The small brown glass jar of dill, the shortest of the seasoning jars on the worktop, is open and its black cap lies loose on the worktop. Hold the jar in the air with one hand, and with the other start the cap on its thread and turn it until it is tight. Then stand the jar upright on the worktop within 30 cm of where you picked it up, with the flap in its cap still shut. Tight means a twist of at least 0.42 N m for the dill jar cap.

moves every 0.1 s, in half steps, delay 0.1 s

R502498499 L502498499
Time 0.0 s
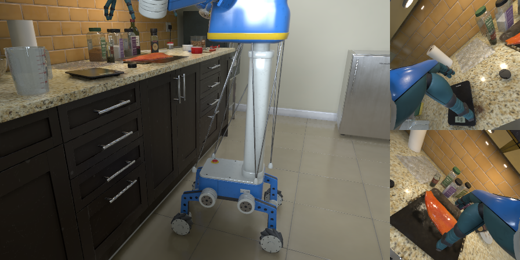C520 R458484696500600500404500528096t515488623i521606624m504606625e522474752 L418490591500600500596500472096t515512623i521394624m504394625e465479512

R500500500498502501500 L503502503500498500500
R494504500495502504500e513500506 L502508512500492500500t500499500i500501500m500501500
R485512501488504508500e520506503 L502520523500484500500t500489501i500512501m500512500
R477520502483508511500e522520501 L503532533500478500500i500513501
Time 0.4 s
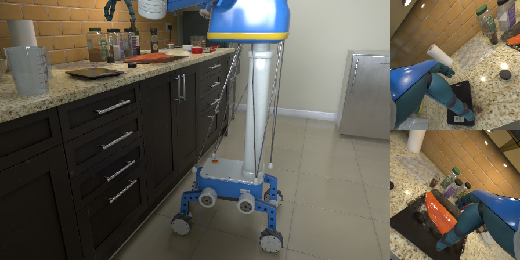C520 R457486696498600496404499529096t515488623i521606624m504606625e524475753 L418492593500600500597500477096t515509624i521398625m504396625e463480515

R469526503479510514500 L503544544500472500500t500485501i500513501m500512500e466516542
R461532503474512518500 L502552552500466500500t500489500i500505500m500511500e458504549
R456536503471514519500 L502558559500462500500t500488501i500507501m500504500e452492556
R456536501469516520500 L502560559501460502500t500496500i500503500m500505500e452492562
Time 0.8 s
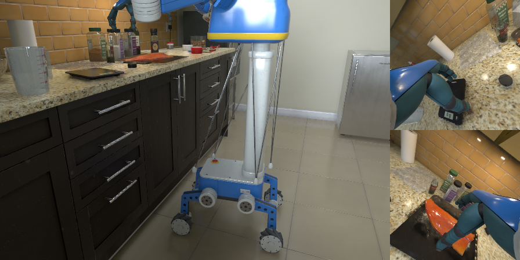C520 R450491696488598482407495536096t515488623i521606624m504606625e527481753 L418501601501600500600499496070t515495624i521410626m504410625e457482521

R456538501470516522500 L502560559501460502500i500503500m500503500e453496570
R455540499470514522500 L504562558501460502500i500501499e455498576
R455540499471514521500 L504562558500460500500t500489500i500505500m500504500e458498583
R454538497471514521500t500501500i500499500m500499500 L502560559500460500500t501474497i500514499m500508499e463500586
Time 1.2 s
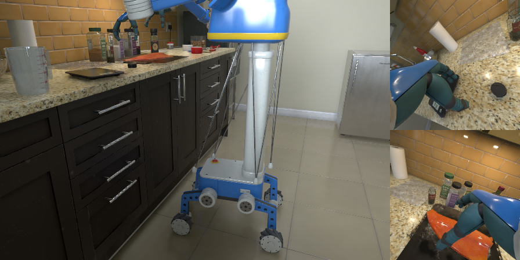C520 R438500695470588462413491549096t515488623i521606624m504606625e534497748 L418516615500600500596500528062t515491625i521414625m504414625e446480539

R453538498470514522500t500512501i500488501m500488500 L501560557500460500500t500501500i500499500m499500500e468500588
R452540496470514522500t500511501i500487501 L501560557500460500500i500496500m500498500e473500590
R451540494471516519500t500513501i500487501m500488500 L503554550500464500500e480500581
R451538494471516519500t500506500i500495500m500495500 L503544544501470502500e486500569
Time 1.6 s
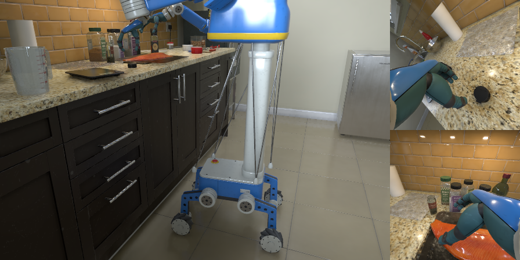C520 R428507694456575450419491558081t515498624i521594625m504596625e537507742 L418527625500600499586500551057t515488625i521416626m504415625e441480553

R450540492470514522500t500505500i500497500m500495500 L503532531503476501500m500499500e492498554
R450540490470514522500t500505500i500498500m500498500 L500520519502484499500e495496534
R447538489471516521500t500513500i500492500m500495500 L501510508502492499500t500501500e497492520
R445540488471516519500t500505500i500498500m500499500 L501504504e496488512
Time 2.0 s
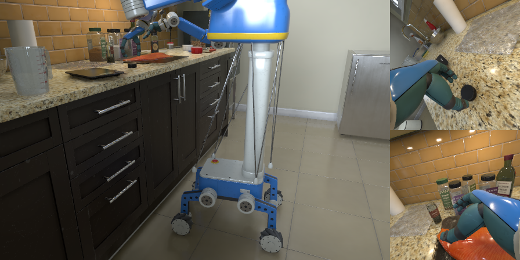C520 R417515693441556441426494567070t515505624i521589626m504591625e538520731 L418534632500600500577500563062t515492625i521415626m504414625e439480564

R442540487469516520500t500497500i500501500m500499500 L502500499500498500500e496490508
R441542485469516520500i500504500
R439540484471514521500
R436538482473514520500
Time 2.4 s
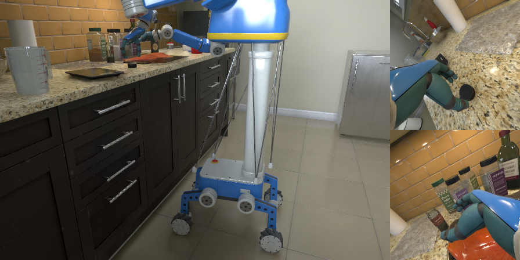C520 R404523691429534438435500576068t515505625i521588626m504589625e535531715 L418534632500600500577500564063t515492625i521415626m504414625e438478566

R440534481474514518500
R451528482478512514500
R463520486484508510500
R478512491490506508500
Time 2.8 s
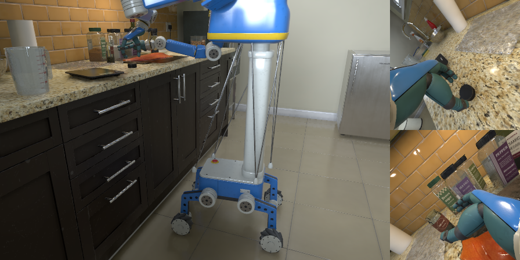C520 R392530687421514441441506580069t515504624i521589626m504589625e526536696 L418534632500600500577500564063t515492625i521415626m504414625e438478566

R488504496493504505500
hold
hold
hold
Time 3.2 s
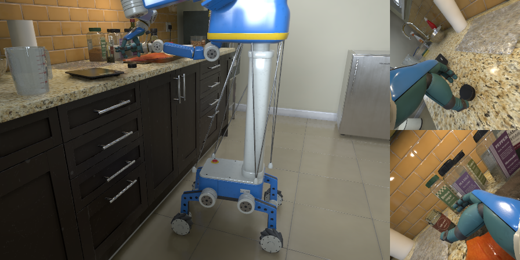C520 R390531686420510442442508581069t515504624i521589626m504589625e525536693 L418534632500600500577500564063t515492625i521415626m504414625e438478566

R502498499
hold
hold
hold
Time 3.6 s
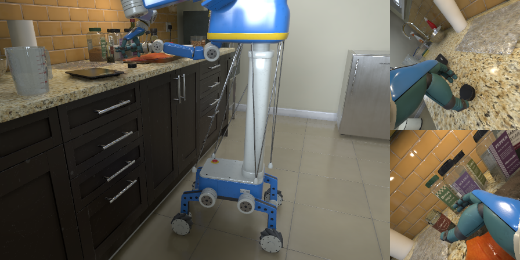C520 R390531686420511442442508581069t515504624i521589626m504589625e525536693 L418534632500600500577500564063t515492625i521415626m504414625e438478566

R502496499
R502494499 L502496499
R504492499 L504494499
hold
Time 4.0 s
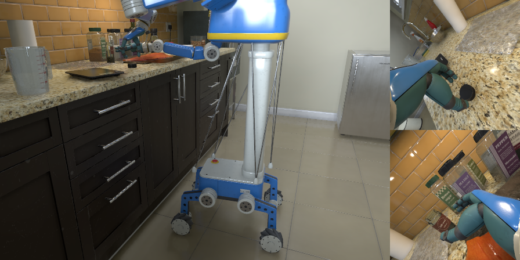C520 R390531686420511442442508581069t515504624i521589626m504589625e525536693 L418534632500600500577500564063t515492625i521415626m504414625e438478565

hold
hold
hold
hold
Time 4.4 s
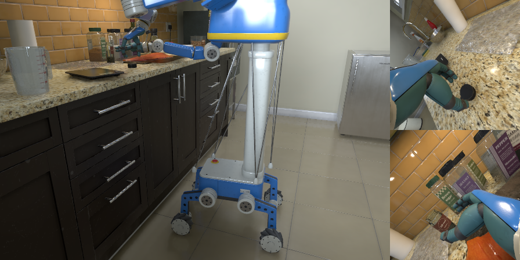C520 R390531686420511442442508581069t515504624i521589626m504589625e525536693 L418534632500600500577500564063t515492625i521415626m504414625e438478565

hold
R494498496 L500502500e498494501
R484502491 L500508500e497488503
R468504482 L497516499e498490505
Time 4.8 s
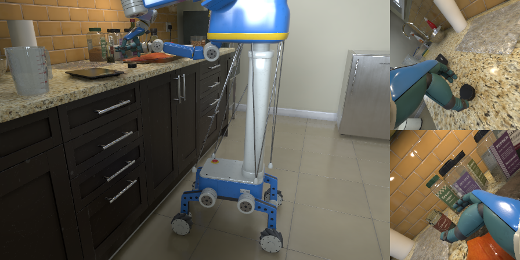C520 R389531686420510442442508581069t515504624i521589626m504589625e525536693 L418535632500600500577500564063t515492625i521415626m504414625e438478566

R456508473t500505500i500496500m500495500 L496524499e499494503
R449506465 L496532499e498492505
R448508461m500495500 L496536499e497490510
R448506461t500504500i500496500m500495500 L497532499e499498509
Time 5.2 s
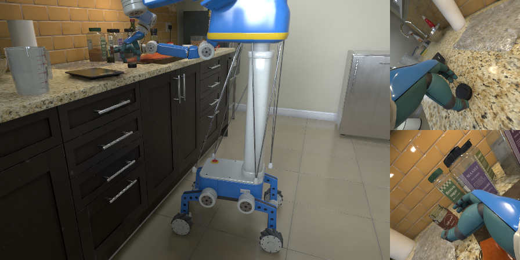C520 R380533680420510441442508581062t515508624i521586626m504585625e517533688 L417540632500600500577500564063t515492625i521415626m504414625e438476567

R453504464t500504500i500496500m500495500e447474472 L502526499t500495500i500505500m500506500
R461502467t500504500i500496500m500495500e455476480 L504518499t500489500i500511500m500512500
R470500477t500504500i500495500m500495500e463478486 L504512499t500489500i500511500m500512500
R483500487t500504500i500495500m500495500e478486491 Lt500490500i500506500m500505500
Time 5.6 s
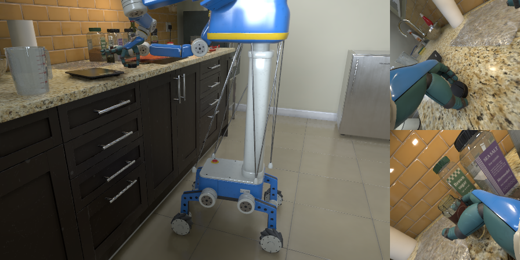C520 R369534673420510441442508581052t515513624i521581626m504579625e505528681 L416546632500600500577500564045t515484625i521423626m504424625e438477568

Rt500504500i500495500m500495500e490492497 L503500501t500497500i500505500m500504500
R503496501t500504500i500494500m500495500 Lt500500499i500502500m500501500
Rt500504500i500494500m500495500 Lt500500499i500503499m500502499
Rt500504500i500494500m500495500 Lt500496499i500503499m500503499
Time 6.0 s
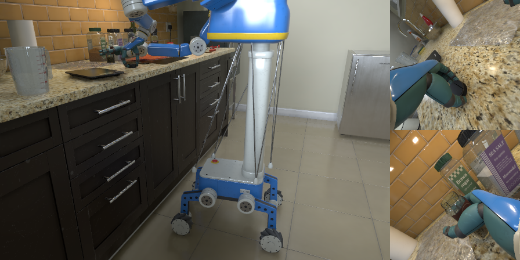C520 R369534672420510442442508581042t515517625i521575626m504573625e504527681 L416546632500600500577500564042t515483625i521426626m504426625e438477568

Rt500504500i500494500m500495500 Lm500502500
Rt500505500i500494500m500495500
Rt500505500i500494500m500495500
Rt500505500i500494500m500495500
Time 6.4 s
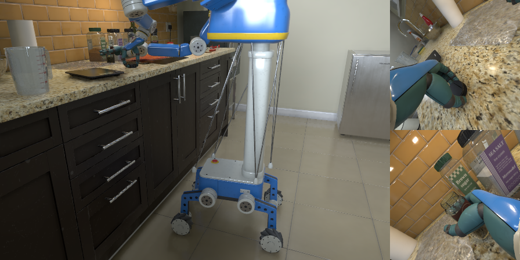C520 R369534672420511442442508581031t515522625i521567626m504567625e504527681 L416546632500600500577500564041t515482624i521427625m504427625e438477568

Rt500505500i500494500m500495500
Rt500505500i500494500m500495500
Rt500505500i500493500m500495500
Rt500505500i500493500m500495500
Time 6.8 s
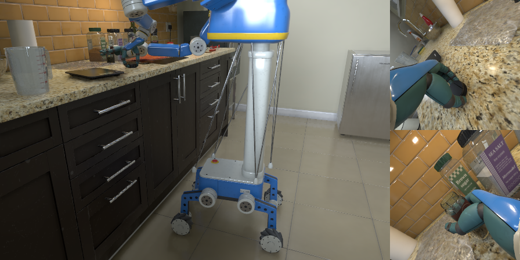C520 R369534672420511442442508581019t516527625i521560626m504561626e504527681 L416546632500600500577500564041t515482624i521427625m504427625e438477568

Rt499500500i500499500m500495500
Ri500499499m500494500
Rm500494500
Ri500499499m500494500
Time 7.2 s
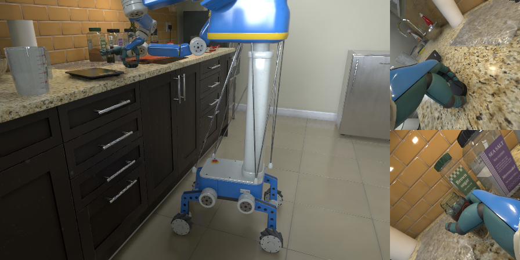C520 R369534673420511442442508581016t515526625i521560626m504555626e504527681 L416546632500600500577500564041t515482624i521427625m504427625e438477568

Rt502518495i499488496m500496497
Rt504533488i499478491m500493495
Rt505541480i498472486m501491492 L502492499
Rt504533483m501493495 L502484499
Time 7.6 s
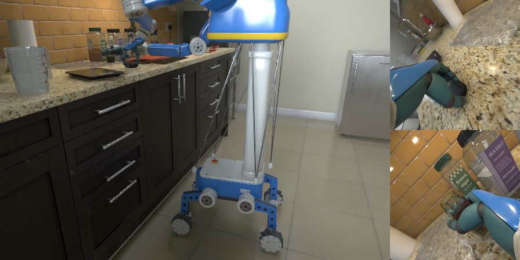C520 R369534673420511442442508581000t515537622i526553623m504548622e504527681 L416546632500600500577500564041t515482624i521427625m504427625e438477568

Rt505529486i493481491m500495497 L502480499
Ri497482492e497496514
Re496496525
Re496494531
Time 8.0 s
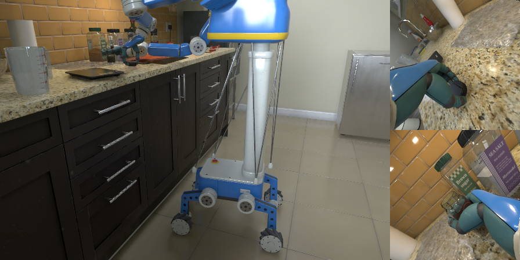C520 R369534672419511442442508581000t515538621i521551622m505545620e504527682 L416544632500600500577500564041t515482624i521427625m504427625e438476567

Re494494532
Re494492532
Re493490534
Re492486537
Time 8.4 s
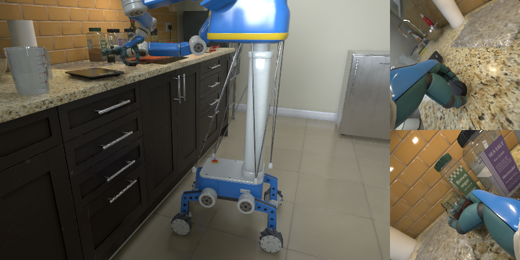C520 R369534672419511442442508581000t515538621i520552622m505545620e504526688 L416544632500600500577500564041t515482624i521427625m504427625e438476567

R502496499e490484538 L502492499
R503488501e491486529 L501470496e494474496
R502476499500502500500m500496497e494490519 L498442488e490444489
R507458495501504502500e495492517 L491420476500498500500e489416481
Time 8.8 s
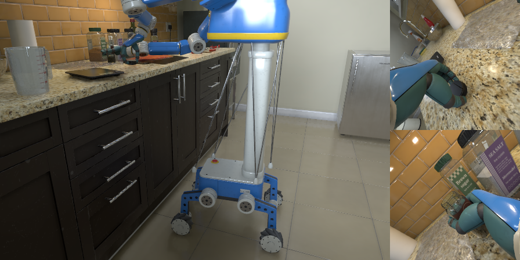C520 R369534673419511442442508581000t515538621i520552622m504545620e503524695 L416541631500600500577500564041t515482624i521427625m504427625e437474567

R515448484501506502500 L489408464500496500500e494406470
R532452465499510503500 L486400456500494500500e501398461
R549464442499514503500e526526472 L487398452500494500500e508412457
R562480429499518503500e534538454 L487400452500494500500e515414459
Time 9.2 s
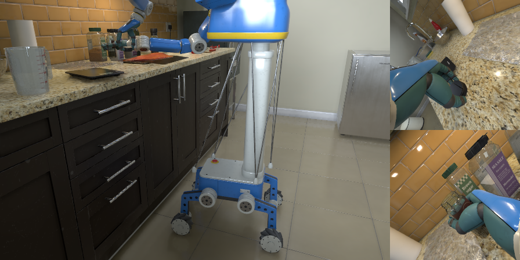C520 R374525667415509448448507585000t515538621i520552622m504544619e506526695 L413520623500600500575500567041t515482624i521427625m504427625e437451559

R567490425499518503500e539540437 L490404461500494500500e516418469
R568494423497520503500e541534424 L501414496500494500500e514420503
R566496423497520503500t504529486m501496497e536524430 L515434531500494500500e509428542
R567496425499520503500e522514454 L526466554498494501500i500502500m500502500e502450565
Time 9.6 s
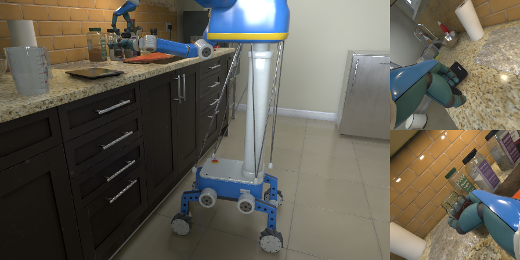C520 R385524653409507458459508591000t515538621i520552622m504544619e513532685 L412505619500600501572500569037t515480624i521429625m504427625e439439555

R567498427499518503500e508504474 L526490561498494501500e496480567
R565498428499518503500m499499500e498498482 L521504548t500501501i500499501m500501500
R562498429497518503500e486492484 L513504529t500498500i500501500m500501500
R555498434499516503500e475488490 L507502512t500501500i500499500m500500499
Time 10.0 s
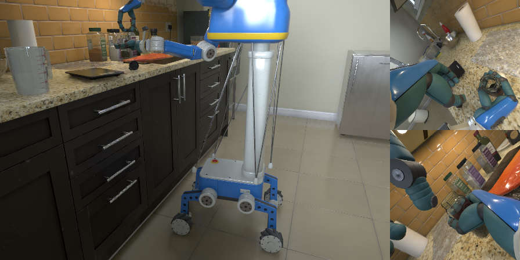C520 R398524639405505471471508595000t515538621i520551622m505544619e516534678 L416503629500600500570500572035t515479624i521429625m504429625e439433567

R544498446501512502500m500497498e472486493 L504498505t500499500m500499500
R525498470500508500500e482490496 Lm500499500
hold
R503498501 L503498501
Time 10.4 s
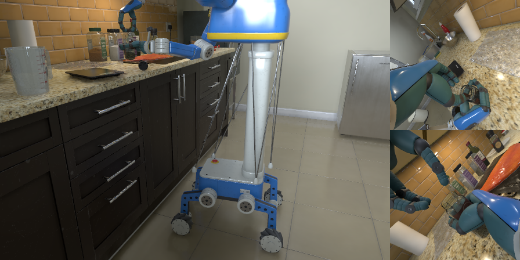C520 R405524630402504478479509597000t514538621i520551622m504544619e512532676 L416503630500600500570500572035t515478624i521429625m504428625e439433569

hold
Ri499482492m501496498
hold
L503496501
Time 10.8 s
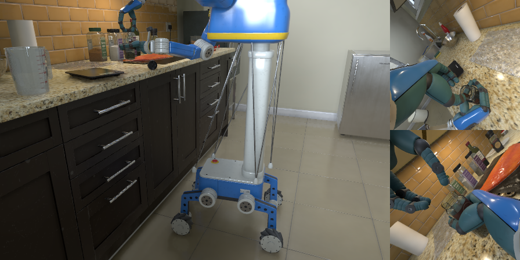C520 R405524630402504478479509597000t514538621i521551622m505544619e512532675 L416503630500600500570500572035t515478624i521429625m504428625e439433569

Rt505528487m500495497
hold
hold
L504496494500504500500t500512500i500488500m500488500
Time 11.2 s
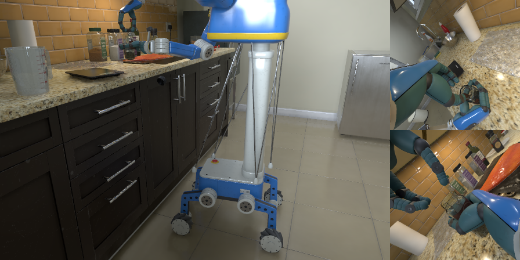C520 R405524630402504478479509597000t515538621i521551622m506544619e512532676 L416503630500600500570500572035t515478624i521429625m504428625e439433569

Rm500495496 L503496486500508500500t500516500i500484500m500484500
L503496473500516500500
L505496460500522500500
L504496447500528500500
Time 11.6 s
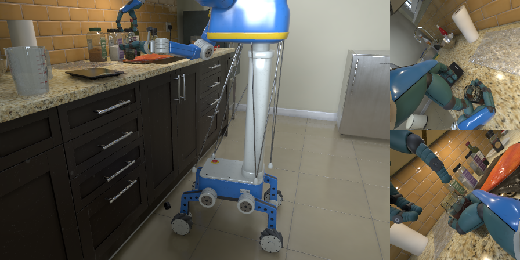C520 R405524630402504478479509597000t515538621i521551622m504543618e512532676 L416503627500600500575500566064t515492624i521414625m504414625e439432565

L506496439500532500500
L507498436500536500500
Rt504528487m501495496 L509498435500538500500
L512500434498538501500e541494407
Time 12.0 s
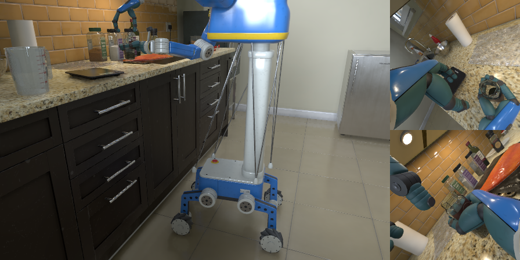C520 R405524630402504478479509597000t515538621i521551622m504543618e512532676 L417503614500600500589500547066t515494624i521413625m504413625e443431548

L515502435498538501500e549494406
L518504438500538500500
L520506438500538500500
L522508437500538500500
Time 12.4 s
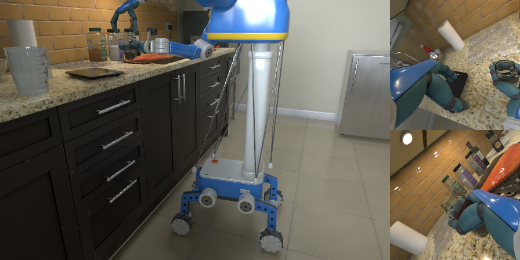C520 R405524630403504478479509597000t515538621i521551622m505543618e512532676 L419504601500600500598500521066t515494624i521413625m504413625e453431529

Ri498483493m500494495 L525508438499536498500
L527508439500536500500
L528510443500536500500
L524508455500530500500
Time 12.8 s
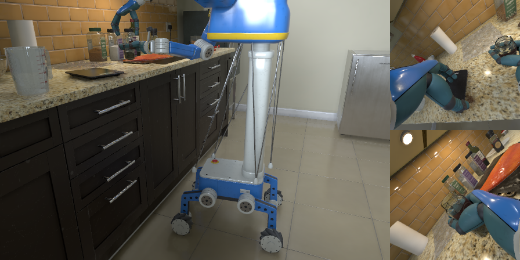C520 R405524630402504478479509597000t515538621i522552623m505543618e512532676 L425507587500600500600500492066t515494624i521413625m504413625e473433508

L518504466498522501500e557494469
L512502474498516501500e544484482
L513502476500516500500e545486484
L516504473499518498500e549502478
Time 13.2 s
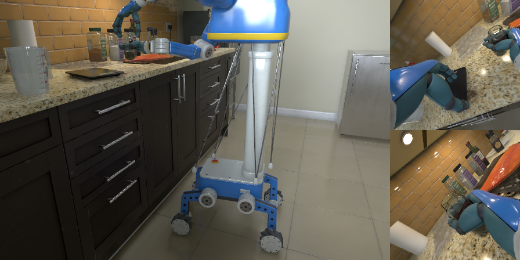C520 R405524630402504478479509597000t515538621i522552623m505543618e512532676 L427508580499600500597501478066t515494624i521413625m504413625e484431503

Rt503528488m500493495 L518506468499520498500
L518506468500518500500
L513504476500514500500
L510500486500508500500
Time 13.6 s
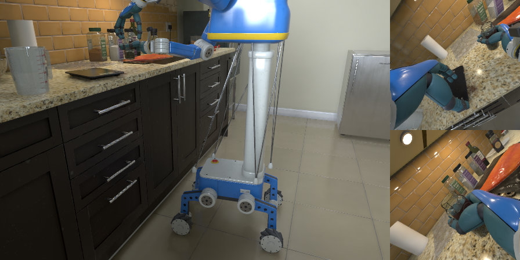C520 R405524630402504478479509597000t515538621i522552623m505543618e512532676 L430510574500600500594500466066t515494624i521413625m504413625e495436498

Rm500493494 L505498496500504500500
L504498501
hold
hold
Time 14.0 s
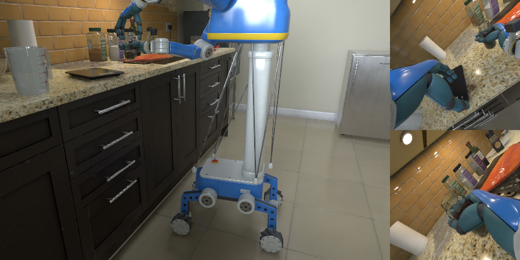C520 R405524630402504478479509597000t515538621i522552623m505543618e512532676 L430510573500600500593500464066t515494624i521413625m504413625e496437497

hold
hold
Rt504527488m500492493
hold
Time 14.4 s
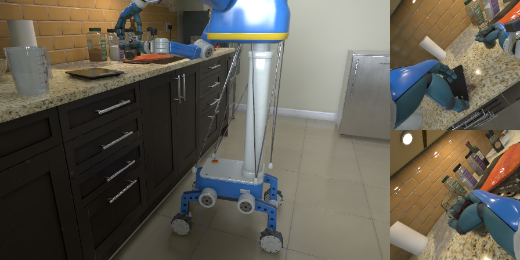C520 R405524630402504478479509597000t515538621i522552623m505542618e512532676 L430510573500600500593500464066t515494624i521413625m504413625e496437497

L503496503
hold
hold
hold
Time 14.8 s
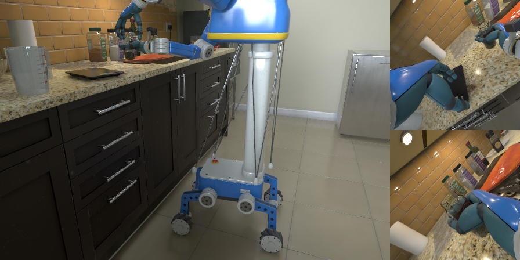C520 R405524630402504478479509597000t516538621i522552623m505542617e512532676 L430510573500600500593500464066t515494624i521413625m504413625e496437497

L508496499501502496500
L511496496500502489500
L516496490501502485500
L521494488503502478500
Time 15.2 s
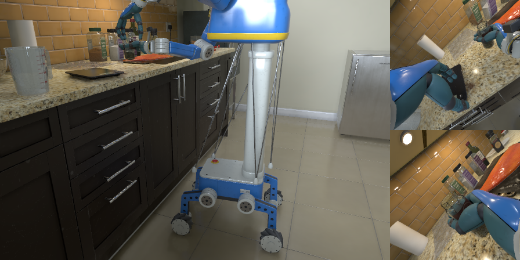C520 R405524630402504478479509597000t516538621i522552623m505541616e512532676 L432510573505600500593496463066t515494624i521413625m504413625e497437497

L529494485503504471500
L532494482503504467500
L533494480504504464500
L533494480504504464500
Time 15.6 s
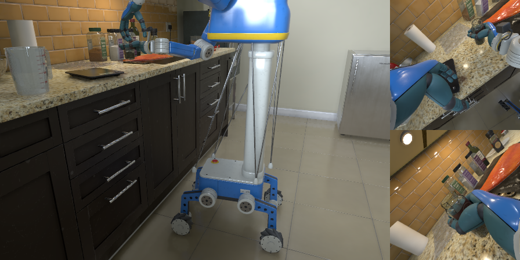C520 R405524630402504478479509597000t516538621i522552623m505541616e512532676 L438509569525597502589478461066t515494624i521413625m504413625e499438496

L536496481504504463500
L536496481504504463500
L536496481504504463500
L536496481504504463500
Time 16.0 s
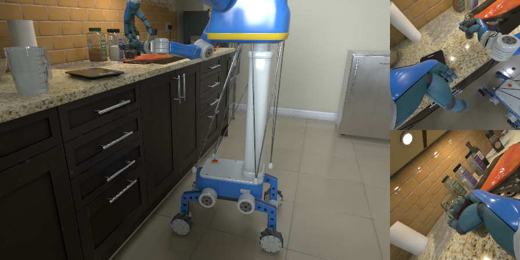C520 R405524630402504478479509597000t516538621i522552623m505541616e512532676 L445509565549587504580457457066t515494624i521413625m504413625e500438496

L536496481504506463500
L536496481504504464500
L533496484504504469500
L528496488503504473500
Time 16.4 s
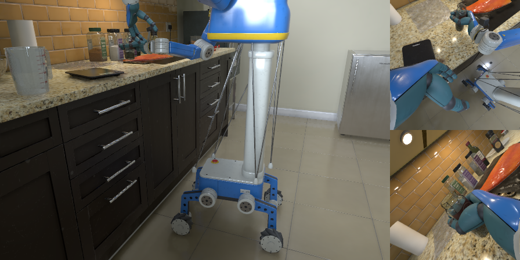C520 R405524630402504478479509597000t516538621i522552623m505541616e512532676 L453508560571570504563439453066t515494624i521413625m504413625e497437497

L518498491502502482500
Rt502527488 L513498495500500487500
L509498497500500494500
hold
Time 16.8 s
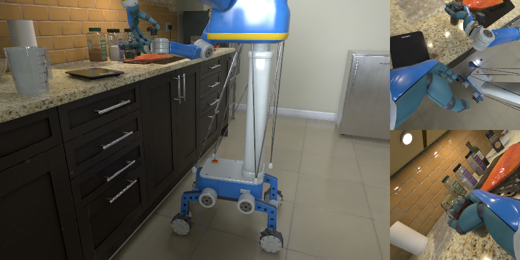C520 R405524630402504478479509597000t516538621i522552623m505541616e512532676 L456508559578563504557433452066t515494624i521413625m504413625e496436497

L504496501
hold
hold
hold
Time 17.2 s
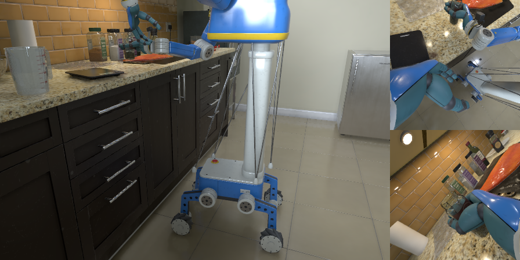C520 R405524630402504478479509597000t516538621i522552623m505541616e512532676 L456507559578563504556433451066t515494624i521413625m504413625e496436497

B498499500
B492496500
B484491500
L510494503500500500500 B475486500
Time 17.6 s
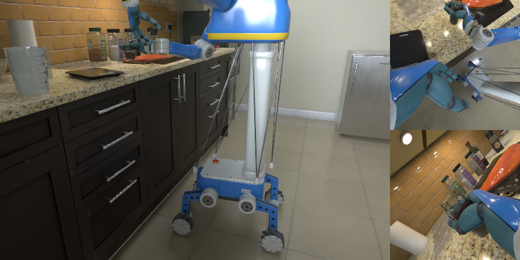C520 R407524630403505478479509597000t516538621i522552623m505541616e513532676 L458508559578562504556433451066t515494624i521413625m504413625e497436497

B467482500
B460478500
B454474500
B448471500
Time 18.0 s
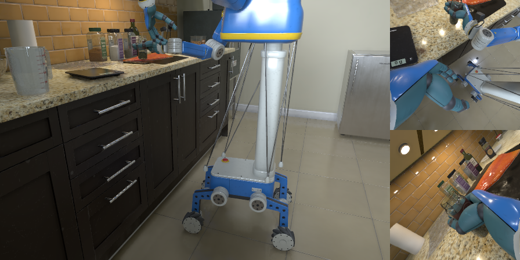C520 R427524635402504478479509597000t516538621i522552623m505541616e534532681 L478508564578562504556433451066t515494624i521413625m504413625e518436502

B444470500
B441468500
B440467499
B440467499
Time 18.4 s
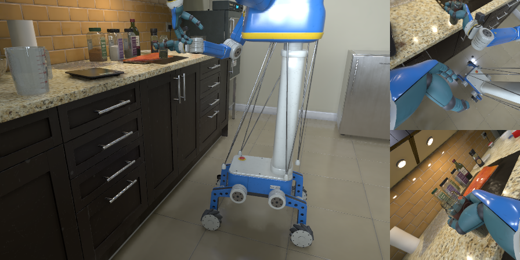C520 R455524641402504478479509597000t516538621i522552623m505541616e561532687 L506507570578562504556433451066t515494624i521413625m504413625e545436508

B439467500
B441468500
B445470500
Rt502527489i498482492m500492494 B449472500
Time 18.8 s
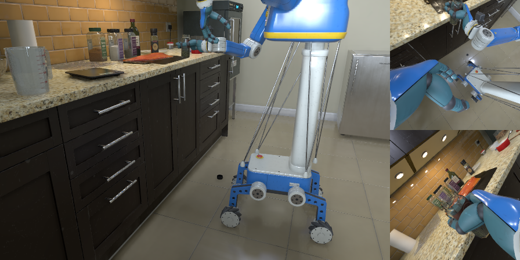C520 R484524648402504478479509597000t516538621i522552623m505541616e590532693 L534507576578562504556433451066t515494624i521413625m504413625e573436514

B456475500
B462479500
B469483500
B476487500
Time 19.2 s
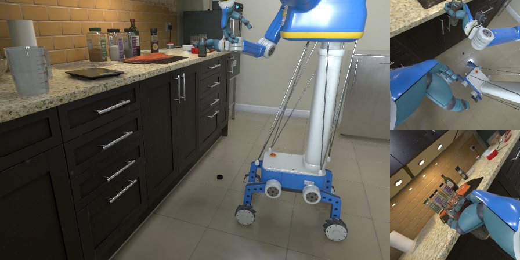C520 R503523652402504478479509597000t515537622i519552623m505540616e608532697 L554507581578562504556433451066t515494624i521413625m504413625e592436519

B485492500
hold
B499500496
B500500488
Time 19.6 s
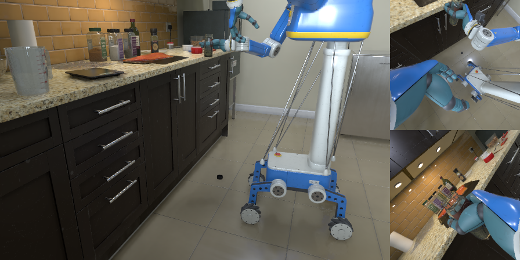C520 R507523653402504478479509597000t515537622i519552623m505540616e613532698 L558507582578563504556433451066t515494624i521413625m504413625e596436520

B500500479
B500500470
Rt501528488 B500500461
B500499453
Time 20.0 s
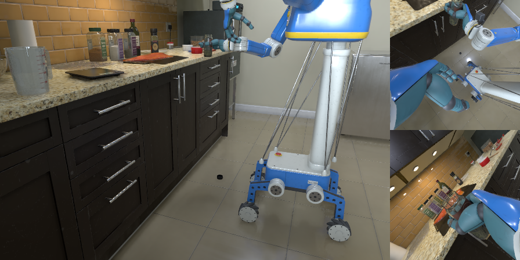C520 R508524663401504486486509599000t515537622i519552623m505540616e616532700 L553508588578562499552433447066t515494624i521413625m504413625e589436523

B500499446
B500500439
B500501433
B500500428
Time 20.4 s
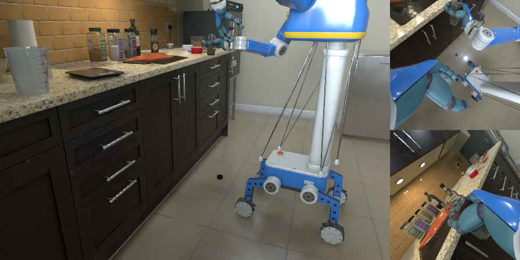C520 R514524688400504502503509600000t515537621i519552623m505540616e626532706 L546507606577562485543433439066t515494624i521413625m504413625e572436535

B500500424
B500500421
B500500418
B500500419
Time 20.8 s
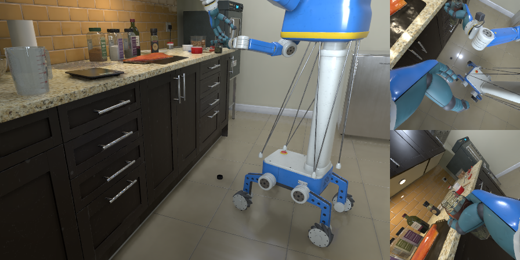C520 R531524723404504528528509595000t515537621i519552623m505540616e646532711 L541508635571562466525433430066t515494624i521413625m504413625e545436563

B500500418
Rt500527488 B500500418
B500500421
B500500423
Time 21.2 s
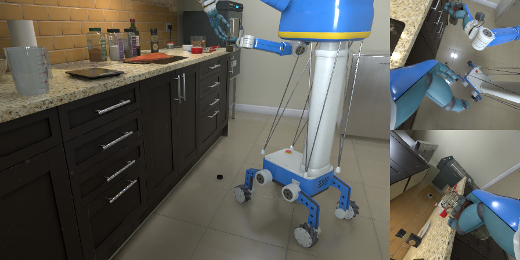C520 R551524747412504548548509587000t515537621i519552623m505540616e659532711 L542507660562562452510433427066t515494624i521413625m504413625e533436584

B500500429
B500500434
B500500440
B500500446
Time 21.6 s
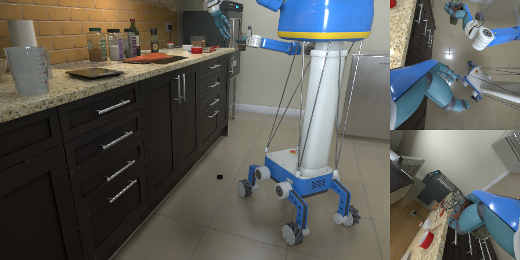C520 R576524766424504565565509575000t515537621i519552623m505540616e674532708 L549507683550562440494433426066t515494624i521413625m504413625e523436611

B500500454
B500500462
B500500470
B500500478
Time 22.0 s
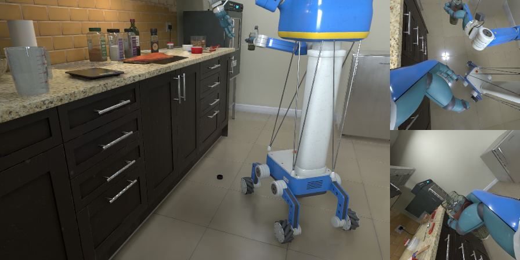C520 R593524775433504575575509566000t515537621i519552623m505540616e684532705 L555507696542562434485433427066t515494624i521413625m504413625e520436630

B500500488
hold
Rt499527489
hold
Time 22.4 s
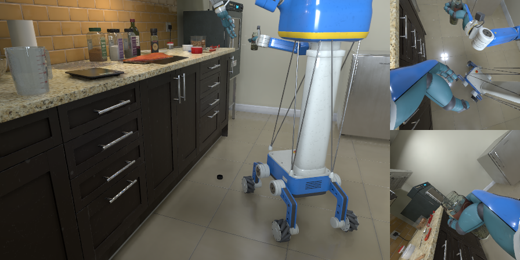C520 R597524777436504577577509564000t515537621i519552623m505540616e686532704 L557507699540562433482433428066t515494624i521413625m504413625e520436636

hold
hold
L503508503502500506500
L501522510504498511500
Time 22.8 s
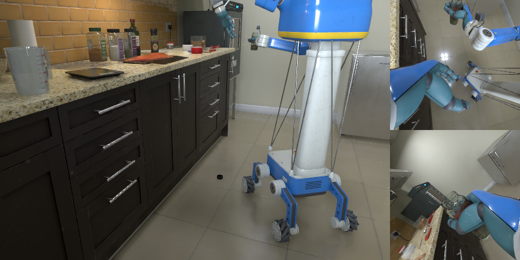C520 R597524777436504577577509564000t515537622i519552623m505540616e686532704 L557508699540562433483433428066t515494624i521413625m504413625e520436636

L500540517506498517500
L498554524508496523500
L498568530510496528500
L498578535512494534500e494500560
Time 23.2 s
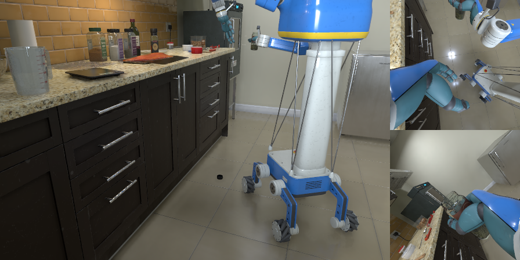C520 R597524777436504577577509564000t515537622i519552623m505540616e686532704 L556520704531571437495435424066t515494624i521413625m504413625e519434644

L498584537514494538500e495502570
L498586537514494538500e495512576
Rt498527488 L497584539515496537500
L499588539515496535500
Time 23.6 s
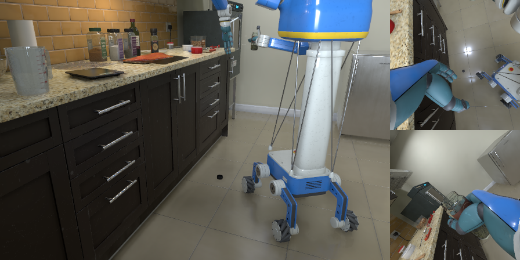C520 R597524777436504577577509564000t515537622i519552623m505540616e686532704 L554535712516581443512441420066t515494624i521413625m504413625e519435655

L499586539514494538500
L499586539514494538500
L497586539514494538500
L497588539515496537500
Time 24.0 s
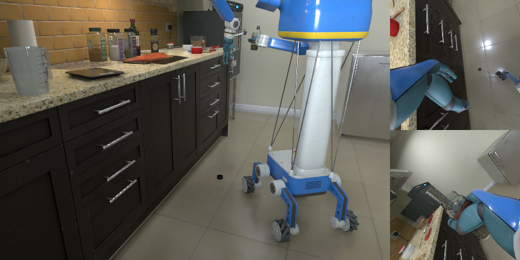C520 R597524777436504577577509564000t515537621i519552623m505540616e686532703 L553554720496587451528453416066t515494624i521413625m504413625e520441675

L497590539515496537500e538574599
L496588537515494537500
L497588539514494538500
L497588539514494538500
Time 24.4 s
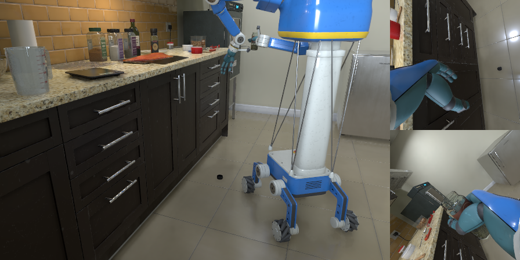C520 R597524777436504577577509564000t515537621i519552623m505540616e686532703 L551573728475587458541470414066t515494624i521413625m504413625e527456694

L497588539514496538500e568600565
L496584536514496538500e575602554
L497576533512496534500e571594538
L497564527510496528500e563586522
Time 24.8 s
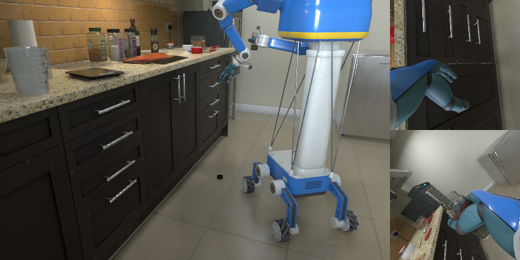C520 R597524777436504577577509564000t515537621i519552623m505540616e686532703 L550591737455582464549489413066t515494624i521413625m504413625e541476708

L497548520507496521500e551564511
L498530513505498513500
L498516507505500507500
L499506503504500505500
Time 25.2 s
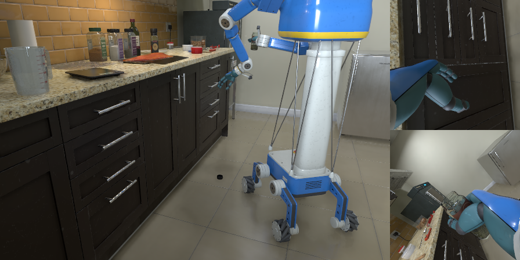C520 R597524777436504577577509564000t515537621i519552623m505540616e686532703 L549601741446577467551499414066t515494624i521413625m504413625e551490711

hold
Rt497527489m500493494
hold
hold
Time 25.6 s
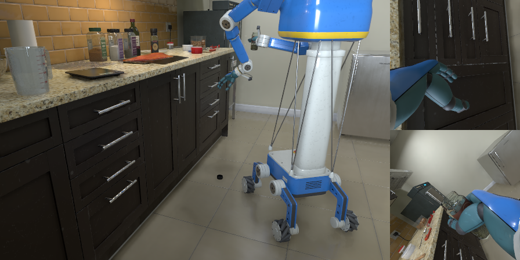C520 R597524777436504577577509564000t515537622i519552623m505540616e686532703 L548601741444577468551501414066t515494624i521413625m504413625e552492711

L502498499
R501502497e498506501 L502502499e501506502
R501510497e498514501 L504510499e501512502
R504518499e499522503 L502516499e501520502
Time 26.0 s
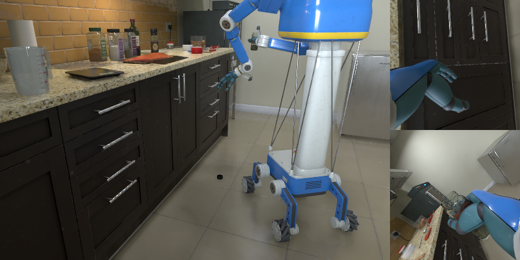C520 R597525777436504577577509564000t515537622i519552623m505540616e686532703 L548602741445577468551501414066t515494624i521413625m504413625e553492711

R504522499e501526502 L501522497e500526500
R504530499e498532501 L501530497e500534500
R501536497e498538501 L501536497e500540500
R502542499e498544501 L502542499e502546499
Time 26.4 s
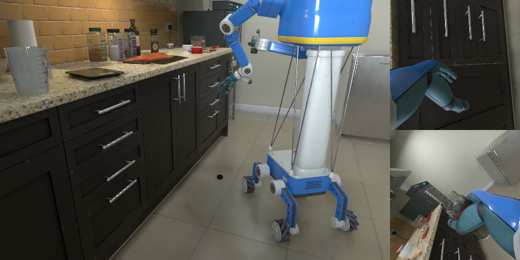C520 R597531777436504577577509564000t515537622i519552623m505540616e686537703 L548608741445577468551501414066t515494624i521413625m504413625e553498711

R502546499e500546500 L502548499e504552499
R504550499t496527488e499546498 L502552499e504554499
R503548497e500544500 L502548499e504550499
R501542497e498544501 L502540499500500500500e500544500
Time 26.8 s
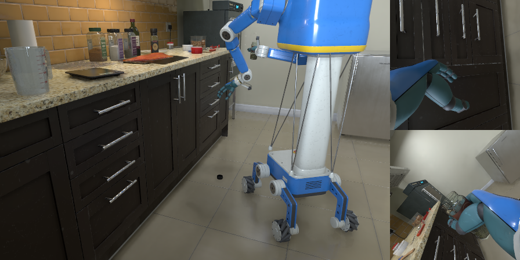C520 R597542777436504577577509564000t515537621i519552623m505540616e686549703 L548620741445577468551501414066t515494624i521413625m504413625e553510711

R501542497e498544501 L502540499e500546500
R502540499e498544501 L502540499e500544500
R504542499e500544500 L501542497e502546499
R504538499e501544502 L501538497e500544500
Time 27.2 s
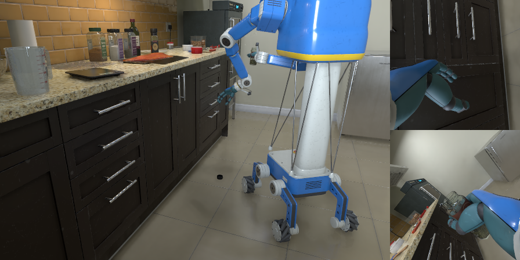C520 R597550777436504577577509564000t515537621i519552623m505540616e686556703 L548628741445577467551501414066t515494624i521413625m504413625e553517711

R503540497e499544503 L502540499e500544500
R501542497e498544501 L502542499e502546499
R502542499e498542501 L502542499e502546499
R502538499e498542501 L502538499e500542500
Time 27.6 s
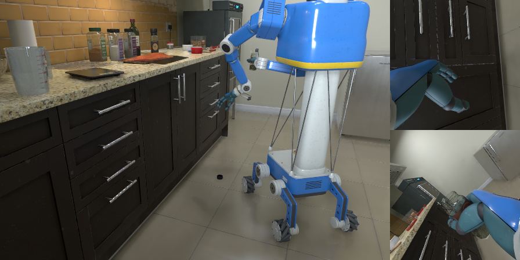C520 R597560777436504577577509564000t515537621i519552623m505540616e686565703 L548637741445577467551501414066t515494624i521413625m504413625e553526711

R502536499e499542503 L502536499e500542500
R501538497e498544501 L501538497e500542500
R501540497e498544501 L499542498e502546499
R501542497e500544500 L500542500e502546499
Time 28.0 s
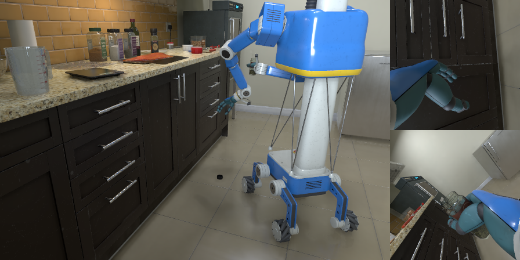C520 R597569777436504577577509564000t515537621i519552623m505540616e686576703 L548647741445577467551501414066t515494624i521413625m504413625e553537711

R504540499e501544502 L502540499e500544500
R504538499e501544502 L502538499e500542500
R502542499e498544501 L502542499e500546500
R502542499e498544501 L502542499e500546500
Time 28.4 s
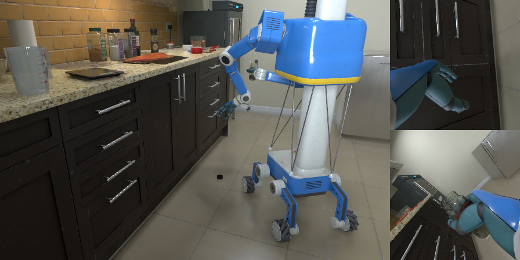C520 R597577777436504577577509564000t515537621i519552623m505540616e686583703 L548655741445577467551501414066t515494624i521413625m504413625e553544711

R501544497e498544501 L502544499e502548499
R501540497e500544500 L500540500e500544500
R502538499e498544501 L501538497e500544500
R502540499e500544500 L501540497e500544500
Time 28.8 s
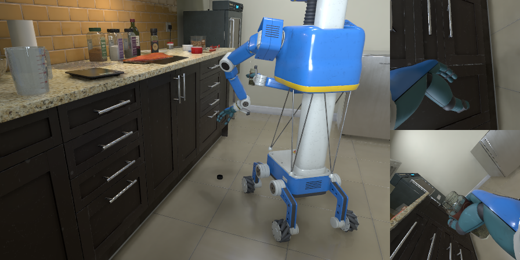C520 R597587777436504577577509564000t515537621i519552623m505540616e686592703 L548664741445577467551501414066t515494624i521413625m504413625e553553711

R502540499e500544500 L502540499e500544500
R501540497e500544500 L500540500e500544500
R501540497e500544500 L500540500e500544500
R501542497e501544502 L501542497e500546500
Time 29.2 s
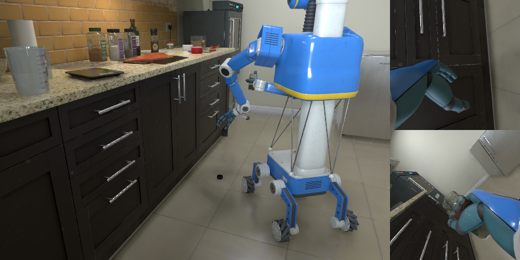C520 R597595777436504577577509564000t515537621i519552623m505540616e686601703 L548673741445577467551501414066t515494624i521413625m504413625e553562711

R502544499e500544500 L502544499e502548499
R502542499e500544500 L502542499e502546499
R502538499e500542500 L502538499e500542500
R502536499e501542502 L502538499e500542500
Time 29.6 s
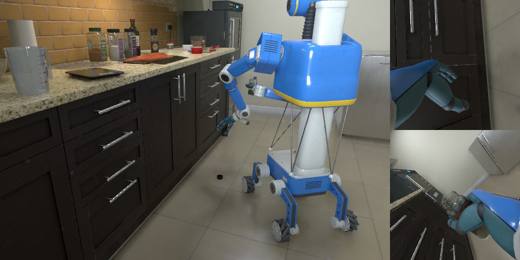C520 R597605777436504577577509564000t515537621i519552623m505540616e686610703 L549682741445577467551501414066t515494624i521413625m504413625e553571711

R502536499e501542502 L500536500e500542500
R502538499e500542500 L500538500e500542500
R502540499e500542500 L500540500e500544500
R501540497e500544500 L501540497e500544500
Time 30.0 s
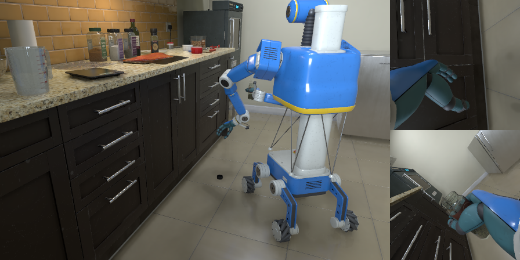C520 R597614777436504577577509564000t515537621i519552623m505540616e686621703 L548692741445577467551501414066t515494624i521413625m504413625e553582711

R501536497e501544502 L502536499e499540503
R502532499e499544503 L500530500e497536503
R502526499e499538503 L500526500e496532501
R502518499e498528501 L499520498e498524501
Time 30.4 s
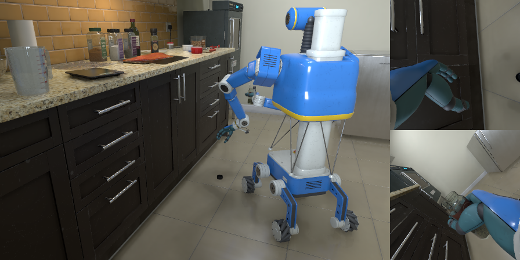C520 R597621777436504577577509564000t515537621i519552623m505540616e686628703 L548698741445577467551501414066t515494624i521413625m504413625e553588711

R501512497e500516500 L501512497e500518500
L502506499
L502500499
R502498499
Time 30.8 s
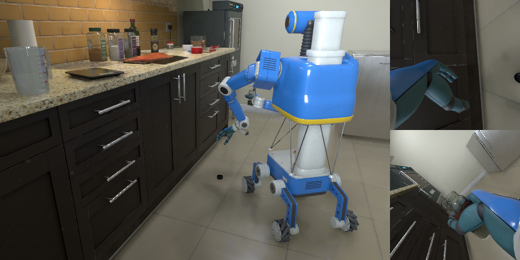C520 R597623777436504577577509564000t515537621i519552623m505540616e686632704 L548701741445577467551501414066t515494624i521413625m504413625e553592711

hold
Rt495527488i500483493
hold
R502498499
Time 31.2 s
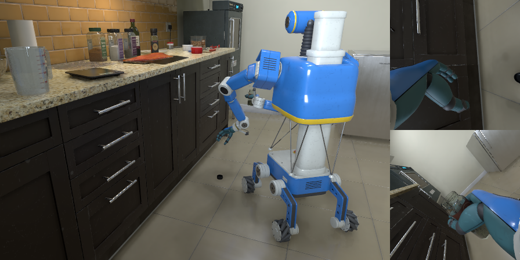C520 R597624777436504577577509564000t515537621i520552623m505540616e686632704 L549701741445577467551501414066t515494624i521413625m504413625e552592711

R502504499i499484493m500494494e500506500 L502504499e500508500
R502512499e500516500 L502514499e500518500
R502524499e500528500 L500524500e500528500
R502532499e500538500 L500532500e500536500
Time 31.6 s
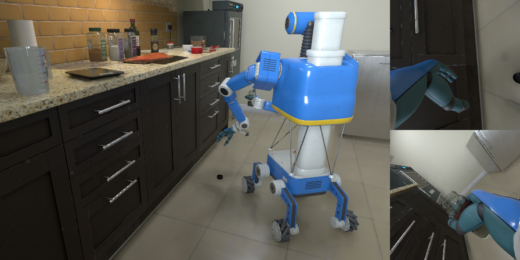C520 R597626777436504577577509564000t515537621i520552623m505540616e686633704 L549703741445577467551501414066t515494624i521413625m504413625e553593711

R502542499e500544500 L500542500e502546499
R502550499e500546500 L502550499e504554499
R502554499e499546498 L502552499e506556498
R501548497e500544500 L500546500e504550499
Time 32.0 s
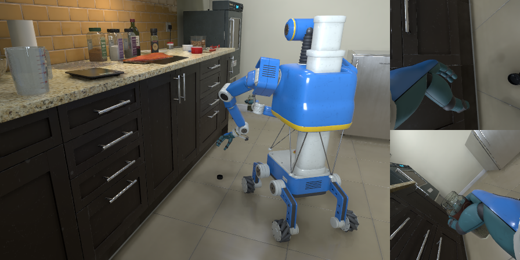C520 R597636777436504577577509564000t515537621i520552623m505540616e686641703 L549713741445577467551501414066t515494624i521413625m504413625e553602711

R501542497e500544500 L500542500e502546499
R502538499e498544501 L500540500e500544500
R502540499e498544501 L500542500e500546500
R499538498e498544501 L500540500e500544500
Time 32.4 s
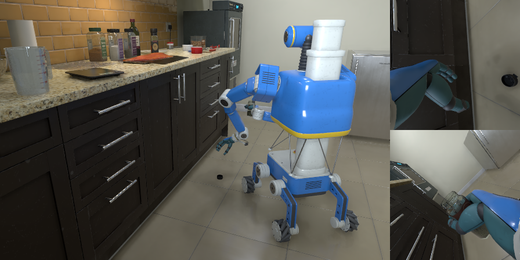C520 R597645777436504577577509564000t515537621i520552623m505540616e686650703 L549723741445577467551501414066t515494624i521413625m504413625e553612711

R499540498e498544501 L500540500e500544500
R502542499e500544500 L502542499e500546500
R502540499e500544500 L499540498e500544500
R502542499e500544500 L501540497e500544500
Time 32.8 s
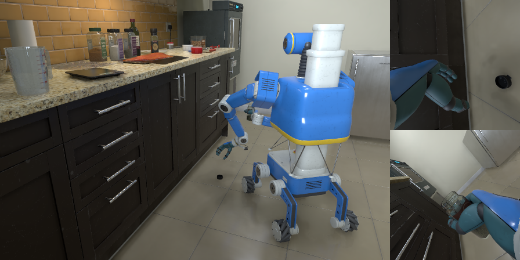C520 R597655777436504577577509564000t515537621i520552623m505540616e686662703 L549733741445577467551501414066t515494624i521413625m504413625e553623711

R500538500e498542501 L500536500e500542500
R502538499e500542500 L500538500e500544500
R502538499e500542500 L500540500e500544500
R502540499e500544500 L500540500e500544500
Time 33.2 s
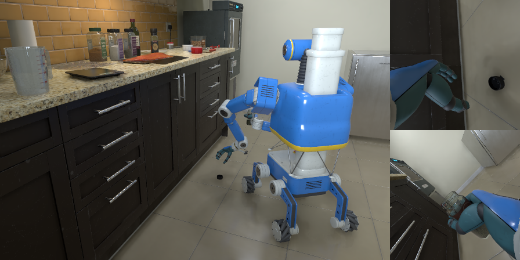C520 R597663777436504577577509564000t515537621i520552623m505540616e686668703 L548740741445577467551501414066t515494624i521413625m504413625e553630711

R500540500e498544501 L502540499e501544502
R499540498e498544501 L500540500e500544500
R501540497e500544500 L500540500e500546500
R502540499e500544500 L500540500e500546500
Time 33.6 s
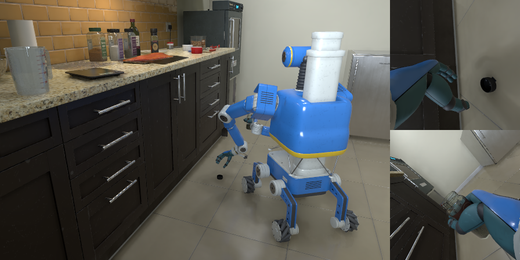C520 R597672777436504577577509564000t515537621i520552623m505540616e686677703 L549749741445577467551501414066t515494624i521413625m504413625e553639711

R502536499e501544502 L500536500e498542501
R502528499e499542503 L500528500e497534503
R502516499e499530503 L500516500e497522503
R500506500 L500506500
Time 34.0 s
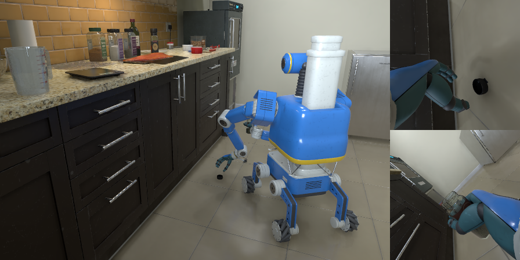C520 R597680777436504577577509564000t515537621i520552623m505540616e686688704 L549757741445577467551501414066t515494624i521413625m504413625e552648711

hold
hold
R502498499
hold
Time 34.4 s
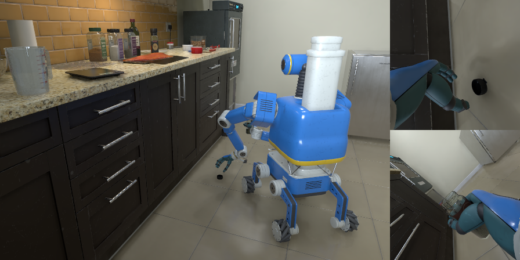C520 R597680777436504577577509564000t515537621i520552623m505540615e686688704 L548757741445577467551501414066t515494624i521413625m504413625e553648711

hold
L499504498
L499512498
L499524498
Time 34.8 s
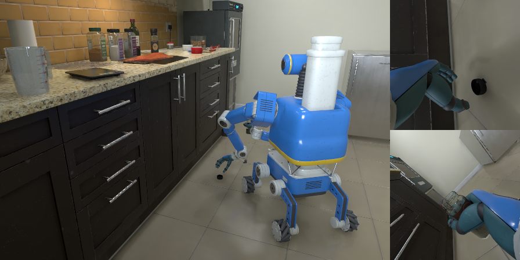C520 R597680777436504577577509564000t515537621i520552623m505540615e686688704 L548758741445577467551501414066t515494624i521413625m504413625e553648711

L497532499
L497542497
L496548495
L497546497
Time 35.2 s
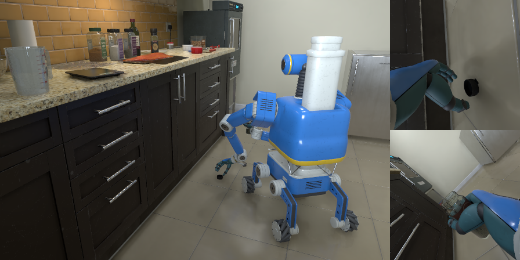C520 R597680777436504577577509564000t515537621i520552623m505540615e686688704 L548767741445577467552500414066t515494624i521413625m504413625e557656709

Ri499484493m500494496 L499536498
L500524500
Ri499485494 L500514500
Ri497490497m500494495 L501506502
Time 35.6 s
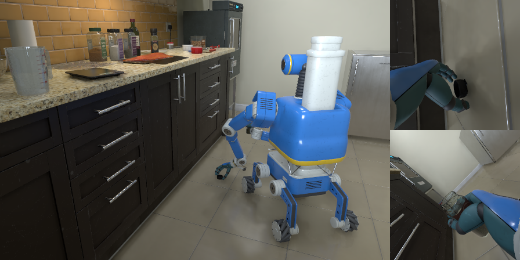C520 R597680777436504577577509564000t515537621i524550622m505541616e686688704 L547773740445577467552501414066t515494624i521413625m504413625e560661707

Rt495527488i497489496 L500500500
Ri500481492
Lt500493500i501507500m500506500
Ri499482492 Lt500487500i501513500m500512500
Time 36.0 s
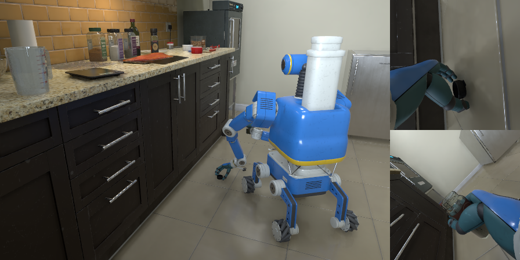C520 R597680777436504577577509564000t515537621i521552623m505540616e686688704 L548774741444577468551501414064t515493624i520414625m504413625e560662707

Ri498484493 Lt500487500m500512500
Lt500489500i500512500m500511500
Lt500498500i500502500m500501500
Ri497489496 Lt500495499i500503499m500500499
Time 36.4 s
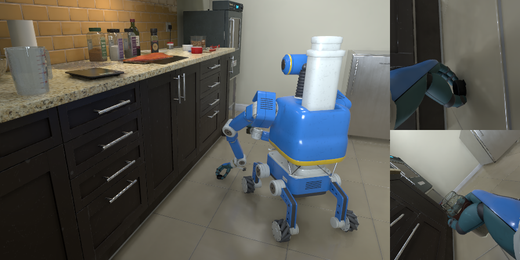C520 R597680777436504577577509564000t515537621i524551623m505541616e686688704 L547774741444577468551501414042t516481625i521424625m504425625e560662707

Lm500500499
Lt500494499i501505499m500503499
Ri496485493 Lt500496500i501505500m500504500
Ri497483493
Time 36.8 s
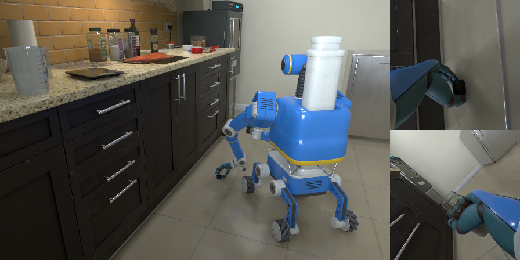C520 R597680777436504577577509564000t515538621i523553624m505541616e686688704 L547774741444577468551501414041t516480624i521423625m504424625e560662707

Ri498482492
Rt495529486i502476488m500503504 Lt500495499i500506499
L501498497501500497500t500494499i500506500m500504499
Rt495528487i498484493m500498499 L501492496502500493500e489486504
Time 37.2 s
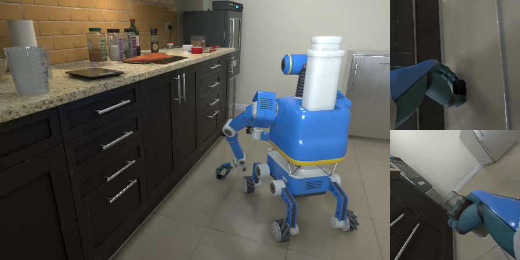C520 R597680777436504577577509564000t514538621i521550622m505542618e686688704 L547774741445577468551501414041t515480624i521424625m504425625e560662707

Rt496527488i498486495m500495496 L499484496508500487500e472472504
Ri498487495m500494495 L495476498512500479500
Ri497488495 L493470498518500472500t500496499i500502499m500502499
Rt497526488i494490496m500493494 L495470498518500468500
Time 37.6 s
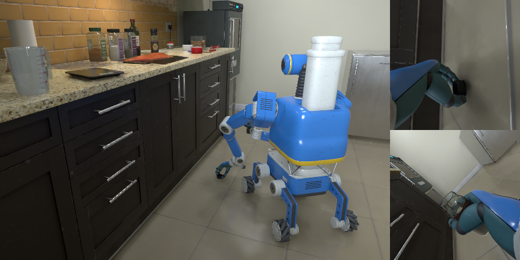C520 R597680777436504577577509564000t514538621i526551623m505543619e686688704 L547771740453584473551501414040t515480624i521425626m504425625e555657707

L494476496521500465500m500502500
Rt497526489i495488496 L494484496521500465500t500494499i500503500
Rt497525489i497482492m500492493 L492490495521500465500e450476463
Ri498480491 L492494495521500465500t500493499m500503499
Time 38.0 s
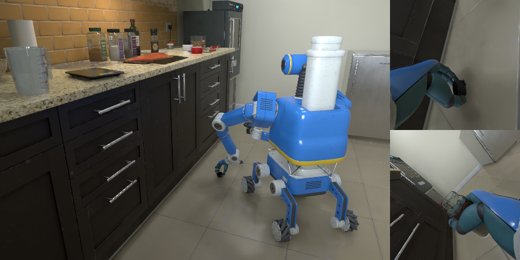C520 R597680777436504577577509564000t514539621i521554624m505543618e686688704 L547768740475596486551501414041t515481624i521425625m504425625e542649701

L492494495521500465500i500504499
Rt498525489i497485494m500491492 L492496495521500465500
L492496496521500465500
L492498495521500465500
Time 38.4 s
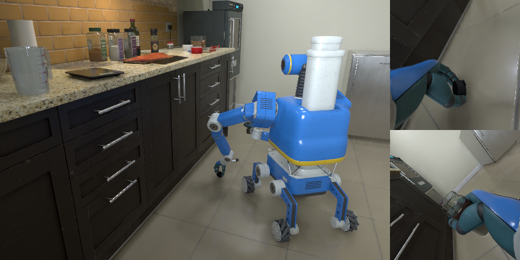C520 R597680777436504577577509564000t514539621i525552623m505543618e686688704 L547768740503600503552501414040t515481624i521426625m504425625e531647688

Rt498525490i495489496m500490491 L492498495521500465500
L492498495521502465500e478532414
L494498496522502467500e486544401
Rt499525490i496484493m501489490 L494496496521500469500e496554393
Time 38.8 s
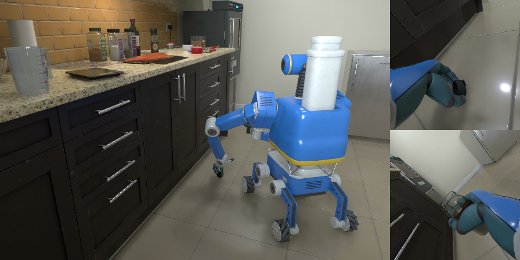C520 R597680777436504577577509564000t514539621i524553624m505543618e686688704 L546768740525596515551500414040t515481624i521426625m504425625e527650677

L495496498520500472500
L497498499515500478500e522562407
Rt500525490i493491497m501488489 L500498500511500483500
L507496508510502488500
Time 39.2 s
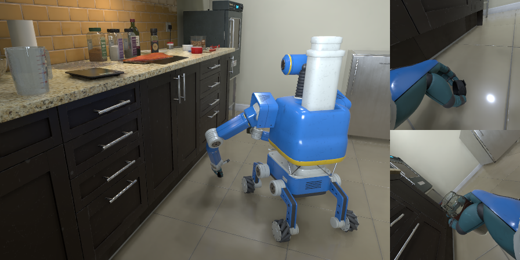C520 R597680777436504577577509564000t514538621i527551623m505543618e686688704 L546768739541588525551500414040t515481624i521426625m504425625e528661658

Ri494488495 L497496503507500491500
Rt500524490i496483492m501489490 L490498497505498492500
L488496496507498491500
L492504495512498481500
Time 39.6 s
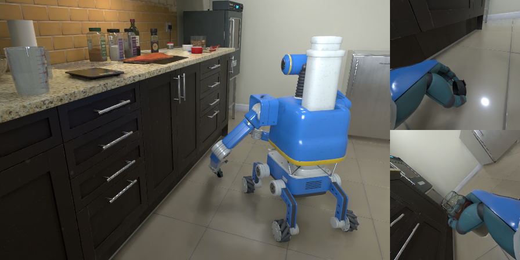C520 R597680777436504577577509564000t515538621i520552623m505542617e686688704 L546768739548583528551500414040t515481624i521426625m504425625e539674643

Rt500528487i501479490m500502503 L490506497520500472500
L492510496523500468500
L496508499520500472500
Rt500527488i499484493m500493494 L496506501513500478500
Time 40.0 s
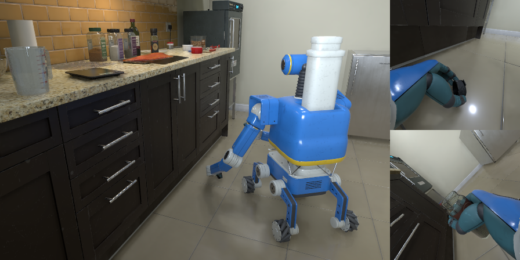C520 R597680777436504577577509564000t515538621i521551622m505543619e686688704 L545770738562569538551501414040t515481624i521426625m504425625e556687642

Ri499485494 L499502503510500486500t501495500i500503500
L498498501506500494500t500498500i500501500m500501500
Rm500492493 L501498502t500501500i500499500m500499500
Rt501529487i501479490m500500501 Lt499503500i500497500m500496500
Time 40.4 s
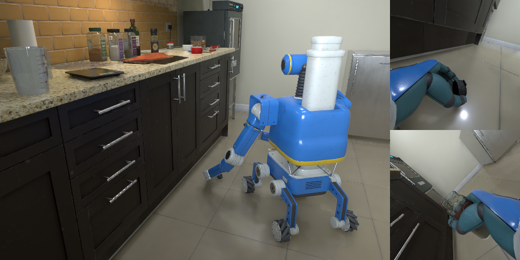C520 R597680777436504577577509564000t515538621i518552623m505543618e686688704 L545771738568560542551501414041t516481624i521425625m504425625e559689649

Lt500505500i500495500m500494500
Lt500516500i500485500m500485500
Rt500527488i500483493m500493494 Lt500516500
Lt500511500i500490500m500490500
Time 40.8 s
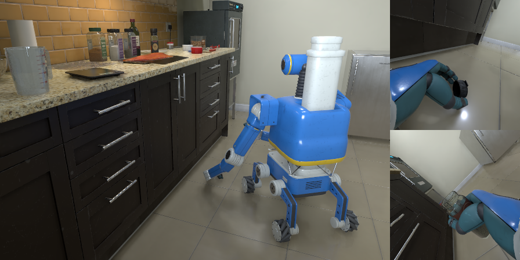C520 R597680777436504577577509564000t514538621i520551622m505543619e686688704 L545771739568560541551501414061t515491625i521415625m504415625e559689649

hold
hold
hold
L500496500496500506500t500499500
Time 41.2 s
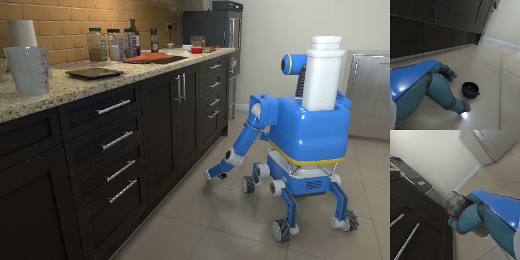C520 R597680777436504577577509564000t514538621i520552623m505543619e686688704 L545771739568560541551501414074t515498624i521409625m504409625e559689649

Rm500493493 L500494500491500512500
L503494501488500519500
L504494501484500527500
L505492502482500532500
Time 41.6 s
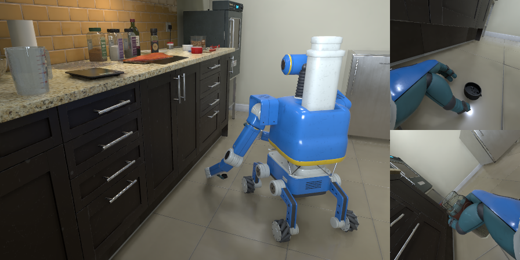C520 R597680777436504577577509564000t515539621i520552623m505543618e686688704 L545771739560572536551500414074t515498624i521409625m504409625e556688643

L506492504482500532500
L506492506486500526500
L506492504492500518500
Rt501526489i499483493m500491493 L514492510497502510500
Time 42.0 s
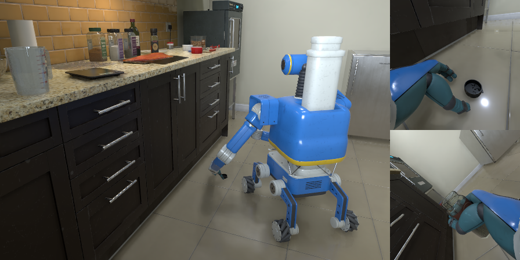C520 R597680777436504577577509564000t515539621i520552623m505543618e686688704 L545771739546584528551501414074t515498624i521409625m504409625e546681641

L513494508496502508500
L501496497495498508500
L485496488491496512500
L497500491490498512500
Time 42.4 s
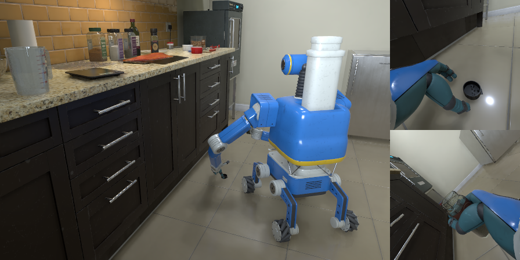C520 R597680777436504577577509564000t515538621i522552623m505543618e686688704 L546771740541588526551502414074t515498624i521409625m504409625e533668652

L503496501487500522500e479456567
Ri498483493m500491492 L503496503481500530500
L507496502479500535500e495462576
L506498500477500536500
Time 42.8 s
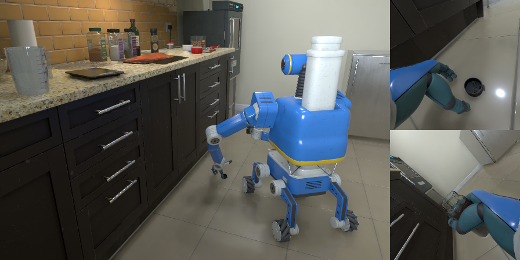C520 R597680777436504577577509564000t515538621i521553623m505543618e686688704 L546771740526595517552502414074t515498624i521409625m504409625e528659665

L509498501477500536500
L505498502477500536500
L507498502478500533500
L508496504478500533500
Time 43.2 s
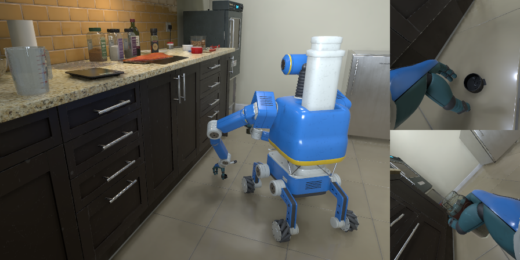C520 R597680777436504577577509564000t515538621i521553624m505542618e686688704 L546771739501600502551501414074t515498624i521409625m504409625e530655678

L510496505479500535500
Rt501526489m501491491 L508498505479500535500e538512552
L508500504479500535500e544516550
L506500504479500535500
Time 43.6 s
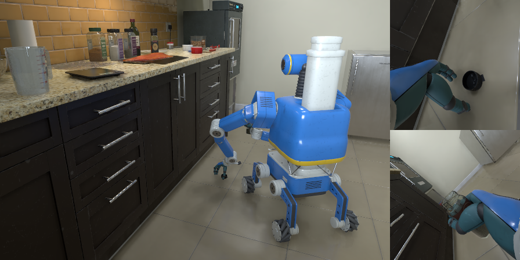C520 R597680777436504577577509564000t515538621i521553624m505542617e686688704 L546771740477597487551501414074t515498624i521409625m504409625e536656688

L508500504481500535500
L508500504481498535500
L508500504479498535500
L506500504479500535500
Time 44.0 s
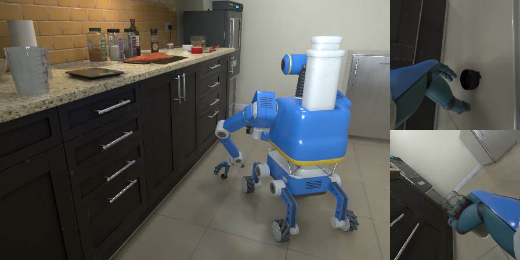C520 R597680777436504577577509564000t515538621i521553624m505542617e686688704 L547772740455586474552501414074t515498624i521409625m504409625e546660696

L505500502481500535500
L505500502483500529500
L503500501487500524500e552522515
L503498501491500516500
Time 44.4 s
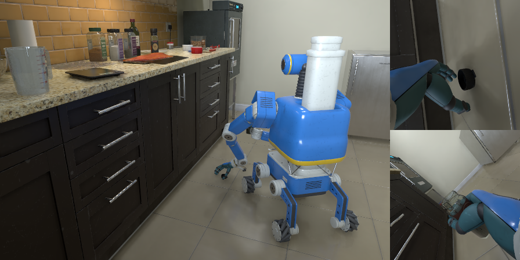C520 R597680777436504577577509564000t515538621i521553624m505542617e686688704 L547772740437568463552501414074t515498624i521409625m504409625e560668701

L501498502495500510500
hold
L500498500
hold
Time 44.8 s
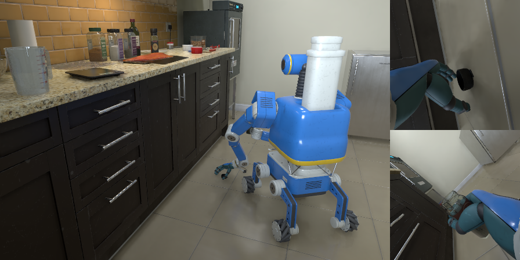C520 R597680777436504577577509564000t515538621i521553624m505542617e686688704 L547772740434564461552501414074t515498624i521409625m504409625e564669702

hold
hold
hold
L498496501
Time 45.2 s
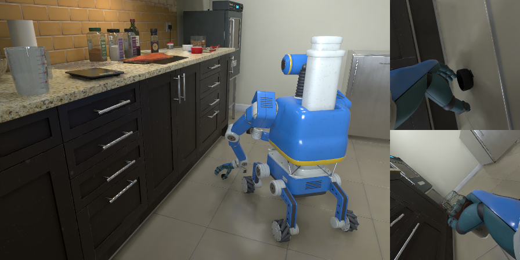C520 R597680777436504577577509564000t515538621i521553624m505542617e686688704 L547772740434564461551501414074t515498624i521409625m504409625e564669702

L499496503
hold
hold
L500496500
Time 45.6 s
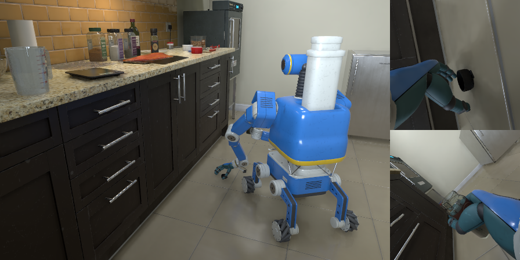C520 R597680777436504577577509564000t515538621i521553624m505542617e686688704 L547772740434564461552501414074t515498624i521409625m504409625e564669702

hold
hold
L504496501503502497500
L511496502505504492500
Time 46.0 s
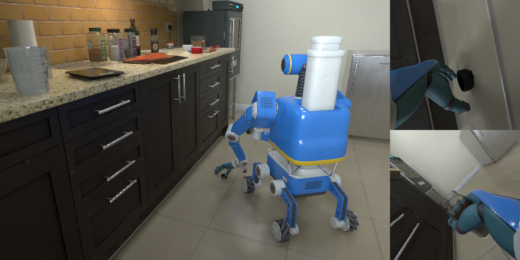C520 R597680777436504577577509564000t515538621i521553624m505542617e686688704 L547772740434564461551501414074t515498624i521409625m504409625e564669702

L522496507508508487500
L529498509508508482500
L533502509510508481500
L531506508509508484500
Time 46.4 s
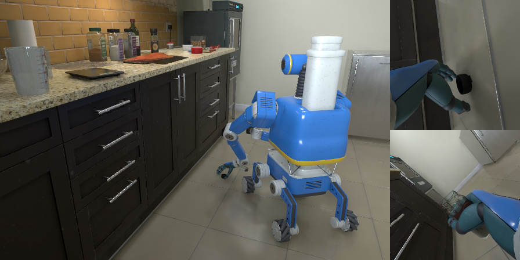C520 R597680777436504577577509564000t515538621i521553624m505542617e686688704 L552773742440574469547501412074t515498624i521409625m504409625e559667702

L525506506506506487500
L514502503504504492500
L507500502
hold
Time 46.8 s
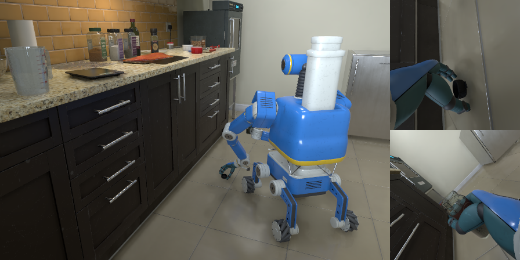C520 R597680777436504577577509564000t515538621i521553624m505542617e686688704 L556774744444579474544501410074t515498624i520409625m504409625e559667701

Rt500525490i499483493m501491492 Li501499500
L500498500t500493500i501507500m500507500
Lt500488500i501512500m500512500
Rt499529486i502477488m500502503 Lt500488500i501512500m500512500
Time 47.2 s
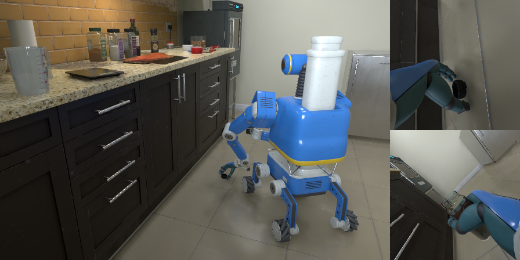C520 R597680777436504577577509564000t515538621i517553623m505541616e686688704 L556774744444579474544501410064t515492625i520412625m504414625e559667701

Lt500489500i501512500m500512500
Lt500490500i501512500m500506500
Rt500526489i500485494m500493494 Lm500505500
Ri499486495m500491492 Lt500498500i501505500m500504500
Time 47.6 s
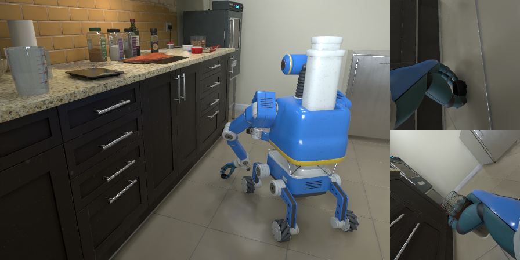C520 R597680777436504577577509564000t514539621i521550621m505543619e686688704 L556774744444579474544501410043t516482625i521422625m504424625e559667701

Lt500504500i501505500m500501500
Ri500483493 Lt500498500i500502500
Lt500492498i500505499m500501499
Lt500491499m500502499
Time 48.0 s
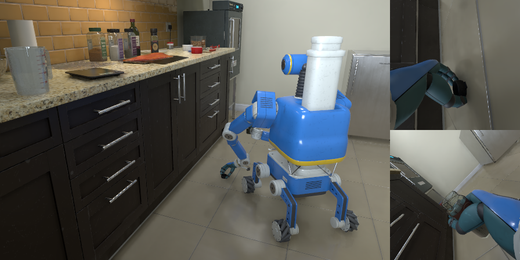C520 R597680777436504577577509564000t515539621i522552623m505543618e686688704 L556774744444579474544502410042t516481625i520423626m504425625e559667701

Li501506499m501504499
Rt501526489i498484493m500491492 Lt500496499
hold
Lt500495499
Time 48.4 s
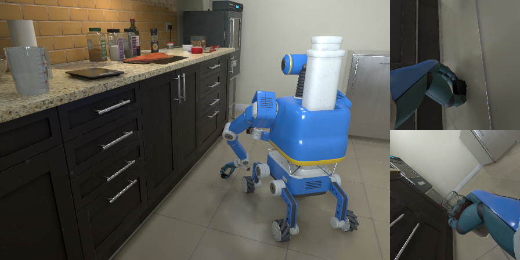C520 R597680777436504577577509564000t515539621i520552623m505543618e686688704 L556774744444579474544501410041t516480624i521424625m504425625e559667701

hold
Ri500483493m501491492 L501498496501500496500
L501494496503500490500
L497486497507500485500
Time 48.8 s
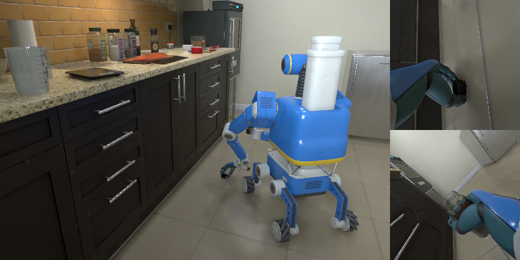C520 R597680777436504577577509564000t515538621i521552623m505542618e686688704 L556774744445580475544501410040t516480624i521424625m504425625e558666701

Ri498484493m501491491 L495476498511500477500e450466492
Rt501525489i498485494 L493470498514500469500
L494472496515500465500
L492478496517500464500
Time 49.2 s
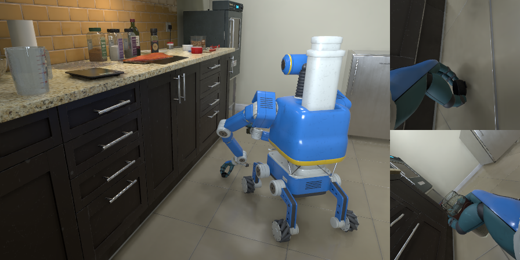C520 R597680777436504577577509564000t515539621i524552623m505542617e686688704 L556770743460590482544501410040t516481624i522425625m505426625e549660699

Ri495487495m501490492 L492486496519500464500
L492494496520500461500
L492496496518500462500e459484457
Ri498482493 L492496496518500462500
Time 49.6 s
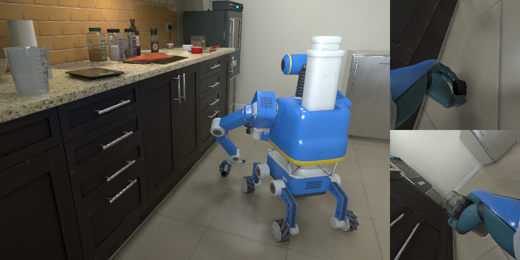C520 R597680777436504577577509564000t516538621i521553624m505541616e686688704 L556769743486599494544501410040t516481624i522425625m505426625e537655691

L492496496519500464500
L492496496519500464500
Ri500481491 L492498496521500463500
L492498496520502461500
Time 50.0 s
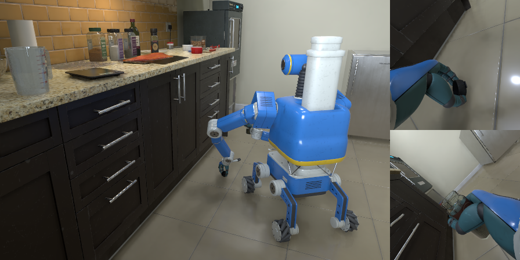C520 R597680777436504577577509564000t516538621i519554624m505540616e686688704 L555768743512599507544501410040t516481624i522425625m505426625e531654681

L494498496518502462500
Ri500485494m501491492 L495498498517500464500
L495498498516500469500
L497498499516500473500t501494499m499503499
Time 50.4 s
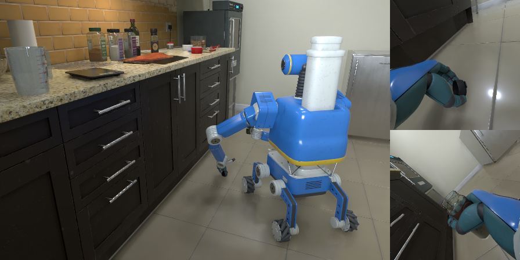C520 R597680777436504577577509564000t516538621i518552622m505540616e686688704 L555768743537591518544500410040t516481624i522425625m505426625e529659666

Rt500529486i502478489m500503503 L495498498513500476500
L492498496513500476500e574588412
Rt500527488i501481491m500496497 L490498497513500476500
Rt500526489i499485494m500493494 L493498498514500474500
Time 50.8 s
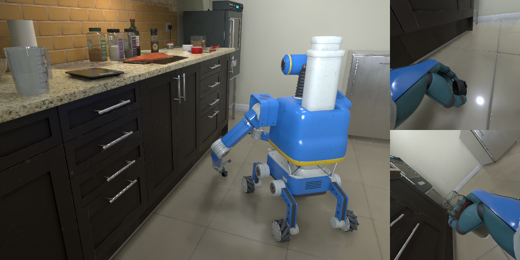C520 R597680777436504577577509564000t515539620i521550622m505543618e686688704 L555769743552582525543500410040t516481624i522425625m504426625e538674648

L494498500515498471500
Ri498486495m500492493 L496498499516498473500
L498496501512500481500
L499494503507500489500
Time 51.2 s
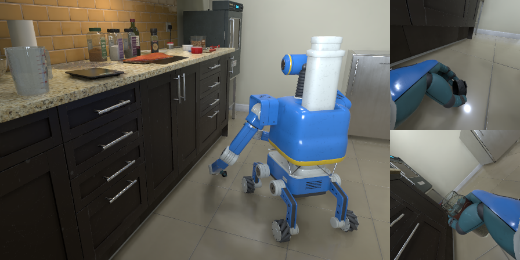C520 R597680777436504577577509564000t515539621i520553623m505542618e686688704 L554769742566568532544500410040t516481624i522425625m504426625e551685645

Rt500528487i501477488m500501501 L499494503504500494500
hold
hold
Rt501526489i499485494m500493494
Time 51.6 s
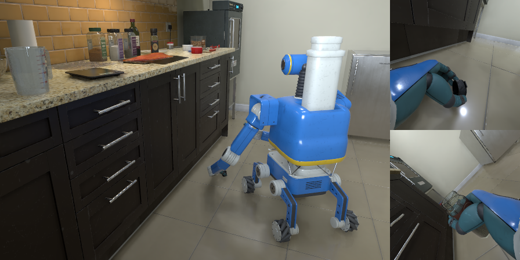C520 R597680777436504577577509564000t515539620i521550621m505543618e686688704 L554769743569564534544501410040t516481624i522425625m504426625e553686646

Ri498487495
hold
hold
Ri495488496m500492494 L500500500501500497500
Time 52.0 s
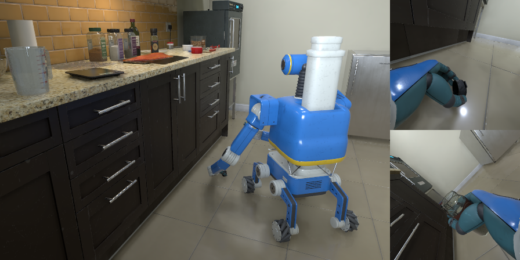C520 R597680777436504577577509564000t515539620i526550622m505543618e686688704 L554769743569564534544501410040t516481624i522425625m504426625e553686646

L499502498502500495500
L499506498504500492500
Rt502526489i494484492m500492493 L497508499505500490500
L498510501504500492500
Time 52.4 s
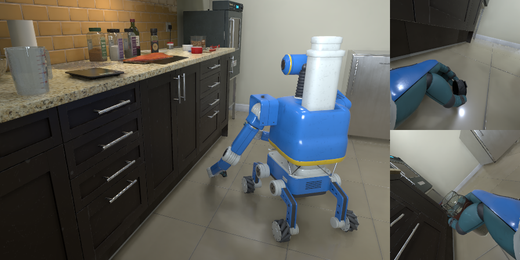C520 R597680777436504577577509564000t515539620i525553624m505543618e686688704 L554770742571561535544501410040t516481624i522425625m504426625e555687648

L500508500502500495500
Ri493489496m500491493 L500504500
L500502500
hold
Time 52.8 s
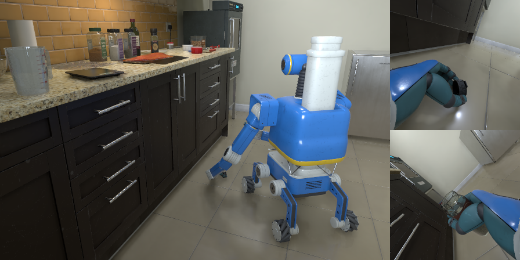C520 R597680777436504577577509564000t515539620i523552623m505542617e686688704 L554772743573557536544501410040t517481624i522425625m504426625e557688653

Ri499482492
Rt502529487i501478489m500502503
Rt502527488i501480491m500495496 Lt498494500i499504500m501502500
Ri499483493
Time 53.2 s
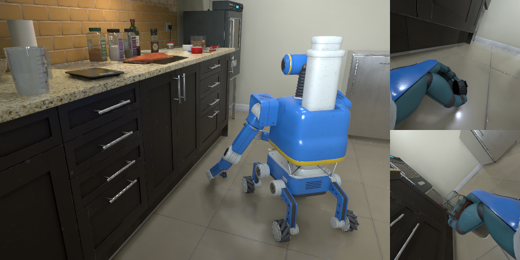C520 R597680777436504577577509564000t515539621i520551622m505542618e686688704 L554772743573557536544501410040t517481624i522425625m504426625e557688654

Ri499484494m500493494 Lt499497500i500502500m500501500
Lt500500499i501500500m499500500
Lt500502500i500497500m499497500
Lt500504500i500495500m500495500
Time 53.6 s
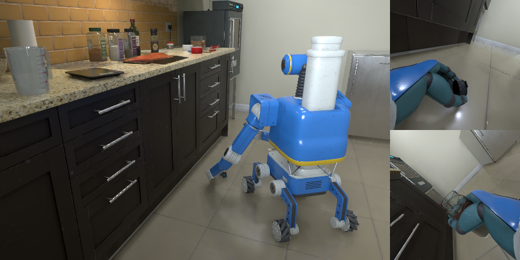C520 R597680777436504577577509564000t515539621i522553624m505541617e686688704 L554772742573557536544501410042t518482624i522424626m504426625e557688654

Lt499512500i500488500m500488500
Li500487499m500489500
Rt502526489m500493494 Lt498508500i499492500m500492500
Li499498500
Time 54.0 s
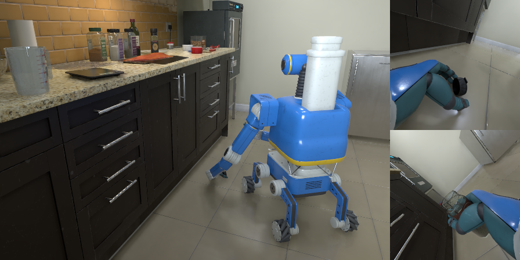C520 R597680777436504577577509564000t515538621i522553624m505541617e686688704 L554772742573558536544501410064t517492624i522412625m504415625e557688654

hold
hold
Ri497483492m500492493
hold
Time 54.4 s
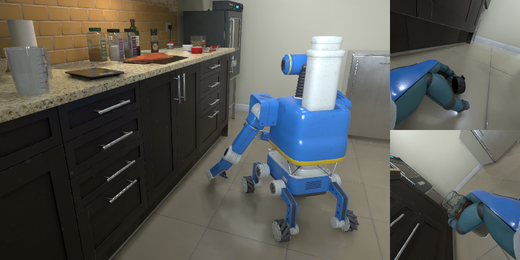C520 R597680777436504577577509564000t515538621i522552623m505541617e686688704 L554772742573558536544501410066t515494625i521412626m504413625e557688654

hold
L499496503t500507500i500493500m500492500
Ri497486494m501492493 L498496505t500508500
L498494505i500494500
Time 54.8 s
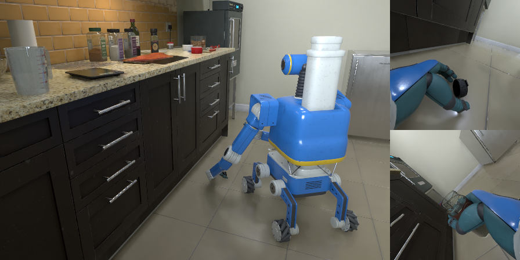C520 R597680777436504577577509564000t516538621i523551622m505541616e686688704 L554772743573558536544501410076t515499625i521407626m504408625e557688655

L497494503
Ri494489496m501491492
hold
hold
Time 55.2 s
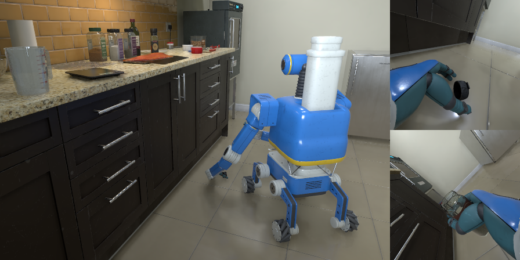C520 R597680777436504577577509564000t516538621i525551623m505541616e686688704 L553772743573558536544501410082t515502624i521405626m504405625e557688655

Rt503526489i495485493 L501496502498500507500t500507499i500493499m501491500
L503494501495500515500i500493499
Ri497483492 L504492501489500523500i500493499e485494459
L504492501485500529500t500503500i500497500m500498500e474486458
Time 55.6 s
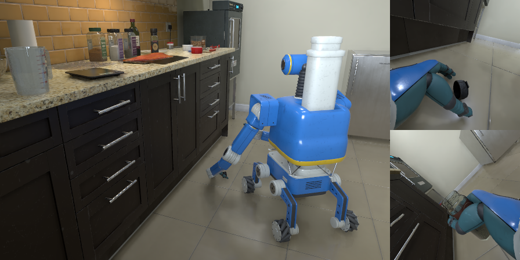C520 R597680777436504577577509564000t516538621i517552622m505539614e686688704 L553772744569563534544501410094t515508624i521399625m504398625e556687653

L506492504482500534500
L508492505483500536500
L508490505487500530500
Rt501526489 L508490504490500525500
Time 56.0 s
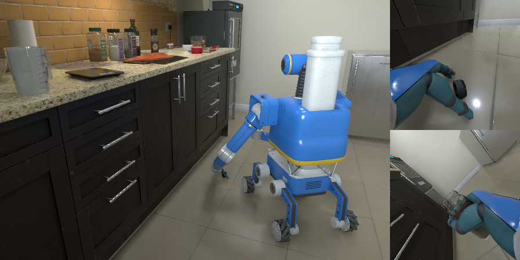C520 R597680777436504577577509564000t516538621i520551622m505538614e686688704 L554771744551583525543501410096t515510624i521397625m504397625e543679648

L507494502490500520500
L504494501489500523500e444424586
L504496499487500528500
L503498497482500534500
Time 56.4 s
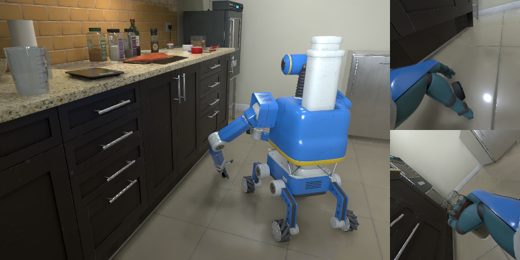C520 R597680777436504577577509564000t516538621i520551622m505538614e686688704 L555771745539590520544502410096t515510624i521397625m504397625e533667659

L504498499479500537500
L506498500480500539500
L509498501480500539500
L509498501480500539500
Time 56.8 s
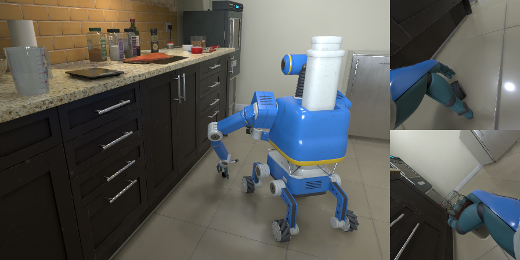C520 R597680777436504577577509564000t516538621i520551622m505538614e686688704 L555771744514599509544502410096t515510624i521397625m504397625e531657677

L510496503480500539500
L510498503480498539500
L510498503481498536500
L510498503481500536500e544512550
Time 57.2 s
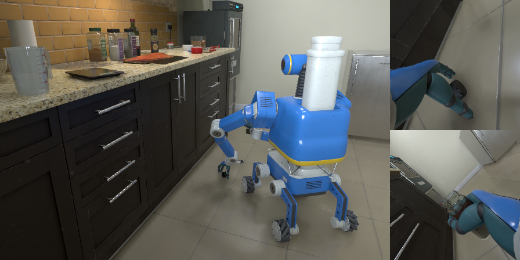C520 R597680777436504577577509564000t516538621i520551622m505538614e686688704 L555771744488599495544501410096t515510624i521397625m504397625e536656688

L508498504482500538500e549514548
L510498505482500538500
L510498503482500538500
L510500503482500538500
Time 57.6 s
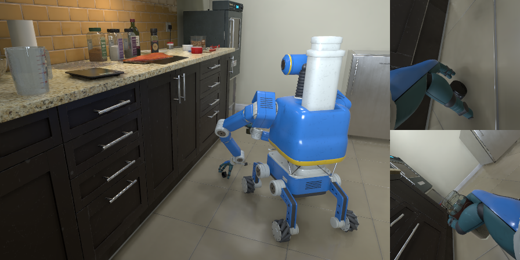C520 R597680777436504577577509564000t516538621i520551622m505538614e686688704 L556771744462591483544501410096t515510624i521397625m504397625e546659697

Rt500526489i500484494 L508500504482500538500
L508500504481500536500
L506502504483500536500
L505502502486500533500t500494500i500506500m500505500
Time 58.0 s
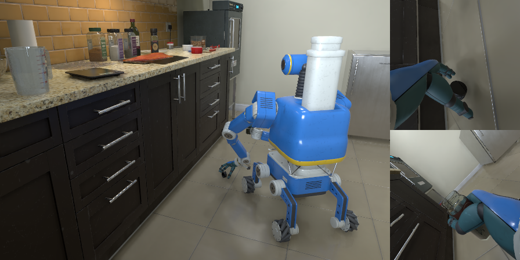C520 R597680777436504577577509564000t516538621i518553623m505538614e686688704 L557772745438573470544500410096t515510624i521397625m504397625e562667703

Ri502481491 L505500502490500525500
L504498501493500517500t500494500i500505500m500505500
L502498499495500510500t500496500i500504500m500505500
Rt499526489i500485494 Lt500495501m500503500
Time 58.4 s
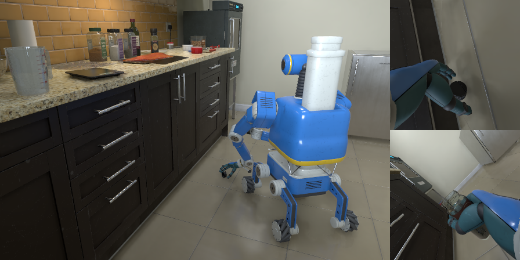C520 R597680777436504577577509564000t516538621i519551622m505538614e686688704 L557772745429562466544501410085t515503624i521404625m504403625e571672704

Lt500498500i500502500
Lm500501500
Rt500526489i495490497
hold
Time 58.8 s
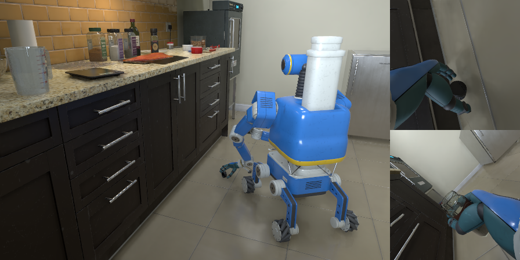C520 R597680777436504577577509564000t515538621i526550622m505539614e686688704 L557772745429562466544501410080t515500624i521406625m504405625e571672704

Lt500497500i500503500m500503500
Rt500525490i497482492 L500496500500498500500t500487500i500512500m500512500
Ri498480491 L501496502500496500500i500512500m500512500
L503498501t500488500i500512500m500512500
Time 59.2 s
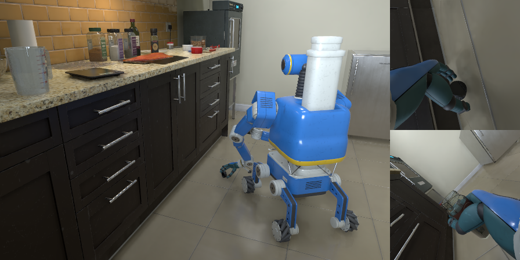C520 R597680777436504577577509564000t515538621i518553623m505538614e686688704 L557772745429562465545501411062t516491624i521415625m504414625e571672704

Lt500489500i500512500m500512500
Lt500490500i500511500m500511500
Lt500499500i500501500m500501500
Lt500496499i500503499m500500499
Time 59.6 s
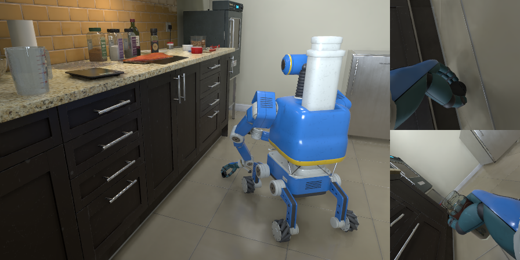C520 R597680777436504577577509564000t515538621i519552623m505538614e686688704 L557772745430562465545501411042t516482624i521426625m504425625e572672704

Lt500495499
Lt500494499i500504499m500503499
Li500504500m500503500
hold
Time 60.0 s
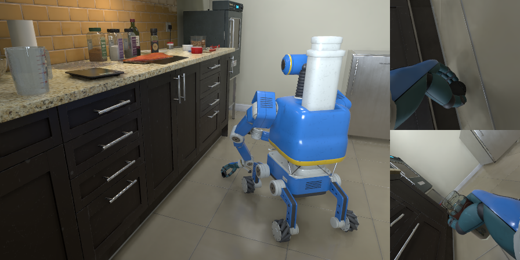C520 R597680777436504577577509564000t515538621i519552623m505538614e686688704 L557772745430562465545501411041t516481624i521426625m504424624e572672704

Lt500495500
hold
hold
Rt499526489i501483492 Lt500493499i500505499m500503500
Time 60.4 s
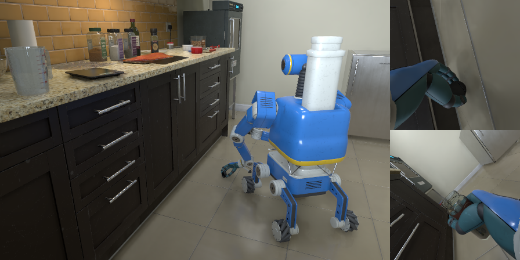C520 R597680777436504577577509564000t515538621i519552623m505538614e686688704 L557772745430562465545501411041t515481624i521426625m504425625e572672704

hold
hold
L500494500501500497500
L499492498504500494500e483486506
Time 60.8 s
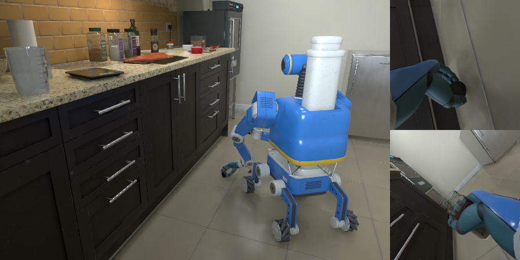C520 R597680777436504577577509564000t515538621i519551622m505538614e686688704 L557772745430562465545501411040t515481624i521427625m504425625e572672704

L497488499508500487500e464474507
L497484497511500477500
L495480498515500471500
L495480498518500466500
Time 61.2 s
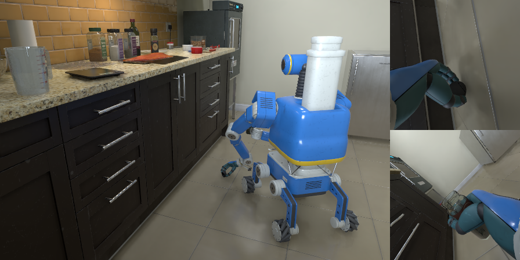C520 R597680777436504577577509564000t515538621i519551622m505538614e686688704 L557770745439574470545501411040t515481624i521427625m504425625e561666704

L494484496519500464500
L492490496519500464500
L494494496517500464500
L494494496517500464500e449474470
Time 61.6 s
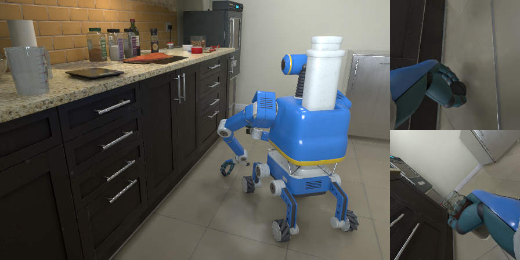C520 R597680777436504577577509564000t515538621i519551622m505538614e686688704 L557769745458588480545501411040t515481624i521427625m504425625e550660700

L492494496519500464500
Rt498525489i500485494 L492496496519500464500
L492496496519500464500
L494496496519500464500
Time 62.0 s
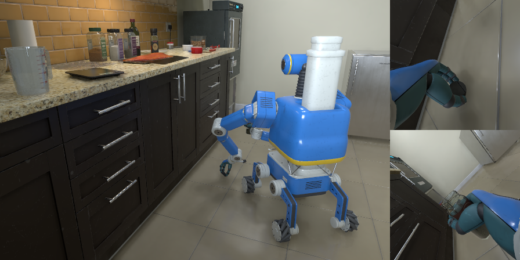C520 R597680777436504577577509564000t515538621i521551622m505538614e686688704 L556769744482598491545501411040t515481624i521427625m504425625e540656693

Rt498525490i497488496 L492496496519500465500e467492456
L492498496519500464500
L493498498519500464500
Ri499482492 L492498496519500464500
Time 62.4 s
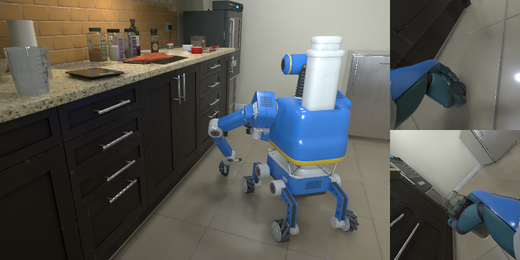C520 R597680777436504577577509564000t515538621i520554624m505538614e686688704 L556769744507600504545501411040t515481624i521427625m504425625e533654684

L494500496519500465500
L494500496519500465500
Ri497486494 L497504497518502466500e506550417
Ri497488495 L495506498515502471500
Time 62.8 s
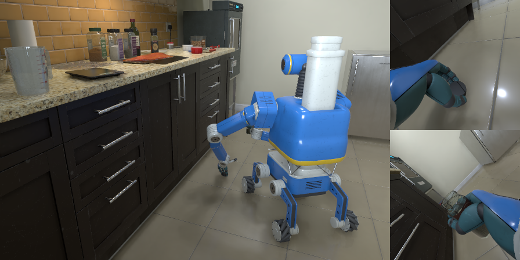C520 R597680777436504577577509564000t515538621i523551623m505538614e686688704 L556769744531593517545501411040t515481624i521427625m504425625e530658671

Ri498486494 L496508499514500474500
Ri501482493 L499508503513500478500t501493499i500504500m500503499
Ri499484493 L493512498510500481500
L492510495510500481500e587580441
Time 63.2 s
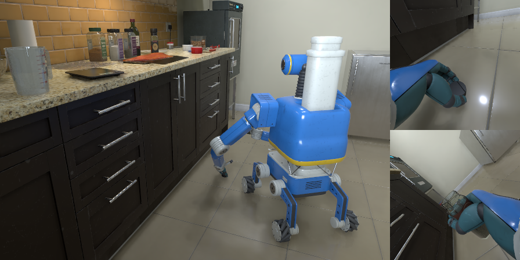C520 R597680777436504577577509564000t515538621i520552623m505538614e686688704 L556771745548584524545500411040t516481624i521427625m504425625e536672654

L492506495509498484500e570554471
L496502499509498488500t501495499i500503499m500502499e545532490
Lt500499500i500501500m500501500
Lt500501500i500499500m500499500
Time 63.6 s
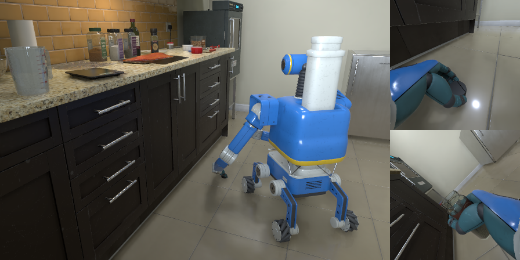C520 R597680777436504577577509564000t515538621i520551622m505538614e686688704 L555773744556578529545501411041t516482624i521427625m505425625e550684646

Lt500503500i500496500m499496501
Lt500505500i500493500m499494501
Lt499510500i500489500m499488501
Lt499507500i500492500m498487501
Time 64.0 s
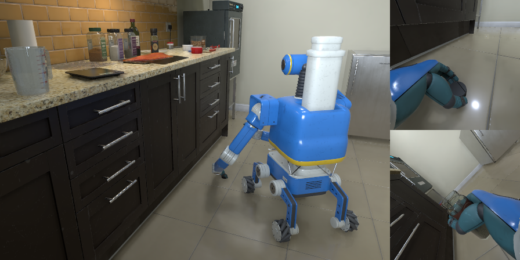C520 R597680777436504577577509564000t515538621i520551622m505538614e686688704 L555773743556578529545501411050t516487624i521420626m505424624e551685646

Lt499504500m498485501
Lm497486501
Lm497486501
L498498507499500503500m497487501
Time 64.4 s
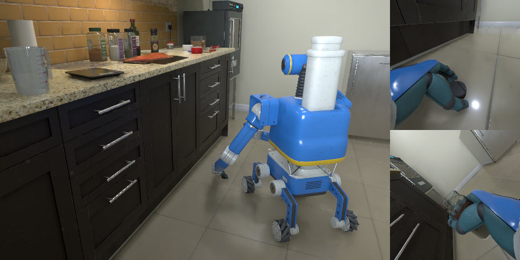C520 R597680777436504577577509564000t515538621i520551622m505538614e686688704 L555773743556578529545501411060t515491624i521415626m505418624e551685645

L498498507496500508500
L501496510494500513500m497488502
L504496511492500518500
L509494514490500519500
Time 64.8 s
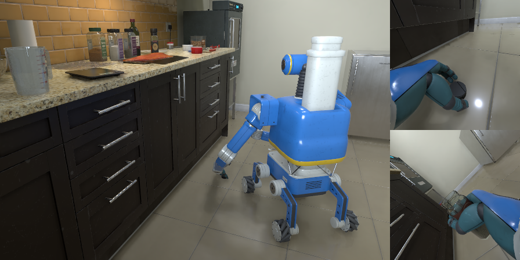C520 R597680777436504577577509564000t515538621i520551622m505538614e686688704 L556773744551581527545501411061t515491624i521415626m504415624e548683646

L508496510490500519500
L501496504489500523500m499492502e443422595
L499496503485500529500e462432595
L497498503481500535500m500495501
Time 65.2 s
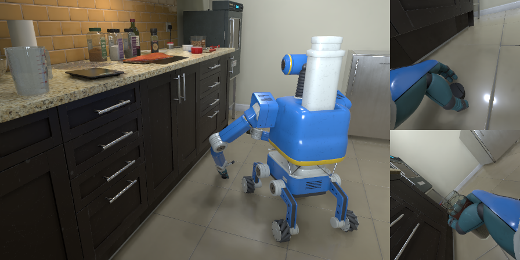C520 R597680777436504577577509564000t515538621i520551622m505538614e686688704 L557773745538590521545502411064t515491624i521415626m503410626e535669660

L499498503479500537500m500499500
L498498501480498539500m501500500
L501498502479498537500m500502500
L503498503482500532500m501504500
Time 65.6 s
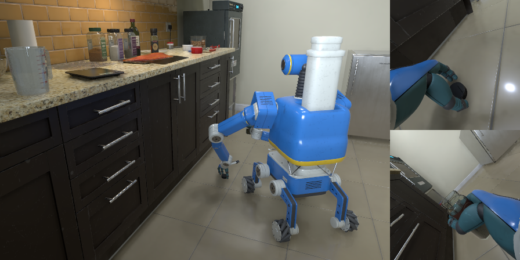C520 R597680777436504577577509564000t515538621i520551622m505538614e686688704 L556774745515598510546502411065t515491624i521415626m504408626e533660676

L503498503487500524500m500506499e518490544
L501498502492500513500m500506499
L498496501496500508500m500504499
L500496500
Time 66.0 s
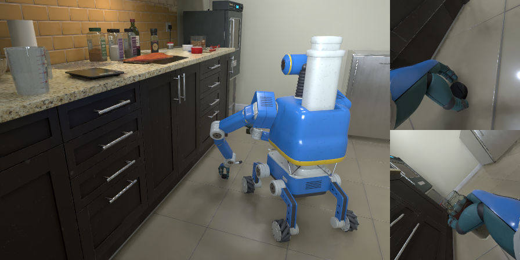C520 R597680777436504577577509564000t515538621i520551622m505538614e686688704 L556774745501600501545501411061t515491624i521415626m504414625e536658685

hold
hold
hold
L501496497t500488500i500511500m500512500
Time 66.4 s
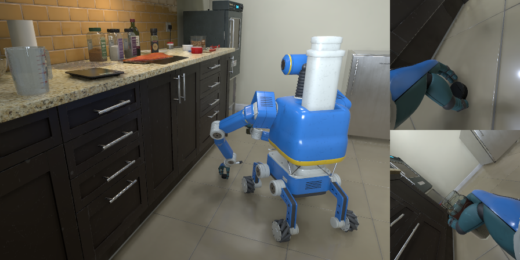C520 R597680777436504577577509564000t515538621i520551622m505538614e686688704 L556774745500600501545501411061t515491624i521415626m504415625e536658685

L502496495i500512500
Lt500489500i500511500m500511500
Lt500498500i500502500m500501500
Lt500495499i500502499m500501499
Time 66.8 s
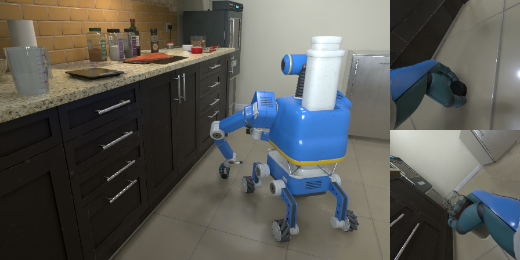C520 R597680777436504577577509564000t515538621i520551622m505538614e686688704 L556774744500600501545501411041t515482625i521426626m504426625e536658685

L500496500
L500486500t500493499i499504499m500504499
L500472500
L500450500
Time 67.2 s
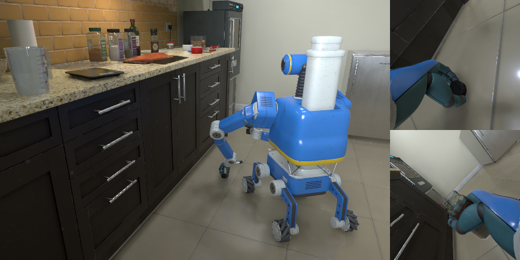C520 R597680777436504577577509564000t515538621i520551622m505538614e686688704 L556773744500600501545501411040t515481624i521427625m504425625e535658685

L500432500500498500500
L500410500e465436498
L500392500500496500500e463422498
L501384497e464418494
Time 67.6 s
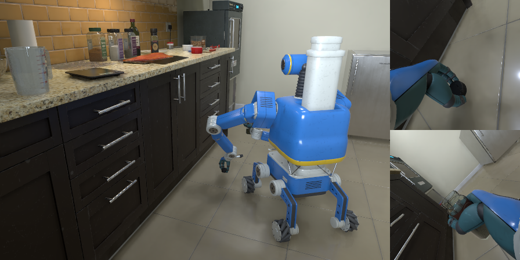C520 R597680777436504577577509564000t515538621i520551622m505538614e686688704 L556755744500600501547501412040t515481624i521427625m504426625e528644684

L501384497498496501500e467424486
L502382499498496501500e471422483
L500380500500494500500e476424481
L501382497e481420481
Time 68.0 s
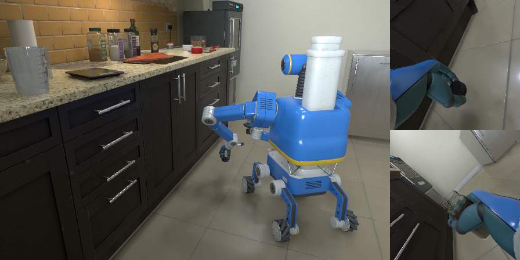C520 R597680777436504577577509564000t515538621i520551622m505538614e686688704 L556735744499600501549501413040t515481624i521427625m504426625e523632681

L502384499500496500500e484424478
L502382499498496501500
Rt497525490i500484493m500494495 L500382500500494500500
L500380500500494500500
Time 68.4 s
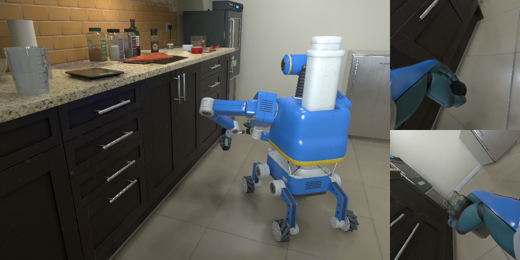C520 R597680777436504577577509564000t515538621i520551622m505538614e686688704 L557708744500600501552501415040t515481624i521427625m504426625e518613675

L501382497500494500500
L502382499
L502384499500496500500e504440471
L508382504500492500500
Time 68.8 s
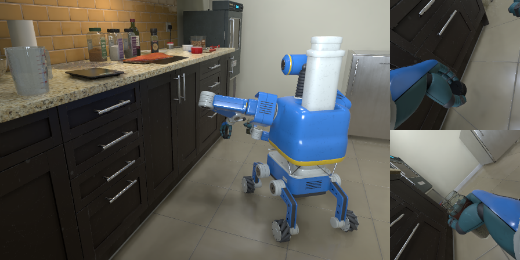C520 R597680777436504577577509564000t515538621i520551622m505538614e686688704 L557688744500600501555501416040t515481624i521427625m504426625e518604669

L517386507500488500500
L533392516498482501500
L550404527498476501500
L572424540500470500500
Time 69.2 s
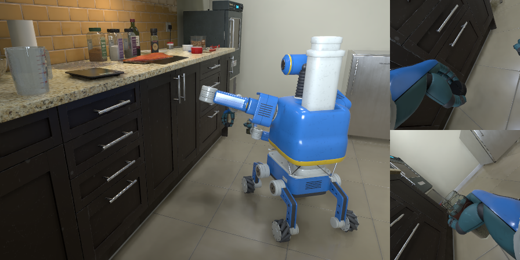C520 R597680777436504577577509564000t515538621i520551622m505538614e686688704 L561666746500600501563501422040t515481624i521427625m504426625e519595667

L585446548500464500500e550488629
L596470555500460500500e571494644
L599486556500460500500
L601500555500460500500
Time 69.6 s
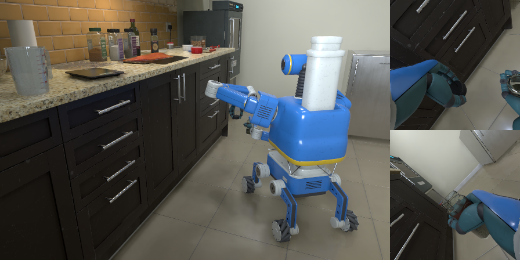C520 R597680777436504577577509564000t515538621i520551622m505538614e686688704 L578656756500600501581501441040t515481624i521427625m504426625e529592691

L598506554500462500500t499494499i501503500e606492611
L590506549501466502500e608474589
L574504539503472501500e595474564
L550504527502480499500e565486538
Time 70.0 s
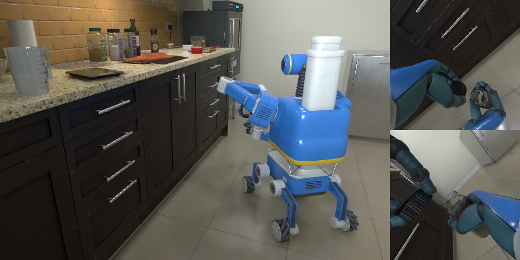C520 R597680777436504577577509564000t515538621i520551622m505538614e686688704 L599658767499600500594501465040t514481624i522427625m504426625e554590717

L531502516502488499500e542490521
L516498509e525488510
L508496505500498500500t500496500i499501500m501503500e514488503
Le507492502
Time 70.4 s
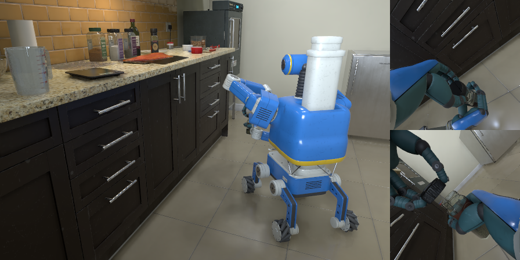C520 R597680777436504577577509564000t515538621i520551622m505538614e686688704 L603659770499600501596501471040t514481624i522427625m504425625e560588720

hold
Lt500496499
hold
hold
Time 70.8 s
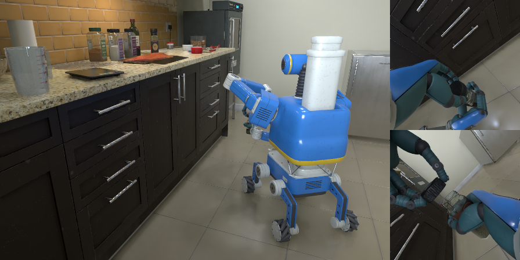C520 R597680777436504577577509564000t515538621i520551622m505538614e686688704 L603658770499600501596501471040t514481624i521427625m504425626e560587720

L501500497
L503504497
L506508494
L508510493
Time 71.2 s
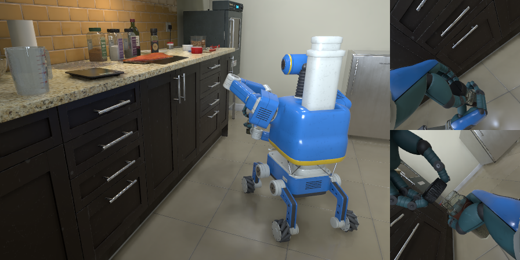C520 R597680777436504577577509564000t515538621i520551622m505538614e686688704 L603659770500600501596501471040t514481624i521427625m504425626e560587720

L506512494
L505512496
L504512499
L502514499
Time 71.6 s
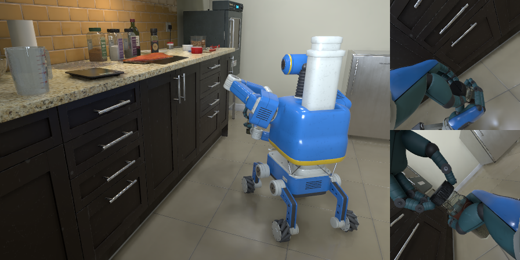C520 R597680777436504577577509564000t515538621i520551622m505538614e686688704 L604662769499600501596501471040t514481624i521427625m504425626e561589721

L500514500t501496500m500503499
L500512500
L500508500
L501506497
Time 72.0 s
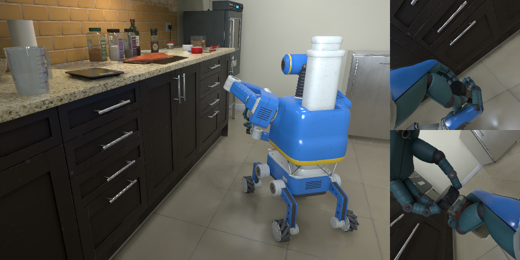C520 R597680777436504577577509564000t515538621i520551622m505538614e686688704 L604666769500600501596501471040t515482624i521427625m504426625e561591722

hold
hold
Lt500494499
Li500502499
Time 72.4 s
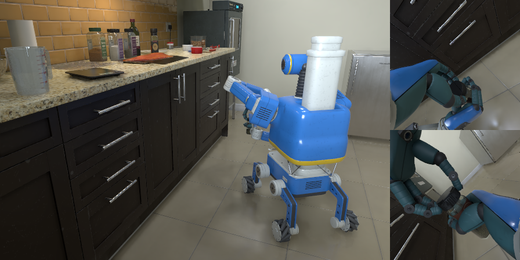C520 R597680777436504577577509564000t515538621i520551622m505538614e686688704 L604666769499600501596501471040t515482624i521427625m504426625e561591722

Lt500493499i500503499
R500494500 L500498500
R500490500 L500492500
R500482500e500488500 L500486500e502484499
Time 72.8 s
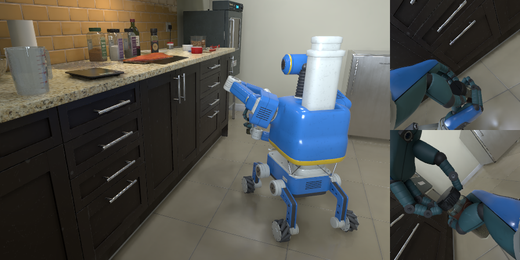C520 R597680777436504577577509564000t515538621i520551622m505538614e686688704 L604666769499600501596501471040t515481624i521427625m504426625e561591722

R501474497e500478500 L502478499e503476501
R501468497e500470500 L501470497e503472501
R502464499e500466500 L501468497e501470502
R500456500e500460500 L500460500e500462500
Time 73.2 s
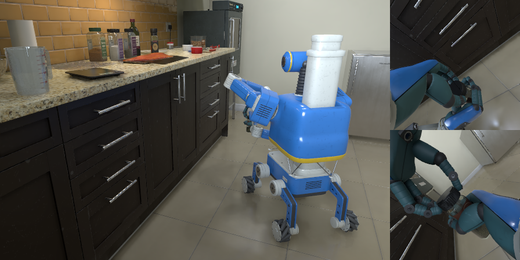C520 R597674777436504577577509564000t515538621i520551622m505538614e686682704 L604660769499600501596501471040t515481624i521427625m504426625e562585722

R500448500e498456501 L502452499e500458500
R500444500e498456501 L502448499e499456498
R501444497e498456501 L501448497e499456498
R501446497e500456500 L499450498e500456500
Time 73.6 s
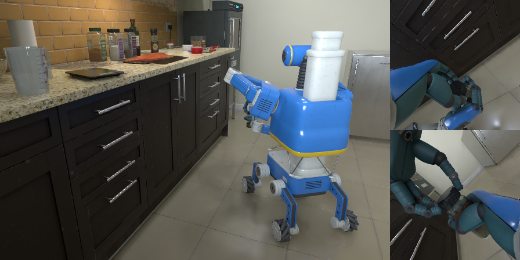C520 R597664777436504577577509564000t515538621i520551622m505538614e686674704 L604650769499600501596501471040t515481624i521427625m504426625e562576721

R500452500e500456500 L500454500e500458500
R500454500e500456500 L500456500e501460502
R502454499e500456500 L502458499e501462502
R501452497e500456500 L501456497e501460502
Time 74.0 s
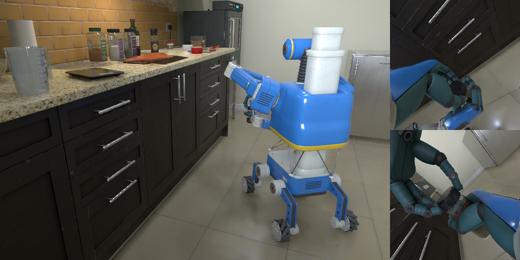C520 R597656777436504577577509564000t515538621i520551622m505538614e686667704 L604642769499600501596501471040t515481624i521427625m504426625e562569721

R502452499e500456500 L501454497e500458500
R500450500e498456501 L499452498e500456500
R500452500e498456501 L502454499e500458500
R501454497e500456500 L502458499e501460502
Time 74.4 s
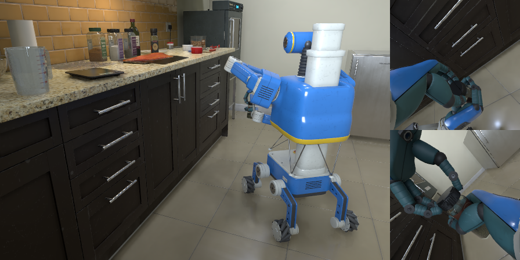C520 R597647777436504577577509564000t515538621i520551622m505538614e686658704 L604633769499600501596501471040t515481624i521427625m504426625e561560721

R501452497e500456500 L502456499e501458502
R502452499e500456500 L502454499e500460500
R500452500e498456501 L500456500e500460500
R500454500e498456501 L499458498e500460500
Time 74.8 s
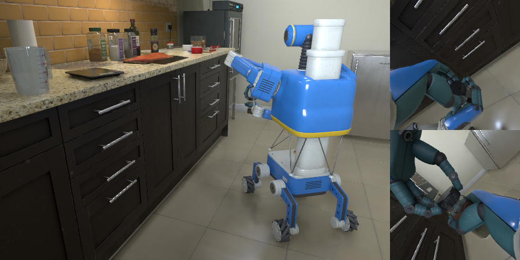C520 R597638777436504577577509564000t515538621i520551622m505538614e686649704 L604624769499600501596501471040t515481624i521427625m504426625e562551721

R499454498e498456501 L501456497e500460500
R501452497e500456500 L501456497e501460502
R502450499e500456500 L502454499e500458500
R502450499e500456500 L502454499e500458500
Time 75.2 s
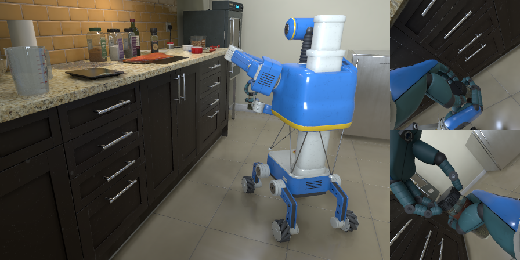C520 R597630777436504577577509564000t515538621i520551622m505538614e686640704 L604616769499600501596501471040t515481624i521427625m504426625e561542721

R502452499e500456500 L502454499e500458500
R501454497e500456500 L501456497e501460502
R501452497e498456501 L501454497e500458500
R502452499e498456501 L502454499e500458500
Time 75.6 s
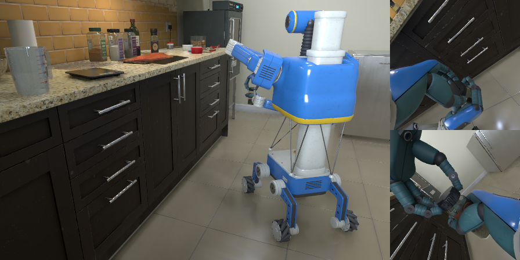C520 R597619777436504577577509564000t515538621i520551622m505538614e686629704 L604606769499600501596501471040t515481624i521427625m504426625e561531721

R502452499e498456501 L502456499e501458502
R500452500e498454501 L502454499e501458502
R499454498e498454501 L501456497e501458502
R501452497e500454500 L501456497e500458500
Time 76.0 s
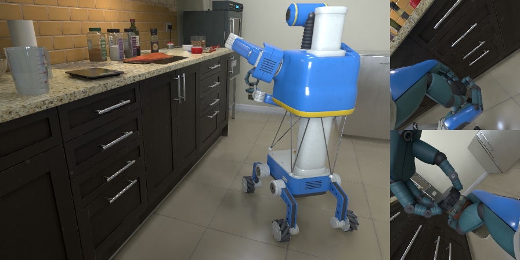C520 R597611777436504577577509564000t515538621i520551622m505538614e686620704 L604597769499600501596501471040t515481624i521427625m504426625e562522721

R501448497e500454500 L501452497e500456500
R502448499e498454501 L502452499e500456500
R502450499e498456501 L502454499e500458500
R502454499e498456501 L502458499e501460502
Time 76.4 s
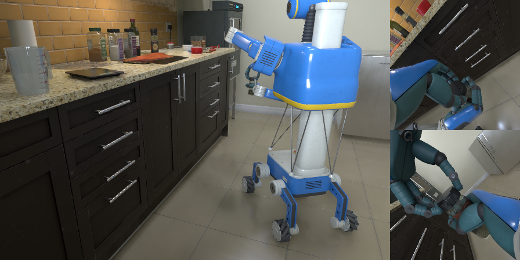C520 R597602777436504577577509564000t515538621i520551622m505538614e686613704 L604588769499600501596501471040t515481624i521427625m504426625e561515721

R501454497e498456501 L501458497e501460502
R501452497e498454501 L501454497e500458500
R501450497e498454501 L501452497e500458500
R502450499e498454501 L502452499e500456500
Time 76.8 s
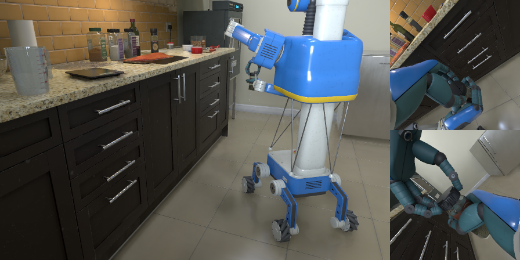C520 R597594777436504577577509564000t515538621i520551622m505538614e686604704 L604580769499600501596501471040t515481624i521427625m504426625e562506721

R502452499e498454501 L502454499e501458502
R502454499e498454501 L502458499e501458502
R501458497e500454500 L501462497e501460502
R501464497e500458500 L501468497e501466502
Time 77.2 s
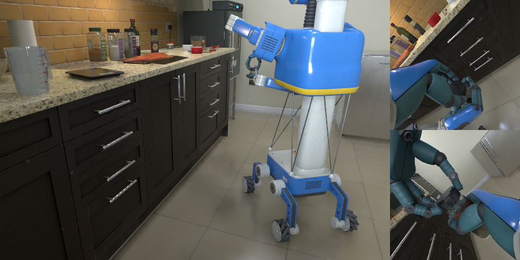C520 R597585777436504577577509564000t515538621i520551622m505538614e686595704 L604571769499600501596501471040t515481624i521427625m504426625e562497721

R501472497e500468500 L501474497e501476502
R502480499e498480501 L501482497e501484502
R500486500 L502490499
hold
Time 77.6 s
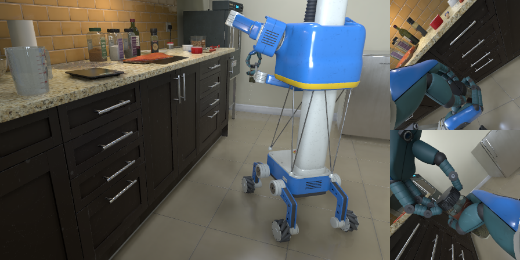C520 R597580777436504577577509564000t515538621i520551622m505538614e686588704 L604567769499600501596501471040t515481624i521427625m504426625e562491722

hold
L501496497
hold
hold
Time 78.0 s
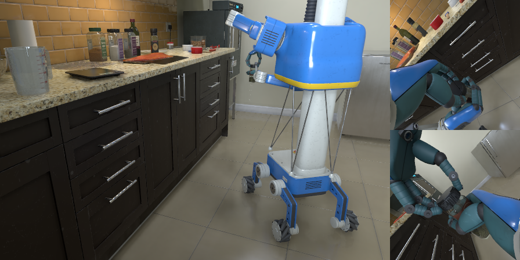C520 R597580777436504577577509564000t515538621i520551622m505538614e686588704 L604566769499600501596501471040t515481624i521427625m504426625e562491722

hold
R501490497 L501494497
R501482497e500486500 L501484497e501488502
R502470499e500472500 L501474497e501476502
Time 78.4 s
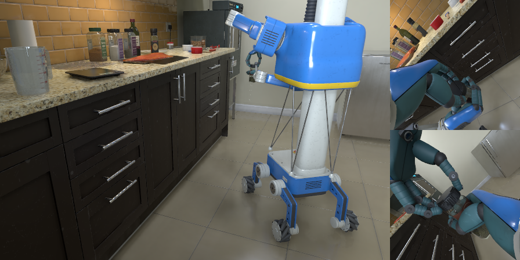C520 R597580777436504577577509564000t515538621i520551622m505538614e686588704 L604566769499600501596501471040t515481624i521427625m504426625e562491722

R502460499e500460500 L502462499e501464502
R503452497e500456500 L503456497e501460502
R501444497e499454503 L501446497e500454500
R501442497e499454503 L501444497e499454498
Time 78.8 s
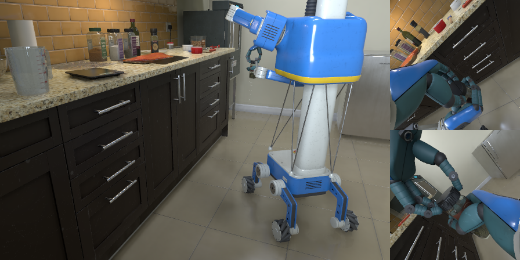C520 R597572777436504577577509564000t515538621i520551622m505538614e686581703 L604558769499600501596501471040t515481624i521427625m504426625e562484722

R502444499e498456501 L502446499e500454500
R502448499e498456501 L502450499e500456500
R501452497e498456501 L502456499e501460502
R501452497e498456501 L501456497e501460502
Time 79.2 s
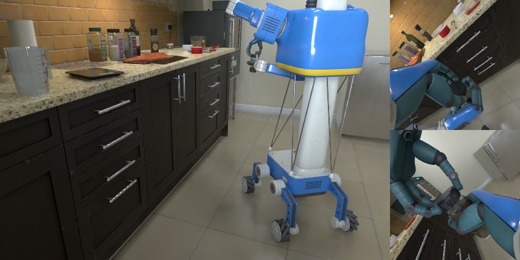C520 R597560777436504577577509564000t515538621i520551622m505538614e686570704 L604546769499600501596501471040t515481624i521427625m504426625e561472721

R501450497e500456500 L501454497e500458500
R501452497e500456500 L501454497e500458500
R501454497e500456500 L501458497e501460502
R502452499e498456501 L501456497e501460502
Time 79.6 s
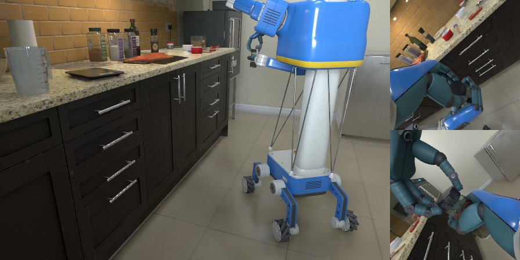C520 R597553777436504577577509564000t515538621i520551622m505538614e686563704 L604539769499600501596501471040t515481624i521427625m504426625e561465721

R502452499e501456502 L502456499e501460502
R502452499e501456502 L502454499e501458502
R503452497e501456502 L503454497e501458502
R503454497e500456500 L503456497e501458502
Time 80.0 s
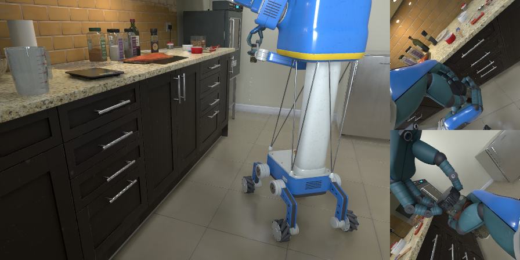C520 R597543777436504577577509564000t515538621i520551622m505538614e686552704 L604529769499600501596501471040t515481624i521427625m504426625e561454721

R501452497e498454501 L501454497e501458502
R502450499e498454501 L501454497e501458502
R502450499e498454501 L501452497e500456500
R501452497e498456501 L501454497e501458502
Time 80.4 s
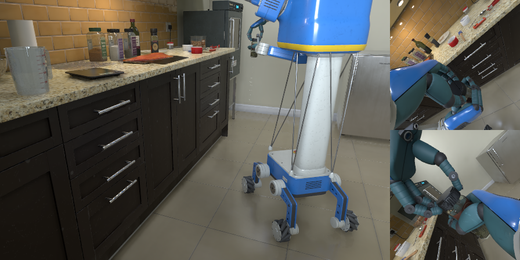C520 R597535777436504577577509564000t515538621i520551622m505538614e686545704 L604521769499600501596501471040t515481624i521427625m504426625e561447721

R501454497e498456501 L501456497e501460502
R501454497e501456502 L502458499e501460502
R502460499e501456502 L504462499e501462504
R504468499e500460500 L503472497e501470504
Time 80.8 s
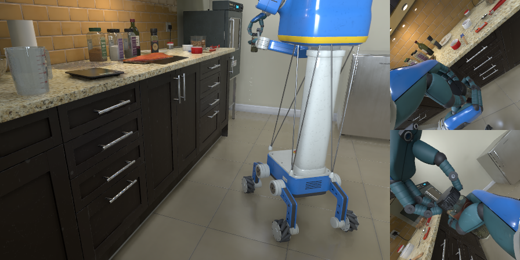C520 R597526777436504577577509564000t515538621i520551622m505538614e686536704 L604512769499600501596501471040t515481624i521427625m504426625e561439721

R503480497e500476500 L501484497e501482504
L501494497
hold
hold
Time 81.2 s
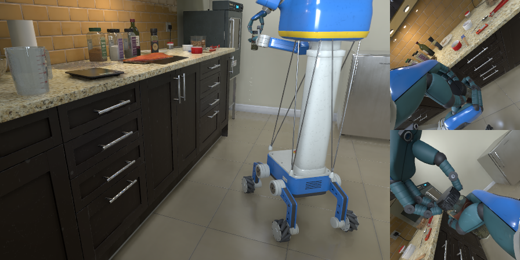C520 R597524777436504577577509564000t515538621i520551622m505538614e686531703 L604510769499600501596501471040t515481624i521427625m504426625e562434722

hold
hold
B500500501
B500500507
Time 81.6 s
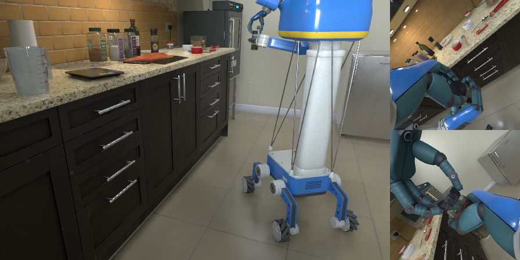C520 R597523777436504577577509564000t515538621i520551622m505538614e686531704 L604510769499600501596501471040t515481624i521427625m504426625e562434722

B500500516
B500500526
B500500536
B500500545
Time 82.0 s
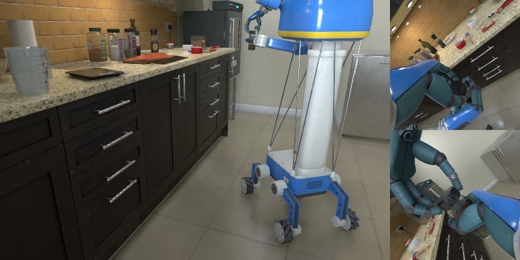C520 R590523774432504573573509568000t515538621i520551622m505538614e683531705 L597510766499600501597501477040t515481624i521427625m504426625e558434717

B500500553
B500500560
B500500567
B500500573
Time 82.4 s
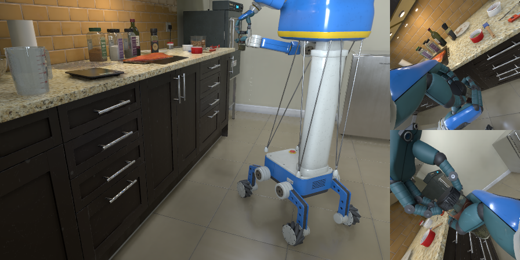C520 R568523761421504561561509579000t515538621i520551622m505538614e673531709 L577510755499600500600501493040t515481624i521427625m504426625e547434702

R501494497 B500500577
B500500579
Lt501493499i500502500 B500500580
B500500582
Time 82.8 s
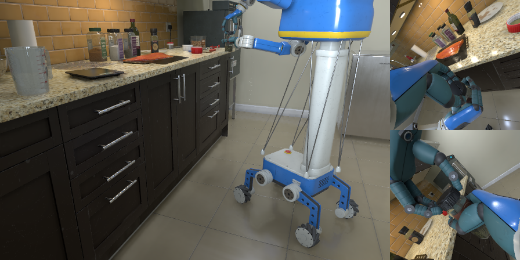C520 R540523735408504538538509592000t515538621i520551622m505538614e653531711 L550509731499600500598501519040t515481624i521427625m504426625e534434669

B500500582
B500500579
B500500577
B500500572
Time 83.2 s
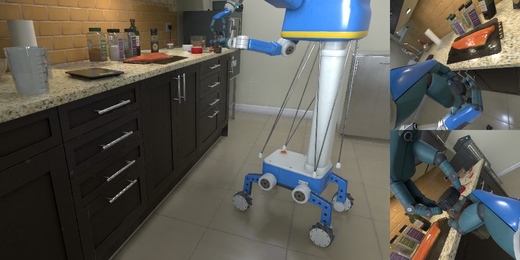C520 R523523708402504518518509598000t515538621i520551622m505538614e640531710 L533509707499600500592501539040t515481624i521427625m504426625e531434647

L504498501 B500500566
B500500560
B500500552
B500500544
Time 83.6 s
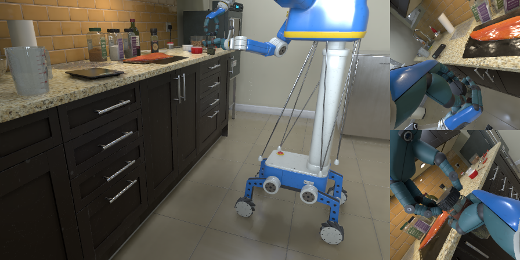C520 R512523682400504499499509600000t515538621i520551622m505538614e626531706 L523509682499600500583501556040t515481624i521427625m504426625e532434622

B500500535
B500500526
B500500516
B500500507
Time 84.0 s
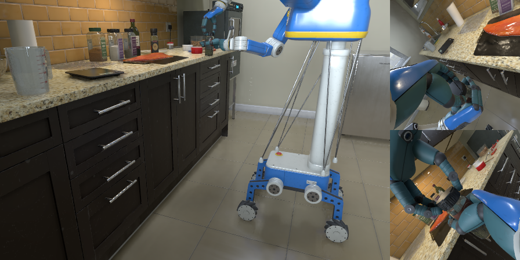C520 R509523667401504488489509599000t515538621i520551622m505538614e619531702 L519509669499600500577501564040t515481624i521427625m504426625e536434608

B504503501
B510509500
B517516500
B524523499
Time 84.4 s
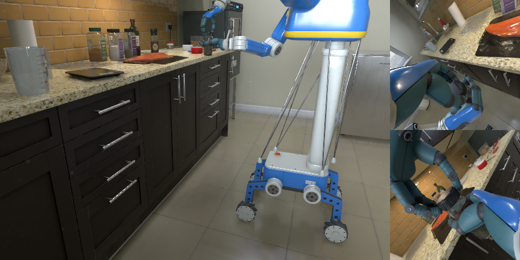C520 R506523667401503488488509599000t515538621i520551622m505538614e616531701 L517509669499600499576502564040t515481624i521427625m504426625e533434607

B530528499
B536533500
B542538500
B546541500
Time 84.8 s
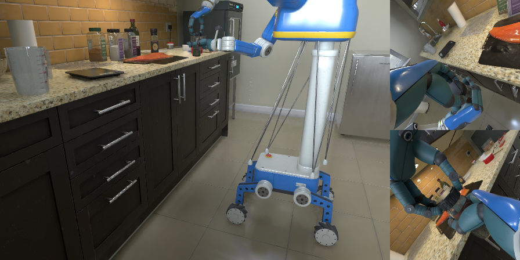C520 R488523660401504488488509599000t515538621i520551622m505538614e601531695 L499509661499600500576501564040t515481624i521427625m504426625e518434600

B548543499
B550546499
B551547500
B551547500
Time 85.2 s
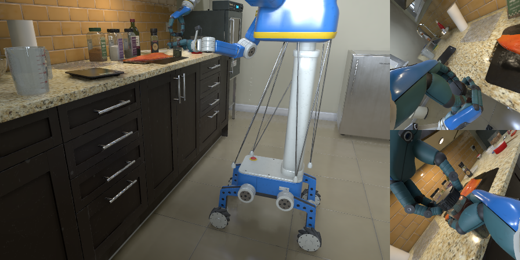C520 R461523650401504488489509599000t515538621i520551622m505538614e575531685 L472509652499600500577501564040t515481624i521427625m504426625e492434591

B551546500
B549544500
B545541500
B541538500
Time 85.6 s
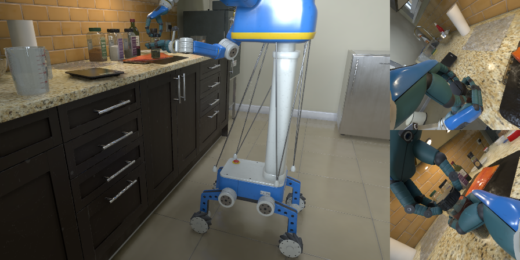C520 R433523640401504488489509599000t515538621i520551622m505538614e547531675 L444510641499600500577501564040t515481624i521427625m504426625e464434581

B537534500
B531528500
B525523500
B518517500
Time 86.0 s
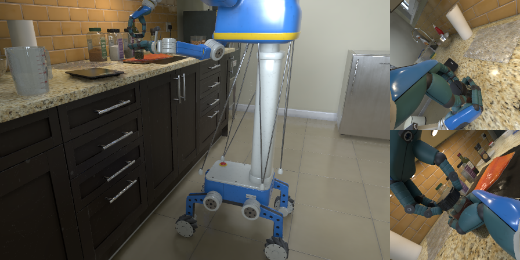C520 R414524632401504488489508599000t515538621i520551622m505538614e527531668 L425510634499600500577500564040t515481624i521427625m504426625e444434574

B511510499
hold
hold
hold
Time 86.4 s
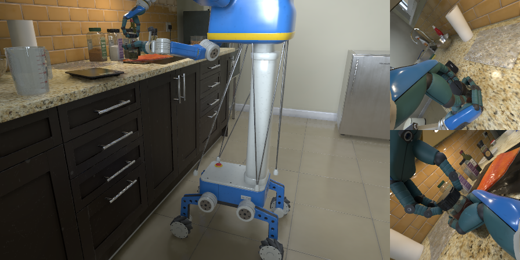C520 R409524631401504489489508599000t515538621i520551622m505538614e520531666 L420510632499600500577500564040t515481624i521427625m504426625e437434572

hold
hold
hold
hold
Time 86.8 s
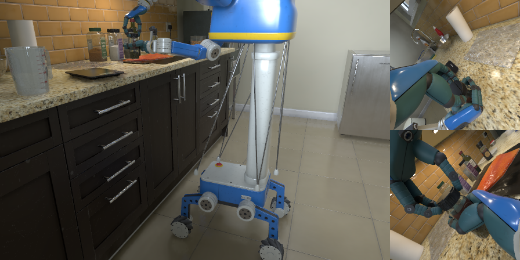C520 R410523632401504488489509599000t515538621i520551622m505538614e520531665 L421509633499600500577501564040t515481624i521427625m504426625e437434571

hold
hold
hold
hold
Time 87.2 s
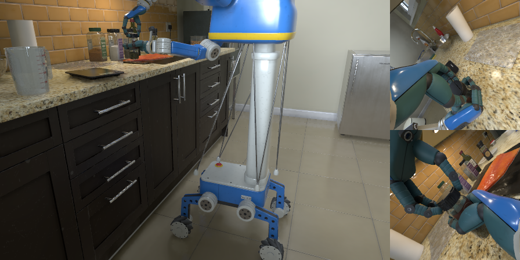C520 R410523631401504488489509599000t515538621i520551622m505538614e520531665 L421509633499600500577501564040t515481624i521427625m504426625e437434571

R502498499500494500500 L503498501500514500500t500491499i500504500m500504499
R503498497499486498500 L503498501500530500500t501482496i500510498m500507498
R504496494499476498500 L504498501500548500500t502473492i499516496m500510497
R505496492499468498500 L504496501500562500500t500481496i499511498m500508498
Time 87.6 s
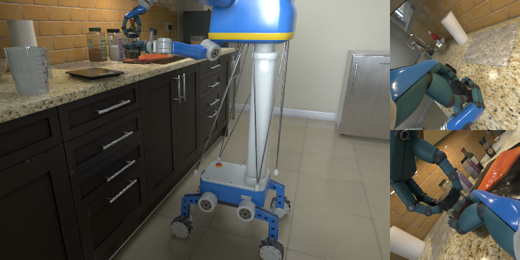C520 R410523631402504482483509598000t515538621i520551622m505538614e521531667 L420510633499600500585501553038t516480624i522428625m504426625e437433570

R507496491499464498500 L504496501500574500500t500482496i499510498e502488442
R507496491501460497500 L504498501500580500500t499485497i500509499m501507499
R507496491502458499500e507488572 L504498501500582500500
R510498492500460500500e512490562 L504498501499580498500t499484496i500509498
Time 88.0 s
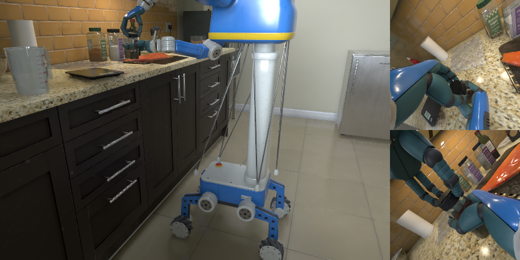C520 R411523628410506458458509590000t515538621i520551622m505538614e524532678 L421509633499600500600501504038t516480624i522428625m503426625e437431558

R510496492499460498500e523498545 L504498501499582498500
R510496492501460497500e527502533 L504498501500582500500t499484497i499508498
R511496494502460499500e522498532 L504496501500580500500
R511498494500460500500e512490538 L504498499500582500500t500483496
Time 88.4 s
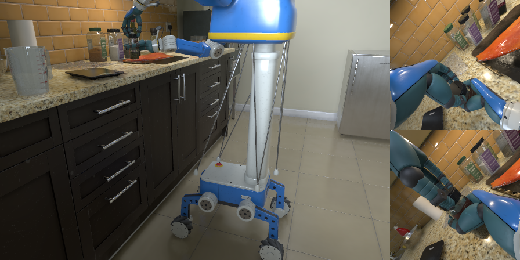C520 R413523625427507432432510573000t515538621i520551622m505538614e529531689 L422510633499600499582500443038t515481624i521428625m504427625e440431541

R511498494500460500500e500482542 L502498499500580500500
R509496495500460500500e492474548 L502498499500578500500t500479495i500510498m500507498
R509496497501464502500t497526489m500495496e482464555 L503498501499574498500t502467490i499519495m501512496
R509496497501466502500e472454559 L501496502502568499500t503460485i499524492m501515495
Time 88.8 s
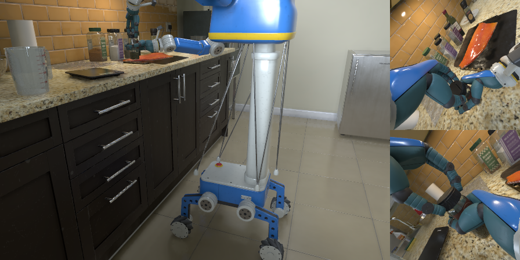C520 R415524623448506415415509552000t515538621i520551622m505538614e528526699 L422510633499600499541499409037t515480624i522428625m503427625e443430534

R511496496500466500500 L501496502502568499500t503460485e491546486
R511496496500466500500 L501496502500570500500t503458483i498525491m501517494e483580487
R511498496502464499500 L502498499499576498500
R511496496503462501500 L502498499499580498500
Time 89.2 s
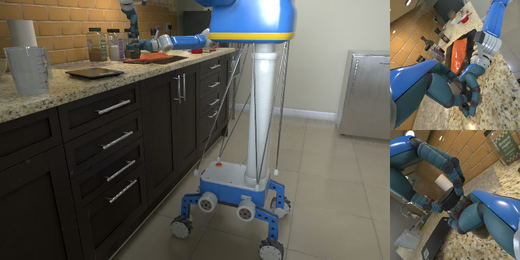C520 R417524622467506406406510533000t515538621i520551622m505538614e523518707 L422510632499600499500499400036t516479624i521429625m504427625e441438532

R514496497501460502500 L503496501499580498500
R515496499500460500500 L503498501499582498500
R515496499500460500500 L503498501499582498500t501460484
R513496500501464502500 L503496501499578498500e481524566
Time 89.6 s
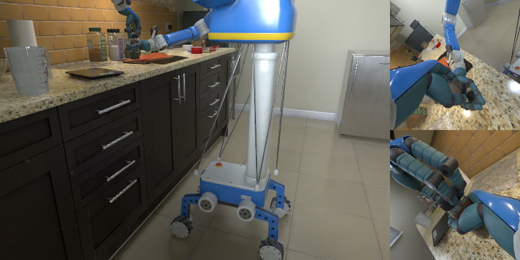C520 R420523621495506400401510506000t515538621i520551622m505538614e514504715 L422510632499600499447499415036t517479624i520428625m504427625e437449537

R514496497503466501500 L504496499499572498500t500461485i500525492m501516495
R513496495503468501500 L504496501499566498500
R513496495501472502500 L504496501499558498500t494462485
R511496496501476502500 L504498499500550500500
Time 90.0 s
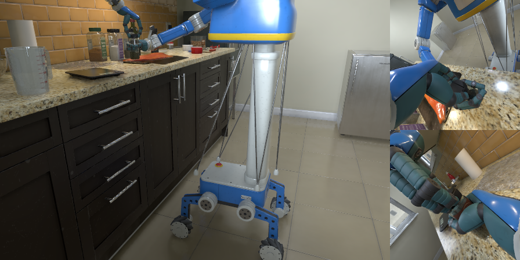C520 R423524621517506402402510483000t515538621i520551622m505538614e505495715 L421510632499600500414500449034t525478624i520428625m503430625e434453549

R511496496501478502500 L504496499498544501500t487464486m501511495
R509496497503480501500 L504496499498536501500t485465487i500525493m502511496e498498537
R508496497503484501500 L504496499498526501500t483466487
L504496499500516500500t480467488
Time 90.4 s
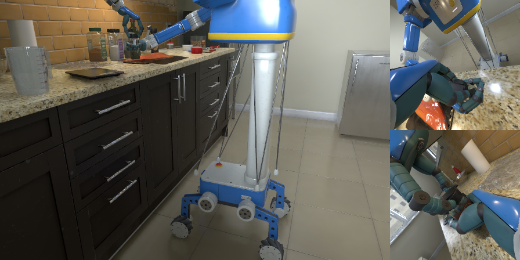C520 R424523621529507404404510472000t515538621i520551622m505538614e501492713 L421510632500600500404500472033t529476623i519427625m503431624e433455557

L504498499500510500500t478469488i502525492m502510496
R506496498 Lt477470489i502525493
Lt478471489i502524493m502509496
Lt484473491i501521494m502508497
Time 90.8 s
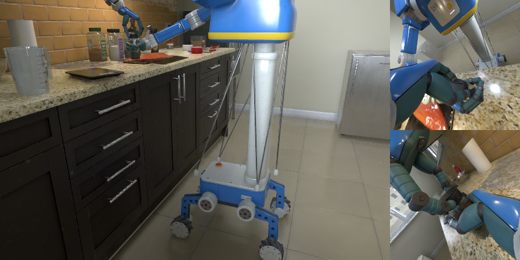C520 R425524620529507405405509472000t515538621i520551622m505538614e501491712 L421510632500600500403500474033t530476623i520427626m503431624e433455558

L504496499498504501500t494489498i501509498m501504499
L504496499498498501500t500501500i500499500m500499500
L502496499501494502500t498503500i500498500m500497500
L502498499501494502500t496505500i500496500m500495500
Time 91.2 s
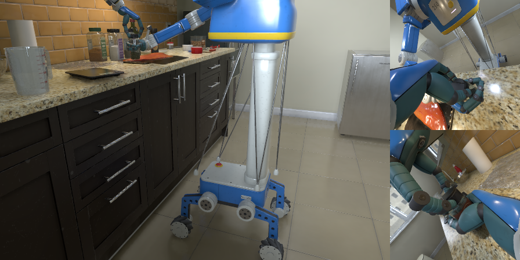C520 R425524620530507405405509470000t515538621i520551622m505538614e501491712 L422510632500600500404500472034t534477623i519425625m503430625e433455557

R502500499 Lt492515501i501488500m500486500
R501508502 L504496499500500500500t489524500i501479499m501480500
R501520502503498501500 L504488501t486519501i501487500m501485501
R501530504505498502500 L504478501t490508500i501496499
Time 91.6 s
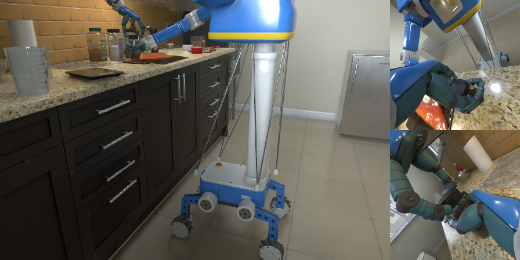C520 R425525620532507406405509469000t515538621i520551622m505538614e500491711 L421510632499600500405499469068t524494624i520409625m503414625e434455556

R501534502505500502500 L508460487t494499500i501503500
R503532501 L514446467
R504524501503500501500 L520444450t498499500e508466452
R504516499503500501500 L525454438
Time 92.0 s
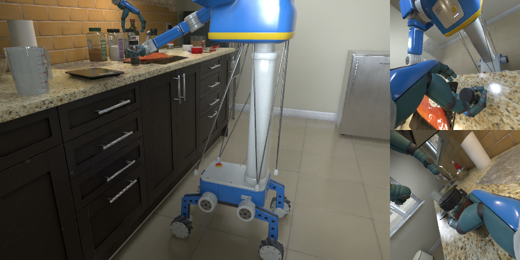C520 R425533621532510406406509469000t515538621i520551622m505538614e500495708 L423501627499600500405499470072t516497624i521410625m503410626e435450550

R502506499 L522468443t499500500
L517478458
L510488480
hold
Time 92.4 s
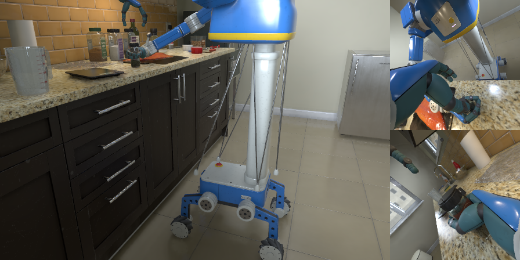C520 R425534621532510406405509469000t515538621i520551622m505538614e500495708 L426496618499600500405499469072t515497624i521410625m504410626e437447541

hold
L504498501
hold
hold
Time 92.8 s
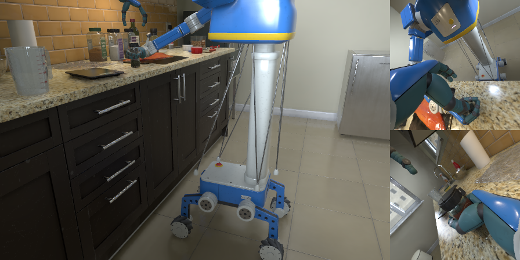C520 R425534621532510406405509469000t515538621i520551622m505538614e500495708 L427496618499600500405500470072t515497624i521410625m504410626e437447541

hold
hold
hold
L504498501
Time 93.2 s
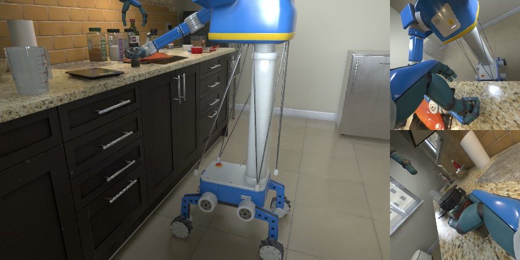C520 R425534621532510406405509469000t515538621i520551622m505538614e500495708 L427496617499600500405500470072t515497624i521410625m504410626e437447540

hold
hold
hold
Rt497517494i500490496m500496497
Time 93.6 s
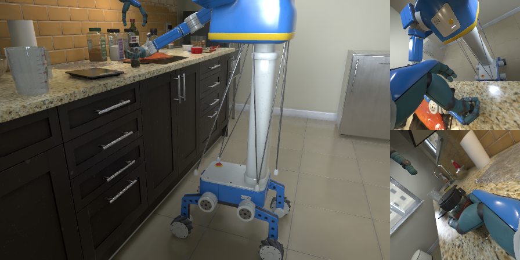C520 R425534621532510406405509469000t515538621i520551622m505538614e500495708 L427497617499600500405500470072t515497624i521410625m504410626e437447540

R503498503t499504499i500498499m500499499
Rt500499500i500502500m500502500
R501496504t500497500i500503500m500504501
R501496504t499493500i500507500m500511503
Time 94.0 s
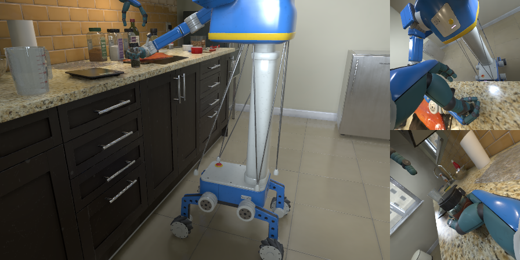C520 R425534621532510406405509469000t516536621i521554623m505539613e500495708 L427497617499600500405500470072t515497624i521410625m504410626e437447540

R502496506t499477502i500524502m500533509
R501496508t499463501i500539501m500543510
R498494513t500473502i500530502m499533508
R494492524t500486500i500515500m499522503
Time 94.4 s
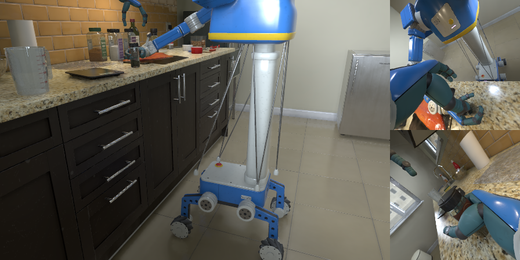C520 R424534623532510406405509469054t515510624i521583625m505575623e500495708 L427497617499600500405500470072t515497624i521410625m504410626e437447540

R491490533t501498500
R488488543t500501500m500506500
R487484552
R483478559
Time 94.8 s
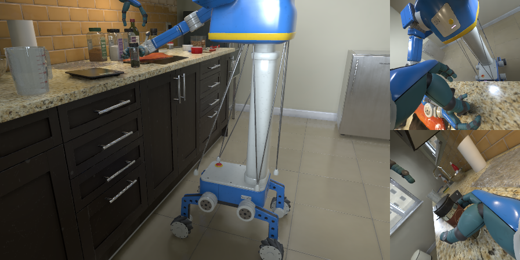C520 R421532631532511406405509469071t515504624i521590625m504589625e499493710 L427497617499600500405500470072t515497624i521410625m504410626e437447540

R482470564m500501500
R484464557
R487464547
R491466535
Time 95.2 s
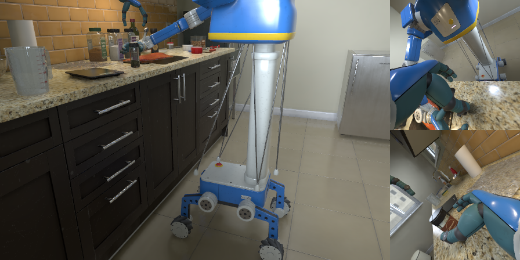C520 R418527641532511406405509469071t515504624i521590625m504590625e499489711 L427497617499600500405500470072t515497624i521410625m504410626e437447540

R493470528
R497478516
R500484511
R502490506
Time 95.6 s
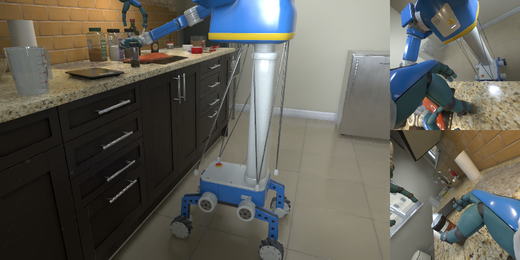C520 R416522646532511406405509469071t515504624i521590625m504590625e499486713 L427497617499600500405500470072t515497624i521410625m504410626e437447540

hold
hold
hold
hold
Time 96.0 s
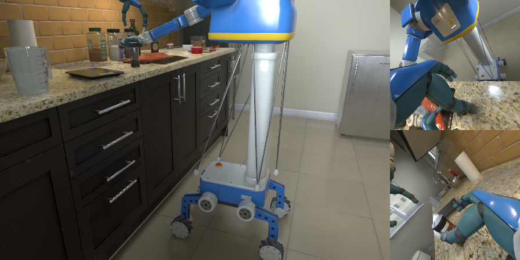C520 R416522647532511406405509469071t515504624i521590625m504590625e499485713 L427497617499600500405500470072t515497624i521410625m504410626e437447540

hold
hold
hold
hold
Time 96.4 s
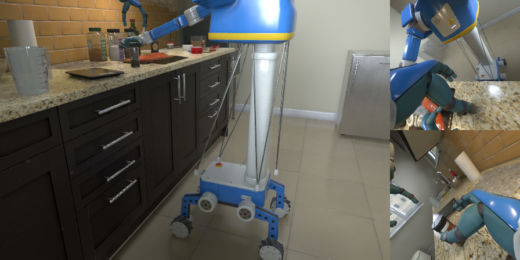C520 R416522647532511406405509469071t515504624i521590625m504590625e499485713 L427497617499600500405500470072t515497624i521410625m504410626e437447540

hold
hold
hold
hold
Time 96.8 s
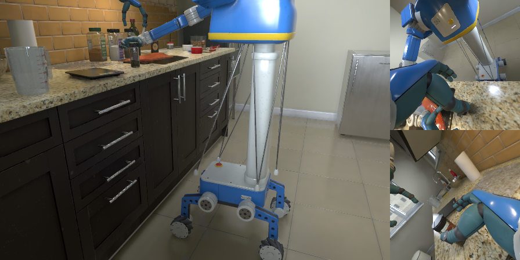C520 R416522647532511406405509469071t515504624i521590625m504590625e499485713 L427497617499600500405500470072t515497624i521410625m504410626e437447540

hold
hold
hold
hold
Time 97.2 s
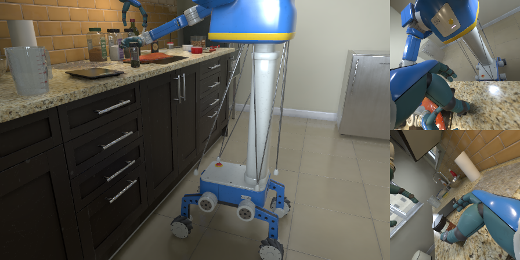C520 R416522647532511406405509469071t515504624i521590625m504590625e499485713 L427497617499600500405500470072t515497624i521410625m504410626e437447540

done
